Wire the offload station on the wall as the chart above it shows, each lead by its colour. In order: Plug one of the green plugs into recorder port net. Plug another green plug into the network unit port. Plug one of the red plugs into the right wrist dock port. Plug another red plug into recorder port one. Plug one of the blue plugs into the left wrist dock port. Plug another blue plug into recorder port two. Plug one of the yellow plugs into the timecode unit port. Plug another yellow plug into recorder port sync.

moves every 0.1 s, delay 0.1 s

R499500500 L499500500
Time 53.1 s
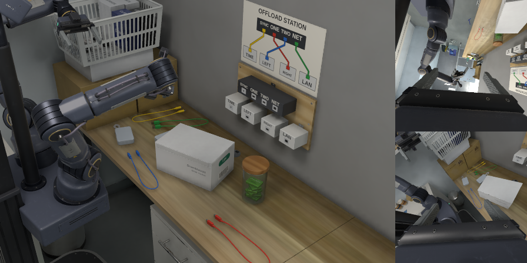C533 R459674586470561574594532512110e406658513 L398664658551546428578510561110e304648656

B501495497
B504483491
B508468482
B510455474
B512447470
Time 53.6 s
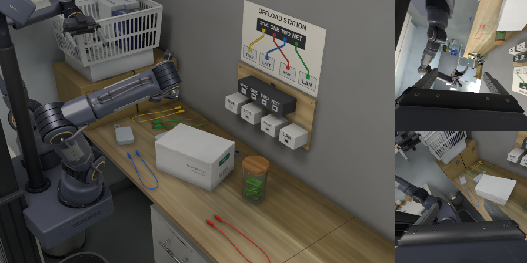C533 R468674575474561575595532507110e413658505 L410664650548546425581510558110e317648652

B512446470
B511450472
B508461478
B505476486
hold
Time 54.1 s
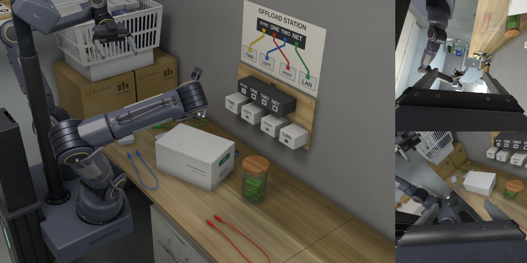C533 R486675552480560577595532499110e424658488 L435664631541546421586510550110e341648642

R496498503
L497499502
hold
hold
hold
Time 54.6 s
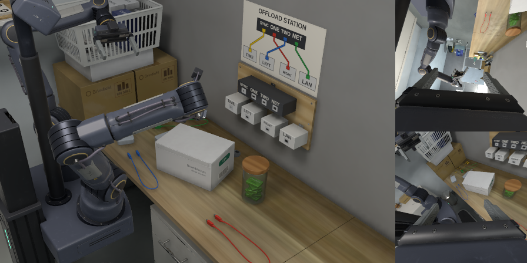C533 R486674552480561577595532499110e424658487 L435664632541546421586510550110e342648642

hold
L504511509502499502460
L510523519504497505460
L515535528506494508460
L516541534509492510500
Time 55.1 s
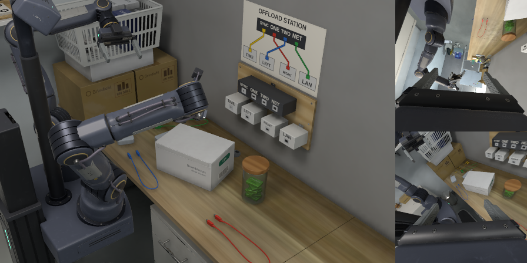C533 R485674552480561577595532499110e424658487 L438672638541552425583513554106e347647642

L516544536510492512460
L515544537511492512460
L515545537511492512460
L514546539511491513466
L514545538511491513500
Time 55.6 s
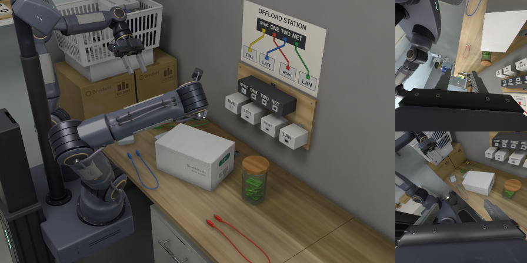C533 R485674552480561577595532499110e424658487 L447698660536575444569519570029e363644643

L513545539511491513500
L512544538511491512500
L511545539511491512500
L510544539511491512500e543508503
L510543539511492513500e545511504
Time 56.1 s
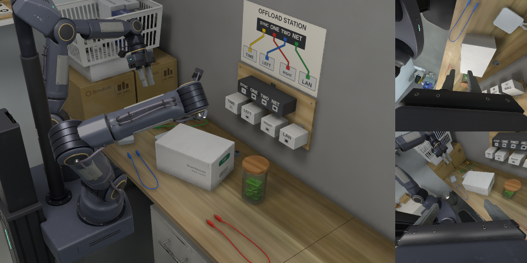C533 R485674553480561577595532499110e424658487 L453719678526589462554519582029e384647646

L509543538512492513500e544515505
L508544539512491513500
L508543538511491512500
L507542539512491512500
L506543539512491513500
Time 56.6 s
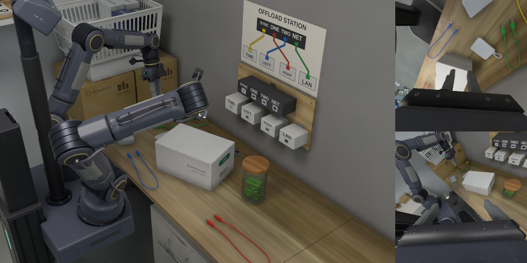C533 R486674553480561577595532499110e424658487 L457742698507598483538513592029e407657650

L505543539512490513500
L504542538512490513500
L504543538512491513500
L503542537512491513500
L501543535512491513500
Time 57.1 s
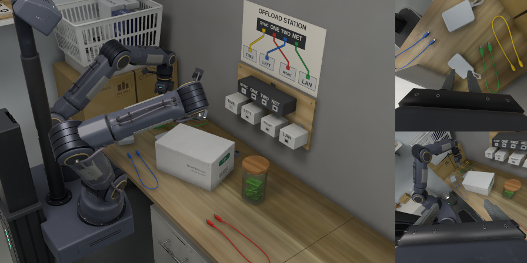C533 R486674552480561577595532499110e424658487 L460764718484599503520501598029e427678656

L500543535512491514500
L498542533512491513500
L496542530511491512500
L493540526511492512500
L492534518509494509500
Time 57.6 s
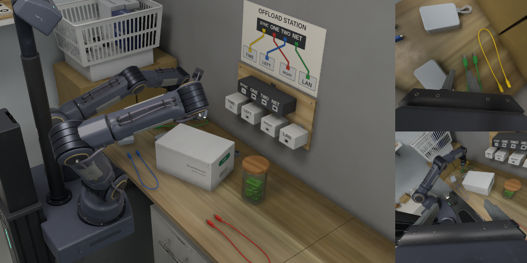C533 R486674552480561577595532499110e424658487 L458786734460590517506484599029e437710665

L492526511506496506500
L494515505503498503500
hold
hold
hold
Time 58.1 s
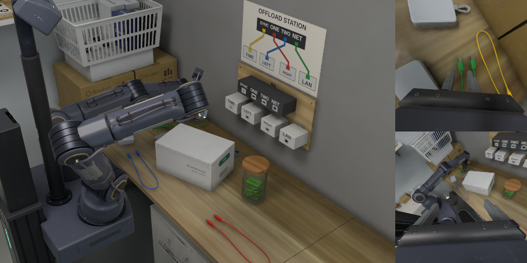C533 R486674552480561577595532499110e424658487 L456794737454586520504479598029e437719667

L499499500
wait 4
L499498500
hold
hold
hold
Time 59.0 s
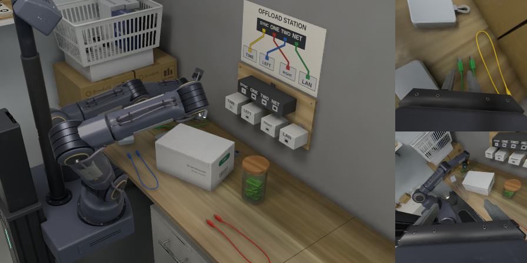C533 R486674552480561577595532499110e424658487 L456793737454586520504479598029e437719667

L493508501500498500500
L489516503500497500500
L487520504500497500500
L490515503500498500500
L491513502
L493511502
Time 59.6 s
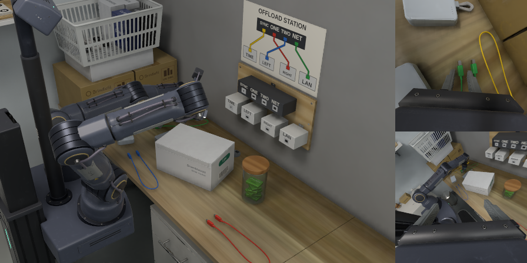C533 R486674553480561577595532499110e424658487 L452801739453586518500479598029e436723669

L495507502
hold
L497503501500500500471
hold
hold
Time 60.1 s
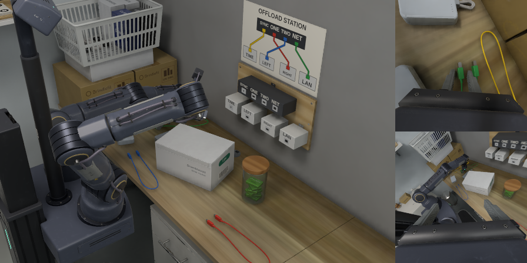C533 R486674552480561577595532499110e424658487 L451803739453586518500480598029e435724670

L497502501
hold
hold
hold
hold
L495486500501503498500
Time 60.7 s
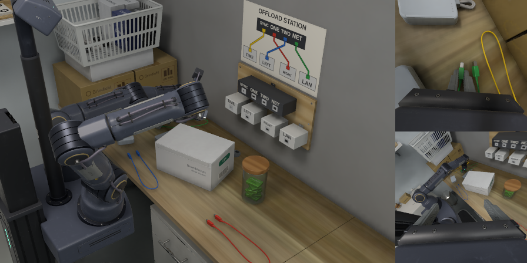C533 R486674552480561577595532499110e424658487 L451803739453586518500480598012e435724669

L493471500502506495500
L494453502503510492500
L494448506503512490500
L495444512504514489500
L496444516504514489500
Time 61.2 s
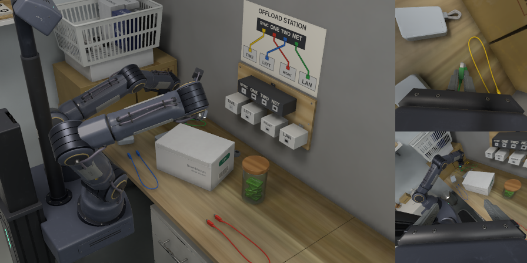C533 R486674552480561577595532499110e424658487 L448782742470591529513474596012e434695661

L497444519504514489500
L498444522503514489500
L499447522503513489500
L499446523504513489500
L501446521504513489500
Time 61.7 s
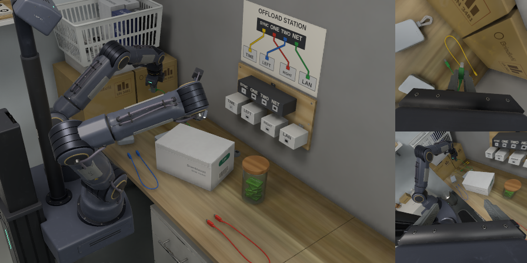C533 R486674553480561577595532499110e424658487 L448754752496592539530463588012e419674662

L502444521503513489500
L503444519503513489500
L504442517504513489500
L505443513504513489500
L507441510503513489500
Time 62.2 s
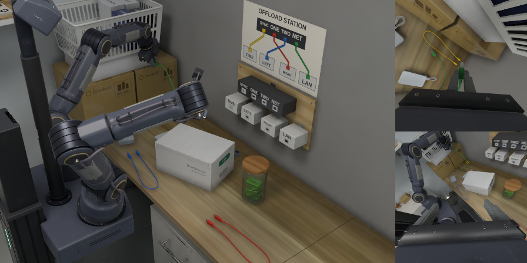C533 R486674553480561577595532499110e424658487 L450725762523587543541451577012e402665666

L508442506503512490500
L510440502503512490500
L511442495503512490500
L512441490503512490500
L514442484503512490500
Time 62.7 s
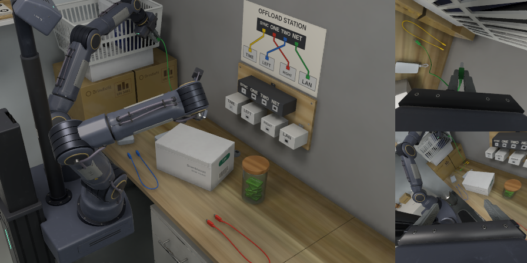C533 R485674553480561577595532499110e424658487 L456692761549578540547438563012e394662669

L515446480503512490500
L517447476503512490500
L518448472503511490500
L520451468503511491500
L520453465503511491500
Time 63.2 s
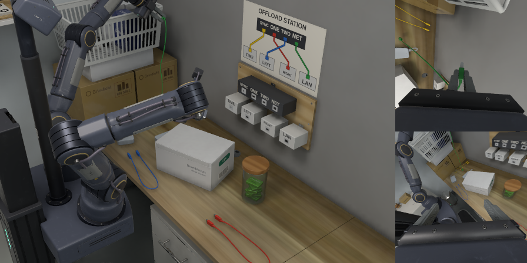C533 R485674553480561577595532499110e424658487 L466666747568566532548427549012e391660667

L520457462503511491500
L522459458503512490500
L522464457503511491500
L523466455503511491500
L524469452503511491500e496488481
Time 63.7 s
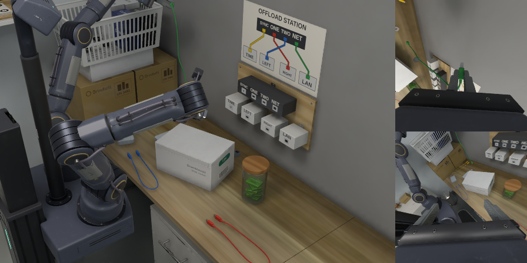C533 R486674553480561577595532499110e424658487 L476648728581554521544418537012e389654660

L524473451502511491500e495488481
L525476449502511491500
L525480448503512491500
L526484446503512490500
L525489447503511490500
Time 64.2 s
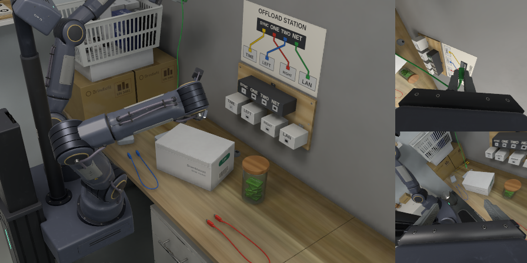C533 R486674553480561577595532499110e424658488 L490637702592539506537410525012e385649651

L526495447503511491500
L524500452503511492500
L520506462502509493500
L514508474501507494500
L507506486
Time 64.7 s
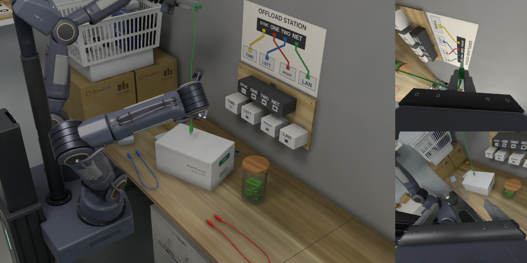C533 R486674552480561577595532499110e424658488 L503638679596526491527405515012e382647648

hold
hold
L498499501500500499500
hold
L498499500
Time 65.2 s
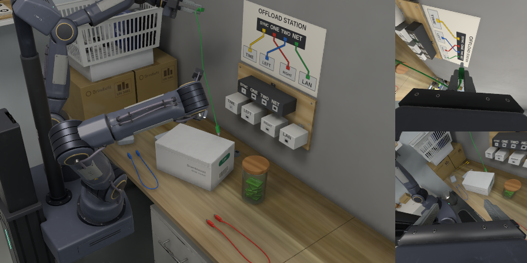C533 R486674552480561577595532499110e424658487 L503639679596525491526405515012e381647648

hold
hold
hold
hold
hold
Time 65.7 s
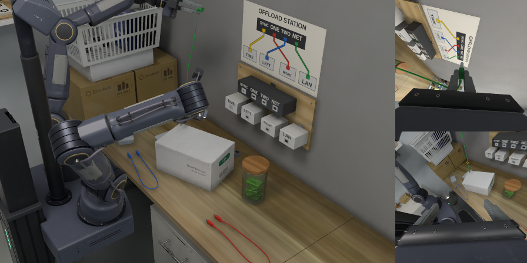C533 R486674552480561577595532499110e424658487 L503639679596525491526405515012e381647648

hold
hold
hold
hold
hold
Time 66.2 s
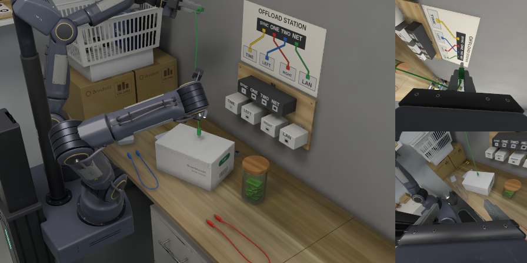C533 R486674552480561577595532499110e424658487 L503639679596525491526405515012e381647648

hold
hold
hold
hold
hold
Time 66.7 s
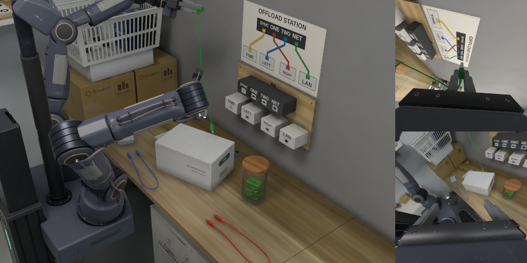C533 R486674552480561577595532499110e424658487 L503639679596525491526405515012e381647648

hold
hold
hold
hold
hold
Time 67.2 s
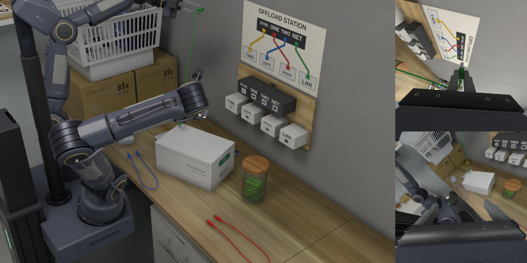C533 R486674552480561577595532499110e424658487 L503639679596525491526405515012e381647648

hold
hold
hold
hold
hold
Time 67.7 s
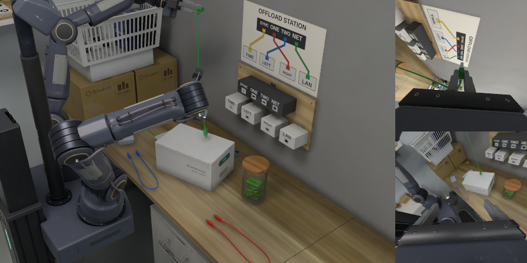C533 R486674552480561577595532499110e424658487 L503639679596525491526405515012e381647648

hold
hold
hold
hold
hold
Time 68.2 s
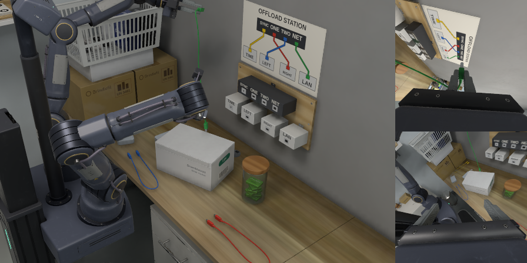C533 R486674552480561577595532499110e424658487 L503639679596525491526405515012e381647648

hold
hold
hold
hold
hold
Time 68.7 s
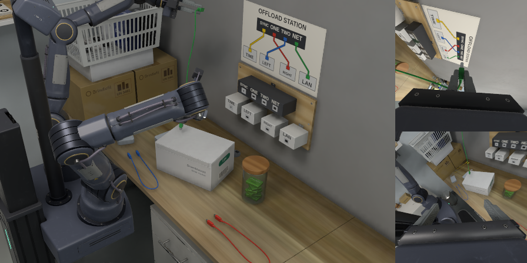C533 R486674552480561577595532499110e424658487 L503639679596525491526405515012e381647648

hold
hold
hold
hold
hold
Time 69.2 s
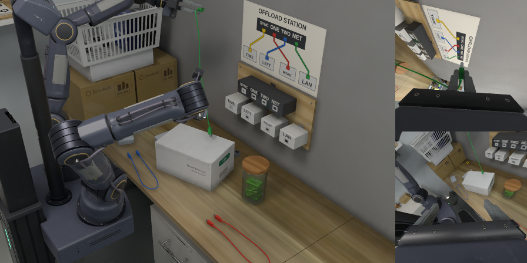C533 R486674552480561577595532499110e424658487 L503639679596525491526405515012e381647648

hold
hold
hold
hold
hold
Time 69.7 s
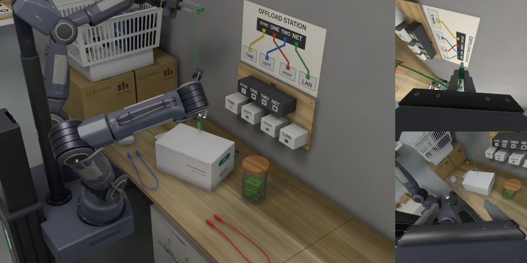C533 R486674552480561577595532499110e424658487 L503639679596525491526405515012e381647648

hold
hold
hold
hold
hold
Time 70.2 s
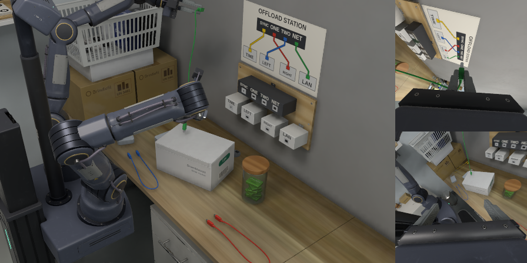C533 R486674552480561577595532499110e424658487 L503639679596525491526405515012e381647648

hold
hold
hold
hold
hold
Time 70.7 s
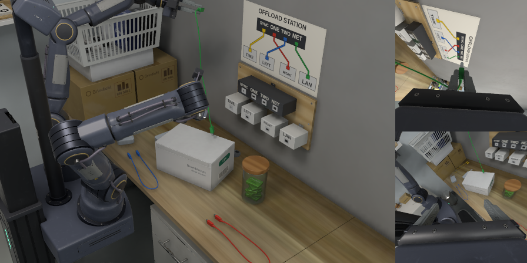C533 R486674552480561577595532499110e424658487 L503639679596525491526405515012e381647648

hold
hold
hold
hold
hold
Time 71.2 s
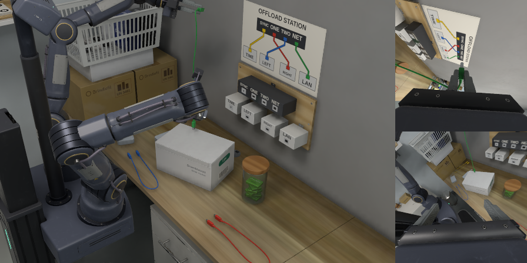C533 R486674552480561577595532499110e424658487 L503639679596525491526405515012e381647648

hold
hold
hold
hold
hold
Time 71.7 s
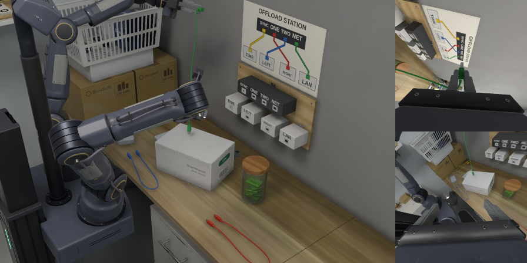C533 R486674552480561577595532499110e424658487 L503639679596525491526405515012e381647648

hold
hold
hold
hold
hold
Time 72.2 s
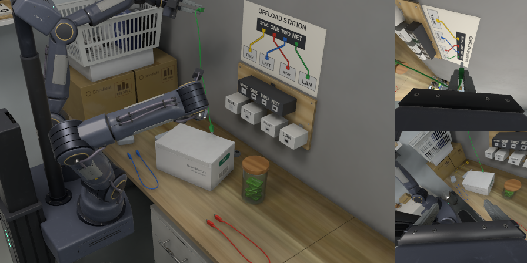C533 R486674552480561577595532499110e424658487 L503639679596525491526405515012e381647648

hold
hold
hold
hold
hold
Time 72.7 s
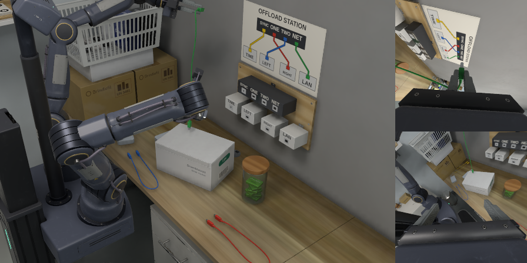C533 R486674552480561577595532499110e424658487 L503639679596525491526405515012e381647648

hold
hold
hold
hold
hold
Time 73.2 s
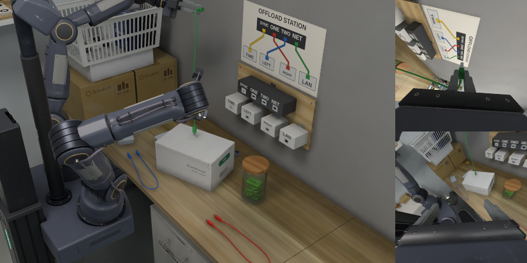C533 R486674552480561577595532499110e424658487 L503639679596525491526405515012e381647648

hold
hold
hold
hold
hold
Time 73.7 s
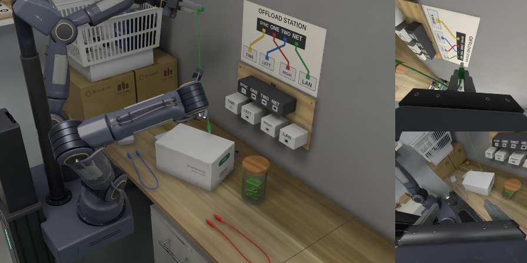C533 R486674552480561577595532499110e424658487 L503639679596525491526405515012e381647648

hold
hold
hold
hold
hold
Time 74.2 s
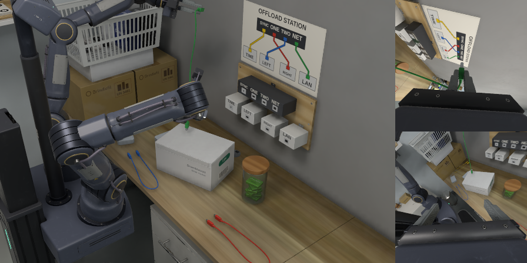C533 R486674552480561577595532499110e424658487 L503639679596525491526405515012e381647648

hold
hold
hold
hold
hold
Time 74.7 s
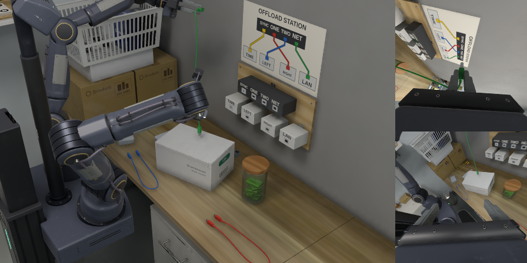C533 R486674552480561577595532499110e424658487 L503639679596525491526405515012e381647648

hold
hold
hold
hold
hold
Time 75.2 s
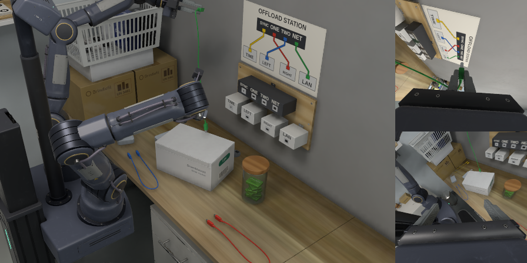C533 R486674552480561577595532499110e424658487 L503639679596525491526405515012e381647648

hold
hold
hold
hold
hold
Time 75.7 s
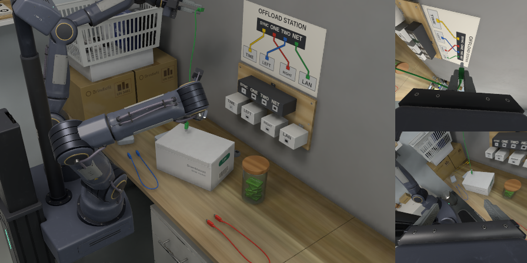C533 R486674552480561577595532499110e424658487 L503639679596525491526405515012e381647648

hold
hold
hold
hold
hold
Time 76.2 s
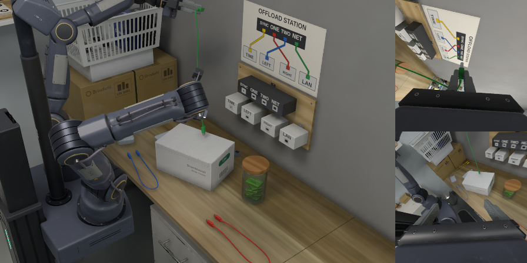C533 R486674552480561577595532499110e424658487 L503639679596525491526405515012e381647648

hold
hold
hold
hold
hold
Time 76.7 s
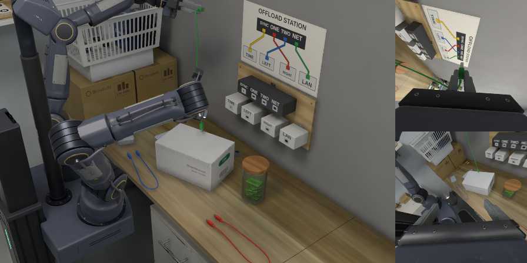C533 R486674552480561577595532499110e424658487 L503639679596525491526405515012e381647648

hold
hold
hold
hold
hold
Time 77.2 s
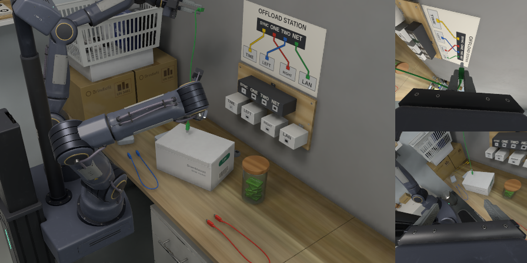C533 R486674552480561577595532499110e424658487 L503639679596525491526405515012e381647648

hold
hold
hold
hold
hold
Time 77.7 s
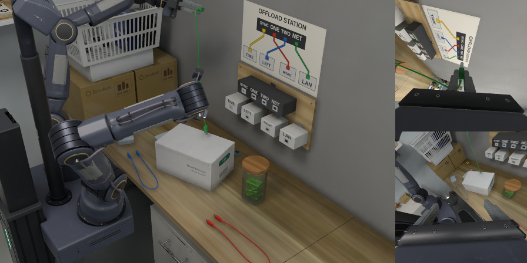C533 R486674552480561577595532499110e424658487 L503639679596525491526405515012e381647648

hold
L497501499500501500500
L494511493501503498500
L490523486501505496500
L488534478502509493500
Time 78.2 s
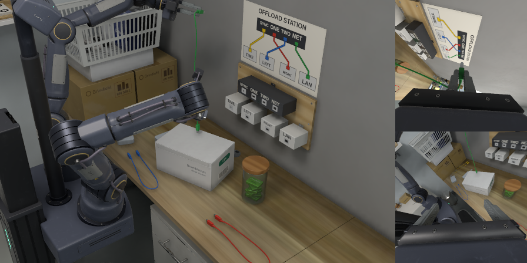C533 R486674552480561577595532499110e424658488 L501645675597522486523404512012e377647648

L489542475503512491500
L495548474504514489500
L501550476504514489500
L507549476504514489500e517508516
L511547475503513489500
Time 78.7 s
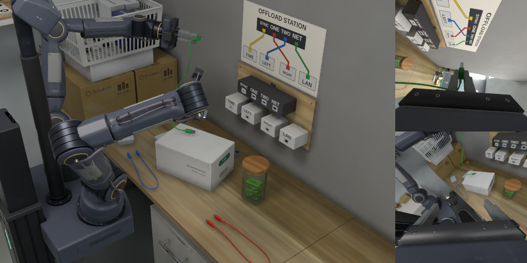C533 R485674553480561577595532499110e424658487 L501667664594507466509400503012e374649655

L515545476503510491500
L517546478502506495500
L519546477
L521546476
L523544475
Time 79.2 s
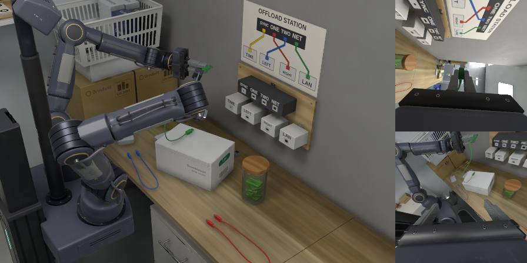C533 R486674553480561577595532499110e424658487 L511691652590500457500400500012e389656663

L524543476
L525543475
L526541476
L528540476
L530539477
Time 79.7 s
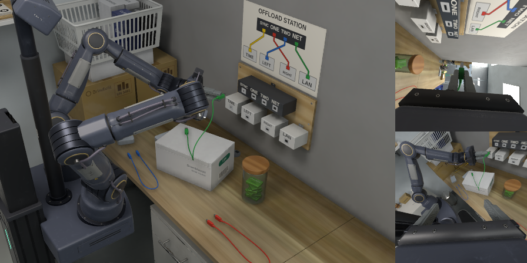C533 R486674552480561577595532499110e424658487 L527716638590501457501400500012e408668666

L533538478
L535535481
L540533484
L544529489500500499500
L546521499
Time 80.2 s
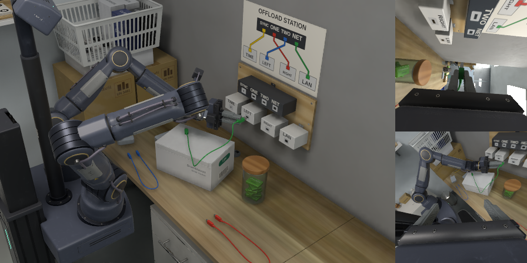C533 R486674552480561577595532499110e424658487 L547733630590500457500400500012e429686662

L546513508
L538504513
L526498514
L513495510
hold
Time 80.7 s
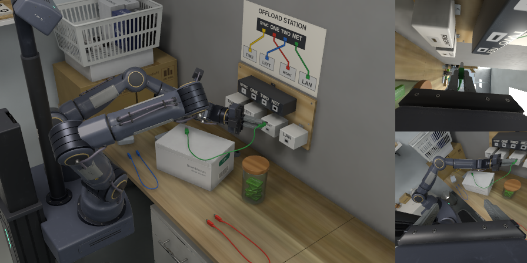C533 R486674552480561577595532499110e424658487 L562735635590500457500400500012e439700656

hold
hold
L499499501
hold
hold
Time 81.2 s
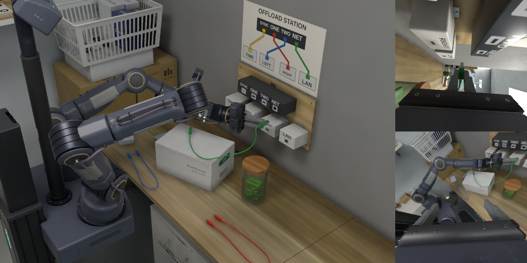C533 R486674552480561577595532499110e424658487 L563735635590500457500400500012e439700656

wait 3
L498498500
hold
hold
L498499501
hold
L498497501
L499488501
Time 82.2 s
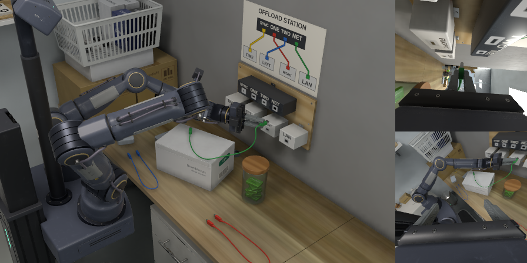C533 R486674552480561577595532499110e424658487 L562735635590500457500400500012e439700656

L500478503
L501472505
L503472506
L506481507
L508490508
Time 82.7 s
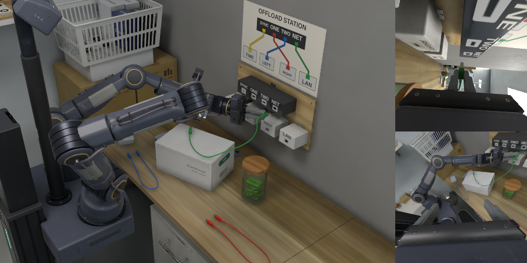C533 R486674552480561577595532499110e424658487 L564724638590500457500400500012e438695654

hold
L501499502
hold
hold
hold
L501499502
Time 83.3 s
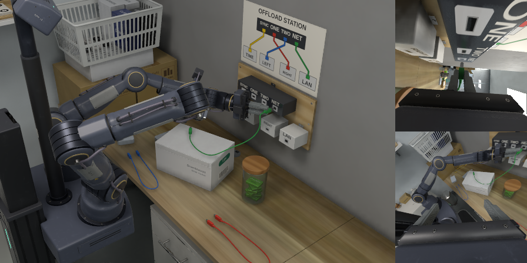C533 R486674552480561577595532499110e424658487 L566723639590500457500400500012e439697654

L503499503
L505499504
L506499505
L504499504
hold
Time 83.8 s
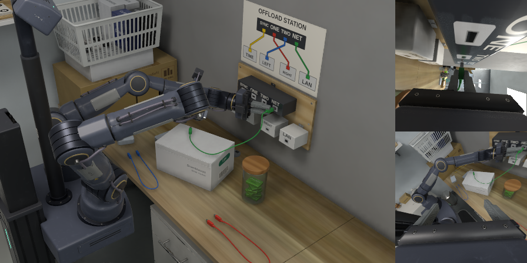C533 R485674552480561577595532499110e424658487 L568723640590500456500400500012e441701652

hold
hold
L497499500
L493499496
L493499494500499500500
L496497496
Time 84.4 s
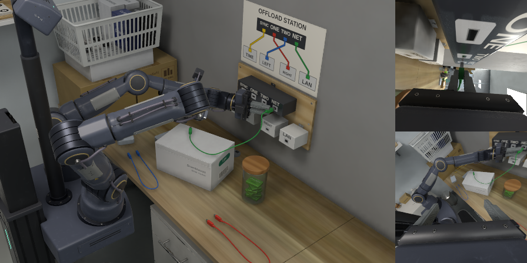C533 R486674553480561577595532499110e424658487 L567724639591500458500400500012e440698653

L500498500
L504499503
L505499505
L504499504
L502498503
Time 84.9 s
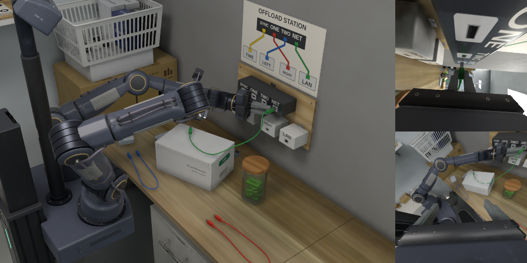C533 R486674552480561577595532499110e424658487 L569723640590500457500400500012e442701652

hold
hold
hold
L502499503
L504499504
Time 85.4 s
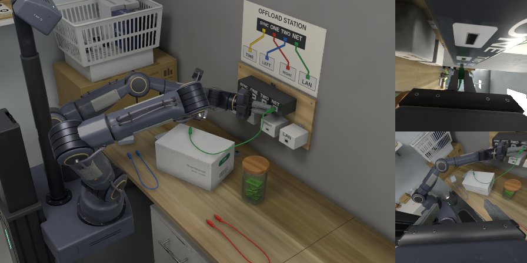C533 R486674552480561577595532499110e424658487 L570723641590500457500400500012e442702652

L506499505
L506499505
hold
hold
hold
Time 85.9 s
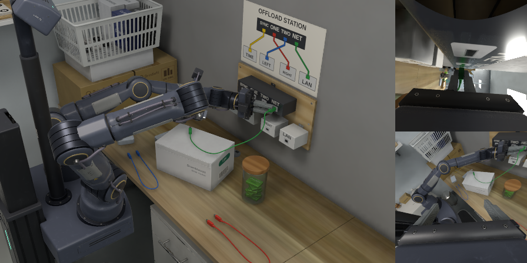C533 R486674552480561577595532499110e424658487 L571723642590500457500400500012e444706650

hold
hold
L499499500
L497499499
L496499498
hold
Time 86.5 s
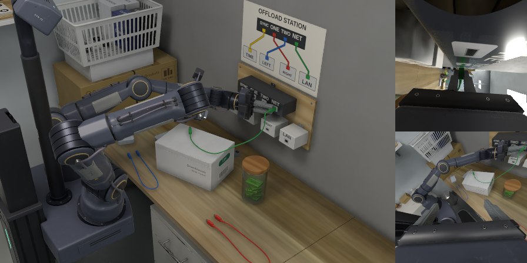C533 R486674553480561577595532499110e424658487 L571723641591500458500400500012e443704651

hold
L497499499500501500513
hold
hold
L497499498500500500500
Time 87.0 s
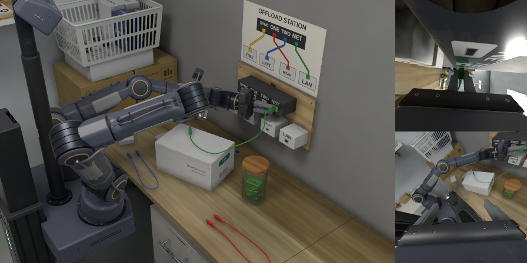C533 R486674552480561577595532499110e424658487 L571723641590500457500400500014e443704651

hold
L498498500
L497499502
L489499505e494489505
L479499508e488479512
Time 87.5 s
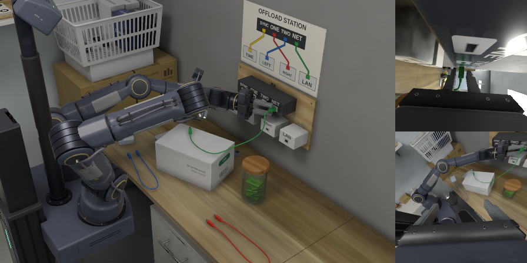C533 R486674552480561577595532499110e424658487 L568723642591500458500400500025e442702652

L471498506
L467498502
L471498496
L478499494
L487500495
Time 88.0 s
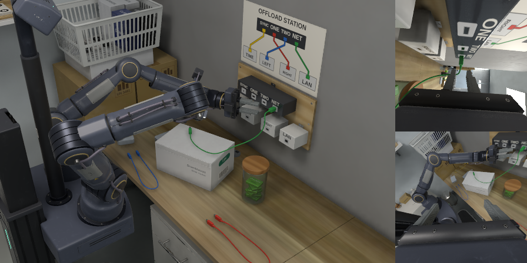C533 R486674552480561577595532499110e424658487 L556723642591500458500400500025e432689660

hold
hold
hold
hold
R499507513500500499460 L485498499502499502500
R499515527499500498460 L469498498504498506500
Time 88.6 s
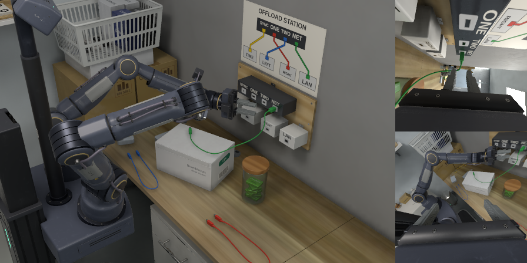C533 R486675554481561577595532499110e424657488 L553724641591502458501400499025e430686660

R499522539499499497460 L455500503507497509500
R500527545499499497500 L448504508509496512500
R502529548499499496500 L446507514510495514500
R502530549498499496460 L445509516510495514500
R501531550498499496460 L443509518511495515500
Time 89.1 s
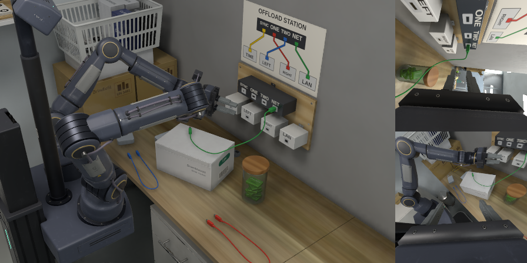C533 R487689577482564575596527501066e429653493 L528726646591526467522404485025e410666661

R501531550499500496464 L444510520511495515500
R501530548499500495500 L445509521510495514500
R502531548499499495500 L445509522510496514540e464476484
R502531548499499496500 L445509522510496514540e466478481
R502532548499500496500 L445509523510495514540e467480479
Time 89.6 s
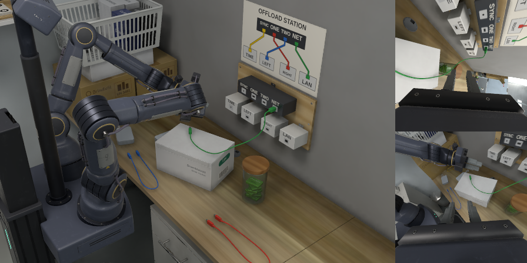C533 R488706602485567573598520502030e441647508 L500731656583552482546416471032e390652654

R501532548498500496500 L445509524509495513538e468483479
R502532548499499495500 L445508524509495513500
R502532548499499495500 L444507525510495514500
R502532547499500496500 L444507525510495514500
R502533546499500496500 L445506525510495514500
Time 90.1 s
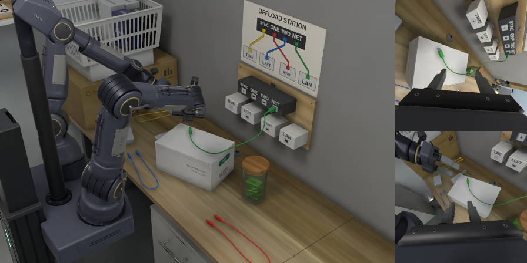C533 R489721624489570571599514503030e452645531 L475734668572570497564432464070e374645644

R503534546499499495500 L445506525509495513500
R503535546499499495500 L445505526509495513500
R502535545499499496500 L445505526509495513500
R502534541499500496500 L448503524509496513500
R502532537499500496500 L452503521509496512500
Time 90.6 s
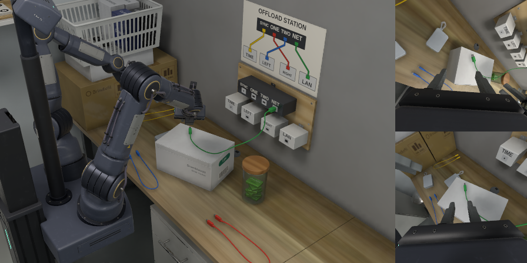C533 R490741649493573568600506504030e463651556 L444737681552584515581456461070e357644640

R501534536499499496500 L451502522509496512500
R502537536499499496500 L448502525509495513500
R502536531 L444501528510494513500
R501530522500500498500 L443500527511494513500
R501519512 L444499525511495513500
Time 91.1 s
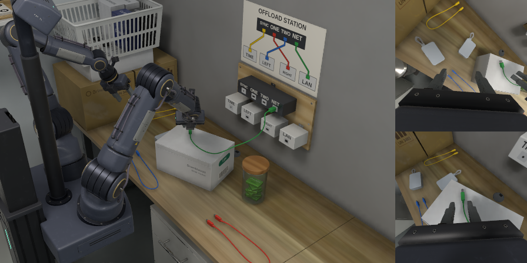C533 R491759666496575566600501505030e470662574 L418739693532589532591480463070e334653646

L446498525510495513500
L453498522508496511500e479510494
L464498516506497508500e483508496
L477498510
L490498504
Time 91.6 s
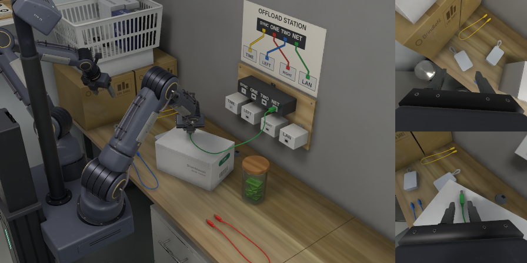C533 R491761667496574567600501505030e471663575 L397739703517588544594499466070e322658644

L497498501501499501500
hold
L500499499
hold
hold
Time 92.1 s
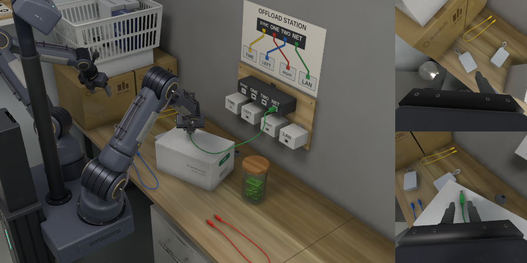C533 R491761667496574567600501505030e471663575 L396739703515588544594500467070e323658643

L500499498
R500498498 L501499497
hold
hold
hold
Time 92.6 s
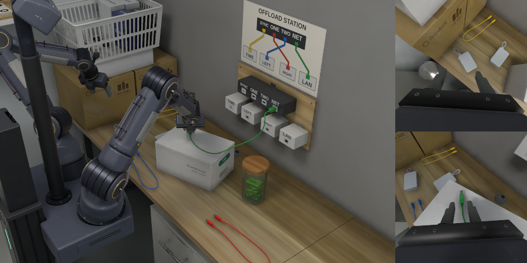C533 R491760667496574567600501505030e471663575 L397739703515588544594500467070e323658643

R500506505500501500500
R500511512
R500514513500501500500
R500512509
R501511505
R500511503
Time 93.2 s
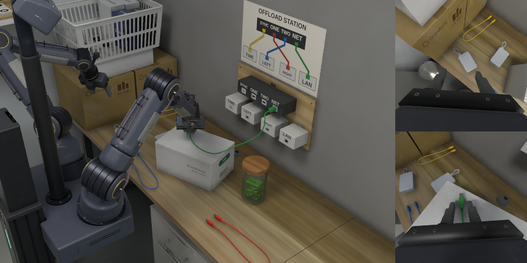C533 R491766672497575567600501504030e473668581 L397739703515588544594500467070e323658643

R500507501
hold
R500502499500500500470
hold
hold
hold
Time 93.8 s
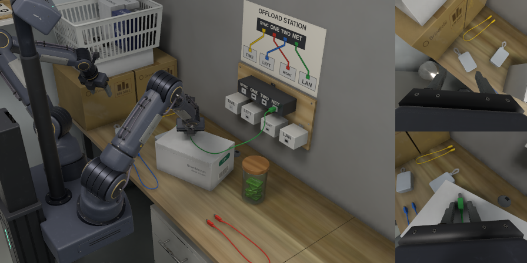C533 R492768673497574567600500504030e474669581 L397739703515588544594500467070e323658643

hold
L500499499
hold
hold
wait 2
R501490495501502503500
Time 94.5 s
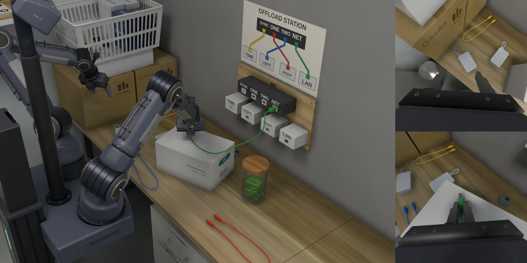C533 R492768673497574567600500504012e474669581 L397739703515588544594500467070e323658643

R503478490503504506500
R507468484505506510500e501485475
R510468479507506514500e506487470
R515471475508507516500e512491466
R518475472508508516500
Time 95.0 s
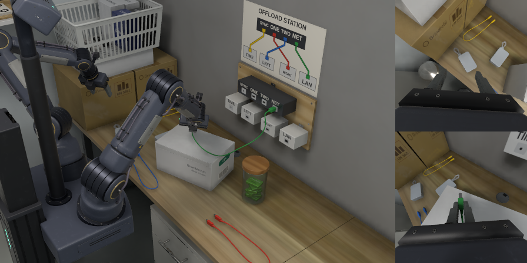C533 R496755665491567574598519495012e476664569 L397739703515588544594500467070e323658643

R520480469508508516500
R522483468508508516500
R523487468508508516500
R525489469508508516500
R525491469508508516500
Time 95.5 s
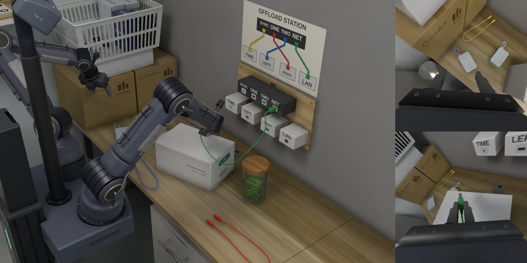C533 R507747649486552584587547485012e483663553 L397739703515588544594500467070e323658643

R526492470508508516500
R526494470508508516500
R528496470508508516500
R528497471507508516500
R529498471507508516500
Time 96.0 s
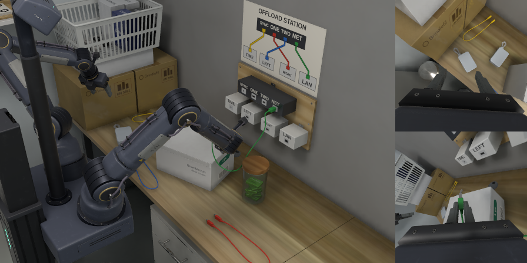C533 R523744633486535593565574482012e489668543 L397738703515588544594500467070e323658643

R530498472508508516500
R531499473508508516500
R532501474508508516500
R533501476508509515500
R534501478508509515500
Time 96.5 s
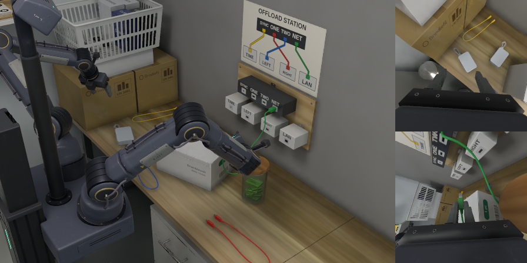C533 R540745620492518598539591486012e496676537 L397738703515588545594500467070e323658643

R536501481508509516500
R537502485508508516500
R538503489508508515500
R538503495507508515500
R537502501507508514500
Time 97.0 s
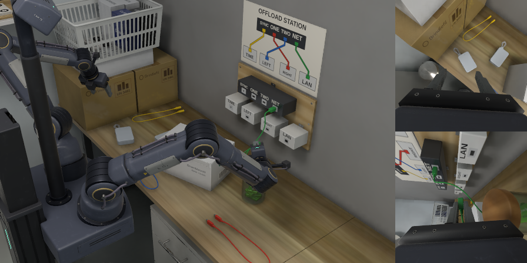C533 R558746614502506600513599494012e504689534 L397738703515588545594500467070e323658643

R531501507506507512500
R524501509504505508500
R513500507502503504500
hold
R499499500
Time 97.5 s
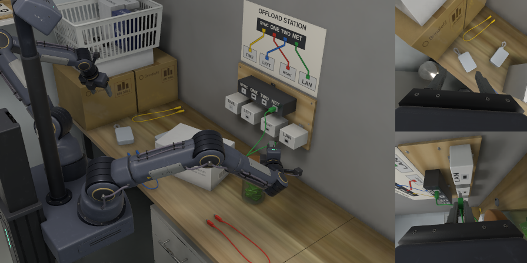C533 R568747618509500600500600500012e507697537 L397738703515588545594500467070e323658643

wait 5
R498499500
hold
R499499500
hold
hold
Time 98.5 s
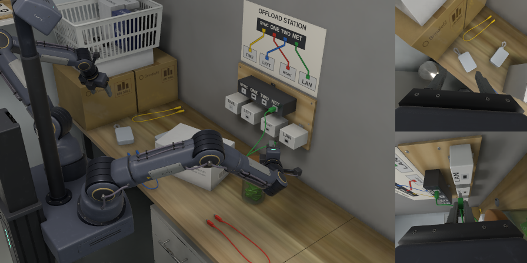C533 R568747618509500600500600500012e507697537 L397738703515588545594500467070e323658643

R506503504
R512507509
R516509512
R515507511
R513504509
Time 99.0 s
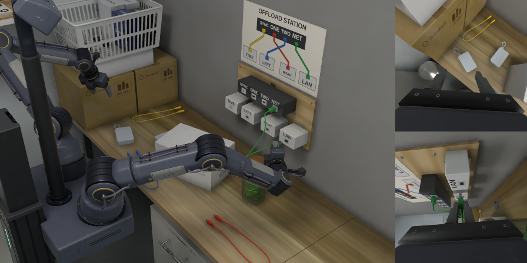C533 R575751623508500600500600500012e509704541 L397738703515588545594500467070e323658643

R510501507
R506499504
hold
hold
hold
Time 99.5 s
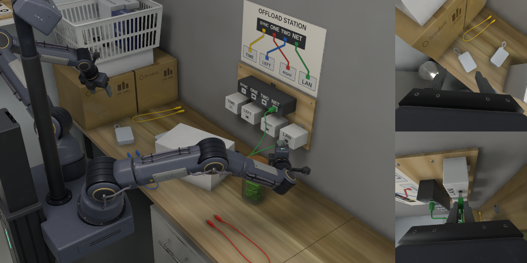C533 R577751624509500600500600500012e510708543 L397738703515588545594500467070e323658643

hold
hold
hold
hold
hold
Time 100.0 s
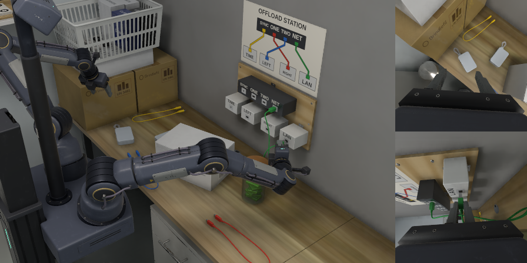C533 R577751624509500600500600500012e510708543 L397738703515588545594500467070e323658643

hold
hold
hold
hold
hold
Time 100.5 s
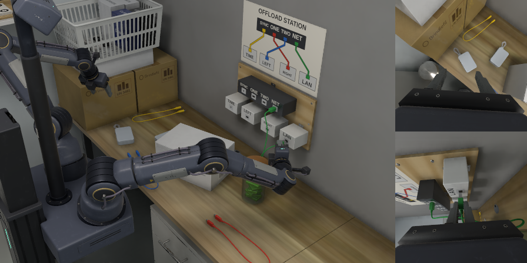C533 R577751624509500600500600500012e510708543 L397738703515588545594500467070e323658643

R501500500
R504500502
R506500504
R507499505
hold
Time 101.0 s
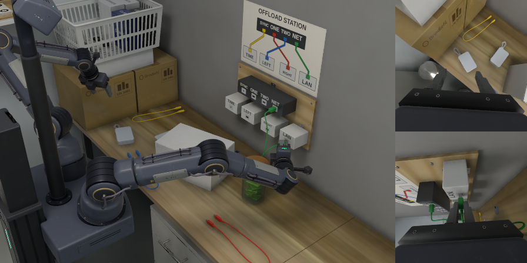C533 R579751625508500600500600500012e511711545 L397738703515588545594500467070e323658643

hold
hold
hold
hold
hold
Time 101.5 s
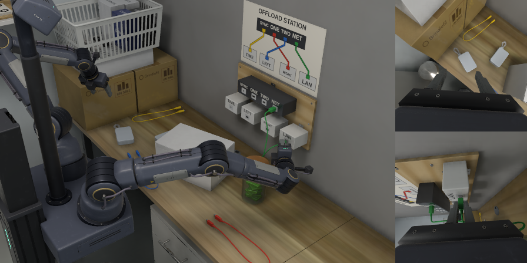C533 R580751626508500600500600500012e511711545 L397738703515588545594500467070e323658643

R503499502
R505499503
R506499505
R508499505
R507499505 L500500500
hold
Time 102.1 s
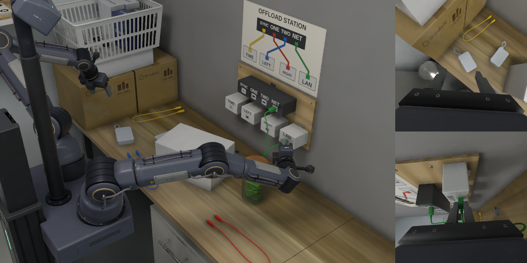C533 R581751627507500600500600500012e511715547 L397738703515588545594500467070e323658643

hold
R501499500
R498499498
R497499498
R497499498
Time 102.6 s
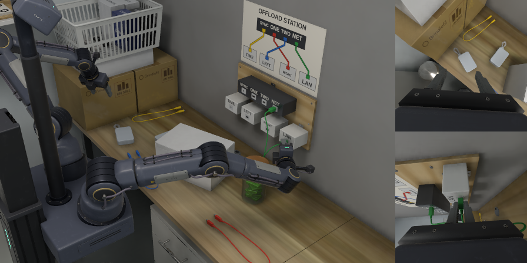C533 R581751627509500600500600500012e511713546 L397739703515588545595500467070e323658643

hold
hold
R497499498500499500513
hold
hold
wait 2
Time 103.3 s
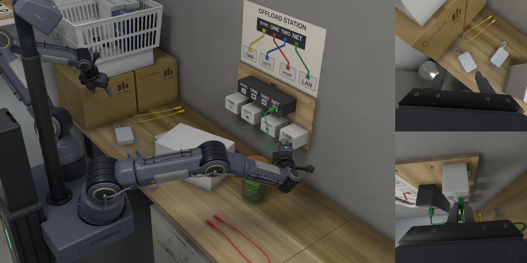C533 R581751627509500600500600500016e511712546 L397739703515588545594500467070e323658643

hold
R499500494
R498500484
R494499474e498488488
R487498469
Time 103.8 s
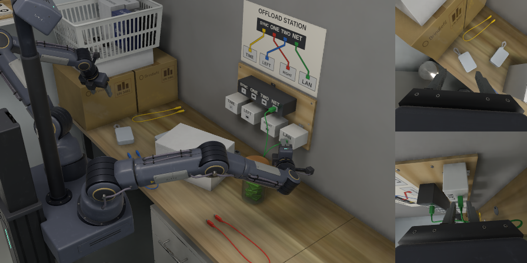C533 R580751622508500600500600500025e511710542 L397739703515588545594500467070e323658643

R484499472
R485499478
R489499487
R494498494
hold
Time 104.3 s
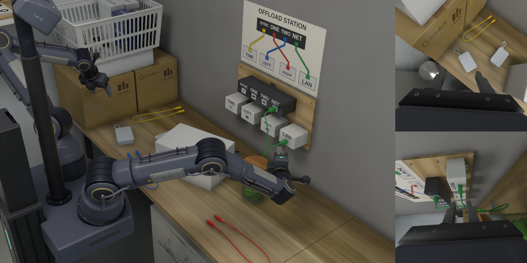C533 R574751611509500600500600500025e509703536 L397739703515588545594500467070e323658643

hold
hold
hold
R490497495500498497505
R481495491500495493500
R475494490499492489500
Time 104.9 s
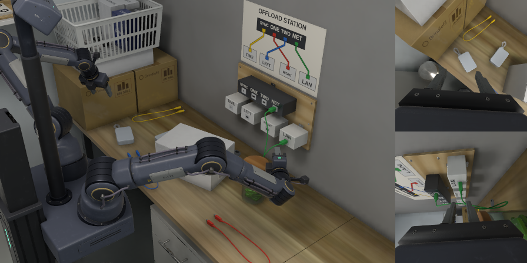C533 R569750609504500600506600500030e508701535 L397739703515588545594500467070e323658643

R473495492499490487500
R473496492499488485500
R473498491499488485500
R473499490499488485500
R474499489499488485500
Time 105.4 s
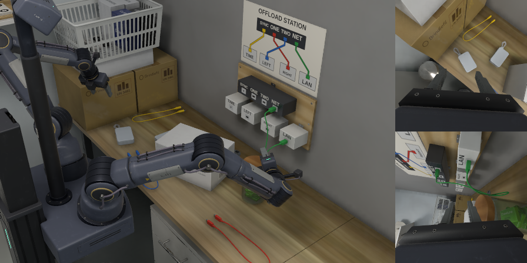C533 R557749605487503599529596501030e507697532 L397739703515588545594500467070e323658643

R475500488499488484500
R475501487499488484500
R476503486499488485500
R476504485499487485500
R477505484499487485500
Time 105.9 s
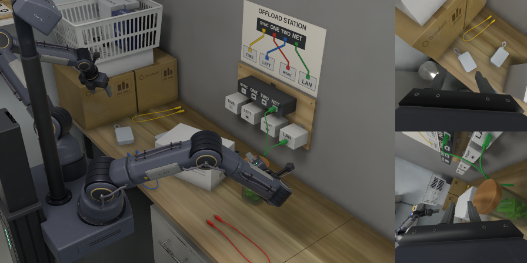C533 R544751597466512593556583510030e505693531 L397739703515588545594500467070e323658643

R477506484499488485500
R479508484499488485500
R480509483499488484500
R481511482499488485500
R480513482499488485500
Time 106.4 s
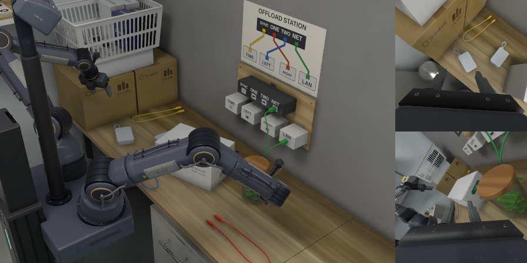C533 R534755590453523585571567521030e504690529 L397739703515588545594500467070e323658643

R482516483499488485500
R483518483499488484500
R485520485499488484500
R486522486499488484500
R488524487499488485500
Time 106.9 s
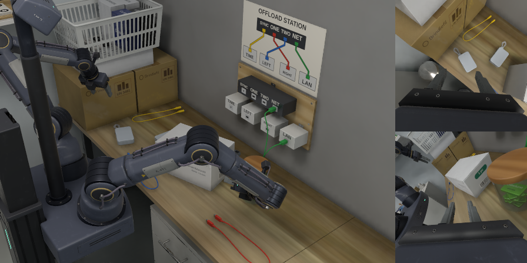C533 R526765582445539574581546536030e503688529 L397739703515588545594500467070e323658643

R491524488498488485500
R492525489498488485500
R494525490499488484500
R495525490499488484500
R497525491499488484500
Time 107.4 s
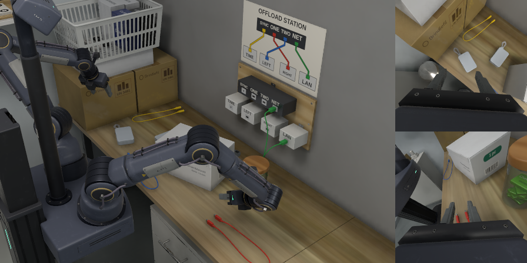C533 R523779576444557560581522555030e503689531 L397739703515588545594500467070e323658643

R499524491499488485500
R500524491499489485500
R501523492498489485500
R501522493498490486500
R501519496499492489500
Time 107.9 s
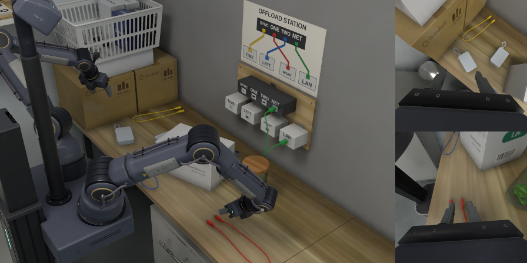C533 R524792572450572549572504569030e504689532 L397739703515588545594500467070e323658643

R500516498500494492500
R500508499
R499502500500499498500
hold
R499499500
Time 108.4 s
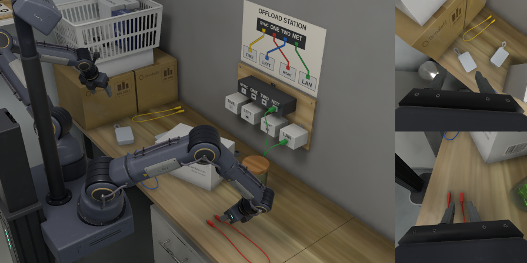C533 R524795572452574547569500572030e504690533 L397739703515588545594500467070e323658643

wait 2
R494505506500503500500
R489511511500506500500e500500506
R488514512500505500500e502503506
R492513508500503500500
R494512505
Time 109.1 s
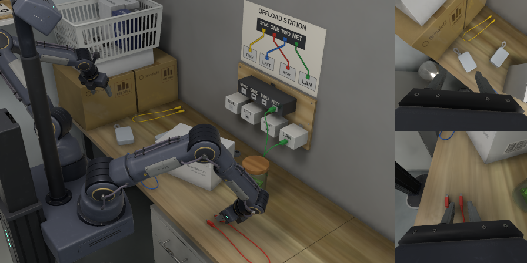C533 R520800576455574549574500568030e505691535 L397738703515588545594500467070e323658643

R495512503500501500500
R498507502
hold
hold
R499500500500500500470
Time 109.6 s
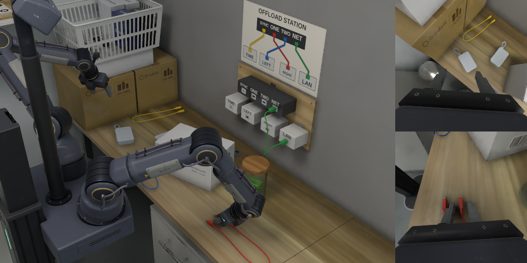C533 R519803577455574550574500567030e506693535 L397739703515588545594500467070e323658643

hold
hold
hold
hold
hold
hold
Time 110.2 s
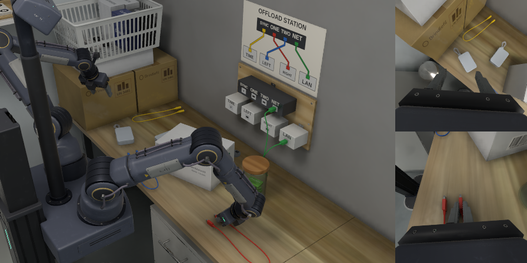C533 R519803577455574550574500567008e506693535 L397739703515588545594500467070e323658643

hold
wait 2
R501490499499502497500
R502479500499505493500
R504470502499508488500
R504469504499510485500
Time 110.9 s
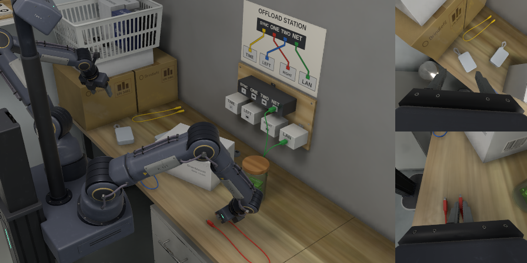C533 R520795577468579552579492561009e501684533 L397739703515588545594500467070e323658643

R505470507498512484500
R505471509498512484500
R505472512499512484500
R505473514499512484500
R505475517499512484500
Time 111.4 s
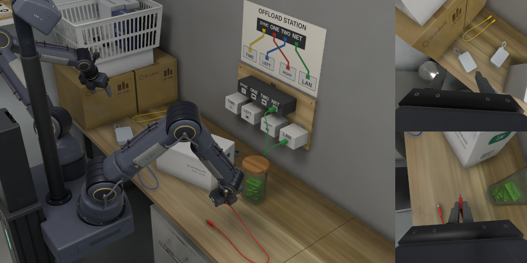C533 R523782582499585553585472545008e488666529 L397739703515588545594500467070e323658643

R505475519498512484500
R506477519498512484500
R507478520499512484500
R507480521499512484500
R507480522498512483500
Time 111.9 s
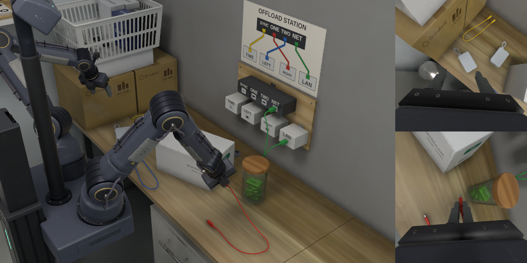C533 R526771593534581547582450528008e480660528 L397739703515588545594500467070e323657643

R508481523498512483500
R509482524499512483500
R509483524499512484500
R509483525499512483500
R510485524498512483500
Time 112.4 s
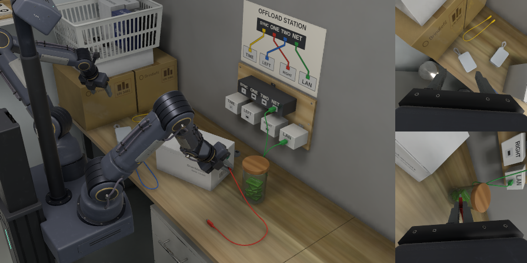C533 R531762605564568535568428514008e484663535 L397739703515588545594500467070e323657643

R511486524498512483500
R512487525498512484500
R512487524499512484500
R512488524499513483500
R513489524498512483500
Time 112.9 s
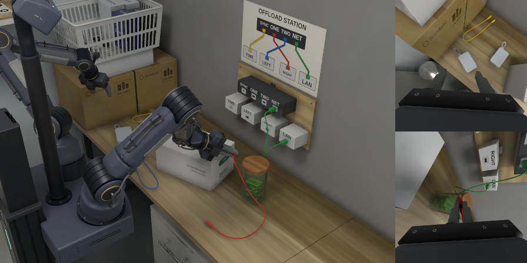C533 R537756618587547516547412504008e489670556 L397739703515588545594500467070e323658643

R514491524498512483500
R516491523499512483500
R517492522499512483500
R517493521498512484500
R518495520498511485500
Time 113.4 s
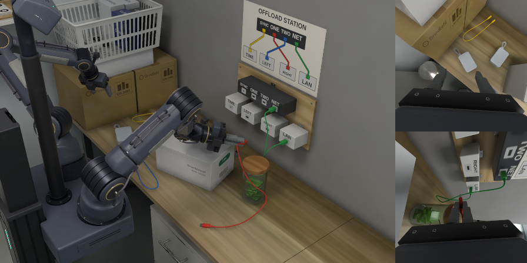C533 R545752631598520495520402500008e489684580 L397739703515588545594500467070e323658643

R518495519499510485500
R518496516499509487500
R515497513499507490500
R510499507
R504499502
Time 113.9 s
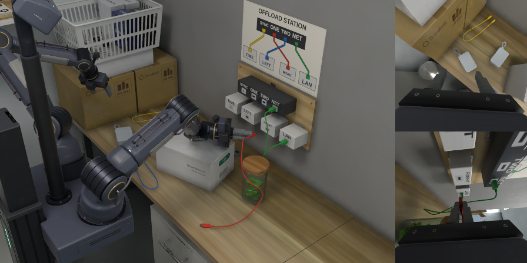C533 R553751639598500480500400500008e486698593 L397739703515588544594500467070e323658643

hold
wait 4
R500500498
hold
hold
hold
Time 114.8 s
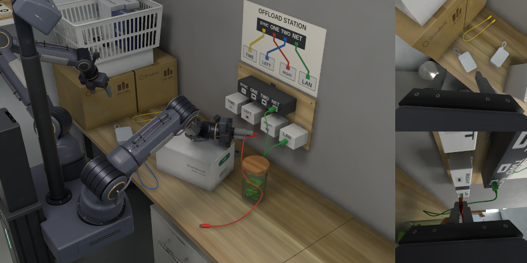C533 R554751639598500481500400500008e486698592 L397739703515588544594500467070e323658643

R510499505
R520500512
R523500514
R517500511
R509499505
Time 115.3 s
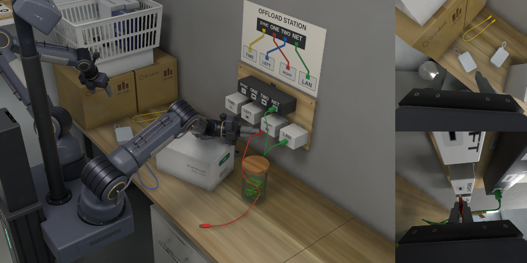C533 R562751644598500481500400500008e486704595 L397739703515588544594500467070e323658643

R504499501
hold
R500499499
hold
hold
R501499500
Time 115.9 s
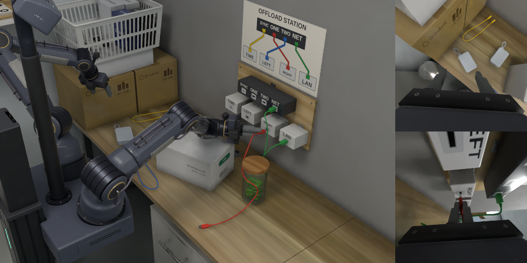C533 R562751645598500481500400500008e486705595 L397739703515588544594500467070e323658643

R504499501
R506499503
R507499504
R507499505
R508499505
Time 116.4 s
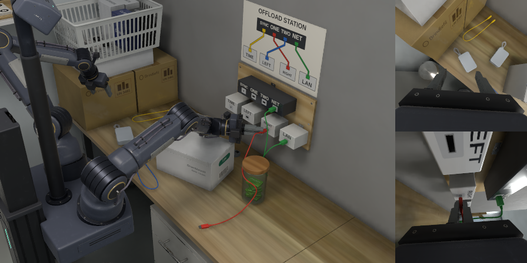C533 R564751646598500480500400500008e486707596 L397739703515588545594500467070e323658643

R508499504
hold
hold
R501499499
R498499497
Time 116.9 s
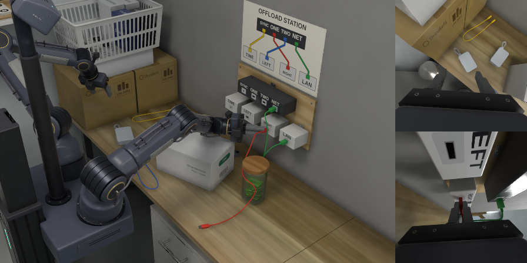C533 R565751647598500480500400500008e486708597 L397739703515588544594500467070e323657643

R497499497
hold
hold
hold
R497499497500501500513
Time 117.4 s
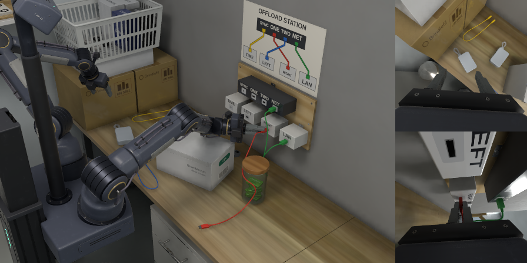C533 R565751647598500481500400500008e486707596 L397739703515588544594500467070e323658643

hold
hold
R498499498
R498499499
R490500501
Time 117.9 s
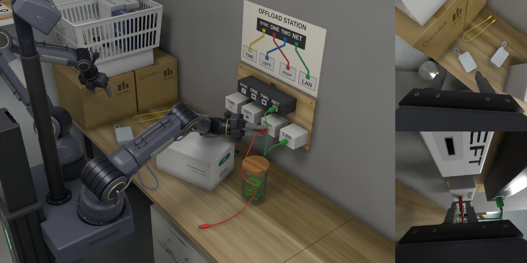C533 R565751646598500480500400500021e486707596 L397739703515588544594500467070e323658643

R479500502
R470499499
R467499495
R472499491
R479499491
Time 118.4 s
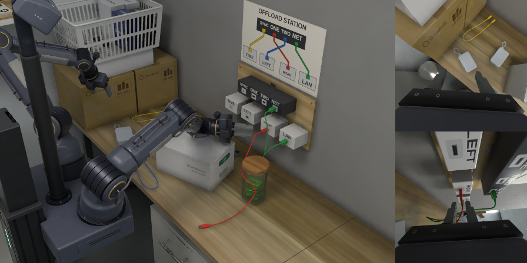C533 R550751645598500481500400500021e484702597 L397739703515588544594500467070e323658643

R489499493
hold
hold
hold
hold
R494498492499497503509
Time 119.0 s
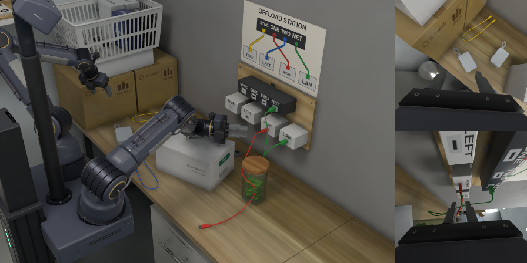C533 R548751644598500480500400500021e483700596 L397739703515588544594500467070e323658643

R488497486497493506500
R486496481496490509500
R487499481495488511500
R489501480495487512500
R490503479494486513500
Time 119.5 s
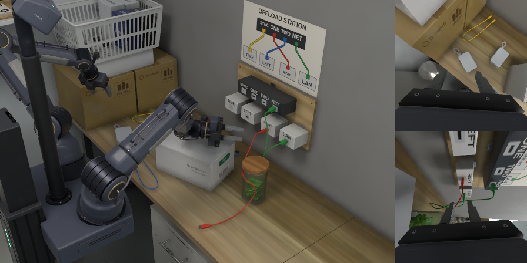C533 R542751635599517500517402510030e486685584 L397739703515588544594500467070e323658643

R490504480494486513500
R491504479494486514500
R492505479494486513500
R492505479494486513500
R492507479494486513500
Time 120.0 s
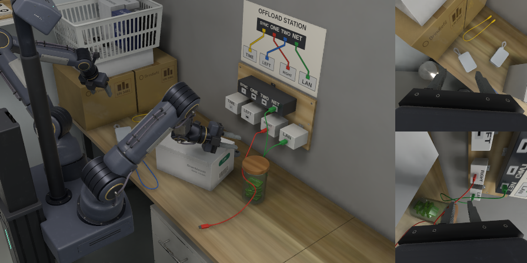C533 R537754625589540520534410528030e487671564 L397739703515588544594500467070e323658643

R492506479494486513500
R492507479494486513500
R492507480494487513500
R493508479494486514500
R493508479494486514500
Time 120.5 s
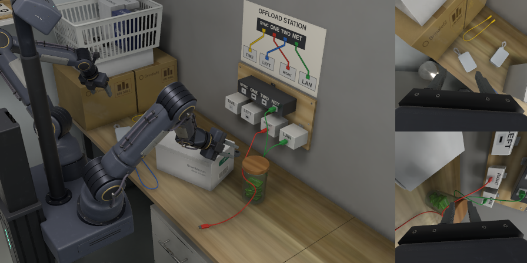C533 R534757616573560533544422545030e484662546 L397739703515588544594500467070e323658643

R493509479494486513500
R493509480494486513500
R494508483495488511500
R494506487496491509500
R493508488496492508500
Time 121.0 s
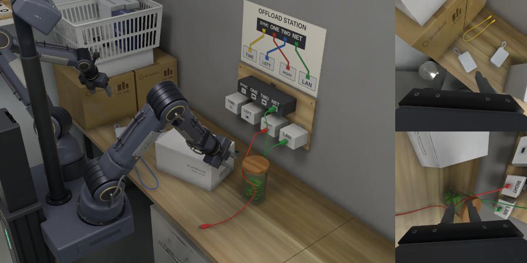C533 R531762607550576540547437562030e478657539 L397739703515588545594500467070e323657643

R496505490497493506500e488493512
R498503492498494505500e503502491
R498502493498495504500e515512469
R497503491498496504500e517514465
R496503492498495504500e512512474
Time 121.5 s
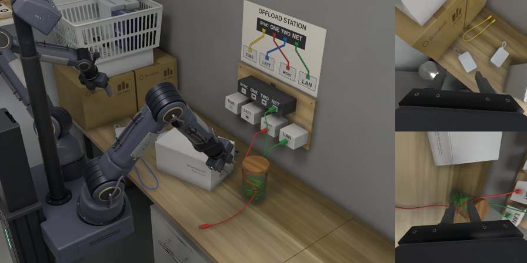C533 R530764602538582541545444569030e479659532 L397738703515588545594500467070e323658643

R496503493498495505500
R497504493498495505500
R496506489497492507500
R494508484495488510500
R493510480494486513500
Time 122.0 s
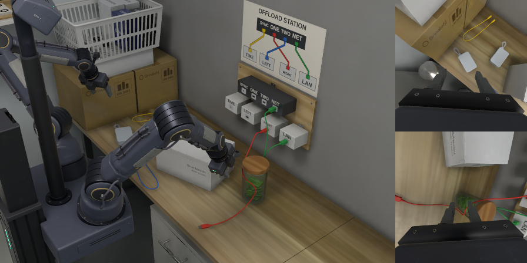C533 R528767597521589540542455579030e486667519 L397739703515588544594500467070e323658643

R492511480494485513500
R491512481494485513500
R491512481494486513500
R492512481494486513500
R492513481494486513500
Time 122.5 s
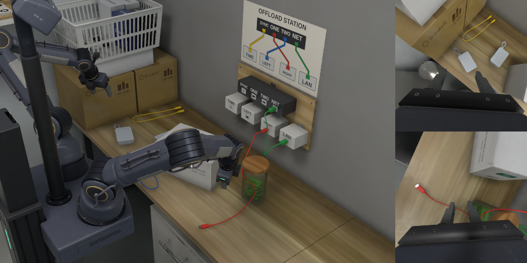C533 R524773588493594533530471591030e493680510 L397739703515588545594500467070e323658643

R492514482494486513500
R492514482494486513500
R492514483494486513500
R491514484493486513500
R491515484493486513500
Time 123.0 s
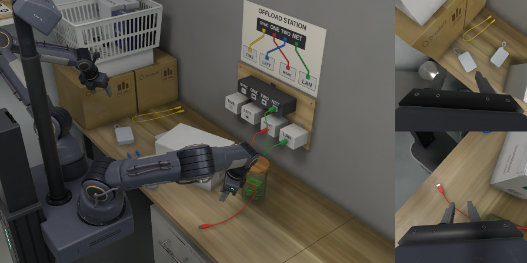C533 R520780579464592517511486598030e501692512 L397738703515588545594500467070e323658643

R491515485494486512500
R491516486494486512500
R491517487494486513500
R491517489494486513500
R491517490494487512500
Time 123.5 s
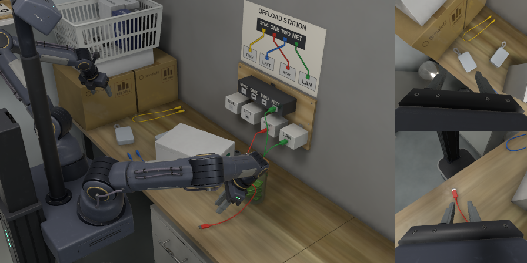C533 R516789572442581496488496599030e508705519 L397739703515588545594500467070e323658643

R491516492495489509500e508519519
R491515494496492507500e506516516
R494510497498495504500e503509510
R497504499e502505505
hold
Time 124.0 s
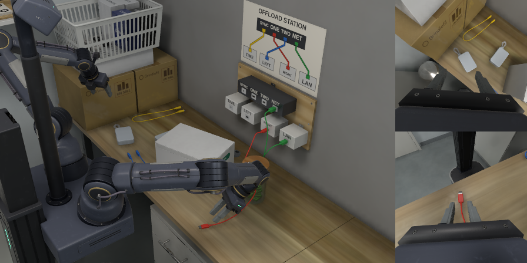C533 R513795570435574484475500597030e510712526 L397738703515588545594500467070e323658643

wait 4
R499499500
hold
hold
hold
R491505498
R484511495
R484514494
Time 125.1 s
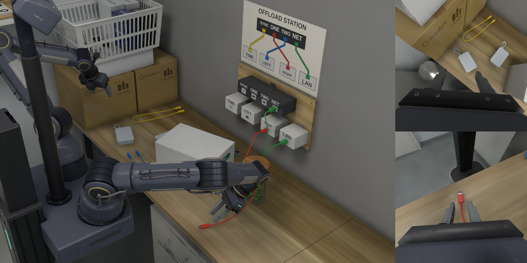C533 R511797570435574484476500597030e510712524 L397739703515588545594500467070e323658643

R489513496
R492513498
R494512499
R496507499
hold
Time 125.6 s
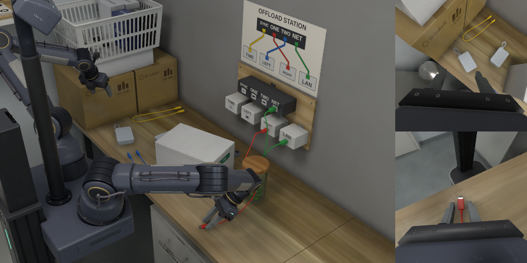C533 R506803568435574484476500597030e510715523 L397739703515588545594500467070e323658643

R499501499500500500470
hold
hold
hold
hold
hold
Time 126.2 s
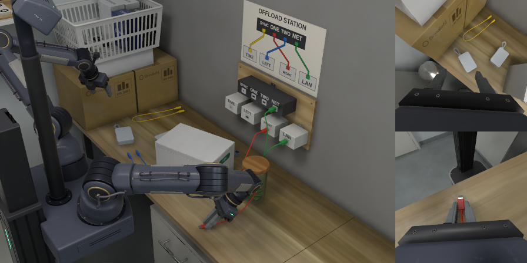C533 R506803568435574484476500597015e510715523 L397739703515588545594500467070e323658643

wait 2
R499490504500505500500
R500479508500510500500
R500471513500515499500
R499471516500517500500
R499471519500519500500
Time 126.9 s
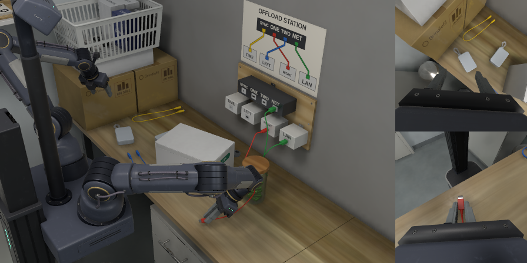C533 R506795572434575494491500600015e508709520 L397739703515588545594500467070e323658643

R499472520500520500500
R499472522501521500500e494494483
R499473523501520501500e495504479
R500473524501521501500e495507479
R500474525500520500500e495506482
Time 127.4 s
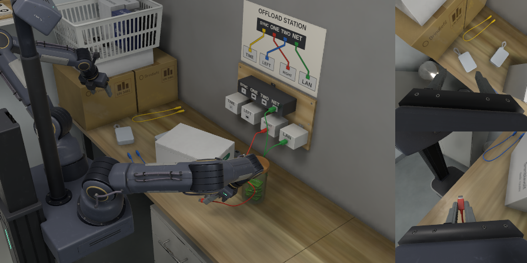C533 R506780585436574520530500595015e505706512 L397738703515588545594500467070e323658643

R500475524500520500500e496507484
R501474525500520500500e496505486
R501475526501521500500e496501489
R502476526500520500500e496500491
R503476526500520500500e496494495
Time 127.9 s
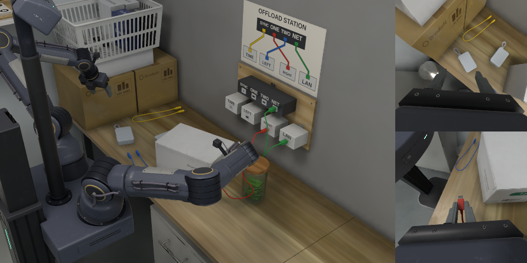C533 R507768596446574539559500581015e503707505 L397739703515588545594500467070e323658643

R503476527500521500500e497494497
R503476527501521500500e497492498
R504477526501521500500e497488500
R505478525501520500500
R505477526500520500500
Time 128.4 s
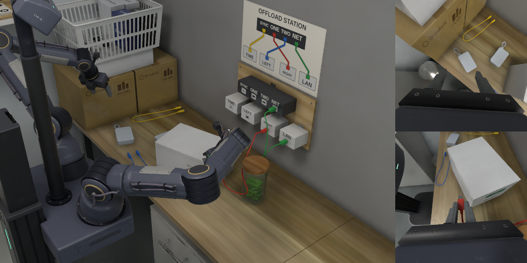C533 R509757610463574556584500555015e502701505 L397738703515588545594500467070e323657643

R506478525500520500500
R506479524500520500500
R507480523500520499500
R508479524500521499500
R508479524501520500500
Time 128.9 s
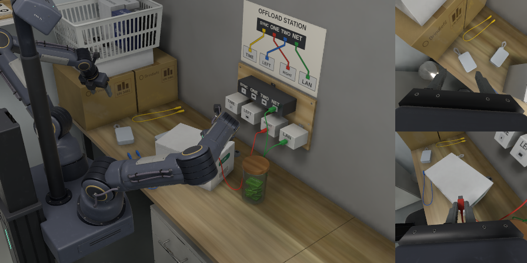C533 R513745624488575565598500518015e498686512 L397739703515588545594500467070e323657643

R509479524501520500500
R510480523500521500500
R510481522500521499500
R511481522500521499500
R512482521500521500500
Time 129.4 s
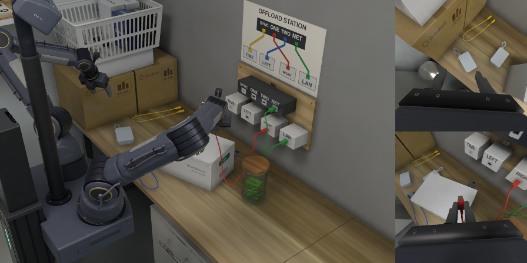C533 R518737635509574566599500486015e491671525 L397739703515588545594500467070e323658643

R513482521500521500500
R514483520500520500500
R515483519500520499500
R516484518500521499500
R518486518500521500500
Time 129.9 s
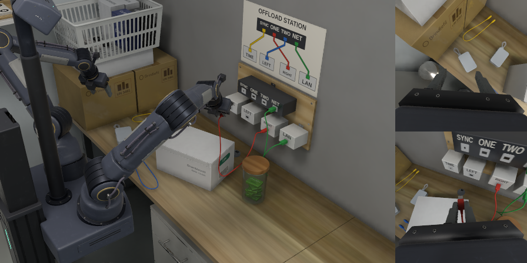C533 R526727647534574557586500449015e483662542 L397739703515588545594500467070e323658643

R519489517500521500500
R521492515500520500500
R522492514500518499500
R521495512500515500500
R518497510500512500500
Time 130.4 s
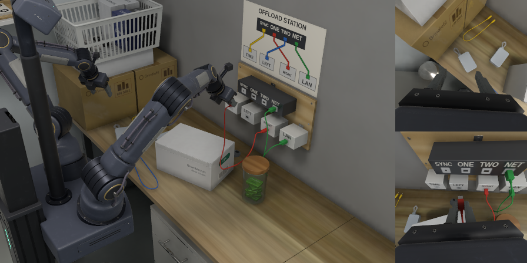C533 R536723655550575544566500425015e482663558 L397739703515588545594500467070e323658643

R511499504
R504499500501502499500
hold
R499499499500500500500
R499499499
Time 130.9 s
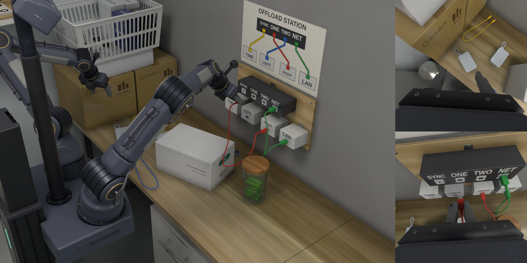C533 R540723657554574540560500420015e482665561 L397739703515588545594500467070e323658643

hold
hold
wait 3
R500499498
hold
hold
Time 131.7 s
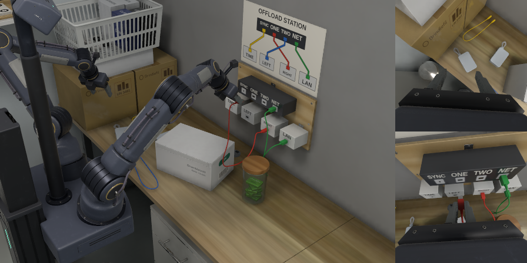C533 R540723657553575540560500420015e482665561 L397739703515588544594500467070e323658643

hold
R511499506
R521499513
R523500514
R518500511
R509498506
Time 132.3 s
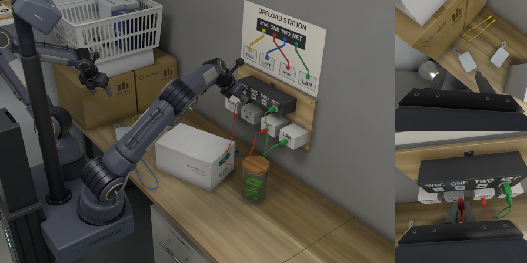C533 R548723662553575540560500420015e486671567 L397739703515588544594500467070e323658643

hold
R500498499
hold
hold
hold
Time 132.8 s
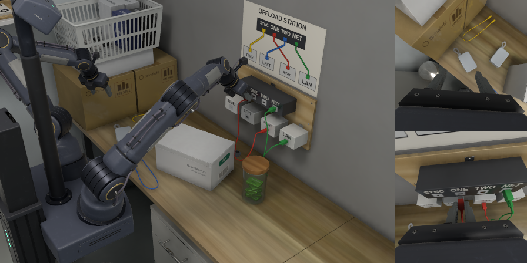C533 R549723663553575540560500420015e486672568 L397739703515588544594500467070e323658643

hold
hold
R501499500
R503499502
R505500504
R506500505
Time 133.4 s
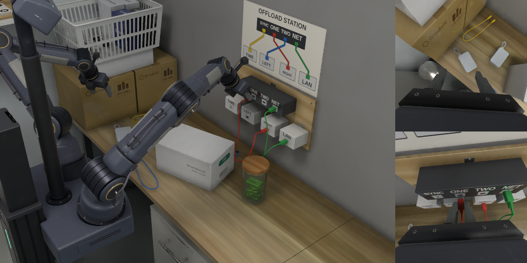C533 R551723664553575540560500420015e487673569 L397739703515588544594500467070e323658643

R507499504
R509500505
hold
R506500503
hold
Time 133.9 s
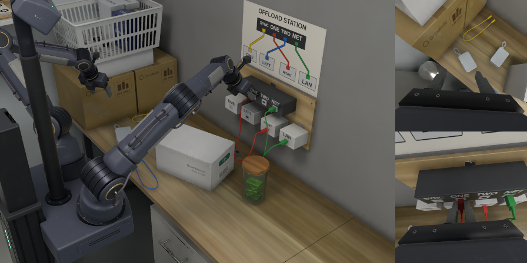C533 R552723665553575539560500420015e487676572 L397739703515588545594500467070e323657643

hold
R501500499
R498500497
hold
R497499497
hold
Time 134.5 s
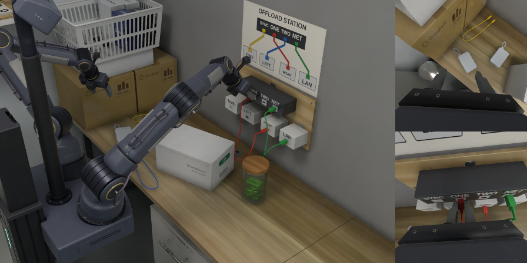C533 R552723665554574540560500420015e487675571 L397739703515588544594500467070e323658643

hold
R498499497500500501513
hold
hold
R498499497499500500500
hold
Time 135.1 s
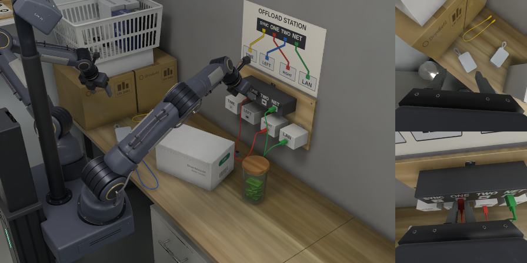C533 R552723665553574540560500420025e487674570 L397739703515588544594500467070e323658643

hold
R499499498
R494492495
R487484490
R480481485
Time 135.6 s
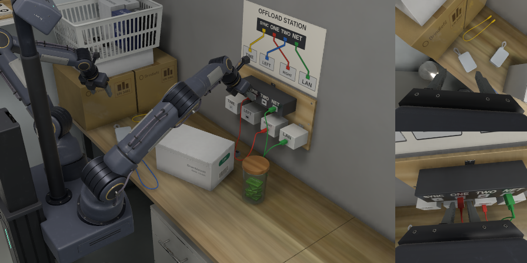C533 R550721664553575540560500420028e486672568 L397739703515588544594500467070e323658643

R477483482e486477481
R479488483
R483492486
R490497492
R496499496
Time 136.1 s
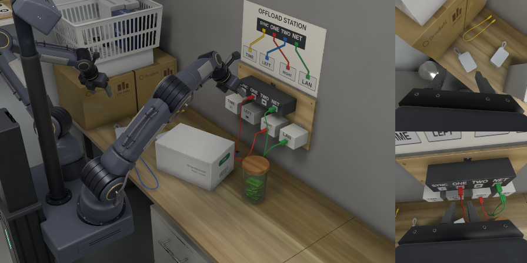C533 R540715656554574540560500420028e480663560 L397739703515588544594500467070e323658643

hold
hold
hold
R491498487498498500500 L508505492500497500460
R482497474496496499500 L518513484500494499460
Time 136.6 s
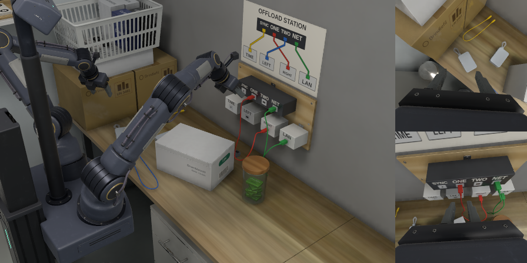C533 R539715655553575539561499421028e480662559 L398740702515588545595500469070e325656644

R479499459492493499500 L527519476500489499460
R480504450489491499500 L531524473500485498500
R482508445488490499500 L534528472500483498500
R483510444487490499500 L533529473500483497461
R484511443487489499500 L532531474501483497500
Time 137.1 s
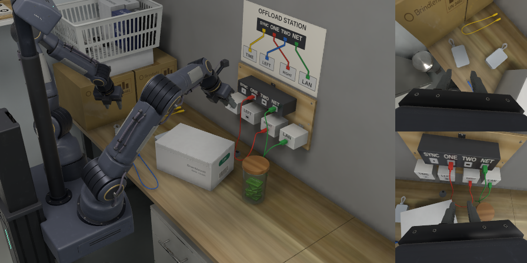C533 R529717631550580533572484432028e473654539 L414752690505588547600497494031e362644641

R486511443487489499540 L530533475501483497500
R488513443487490499540 L529535476500483497500
R488513443487490499540 L528538477500482497500
R489513444487489498532 L524541481500483497500
R490513443487489498500 L522544484500483497500
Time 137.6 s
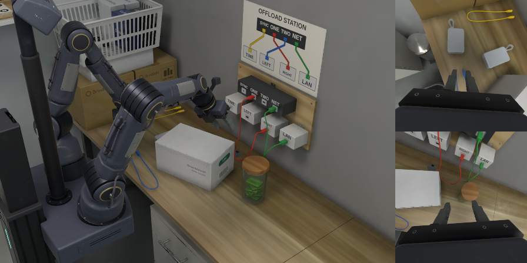C533 R523725599547585523583467455068e460648523 L430774677493587548596493527021e405650629

R490513443487490499500 L516545489500483497500
R491513443487490499500 L511546494500485497500
R491513444487490499500 L504537499499489498500
R492513444487490499500 L500528502499493498500
R492513443487490499500 L498515503
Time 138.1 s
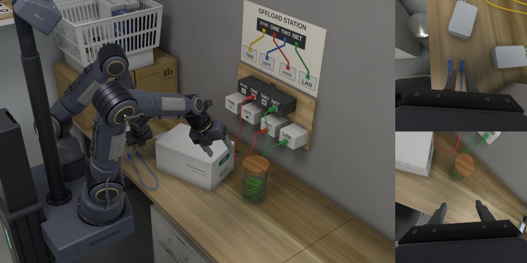C533 R520731573546588513588458476070e443646514 L434792676486588546588490546021e429667625

R493513444487490498500 L499505501500499499500
R493513445488490498500 L499499500
R494512448488490499500 L499499500500500500500
R495510457491492499500
R496507468493495499500
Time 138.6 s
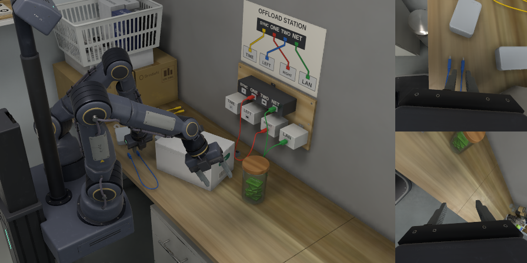C533 R517738546546588504589453500070e431645512 L434794676486588546587490547021e430669625

R497503483
R499500494
hold
R499499500
hold
hold
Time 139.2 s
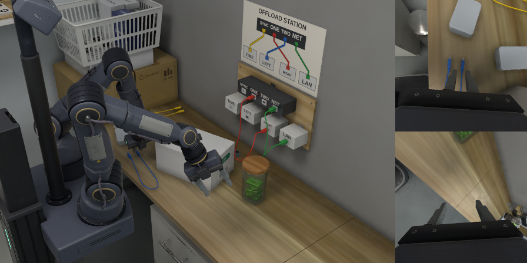C533 R517739541547588502588453503070e429645512 L434794676486588546588490547021e430669625

hold
R498499501 L498499501
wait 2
L499500500
hold
L499504503
L499512508
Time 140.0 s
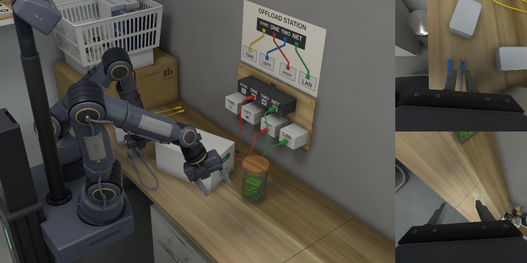C533 R516739542547588502588453503070e429645512 L434794676486588546588490547021e431669625

L498518511
L498517511
L498514509
L497513507
L497510505
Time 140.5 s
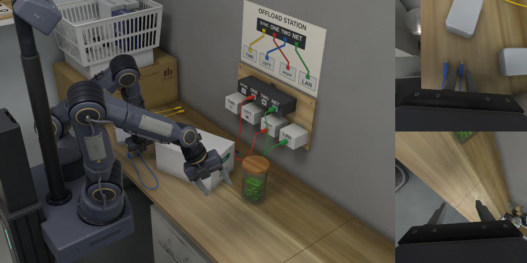C533 R516739542547588502588453503070e429645512 L433803681486588546588490547021e437678627

hold
hold
hold
L499501501500500500479
hold
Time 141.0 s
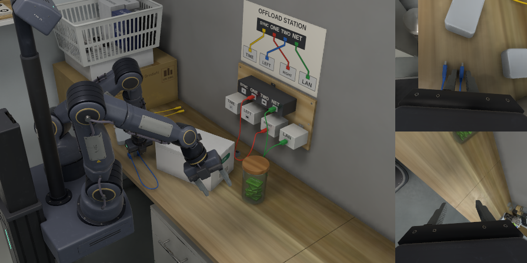C533 R516739542547588502588453503070e429645512 L433803682485588545588490547021e438679627

hold
hold
hold
hold
hold
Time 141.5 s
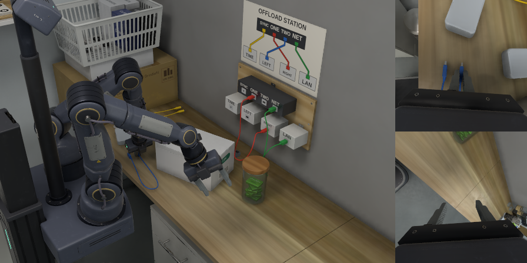C533 R516739542547588502588453503070e429645512 L433804682485588545588490547008e438679627

hold
L500485501500501497500
L501469502499503495500
L500454502499505493500
L498447504498507492500
L496443505498508490500e432446517
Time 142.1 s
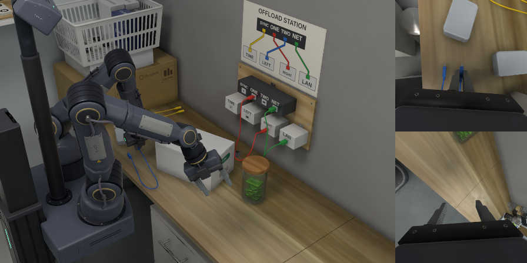C533 R516739542547588502588453503070e429645512 L434787683496589545589483542008e424663628

L493442508498508490500e417449524
L492443508498507490500e408459525
L493442507497507490500
L494442505497507490500
L497441503498507490500
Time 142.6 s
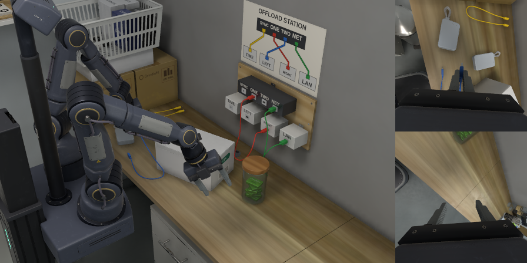C533 R516739542547588502588453503070e429645512 L431760686517590540590469532008e376644640

L502441497498507490500
L509441491498508490500
L516445483498507491500
L522449477498507491500
L528454470498507491500
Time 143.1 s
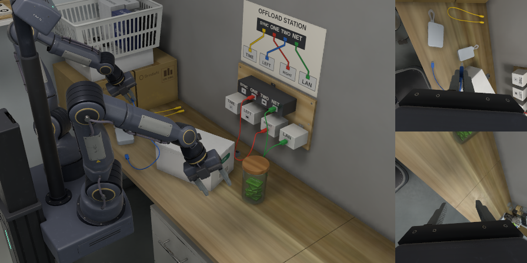C533 R516739542547588502588453503070e429645512 L435731682536587534587455522008e344648643

L532458466498507490500
L535463463498507490500
L536467461498507491500
L536470460497507491500
L537472458497507491500
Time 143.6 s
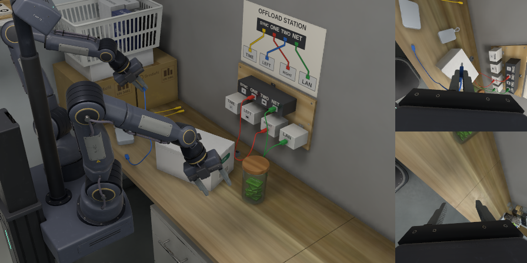C533 R516739542547588502588453503070e429645512 L452712664554580525581442513008e345648644

L536474458498507490500
L536476457498507490500
L535477455498507491500
L535478454498507491500
L535479452498507490500
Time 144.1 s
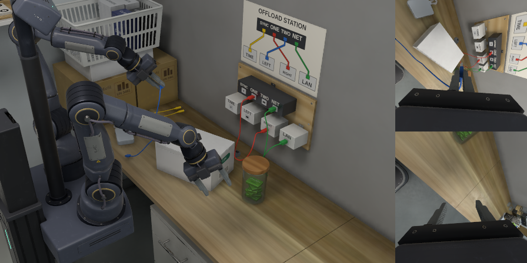C533 R516739542547588502588453503070e429645512 L473698639570570514570429506008e355645641

L534480453498507490500
L533481452498507490500e524494484
L533481452497507490500e525495481
L533482451497507490500
L533483452498507491500
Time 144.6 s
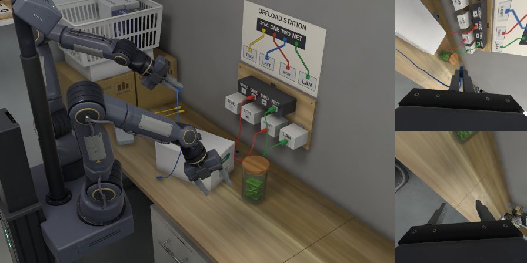C533 R516739542547588502588453503070e429645512 L489689617580559504559420502008e368642633

L533483452498507491500
L533484452498507490500
L534485452498507490500
L535486452498507490500
L537488455498507490500
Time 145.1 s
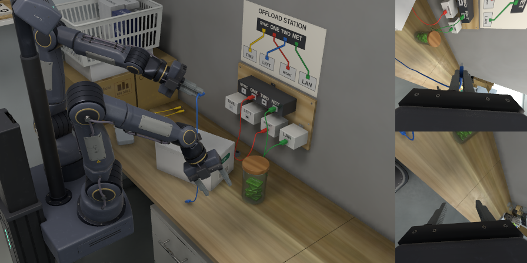C533 R516739542547588502588453503070e429645512 L507682592588546491546411498008e383642620

L539491459498507490500
L544497472497507490500
L546503491497508489500
L538510518497508488500
L527515539497508488500
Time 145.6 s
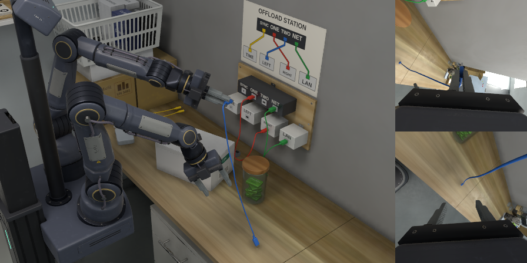C533 R517739541547588502588453503070e429645512 L531681580593527477527404497008e402648615

L514517551497508489500e520511546
L509518556498508489500e517513551
L503518555498509488500e513514548
L500519553497509489500e512516543
L497521553497508490500
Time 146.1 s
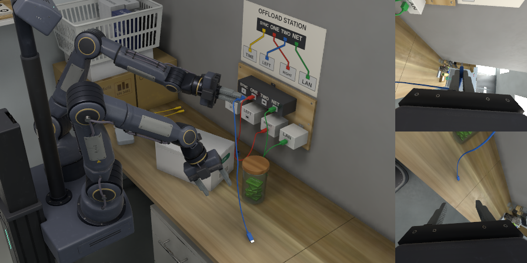C533 R516739542547588502588453503070e429645512 L536690603593509464509400498008e410655637

L495523553498506492500
L494527551
L494530548
L494534548
L494535546
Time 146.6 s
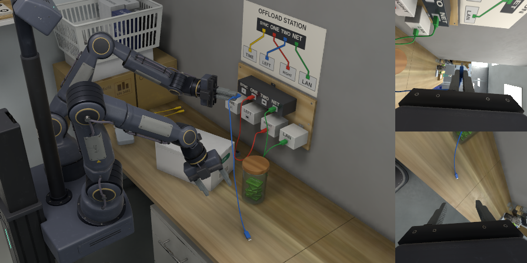C533 R516739542547588502588453503070e429645512 L534706632590500457501400500008e414663652

L494537545
L496538543e514524519
L500540541e517529518
L504542539e519534518
L509542536e520539517
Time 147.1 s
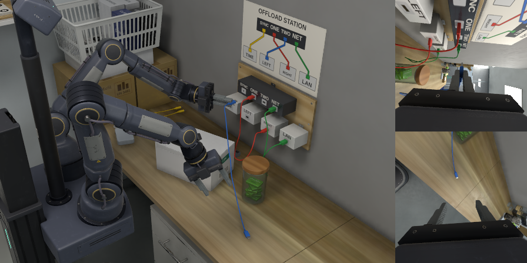C533 R516739542547588502588453503070e429645512 L533724652590501457501400500008e421677663

L514540533e521542514
L516533525e520539509
L513522516
L507511508
L502504503
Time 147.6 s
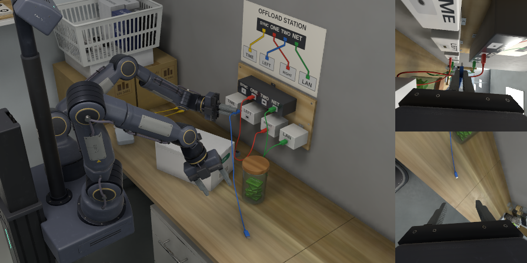C533 R516739542547588502588453503070e429645512 L540742665590501457501400500008e429693667

hold
hold
hold
hold
L501507501
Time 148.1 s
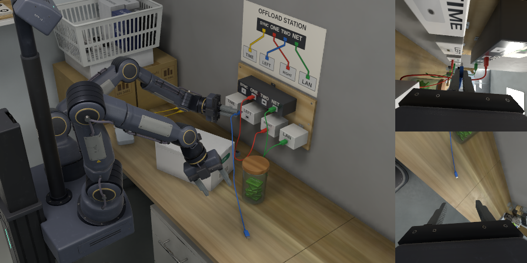C533 R516739542547588502588453503070e429645512 L540742665591501458501400500008e429693667

L503517503500500499500
L505523505
L506520506
L507512507
L507505507
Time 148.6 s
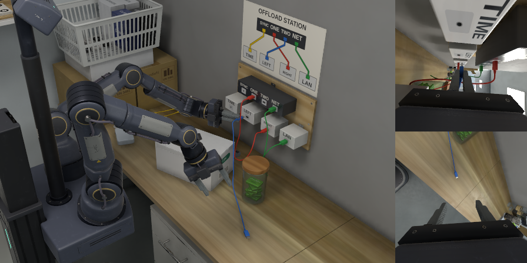C533 R516739542547588502588453503070e429645512 L543750668590500457500400500008e433703668

L505500504
hold
L499499500
hold
hold
hold
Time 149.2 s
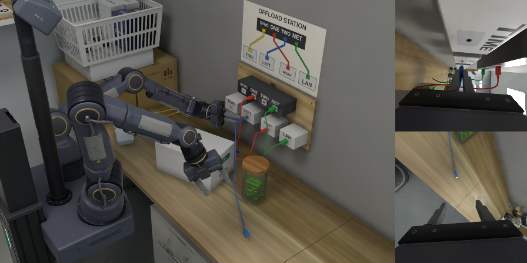C533 R516739542547588502588453503070e429645512 L545751669591500458500400500008e434705668

L501498500
L503498501
L505498502
L506498504
L507498506
L508498507
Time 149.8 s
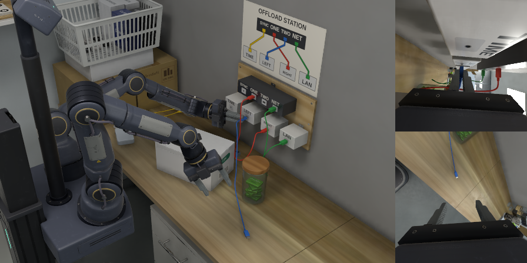C533 R516739542547588502588453503070e429645512 L547751670590500456500400500008e435708667

L507498506
hold
hold
hold
L500498500
L498498498
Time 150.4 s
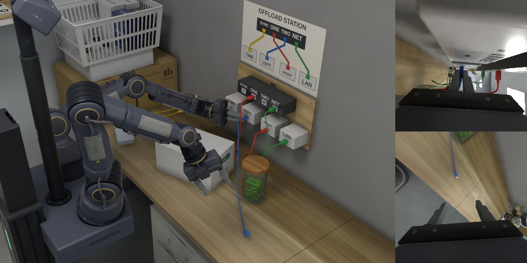C533 R516739542547588502588453503070e429645512 L548751671590500457500400500008e435709667

L497498498
hold
hold
L497498498500501500513
hold
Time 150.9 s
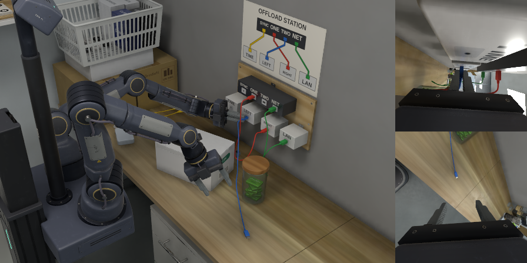C533 R517739542547588502588453503070e429645512 L548751671591500458500400500008e435708667

hold
hold
L498499500
hold
L498500501
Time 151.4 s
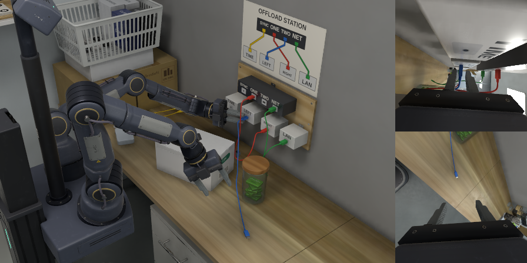C533 R516739542547588502588453503070e429645512 L547751670590500457500400500021e435708667

L489499504
L480499507
L471499506
L468499501
L471498497
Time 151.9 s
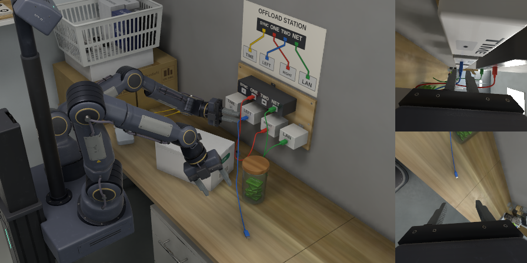C533 R516739542547588502588453503070e429645512 L537751672590500457500400500021e430701671

L479498494
L488499496
hold
hold
L499500499
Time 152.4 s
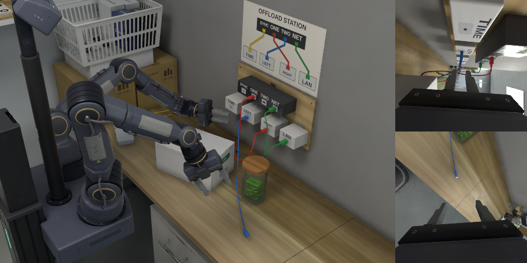C533 R516739542547588502588453503070e429645512 L532751671590500457500400500021e427697672

hold
hold
hold
R505508509497499502463 L487497497502499503500
R512518519494498504500 L473496494505497506500
R518529527490498506500 L461495496508496510500
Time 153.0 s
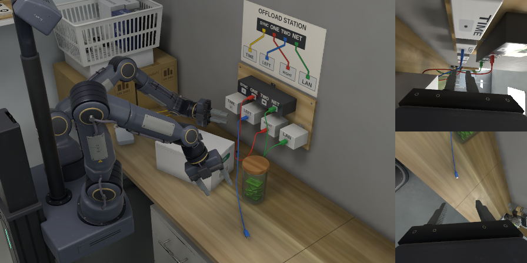C533 R520744547543590497590457507057e437645514 L525750670591507460506400496021e424690671

R520534530487497507500 L456498500510495513500
R521537531485497508500 L452499504511495515500
R522539530484496508500 L449500507512495516500
R521541526484496508500 L448499509511495516500
R520542523484497509500 L448498511511495515500
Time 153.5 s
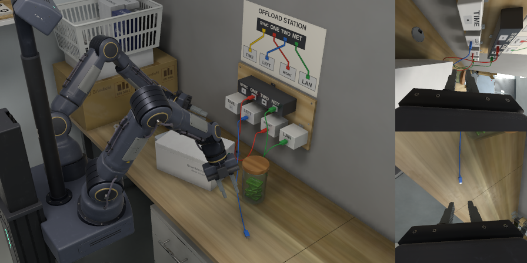C533 R531764562530592474594475522033e476657527 L500750672589538473533408479021e408667665

R519544519485497509500 L447499512512495515500
R518547515485496508500 L446499514512495516540
R516549507485496508500 L445498514511494516540
R513548500486497508500 L445497515511494516540
R509540495489498506500 L444497516512494516540
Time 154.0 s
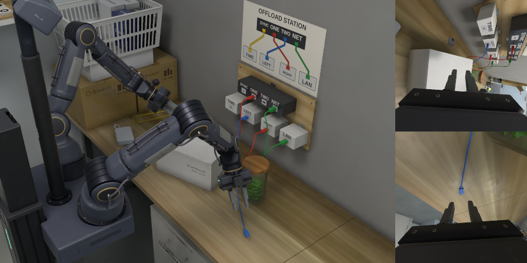C533 R539786567519587454595495531033e498680547 L476749679578561489556423468029e390652655

R504529492493498503500 L442496518512495516540
R501514494497499501500 L442496518512495516526
L442495518512494516500
L443494518511494516500
L443493519511494516500
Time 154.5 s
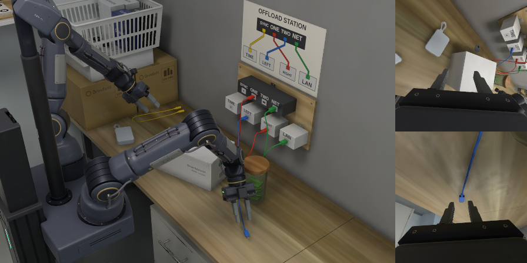C533 R541794564517584448595500532033e502687551 L444747688556582512578452461070e372644643

L450494517510495514500e483493475
L458495514508496511500e496494473
L463495512507496510500e507494471
L459493513508496511500e517494464
L450490516510495513500e527496456
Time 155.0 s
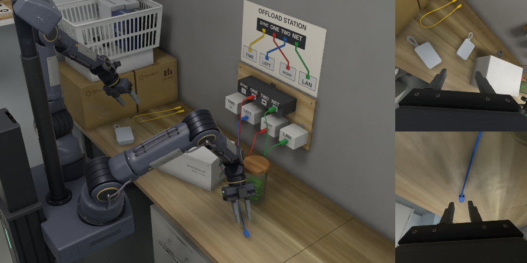C533 R541794565517584448595500532033e502687551 L425745695540588526588471462070e369641630

L443488518511494515500e536500454
L442487518511494515500e541504460
L449488516510495513500e538506471
L460490512507497509500e529506483
L475494507504498505500e517504492
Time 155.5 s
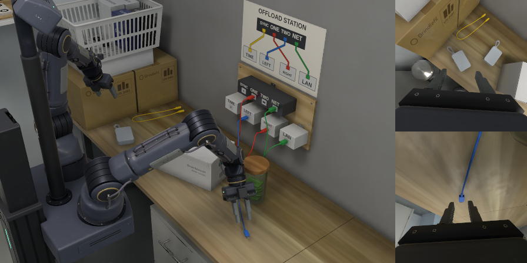C533 R541794565517584448595500532033e502687551 L400739702518589543594497466070e385643613

hold
L497499501
hold
hold
R501504495500499500500
R504511488500498500500
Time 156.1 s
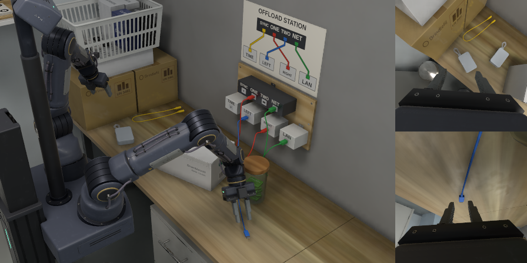C533 R541794565517584448595500532033e502687550 L397739703515588544595500467070e387643612

R505515484500498500500
R504515488
R502514491
R501514495
R501510497
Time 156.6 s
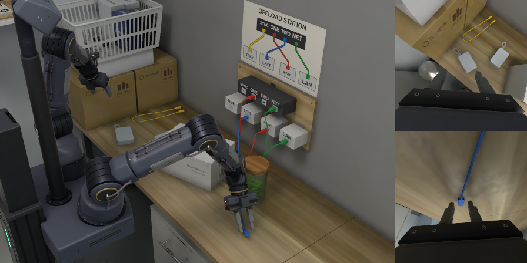C533 R543802559518584449594500534033e504692549 L397739703515588544595500467070e387643612

hold
R500502499500500500468
hold
hold
hold
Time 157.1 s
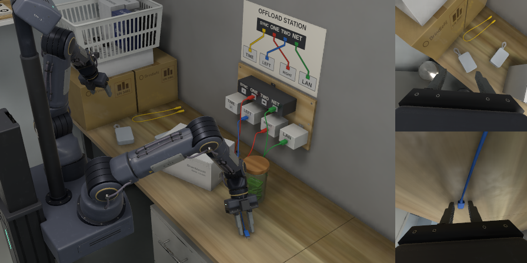C533 R543803559519584449594500534022e505693549 L397739703516588544595500467070e387643612

L499499499
R498502498
hold
hold
R497488501500496500500
R497474506500491500500
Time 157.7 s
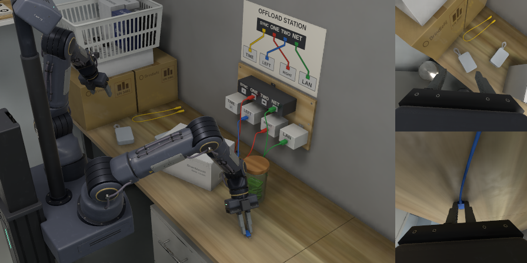C533 R543803559519584449593500536015e504691549 L397739703515588544595500467070e387643612

R498461513500486500500
R496459517500483500500
R496458521500481500500
R496459524500480500500
R497462526500480500500
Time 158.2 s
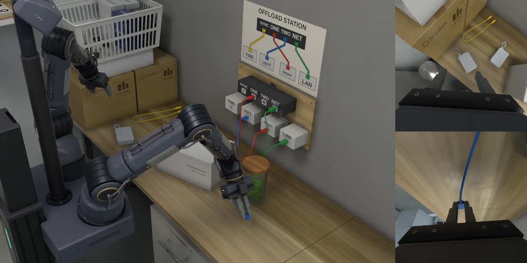C533 R542782568534584457578500562015e496676546 L397739703515588544595500467070e387643612

R497463529500480500500
R497463531500480500500
R496464532500480500500
R497466532500480500500
R498467533500480500500
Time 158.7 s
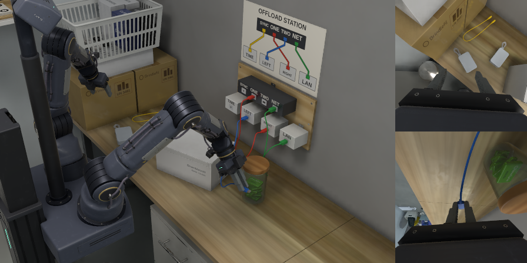C533 R540764584547584472551500586015e488666544 L397739703515588544595500467070e387643612

R499467535500480500500
R499468536500480500500
R499469536500480500500
R499470536500480500500
R500470538501480500500
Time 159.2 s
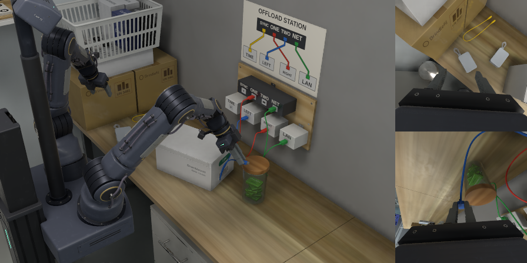C533 R540748602553584490517501598015e484662543 L397739703515588544595500467070e387643612

R501472538501480500500
R503473538500480499500
R504474538500480499500
R505474541500479500500
R507475541501479500500
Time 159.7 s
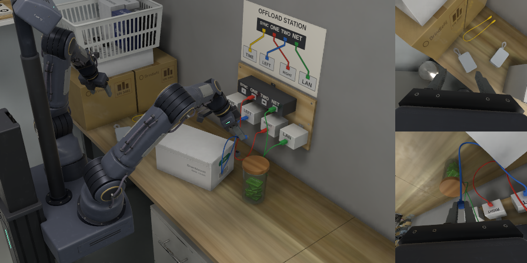C533 R542734623553584510482501598015e485664546 L397739703516588544595500467070e387643612

R509477541501479500500
R513478540500480500500
R516482538500480500500
R519486536501481499500
R520491528501485499500
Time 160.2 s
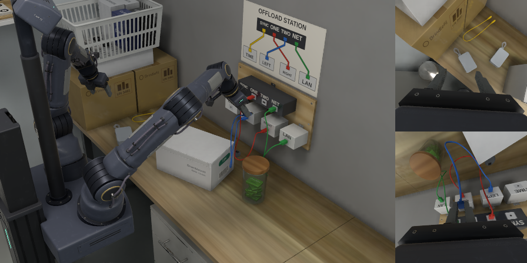C533 R549725643546584528448500586015e491672555 L397739703516588544595500467070e387643612

R517494521500489499500
R511497512
hold
hold
hold
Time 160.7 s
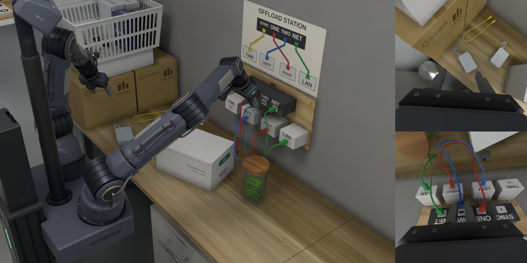C533 R554723649544584532440500580015e494677560 L397739703516588544595500467070e387643612

hold
hold
hold
hold
R499499499
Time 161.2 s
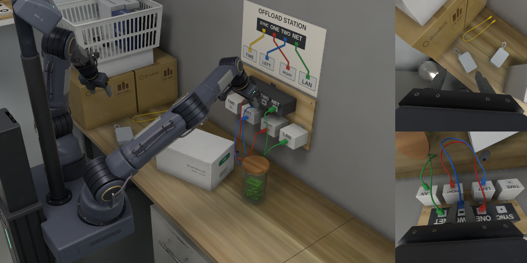C533 R554723649544584532440500580015e494677560 L397739703515588544595500467070e387643612

hold
hold
R506499503
R511499507
R509500506
hold
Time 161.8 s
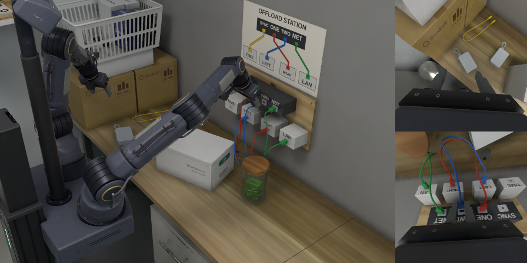C533 R558724651543584532440500580015e494680564 L397739703515588544595500467070e387643612

hold
hold
hold
R501499501
R503499502
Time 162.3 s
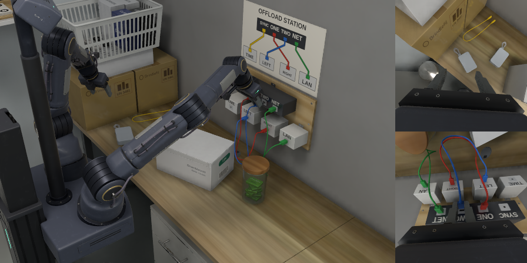C533 R558723651544584532440500580015e494680564 L397739703516588544595500467070e387643612

R505499504
R506499505
R507498505
R508498505
R507499505
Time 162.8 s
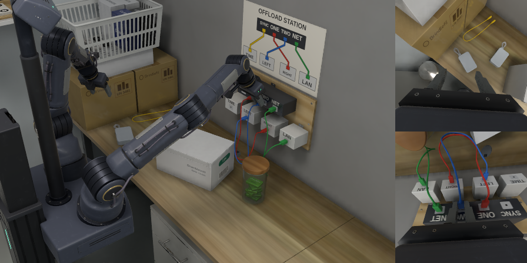C533 R561723653542585531440500580015e494684569 L396739703516588544595500467070e387643612

hold
hold
R500499499
R498499498
R497499497
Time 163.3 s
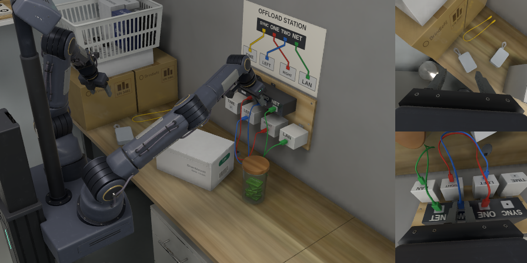C533 R561723653544584532440500580015e495684568 L397739703515588544595500468070e387643612

R497498498501500500500
hold
hold
R497498498500500500513
hold
hold
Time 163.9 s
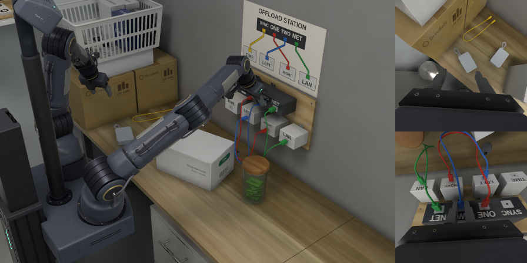C533 R561723653544584533440500580015e495683567 L397739703515588544595500467070e387643612

hold
hold
hold
R497496497
R493487494
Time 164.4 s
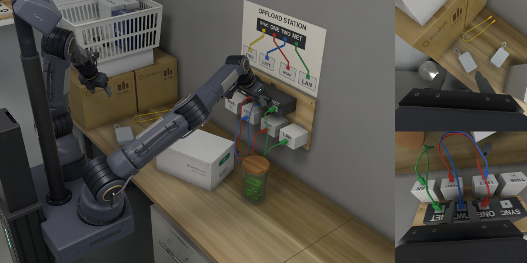C533 R560723653544584533440500580028e495682566 L397739703516588544595500467070e387643612

R486480489
R480479485
R478483484
R480489486
R486495490
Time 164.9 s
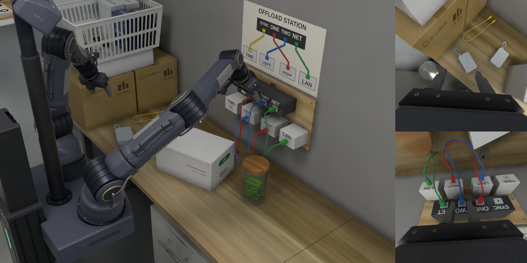C533 R552715647544584533440500580028e492673557 L397739703516588544595500467070e387643612

hold
hold
hold
hold
hold
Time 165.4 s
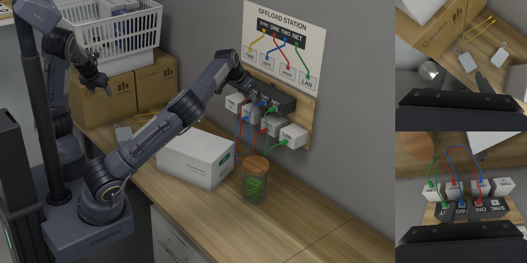C533 R550714645544584533440500580028e491672555 L397739703515588544595500467070e387643612

R490497487500501501500 L506503507501505502461e504500511
R481496473499503501500 L513507514502510504500e507500520
R476498458499507501500 L515508516503515505500e506501524
R475504451500509501500 L514507513503516506500e504501520
R477508444500510501500 L514507513504518506500e505502520
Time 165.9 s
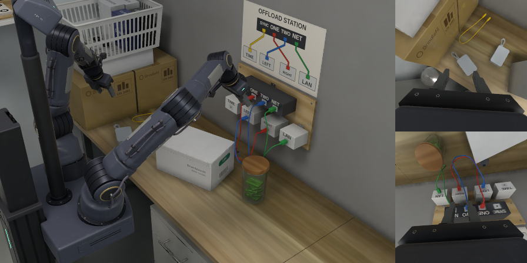C533 R541715628546584528449499586028e485664541 L403742710517588544585509448035e389644620

R479510444499509502500 L514507513504518506500e503502520
R481512444499509502500 L513507513504519507500e503502520
R481513444499510502540 L514507514504519507500e502502520
R482514443499510502540 L514508513505518506500
R482515443499510502540 L514508514505518506500
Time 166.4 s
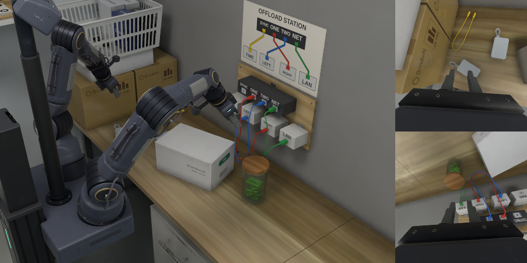C533 R532721602548586520462499593036e469653522 L410746717521587544564521427031e390645631

R483515443499510502534 L514507513505519507500
R483515442499510502500 L514507514505519507500e504505520
R484516444499509502500 L514507514505518506500e504505519
R485516444499509502500 L514508514505518506500
R485516443499510502500 L514508513506518507500
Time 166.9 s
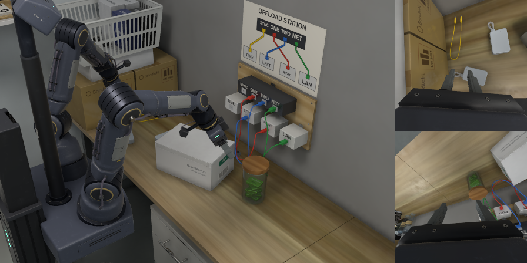C533 R524730570548587510480499598070e447646515 L419751725526586544531536412031e391647641

R485516443499510501500 L514508513506519507500
R485516445499509501500 L514508513506518506500
R486517447499509501500 L514508514506518506500
R488513456500507501500 L514508513506518507500
R491510467500505501500 L514508513506519507500
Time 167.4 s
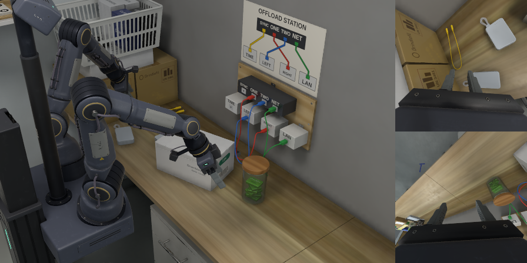C533 R517738545547588503495500600070e430644516 L426756732529585544496547412031e392651651

R495505482 L514508513506518506500
L514508514507518506500
L514508513507518507500
L513508513507518507500
L513508512507518506500
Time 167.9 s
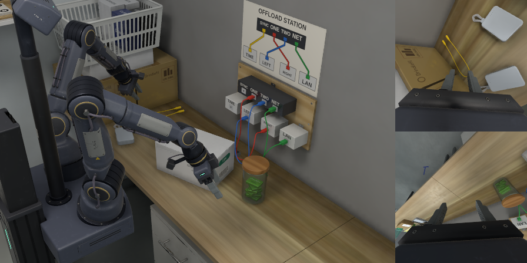C533 R517739542547588502496500600070e428643517 L433760738533584543466553423031e393656660

R499499499 L513508513507518506500e504512515
L514509513508517506500e508512513
L515509512508517506500e506513514
L514509513508518507500e502513516
L513509513508518507500e503513515
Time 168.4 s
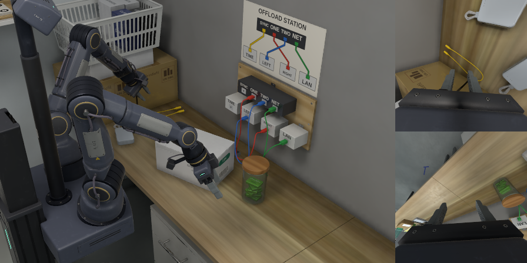C533 R517739542547588502496500600070e428644517 L441766746537582543435556448031e396663668

L513509512508517506500e506513514
L514509512508517506500e505514514
L514509512508517506500e504515514
L513509512508518506500e505516513
L513509512509518506500e505516513
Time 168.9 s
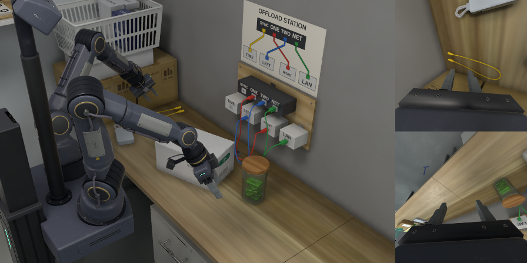C533 R517739542547588502496500600070e428643517 L448770752541581543419553476031e398670675

L513509512509517506500e504516513
L514510512509517507500e505517512
L514510512509517507500e506518512
L513511512509517506500e504519512
L512510512509517506500e504518511
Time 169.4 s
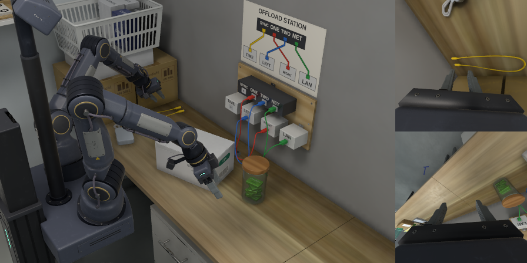C533 R517739542547588502496500600070e428643517 L455776759544579542411544510031e401679681

L512511511510516506500e506519510
L514511511510517506500
L513512511510517506500
L512511511510517506500e506521509
L512512511510516506500
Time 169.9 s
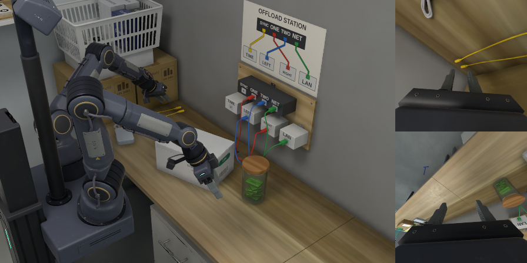C533 R517739542547588502496500600070e428644517 L461782765548577542415529543031e403689686

L513512510510516506500
L512513510511516506500
L511513509511516506500e505523507
L511514508510516506500e505524506
L510514507510515505500e504524507
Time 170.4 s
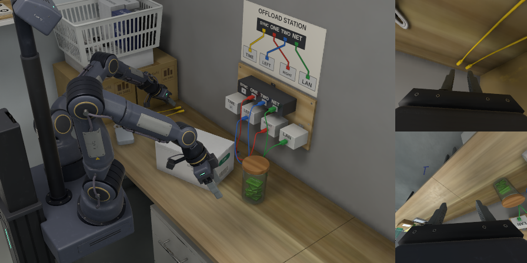C533 R517739542547588502496500600070e428644517 L468790770551576541429510569031e406700690

L508514506508512504500e504523506
L507513505506509503500e506521502
L504508503504505502500
hold
hold
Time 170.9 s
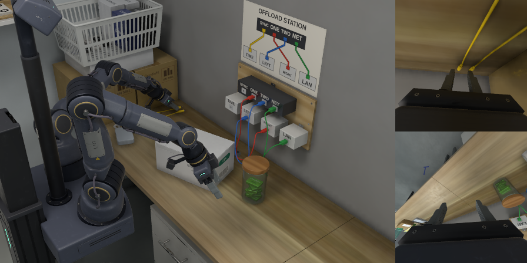C533 R517739542547588502496500600070e428644517 L471795773553574541439500579031e408708691

hold
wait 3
L500498498
hold
hold
hold
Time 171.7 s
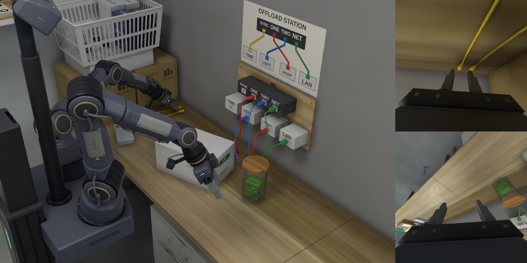C533 R517739542547588502496500600070e428644517 L471795772553574541439500579031e408708691

L507505505500501500500
L514510510500502500500
L516515509500503500500
L511512507
L506512504
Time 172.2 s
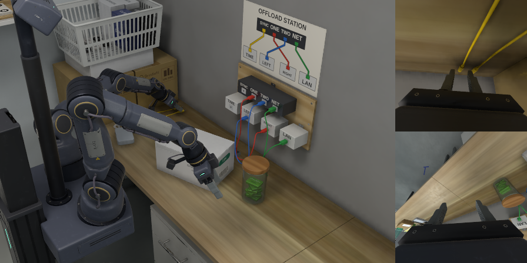C533 R517739542547588502496500600070e428644517 L477801776554574539441500581031e411721691

L504511503
L502508501
hold
hold
L500501499500500500469
hold
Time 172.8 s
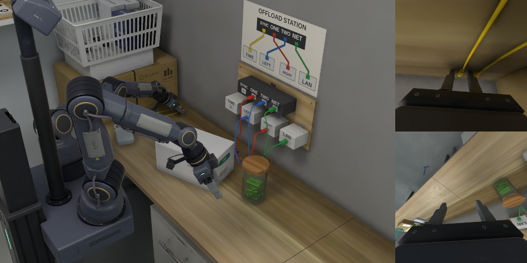C533 R517739542547588502496500600070e428644517 L478803777554574539441500581031e412727691

hold
hold
hold
hold
hold
hold
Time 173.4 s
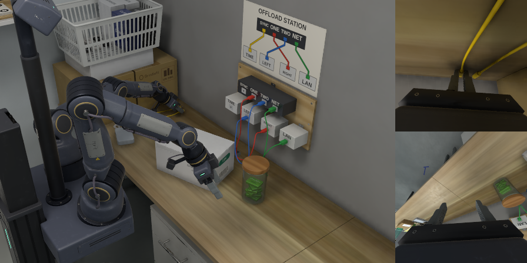C533 R517739542547588502496500600070e428644517 L478803777554574539441500581011e412727691

hold
hold
L497486498
L497470495
L499452491
L501447486
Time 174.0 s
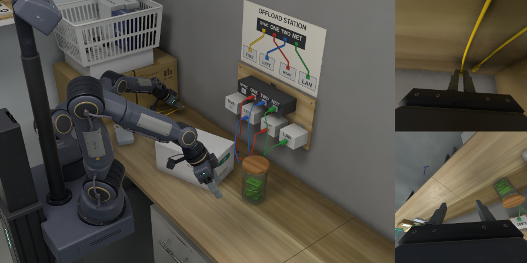C533 R517739542547588502496500600070e428644517 L478793775554574540441500581011e412715690

L502443483
L502445479
L501445477501500501500
L499446476502500503500
L496446475504500503500
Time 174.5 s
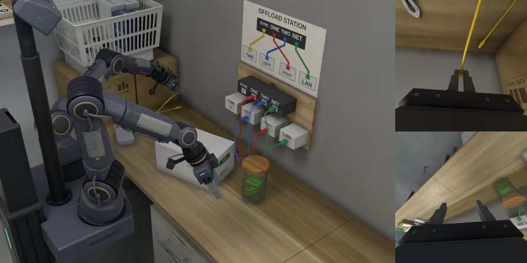C533 R517739542547588502496500600070e428644517 L478762764553574541441497581011e412687680

L493448473504500503500
L490451472504500503500e499458462
L486451471504500504500e499460459
L482452470504500504500e493462459
L477453471504499504500e490465458
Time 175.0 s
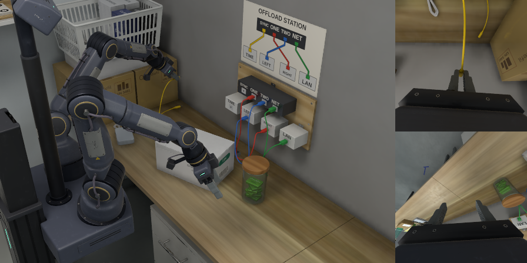C533 R517739542547588502496500600070e428643517 L472738749549574547442487580011e410665660

L474456473504499503500e487469459
L471456472504500503500e485471457
L467458472504500504500e484475456
L467460473504500504500e485479456
L466460472504500503500e485482454
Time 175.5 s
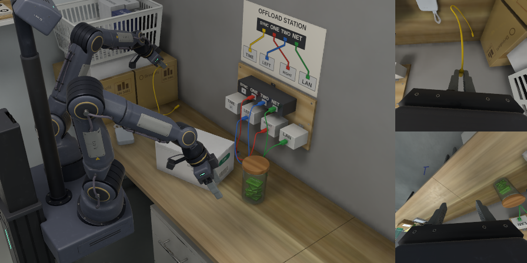C533 R517739542547588502496500600070e428644517 L458718736545573552442479579011e401650638

L466462472504500503500e489487453
L465462471504500504500e486490452
L467461469504499504500e489494450
L471463466504499503500e491498449
L479465461505500503500e493501447
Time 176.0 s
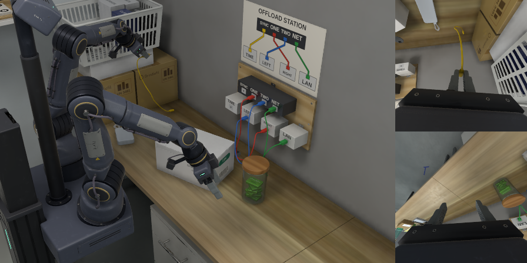C533 R517739542547588502496500600070e428644517 L442700721541571557443471577011e394645614

L499475459505500504500e503508450
L522487461505500504500
L540501469505499504500
L549511478505500504500
L551517484504500503500
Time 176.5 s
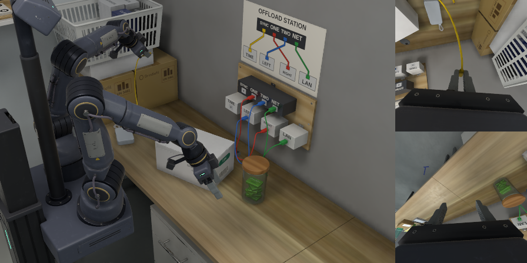C533 R517739542547588502496500600070e428644517 L456697703536568564445460574011e403653594

L551520486504500503500
L549522487505500503500
L548524487505501503500
L547525486504501502500
L545526485504500502500
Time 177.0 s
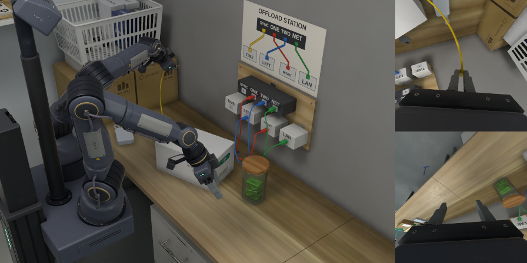C533 R517739542547588502496500600070e428644517 L480708697532565568447452571011e422668589

L543529482
L541532478
L538534478
L537537478
L535539480
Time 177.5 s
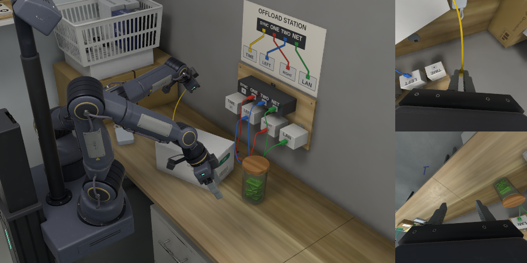C533 R517739541547588502496500600070e428644517 L501725687531564570448450569011e434687584

L533541483
L531543489
L528543495
L521536501
L514527504
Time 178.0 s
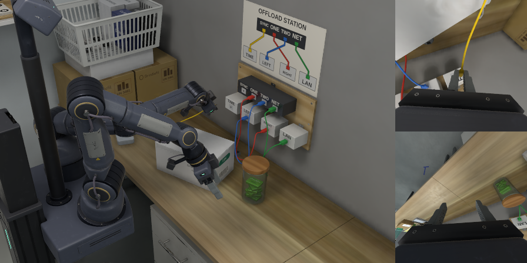C533 R517739542547588502496500600070e428644517 L518748682531564570448450569011e443704586

L507514503
hold
L499499500
hold
hold
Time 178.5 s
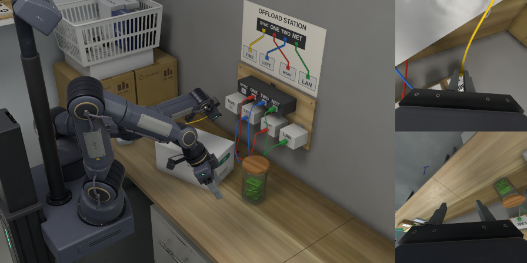C533 R517739541547588502496500600070e428644517 L519751683532564570448450569011e444707588

hold
hold
L498499501
hold
L498499501
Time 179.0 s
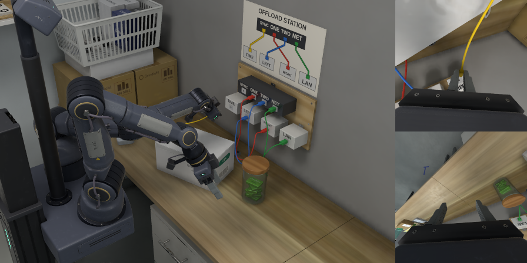C533 R517739542547588502496500600070e428644517 L519750683531564570448450569011e444707588

hold
hold
hold
hold
hold
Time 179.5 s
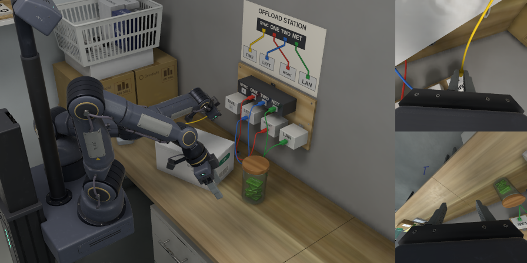C533 R517739542547588502496500600070e428644517 L519750683531564570448450569011e444707588

hold
L506499506
L513499511
L516500514
L516500513
L513499511
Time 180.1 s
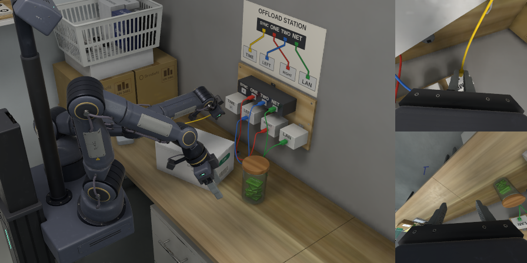C533 R517739542547588502496500600070e428644517 L524751687531565570448450569011e447709596

L510499509
L505499505
hold
hold
hold
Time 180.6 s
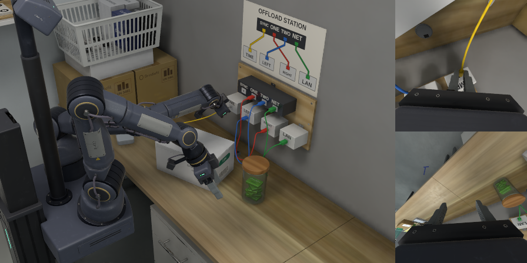C533 R517739542547588502496500600070e428644517 L528751690531564570448450569011e449710600

hold
hold
L501499501
L504500501
L506500503
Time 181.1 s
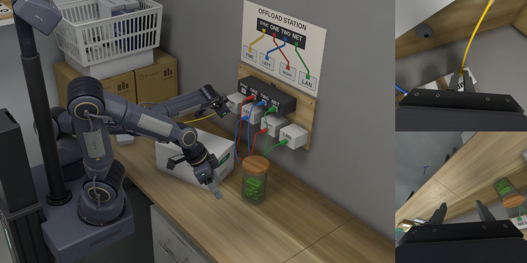C533 R517739541547588502496500600070e428644517 L529751690531564570448450569011e449711601

L507500505
L504499505500500500500
hold
hold
hold
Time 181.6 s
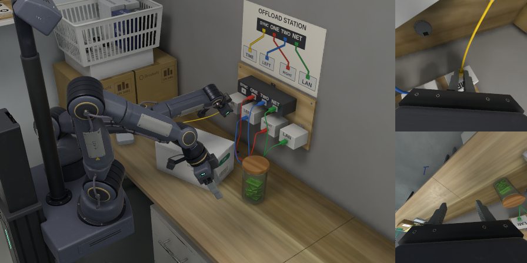C533 R517739542547588502496500600070e428644517 L531751692531565570448450569011e450712604

hold
hold
hold
L502498502
L505498504
L507498505
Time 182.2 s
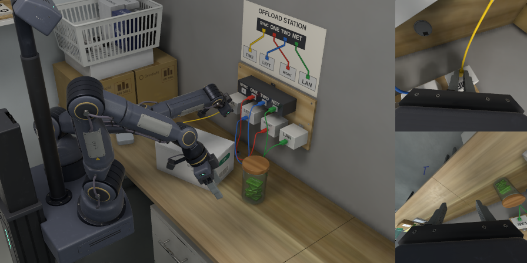C533 R517739541547588502496500600070e428644517 L532751692530565570448450569011e450712606

L508499506
L507499506
hold
hold
hold
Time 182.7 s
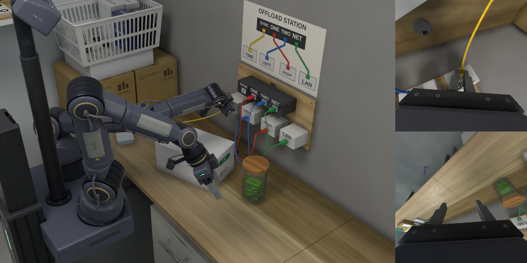C533 R517739541547588502496500600070e428644517 L532751693529565570448450569011e451713608

hold
hold
L501498501
L498498498
L497498498
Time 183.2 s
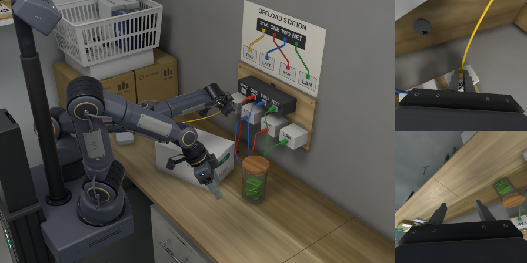C533 R517739542547588502496500600070e428644517 L532751693531565570448450569011e450713607

L497498498
hold
hold
hold
hold
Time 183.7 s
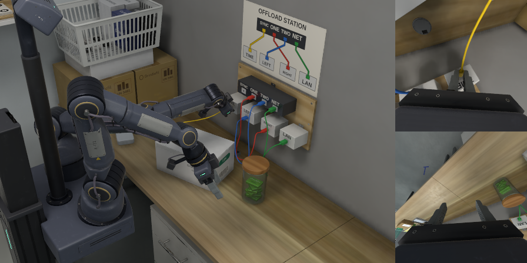C533 R517739542547588502496500600070e428644517 L532751693531564570448450569011e450712606

hold
L497498498500500500513
hold
hold
hold
L498498498
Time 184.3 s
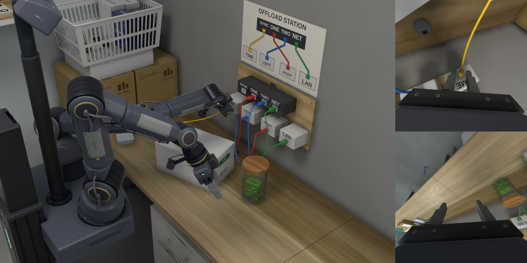C533 R517739541547588502496500600070e428644517 L532751692531564570448450569024e450712605

L495493493
L491487486
L485483479
L480485476
L480489479
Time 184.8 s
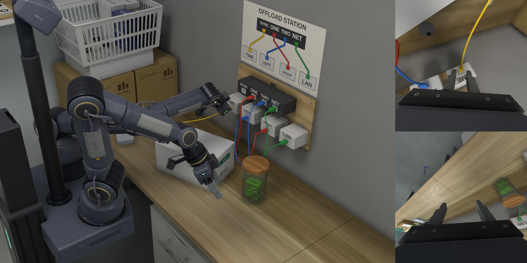C533 R517739541547588502496500600070e428644517 L526745683531564570448450569024e447708595

L484494485
L490497493
hold
hold
hold
hold
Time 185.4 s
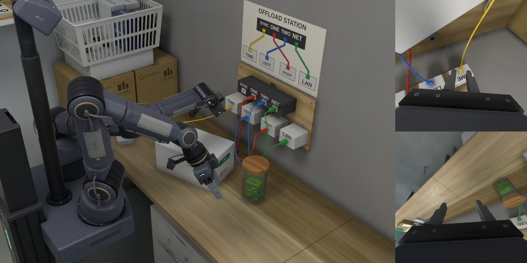C533 R517739542547588502496500600070e428644517 L523744680531564570448450569024e444706589

L486497500500497499503
L474496500500493497500
L465498506500488495500
L463503514500484495500
L462507521500482495500
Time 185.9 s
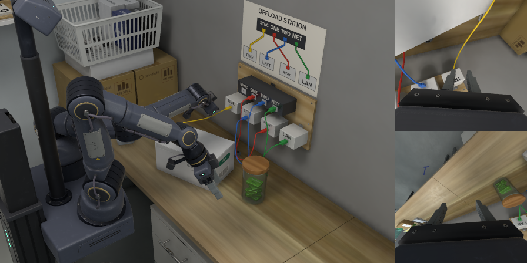C533 R517739541547588502496500600070e428644517 L509744684522563575433454558027e442707583

L463508523500481494500
L464509524500481494500
L465511525500481494500
L467512525500482494500
L467513525500482494500
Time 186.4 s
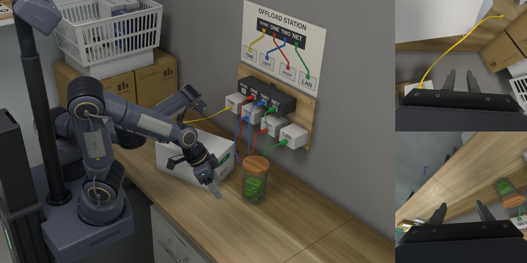C533 R517739542547588502496500600070e428644517 L493749695505561579415461535027e444714585

L469513524500482494500
L469515524500482494500
L470515524500482494500
L469515523500482494500
L470516523500481494500
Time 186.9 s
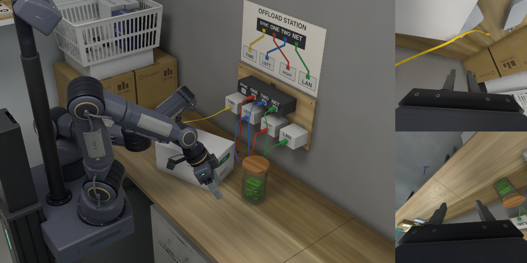C533 R517739542547588502496500600070e428644517 L478757707486562577404471506027e448721593

L471517522500482494500
L472518522500482494500
L471518521500482494500
L472519520500482494500
L473520519500482494500
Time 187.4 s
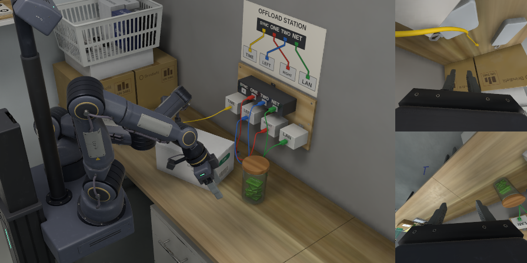C533 R517739542547588502496500600070e428644517 L464766718469564570405482474027e451728605

L474520519500482494500
L475521518500482494500
L476522517500482493500
L476524517500481493500
L476524516500482494500
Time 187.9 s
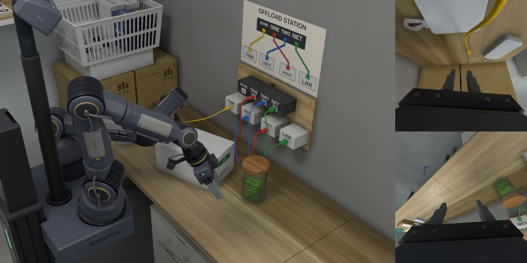C533 R517739542547588502496500600070e428644517 L451778727455569557417492445027e452733620

L477526514500482494500
L480527511500482494500
L481528509500483494500
L485525507500487495500
L488520505500491496500
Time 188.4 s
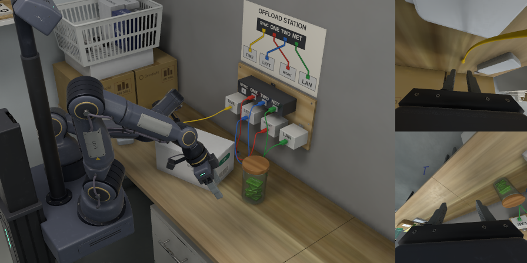C533 R517739542547588502496500600070e428644517 L441793733447574542438499422027e450738633

L493512503500495498500
L497504501
hold
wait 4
L500500500
hold
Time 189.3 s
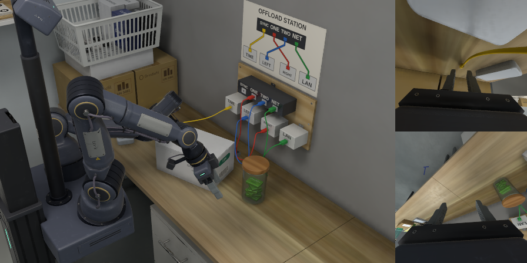C533 R517739542547588502496500600070e428644517 L440795734446574540440500420027e449739636

hold
hold
L494506503500503500500
L489512506500505500500e500500500
L488515506500505500500e500499501
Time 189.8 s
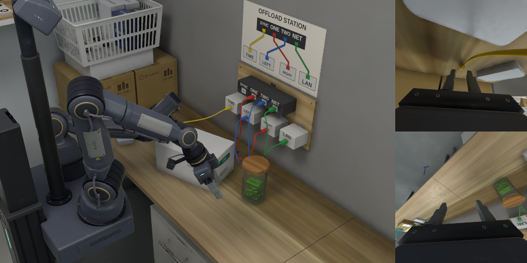C533 R517739542547588502496500600070e428643517 L438798735448574542437500422027e449740636

L492513505e500497504
L494512503e499502505
L496511503e498505505
L497507502e498505502
Le499503501
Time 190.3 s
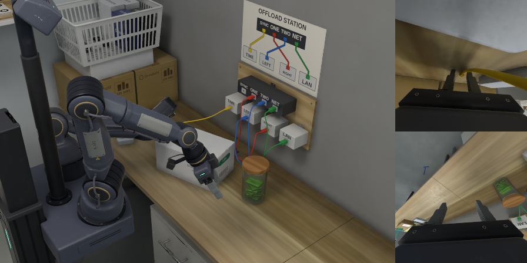C533 R517739542547588502496500600070e428643517 L436803737449574543435500424027e449741637

hold
L499501500500500499474
hold
hold
L500501501500501500500
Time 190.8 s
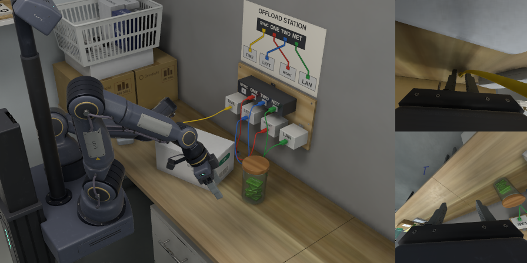C533 R517739541547588502496500600070e428643517 L436803737449574544435500424011e449741637

hold
hold
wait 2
L503487498500503499500
L508473496500508499500
L514461490500513500500
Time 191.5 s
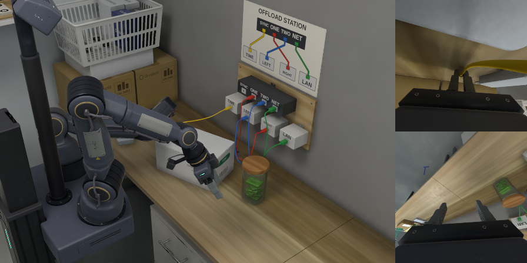C533 R517739542547588502496500600070e428643517 L437798736452574546431500427010e450737634

L518459485500517500500
L522458481500519500500
L523459478500519500500
L525462476500519501500
L526464473500520500500
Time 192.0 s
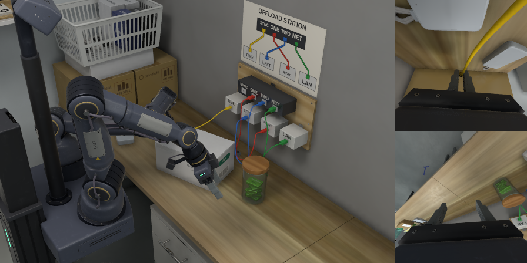C533 R517739542547588502496500600070e428643517 L449778726469574559412500453010e452722616

L527466472500519500500
L528466471500519500500
L529468470500519500500
L530469469500519500500
L531469467500519500500
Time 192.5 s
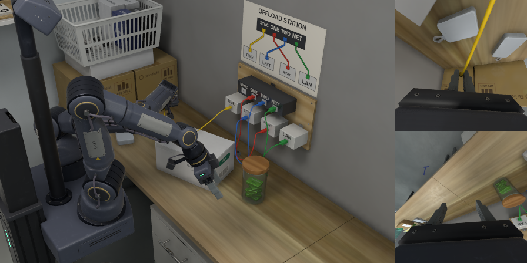C533 R517739541547588502496500600070e428643517 L466760709493574567401500490010e447706598

L531470467500519500500
L533470466500520500500
L534470465500520500500
L535471465500520500500
L535473465499520500500
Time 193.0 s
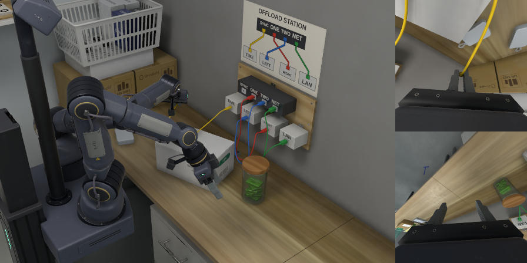C533 R517739541547588502496500600070e428643517 L484745691516574565403499525010e438693585

L536474465499519500500
L537473465500519499500
L539473466500519499500
L541474467500520500500
L543476470500520500500
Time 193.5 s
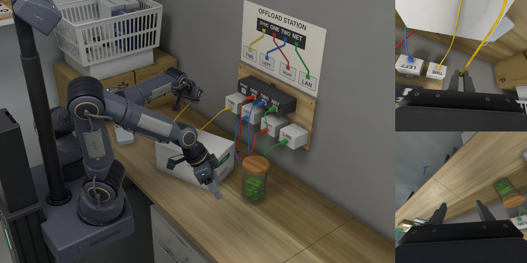C533 R517739541547588502496500600070e428643517 L502733675535574557416499554010e431683582

L545477473500519499500
L548479480499519499500
L548482488499519500500
L540489498500515500500
L529494505500510499500
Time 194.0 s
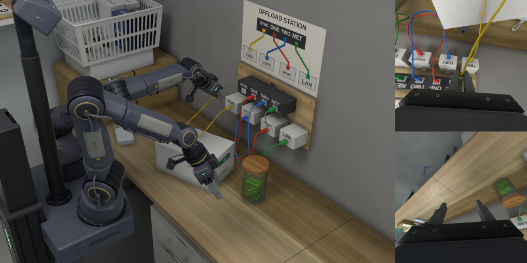C533 R517739542547588502496500600070e428643517 L527723667552575542438499578010e434680593

L515498505
L504499503
hold
hold
hold
hold
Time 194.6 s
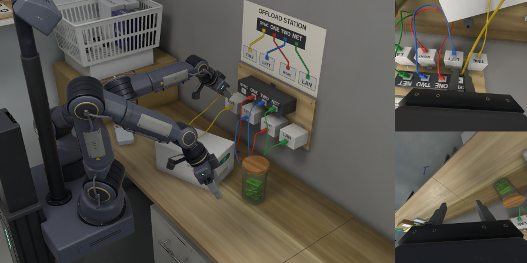C533 R517739542547588502496500600070e428643517 L530723668553574541440500580010e436681597

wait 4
L505499506
L512499511
L515500515
L515499514
L513499511
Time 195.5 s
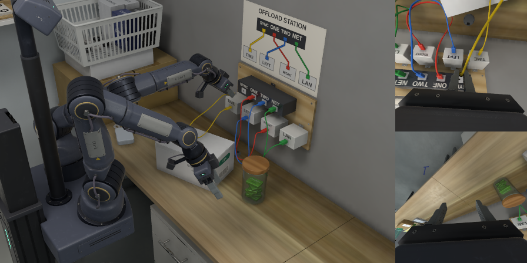C533 R517739542547588502496500600070e428643517 L535723672553574541440500580010e440685605

L510499508
L505499504
hold
hold
hold
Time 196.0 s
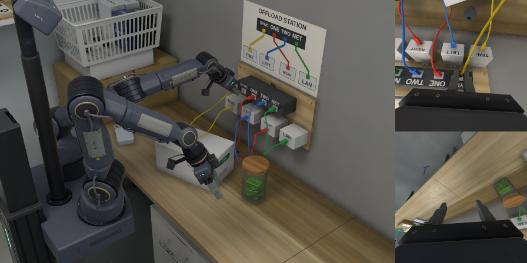C533 R517739541547588502496500600070e428643517 L539723675553574541440500580010e442687609

hold
L501499502
L503499503
L506499505
L506499505
L504499504
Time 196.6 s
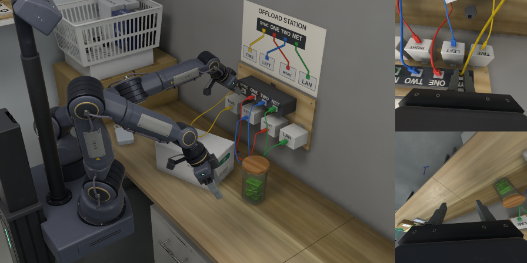C533 R517739541547588502496500600070e428643517 L541723676552575540440500580010e444689612

hold
L504499504501501498500
hold
hold
L499500500
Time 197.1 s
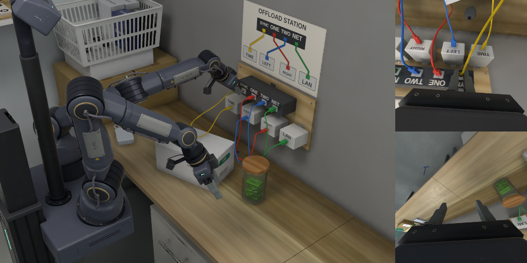C533 R516739541547588502496500600070e428643517 L541723676552576539440500580010e444689613

L494500497
L494501496
L495500498
L499500501
L502500504
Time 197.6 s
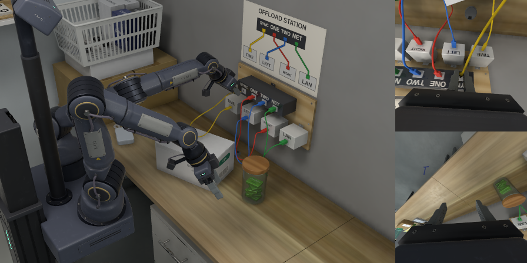C533 R517739542547588502496500600070e428643517 L540724675554574540440500580010e443687609

L504500505
L505499505
hold
hold
hold
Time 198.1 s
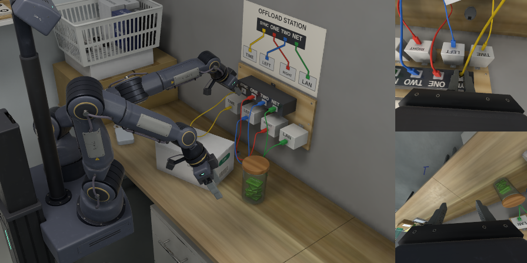C533 R516739541547588502496500600070e428643517 L541724676552575539440500580010e444689613

L498499500
L494498497
L494496496
L495494498
L499495501
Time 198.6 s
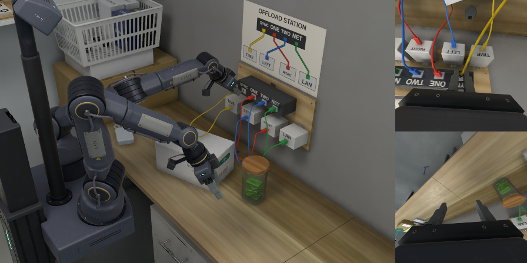C533 R517739542547588502496500600070e428643517 L540723675554574540440500580010e442687609

L503497504
L505499505
L504499504
L502500503
hold
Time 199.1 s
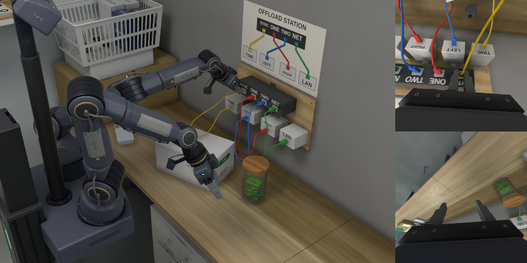C533 R517739541547588502496500600070e428643517 L541722676553575540440500580010e444688613

hold
L504500505
L506500507
L508500508
L510500510
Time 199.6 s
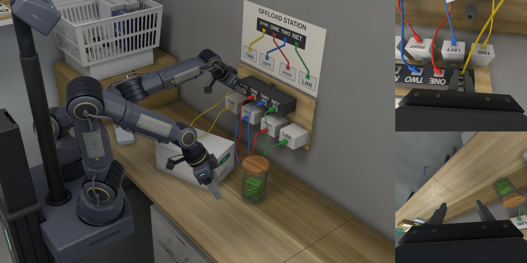C533 R516739541547588502496500600070e428643517 L542722676552576539440500580010e444690616

hold
hold
hold
L505501506
L501500503503500496500
L499500501503500496500
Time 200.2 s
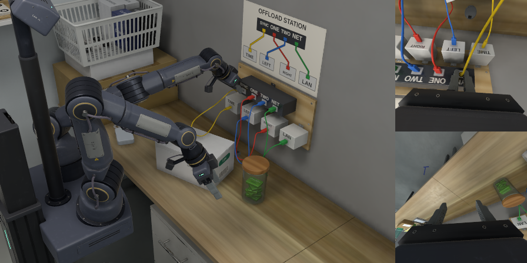C533 R516739541547588502496500600070e428643517 L542722677552576539440500580010e444689615

L497500500504500495500
L497500500504500494500
L498500500504500493500
L501500502503500496500
L504499505
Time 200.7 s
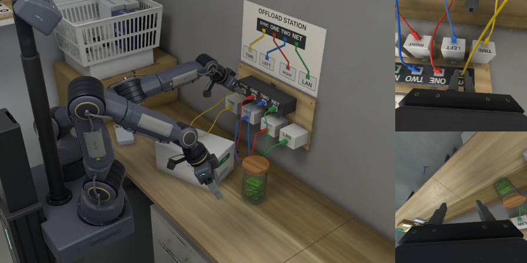C533 R517739541547588502496500600070e428643517 L542723676559568544440500580010e442687607

L507499507
L510499509
hold
L509500509
hold
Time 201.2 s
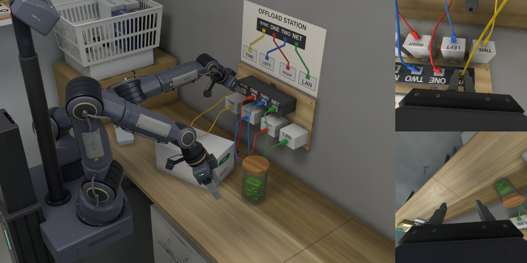C533 R516739541547588502496500600070e428643517 L542722677557569543440499580010e443689610

hold
L505500506
L501500503502500496500
L499500501503500495500
L497500500504500495500
L498500500504500495500
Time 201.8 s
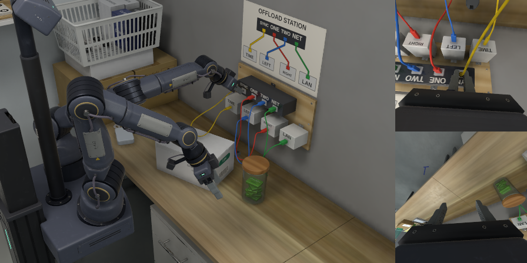C533 R517739542547588502496500600070e429643517 L542723677560566545440500580010e442687605

L498500500504500494500
L501500502
L504499504501500498500
L507499507
L509499509
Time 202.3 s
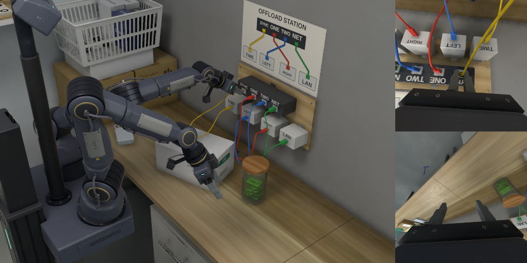C533 R516739541547588502496500600070e428643517 L542723677564561548440500580010e442688603

L509499509
hold
hold
L503499504501500498500
L498499500500500500500
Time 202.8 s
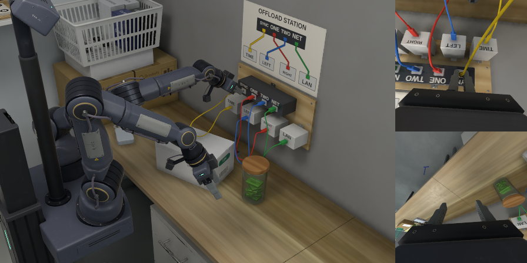C533 R516739541547588502496500600070e428643517 L542723677563562547440500580010e442688604

L497498499
hold
L498499500502500496500
L498500500505500493500
L498501500507500491500
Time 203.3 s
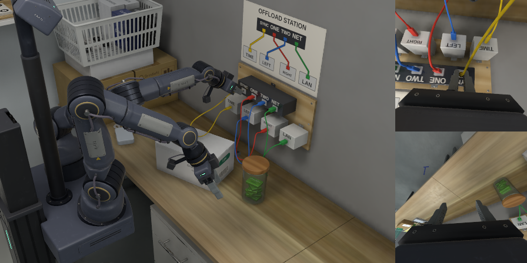C533 R517739542547588502496500600070e428643517 L542723677567555550440500580010e441687600

L498501500507500490500
L498501500507500490500
L498501500507500491500
L498500500505500494500
hold
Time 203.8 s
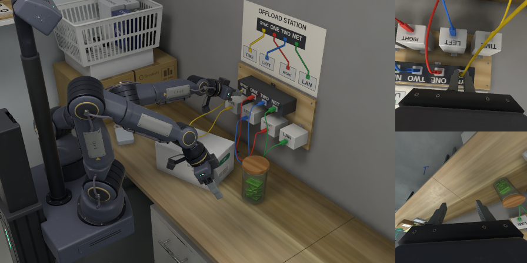C533 R517739542547588502496500600070e428643517 L542724676573540555440500580010e439686596

L500499502
L502499503
L504499504
L504499505
L503499504
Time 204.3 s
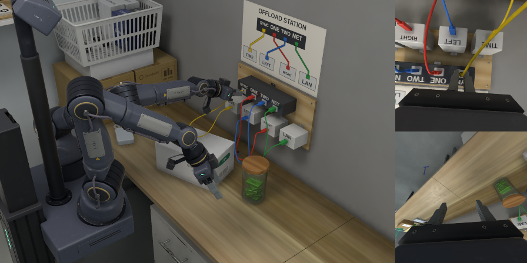C533 R517739541547588502496500600070e428643517 L543724677573540555440500580010e440687597

hold
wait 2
L504499505
L507499507
L507499507
hold
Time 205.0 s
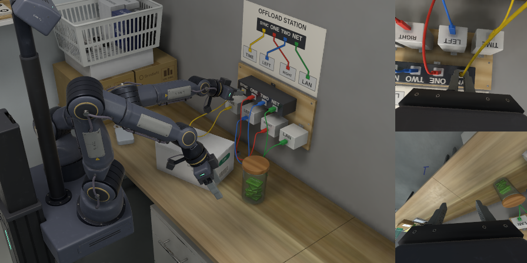C533 R517739541547588502496500600070e428643517 L544724678573541555440500580010e441689598

hold
hold
hold
L500499502
L497499500
L496499499
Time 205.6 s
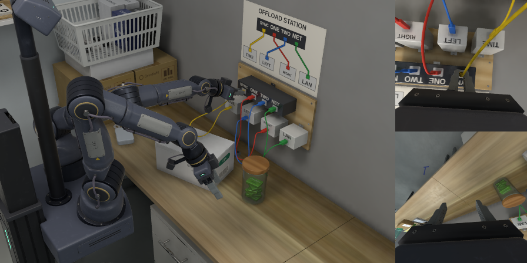C533 R517739542547588502496500600070e428643517 L544724678573540555440500580010e441688597

hold
hold
L497499499500499500513
hold
L497499499500500500500
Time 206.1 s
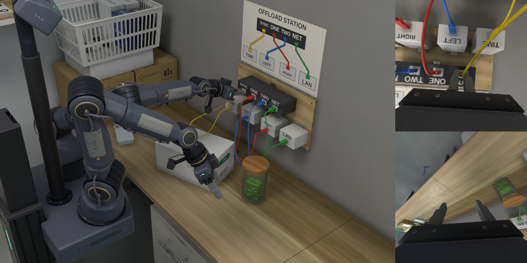C533 R517739542547588502496500600070e428643517 L544724678573540555440500580015e441689597

hold
L496498499
L488494493
L478486485
L469475478
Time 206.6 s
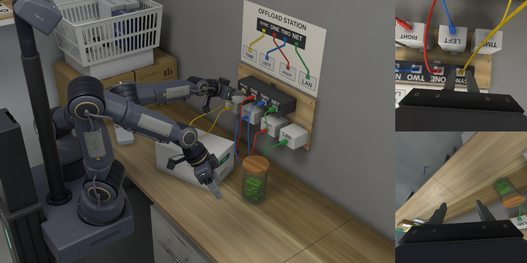C533 R517739542547588502496500600070e428643517 L540722675574540555440500580023e437683594

L467469478
L478478487e484491480
L491491496e499510485
Le508521487
Le510524487
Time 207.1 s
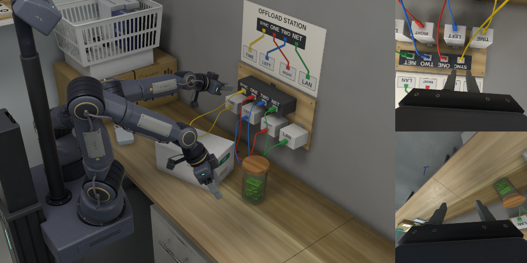C533 R517739542547588502496500600070e428644517 L531714669573540555440500580023e430681584

L498498501e510527487
Le511530488
L493496498500500500540e506526487
L477486490500500500540e490506479
L459477482500500499540e473487472
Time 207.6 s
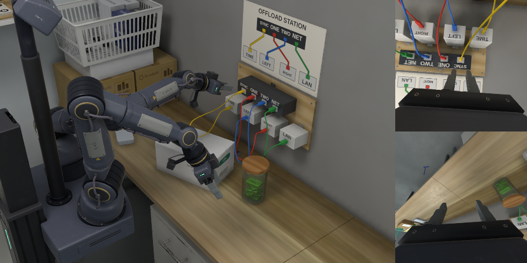C533 R517739542547588502496500600070e428644517 L528712667573540555440500580023e432691576

L449473480500500499540
L447477481500500500533
L448479482
L451481483
L461484487e471494481
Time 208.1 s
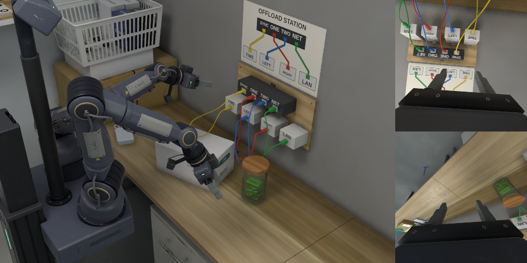C533 R517739541547588502496500600070e428644517 L503700657574539555441500581071e412681562

L472488491
L485494496
hold
hold
hold
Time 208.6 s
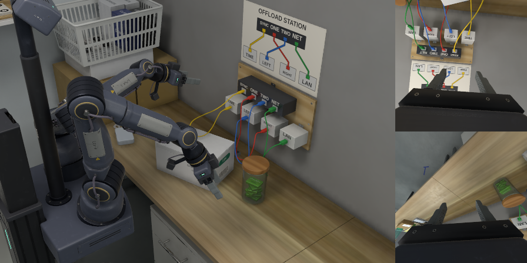C533 R517739541547588502496500600070e428643517 L496697654574540555440500580071e407680559

L498500500
hold
hold
hold
hold
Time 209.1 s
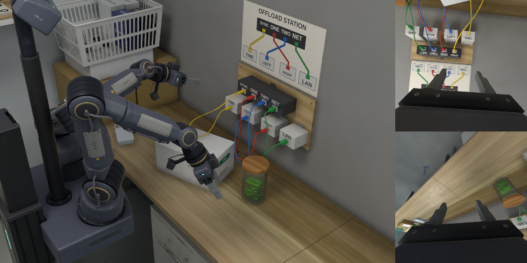C533 R517739541547588502496500600070e428643517 L495697654574540555440500580071e407680559

hold
hold
hold
hold
hold
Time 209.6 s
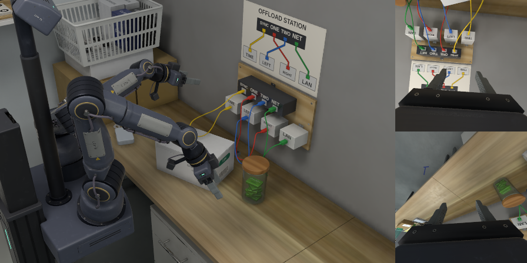C533 R517739541547588502496500600070e428643517 L495697654574540555440500580071e407680559

done
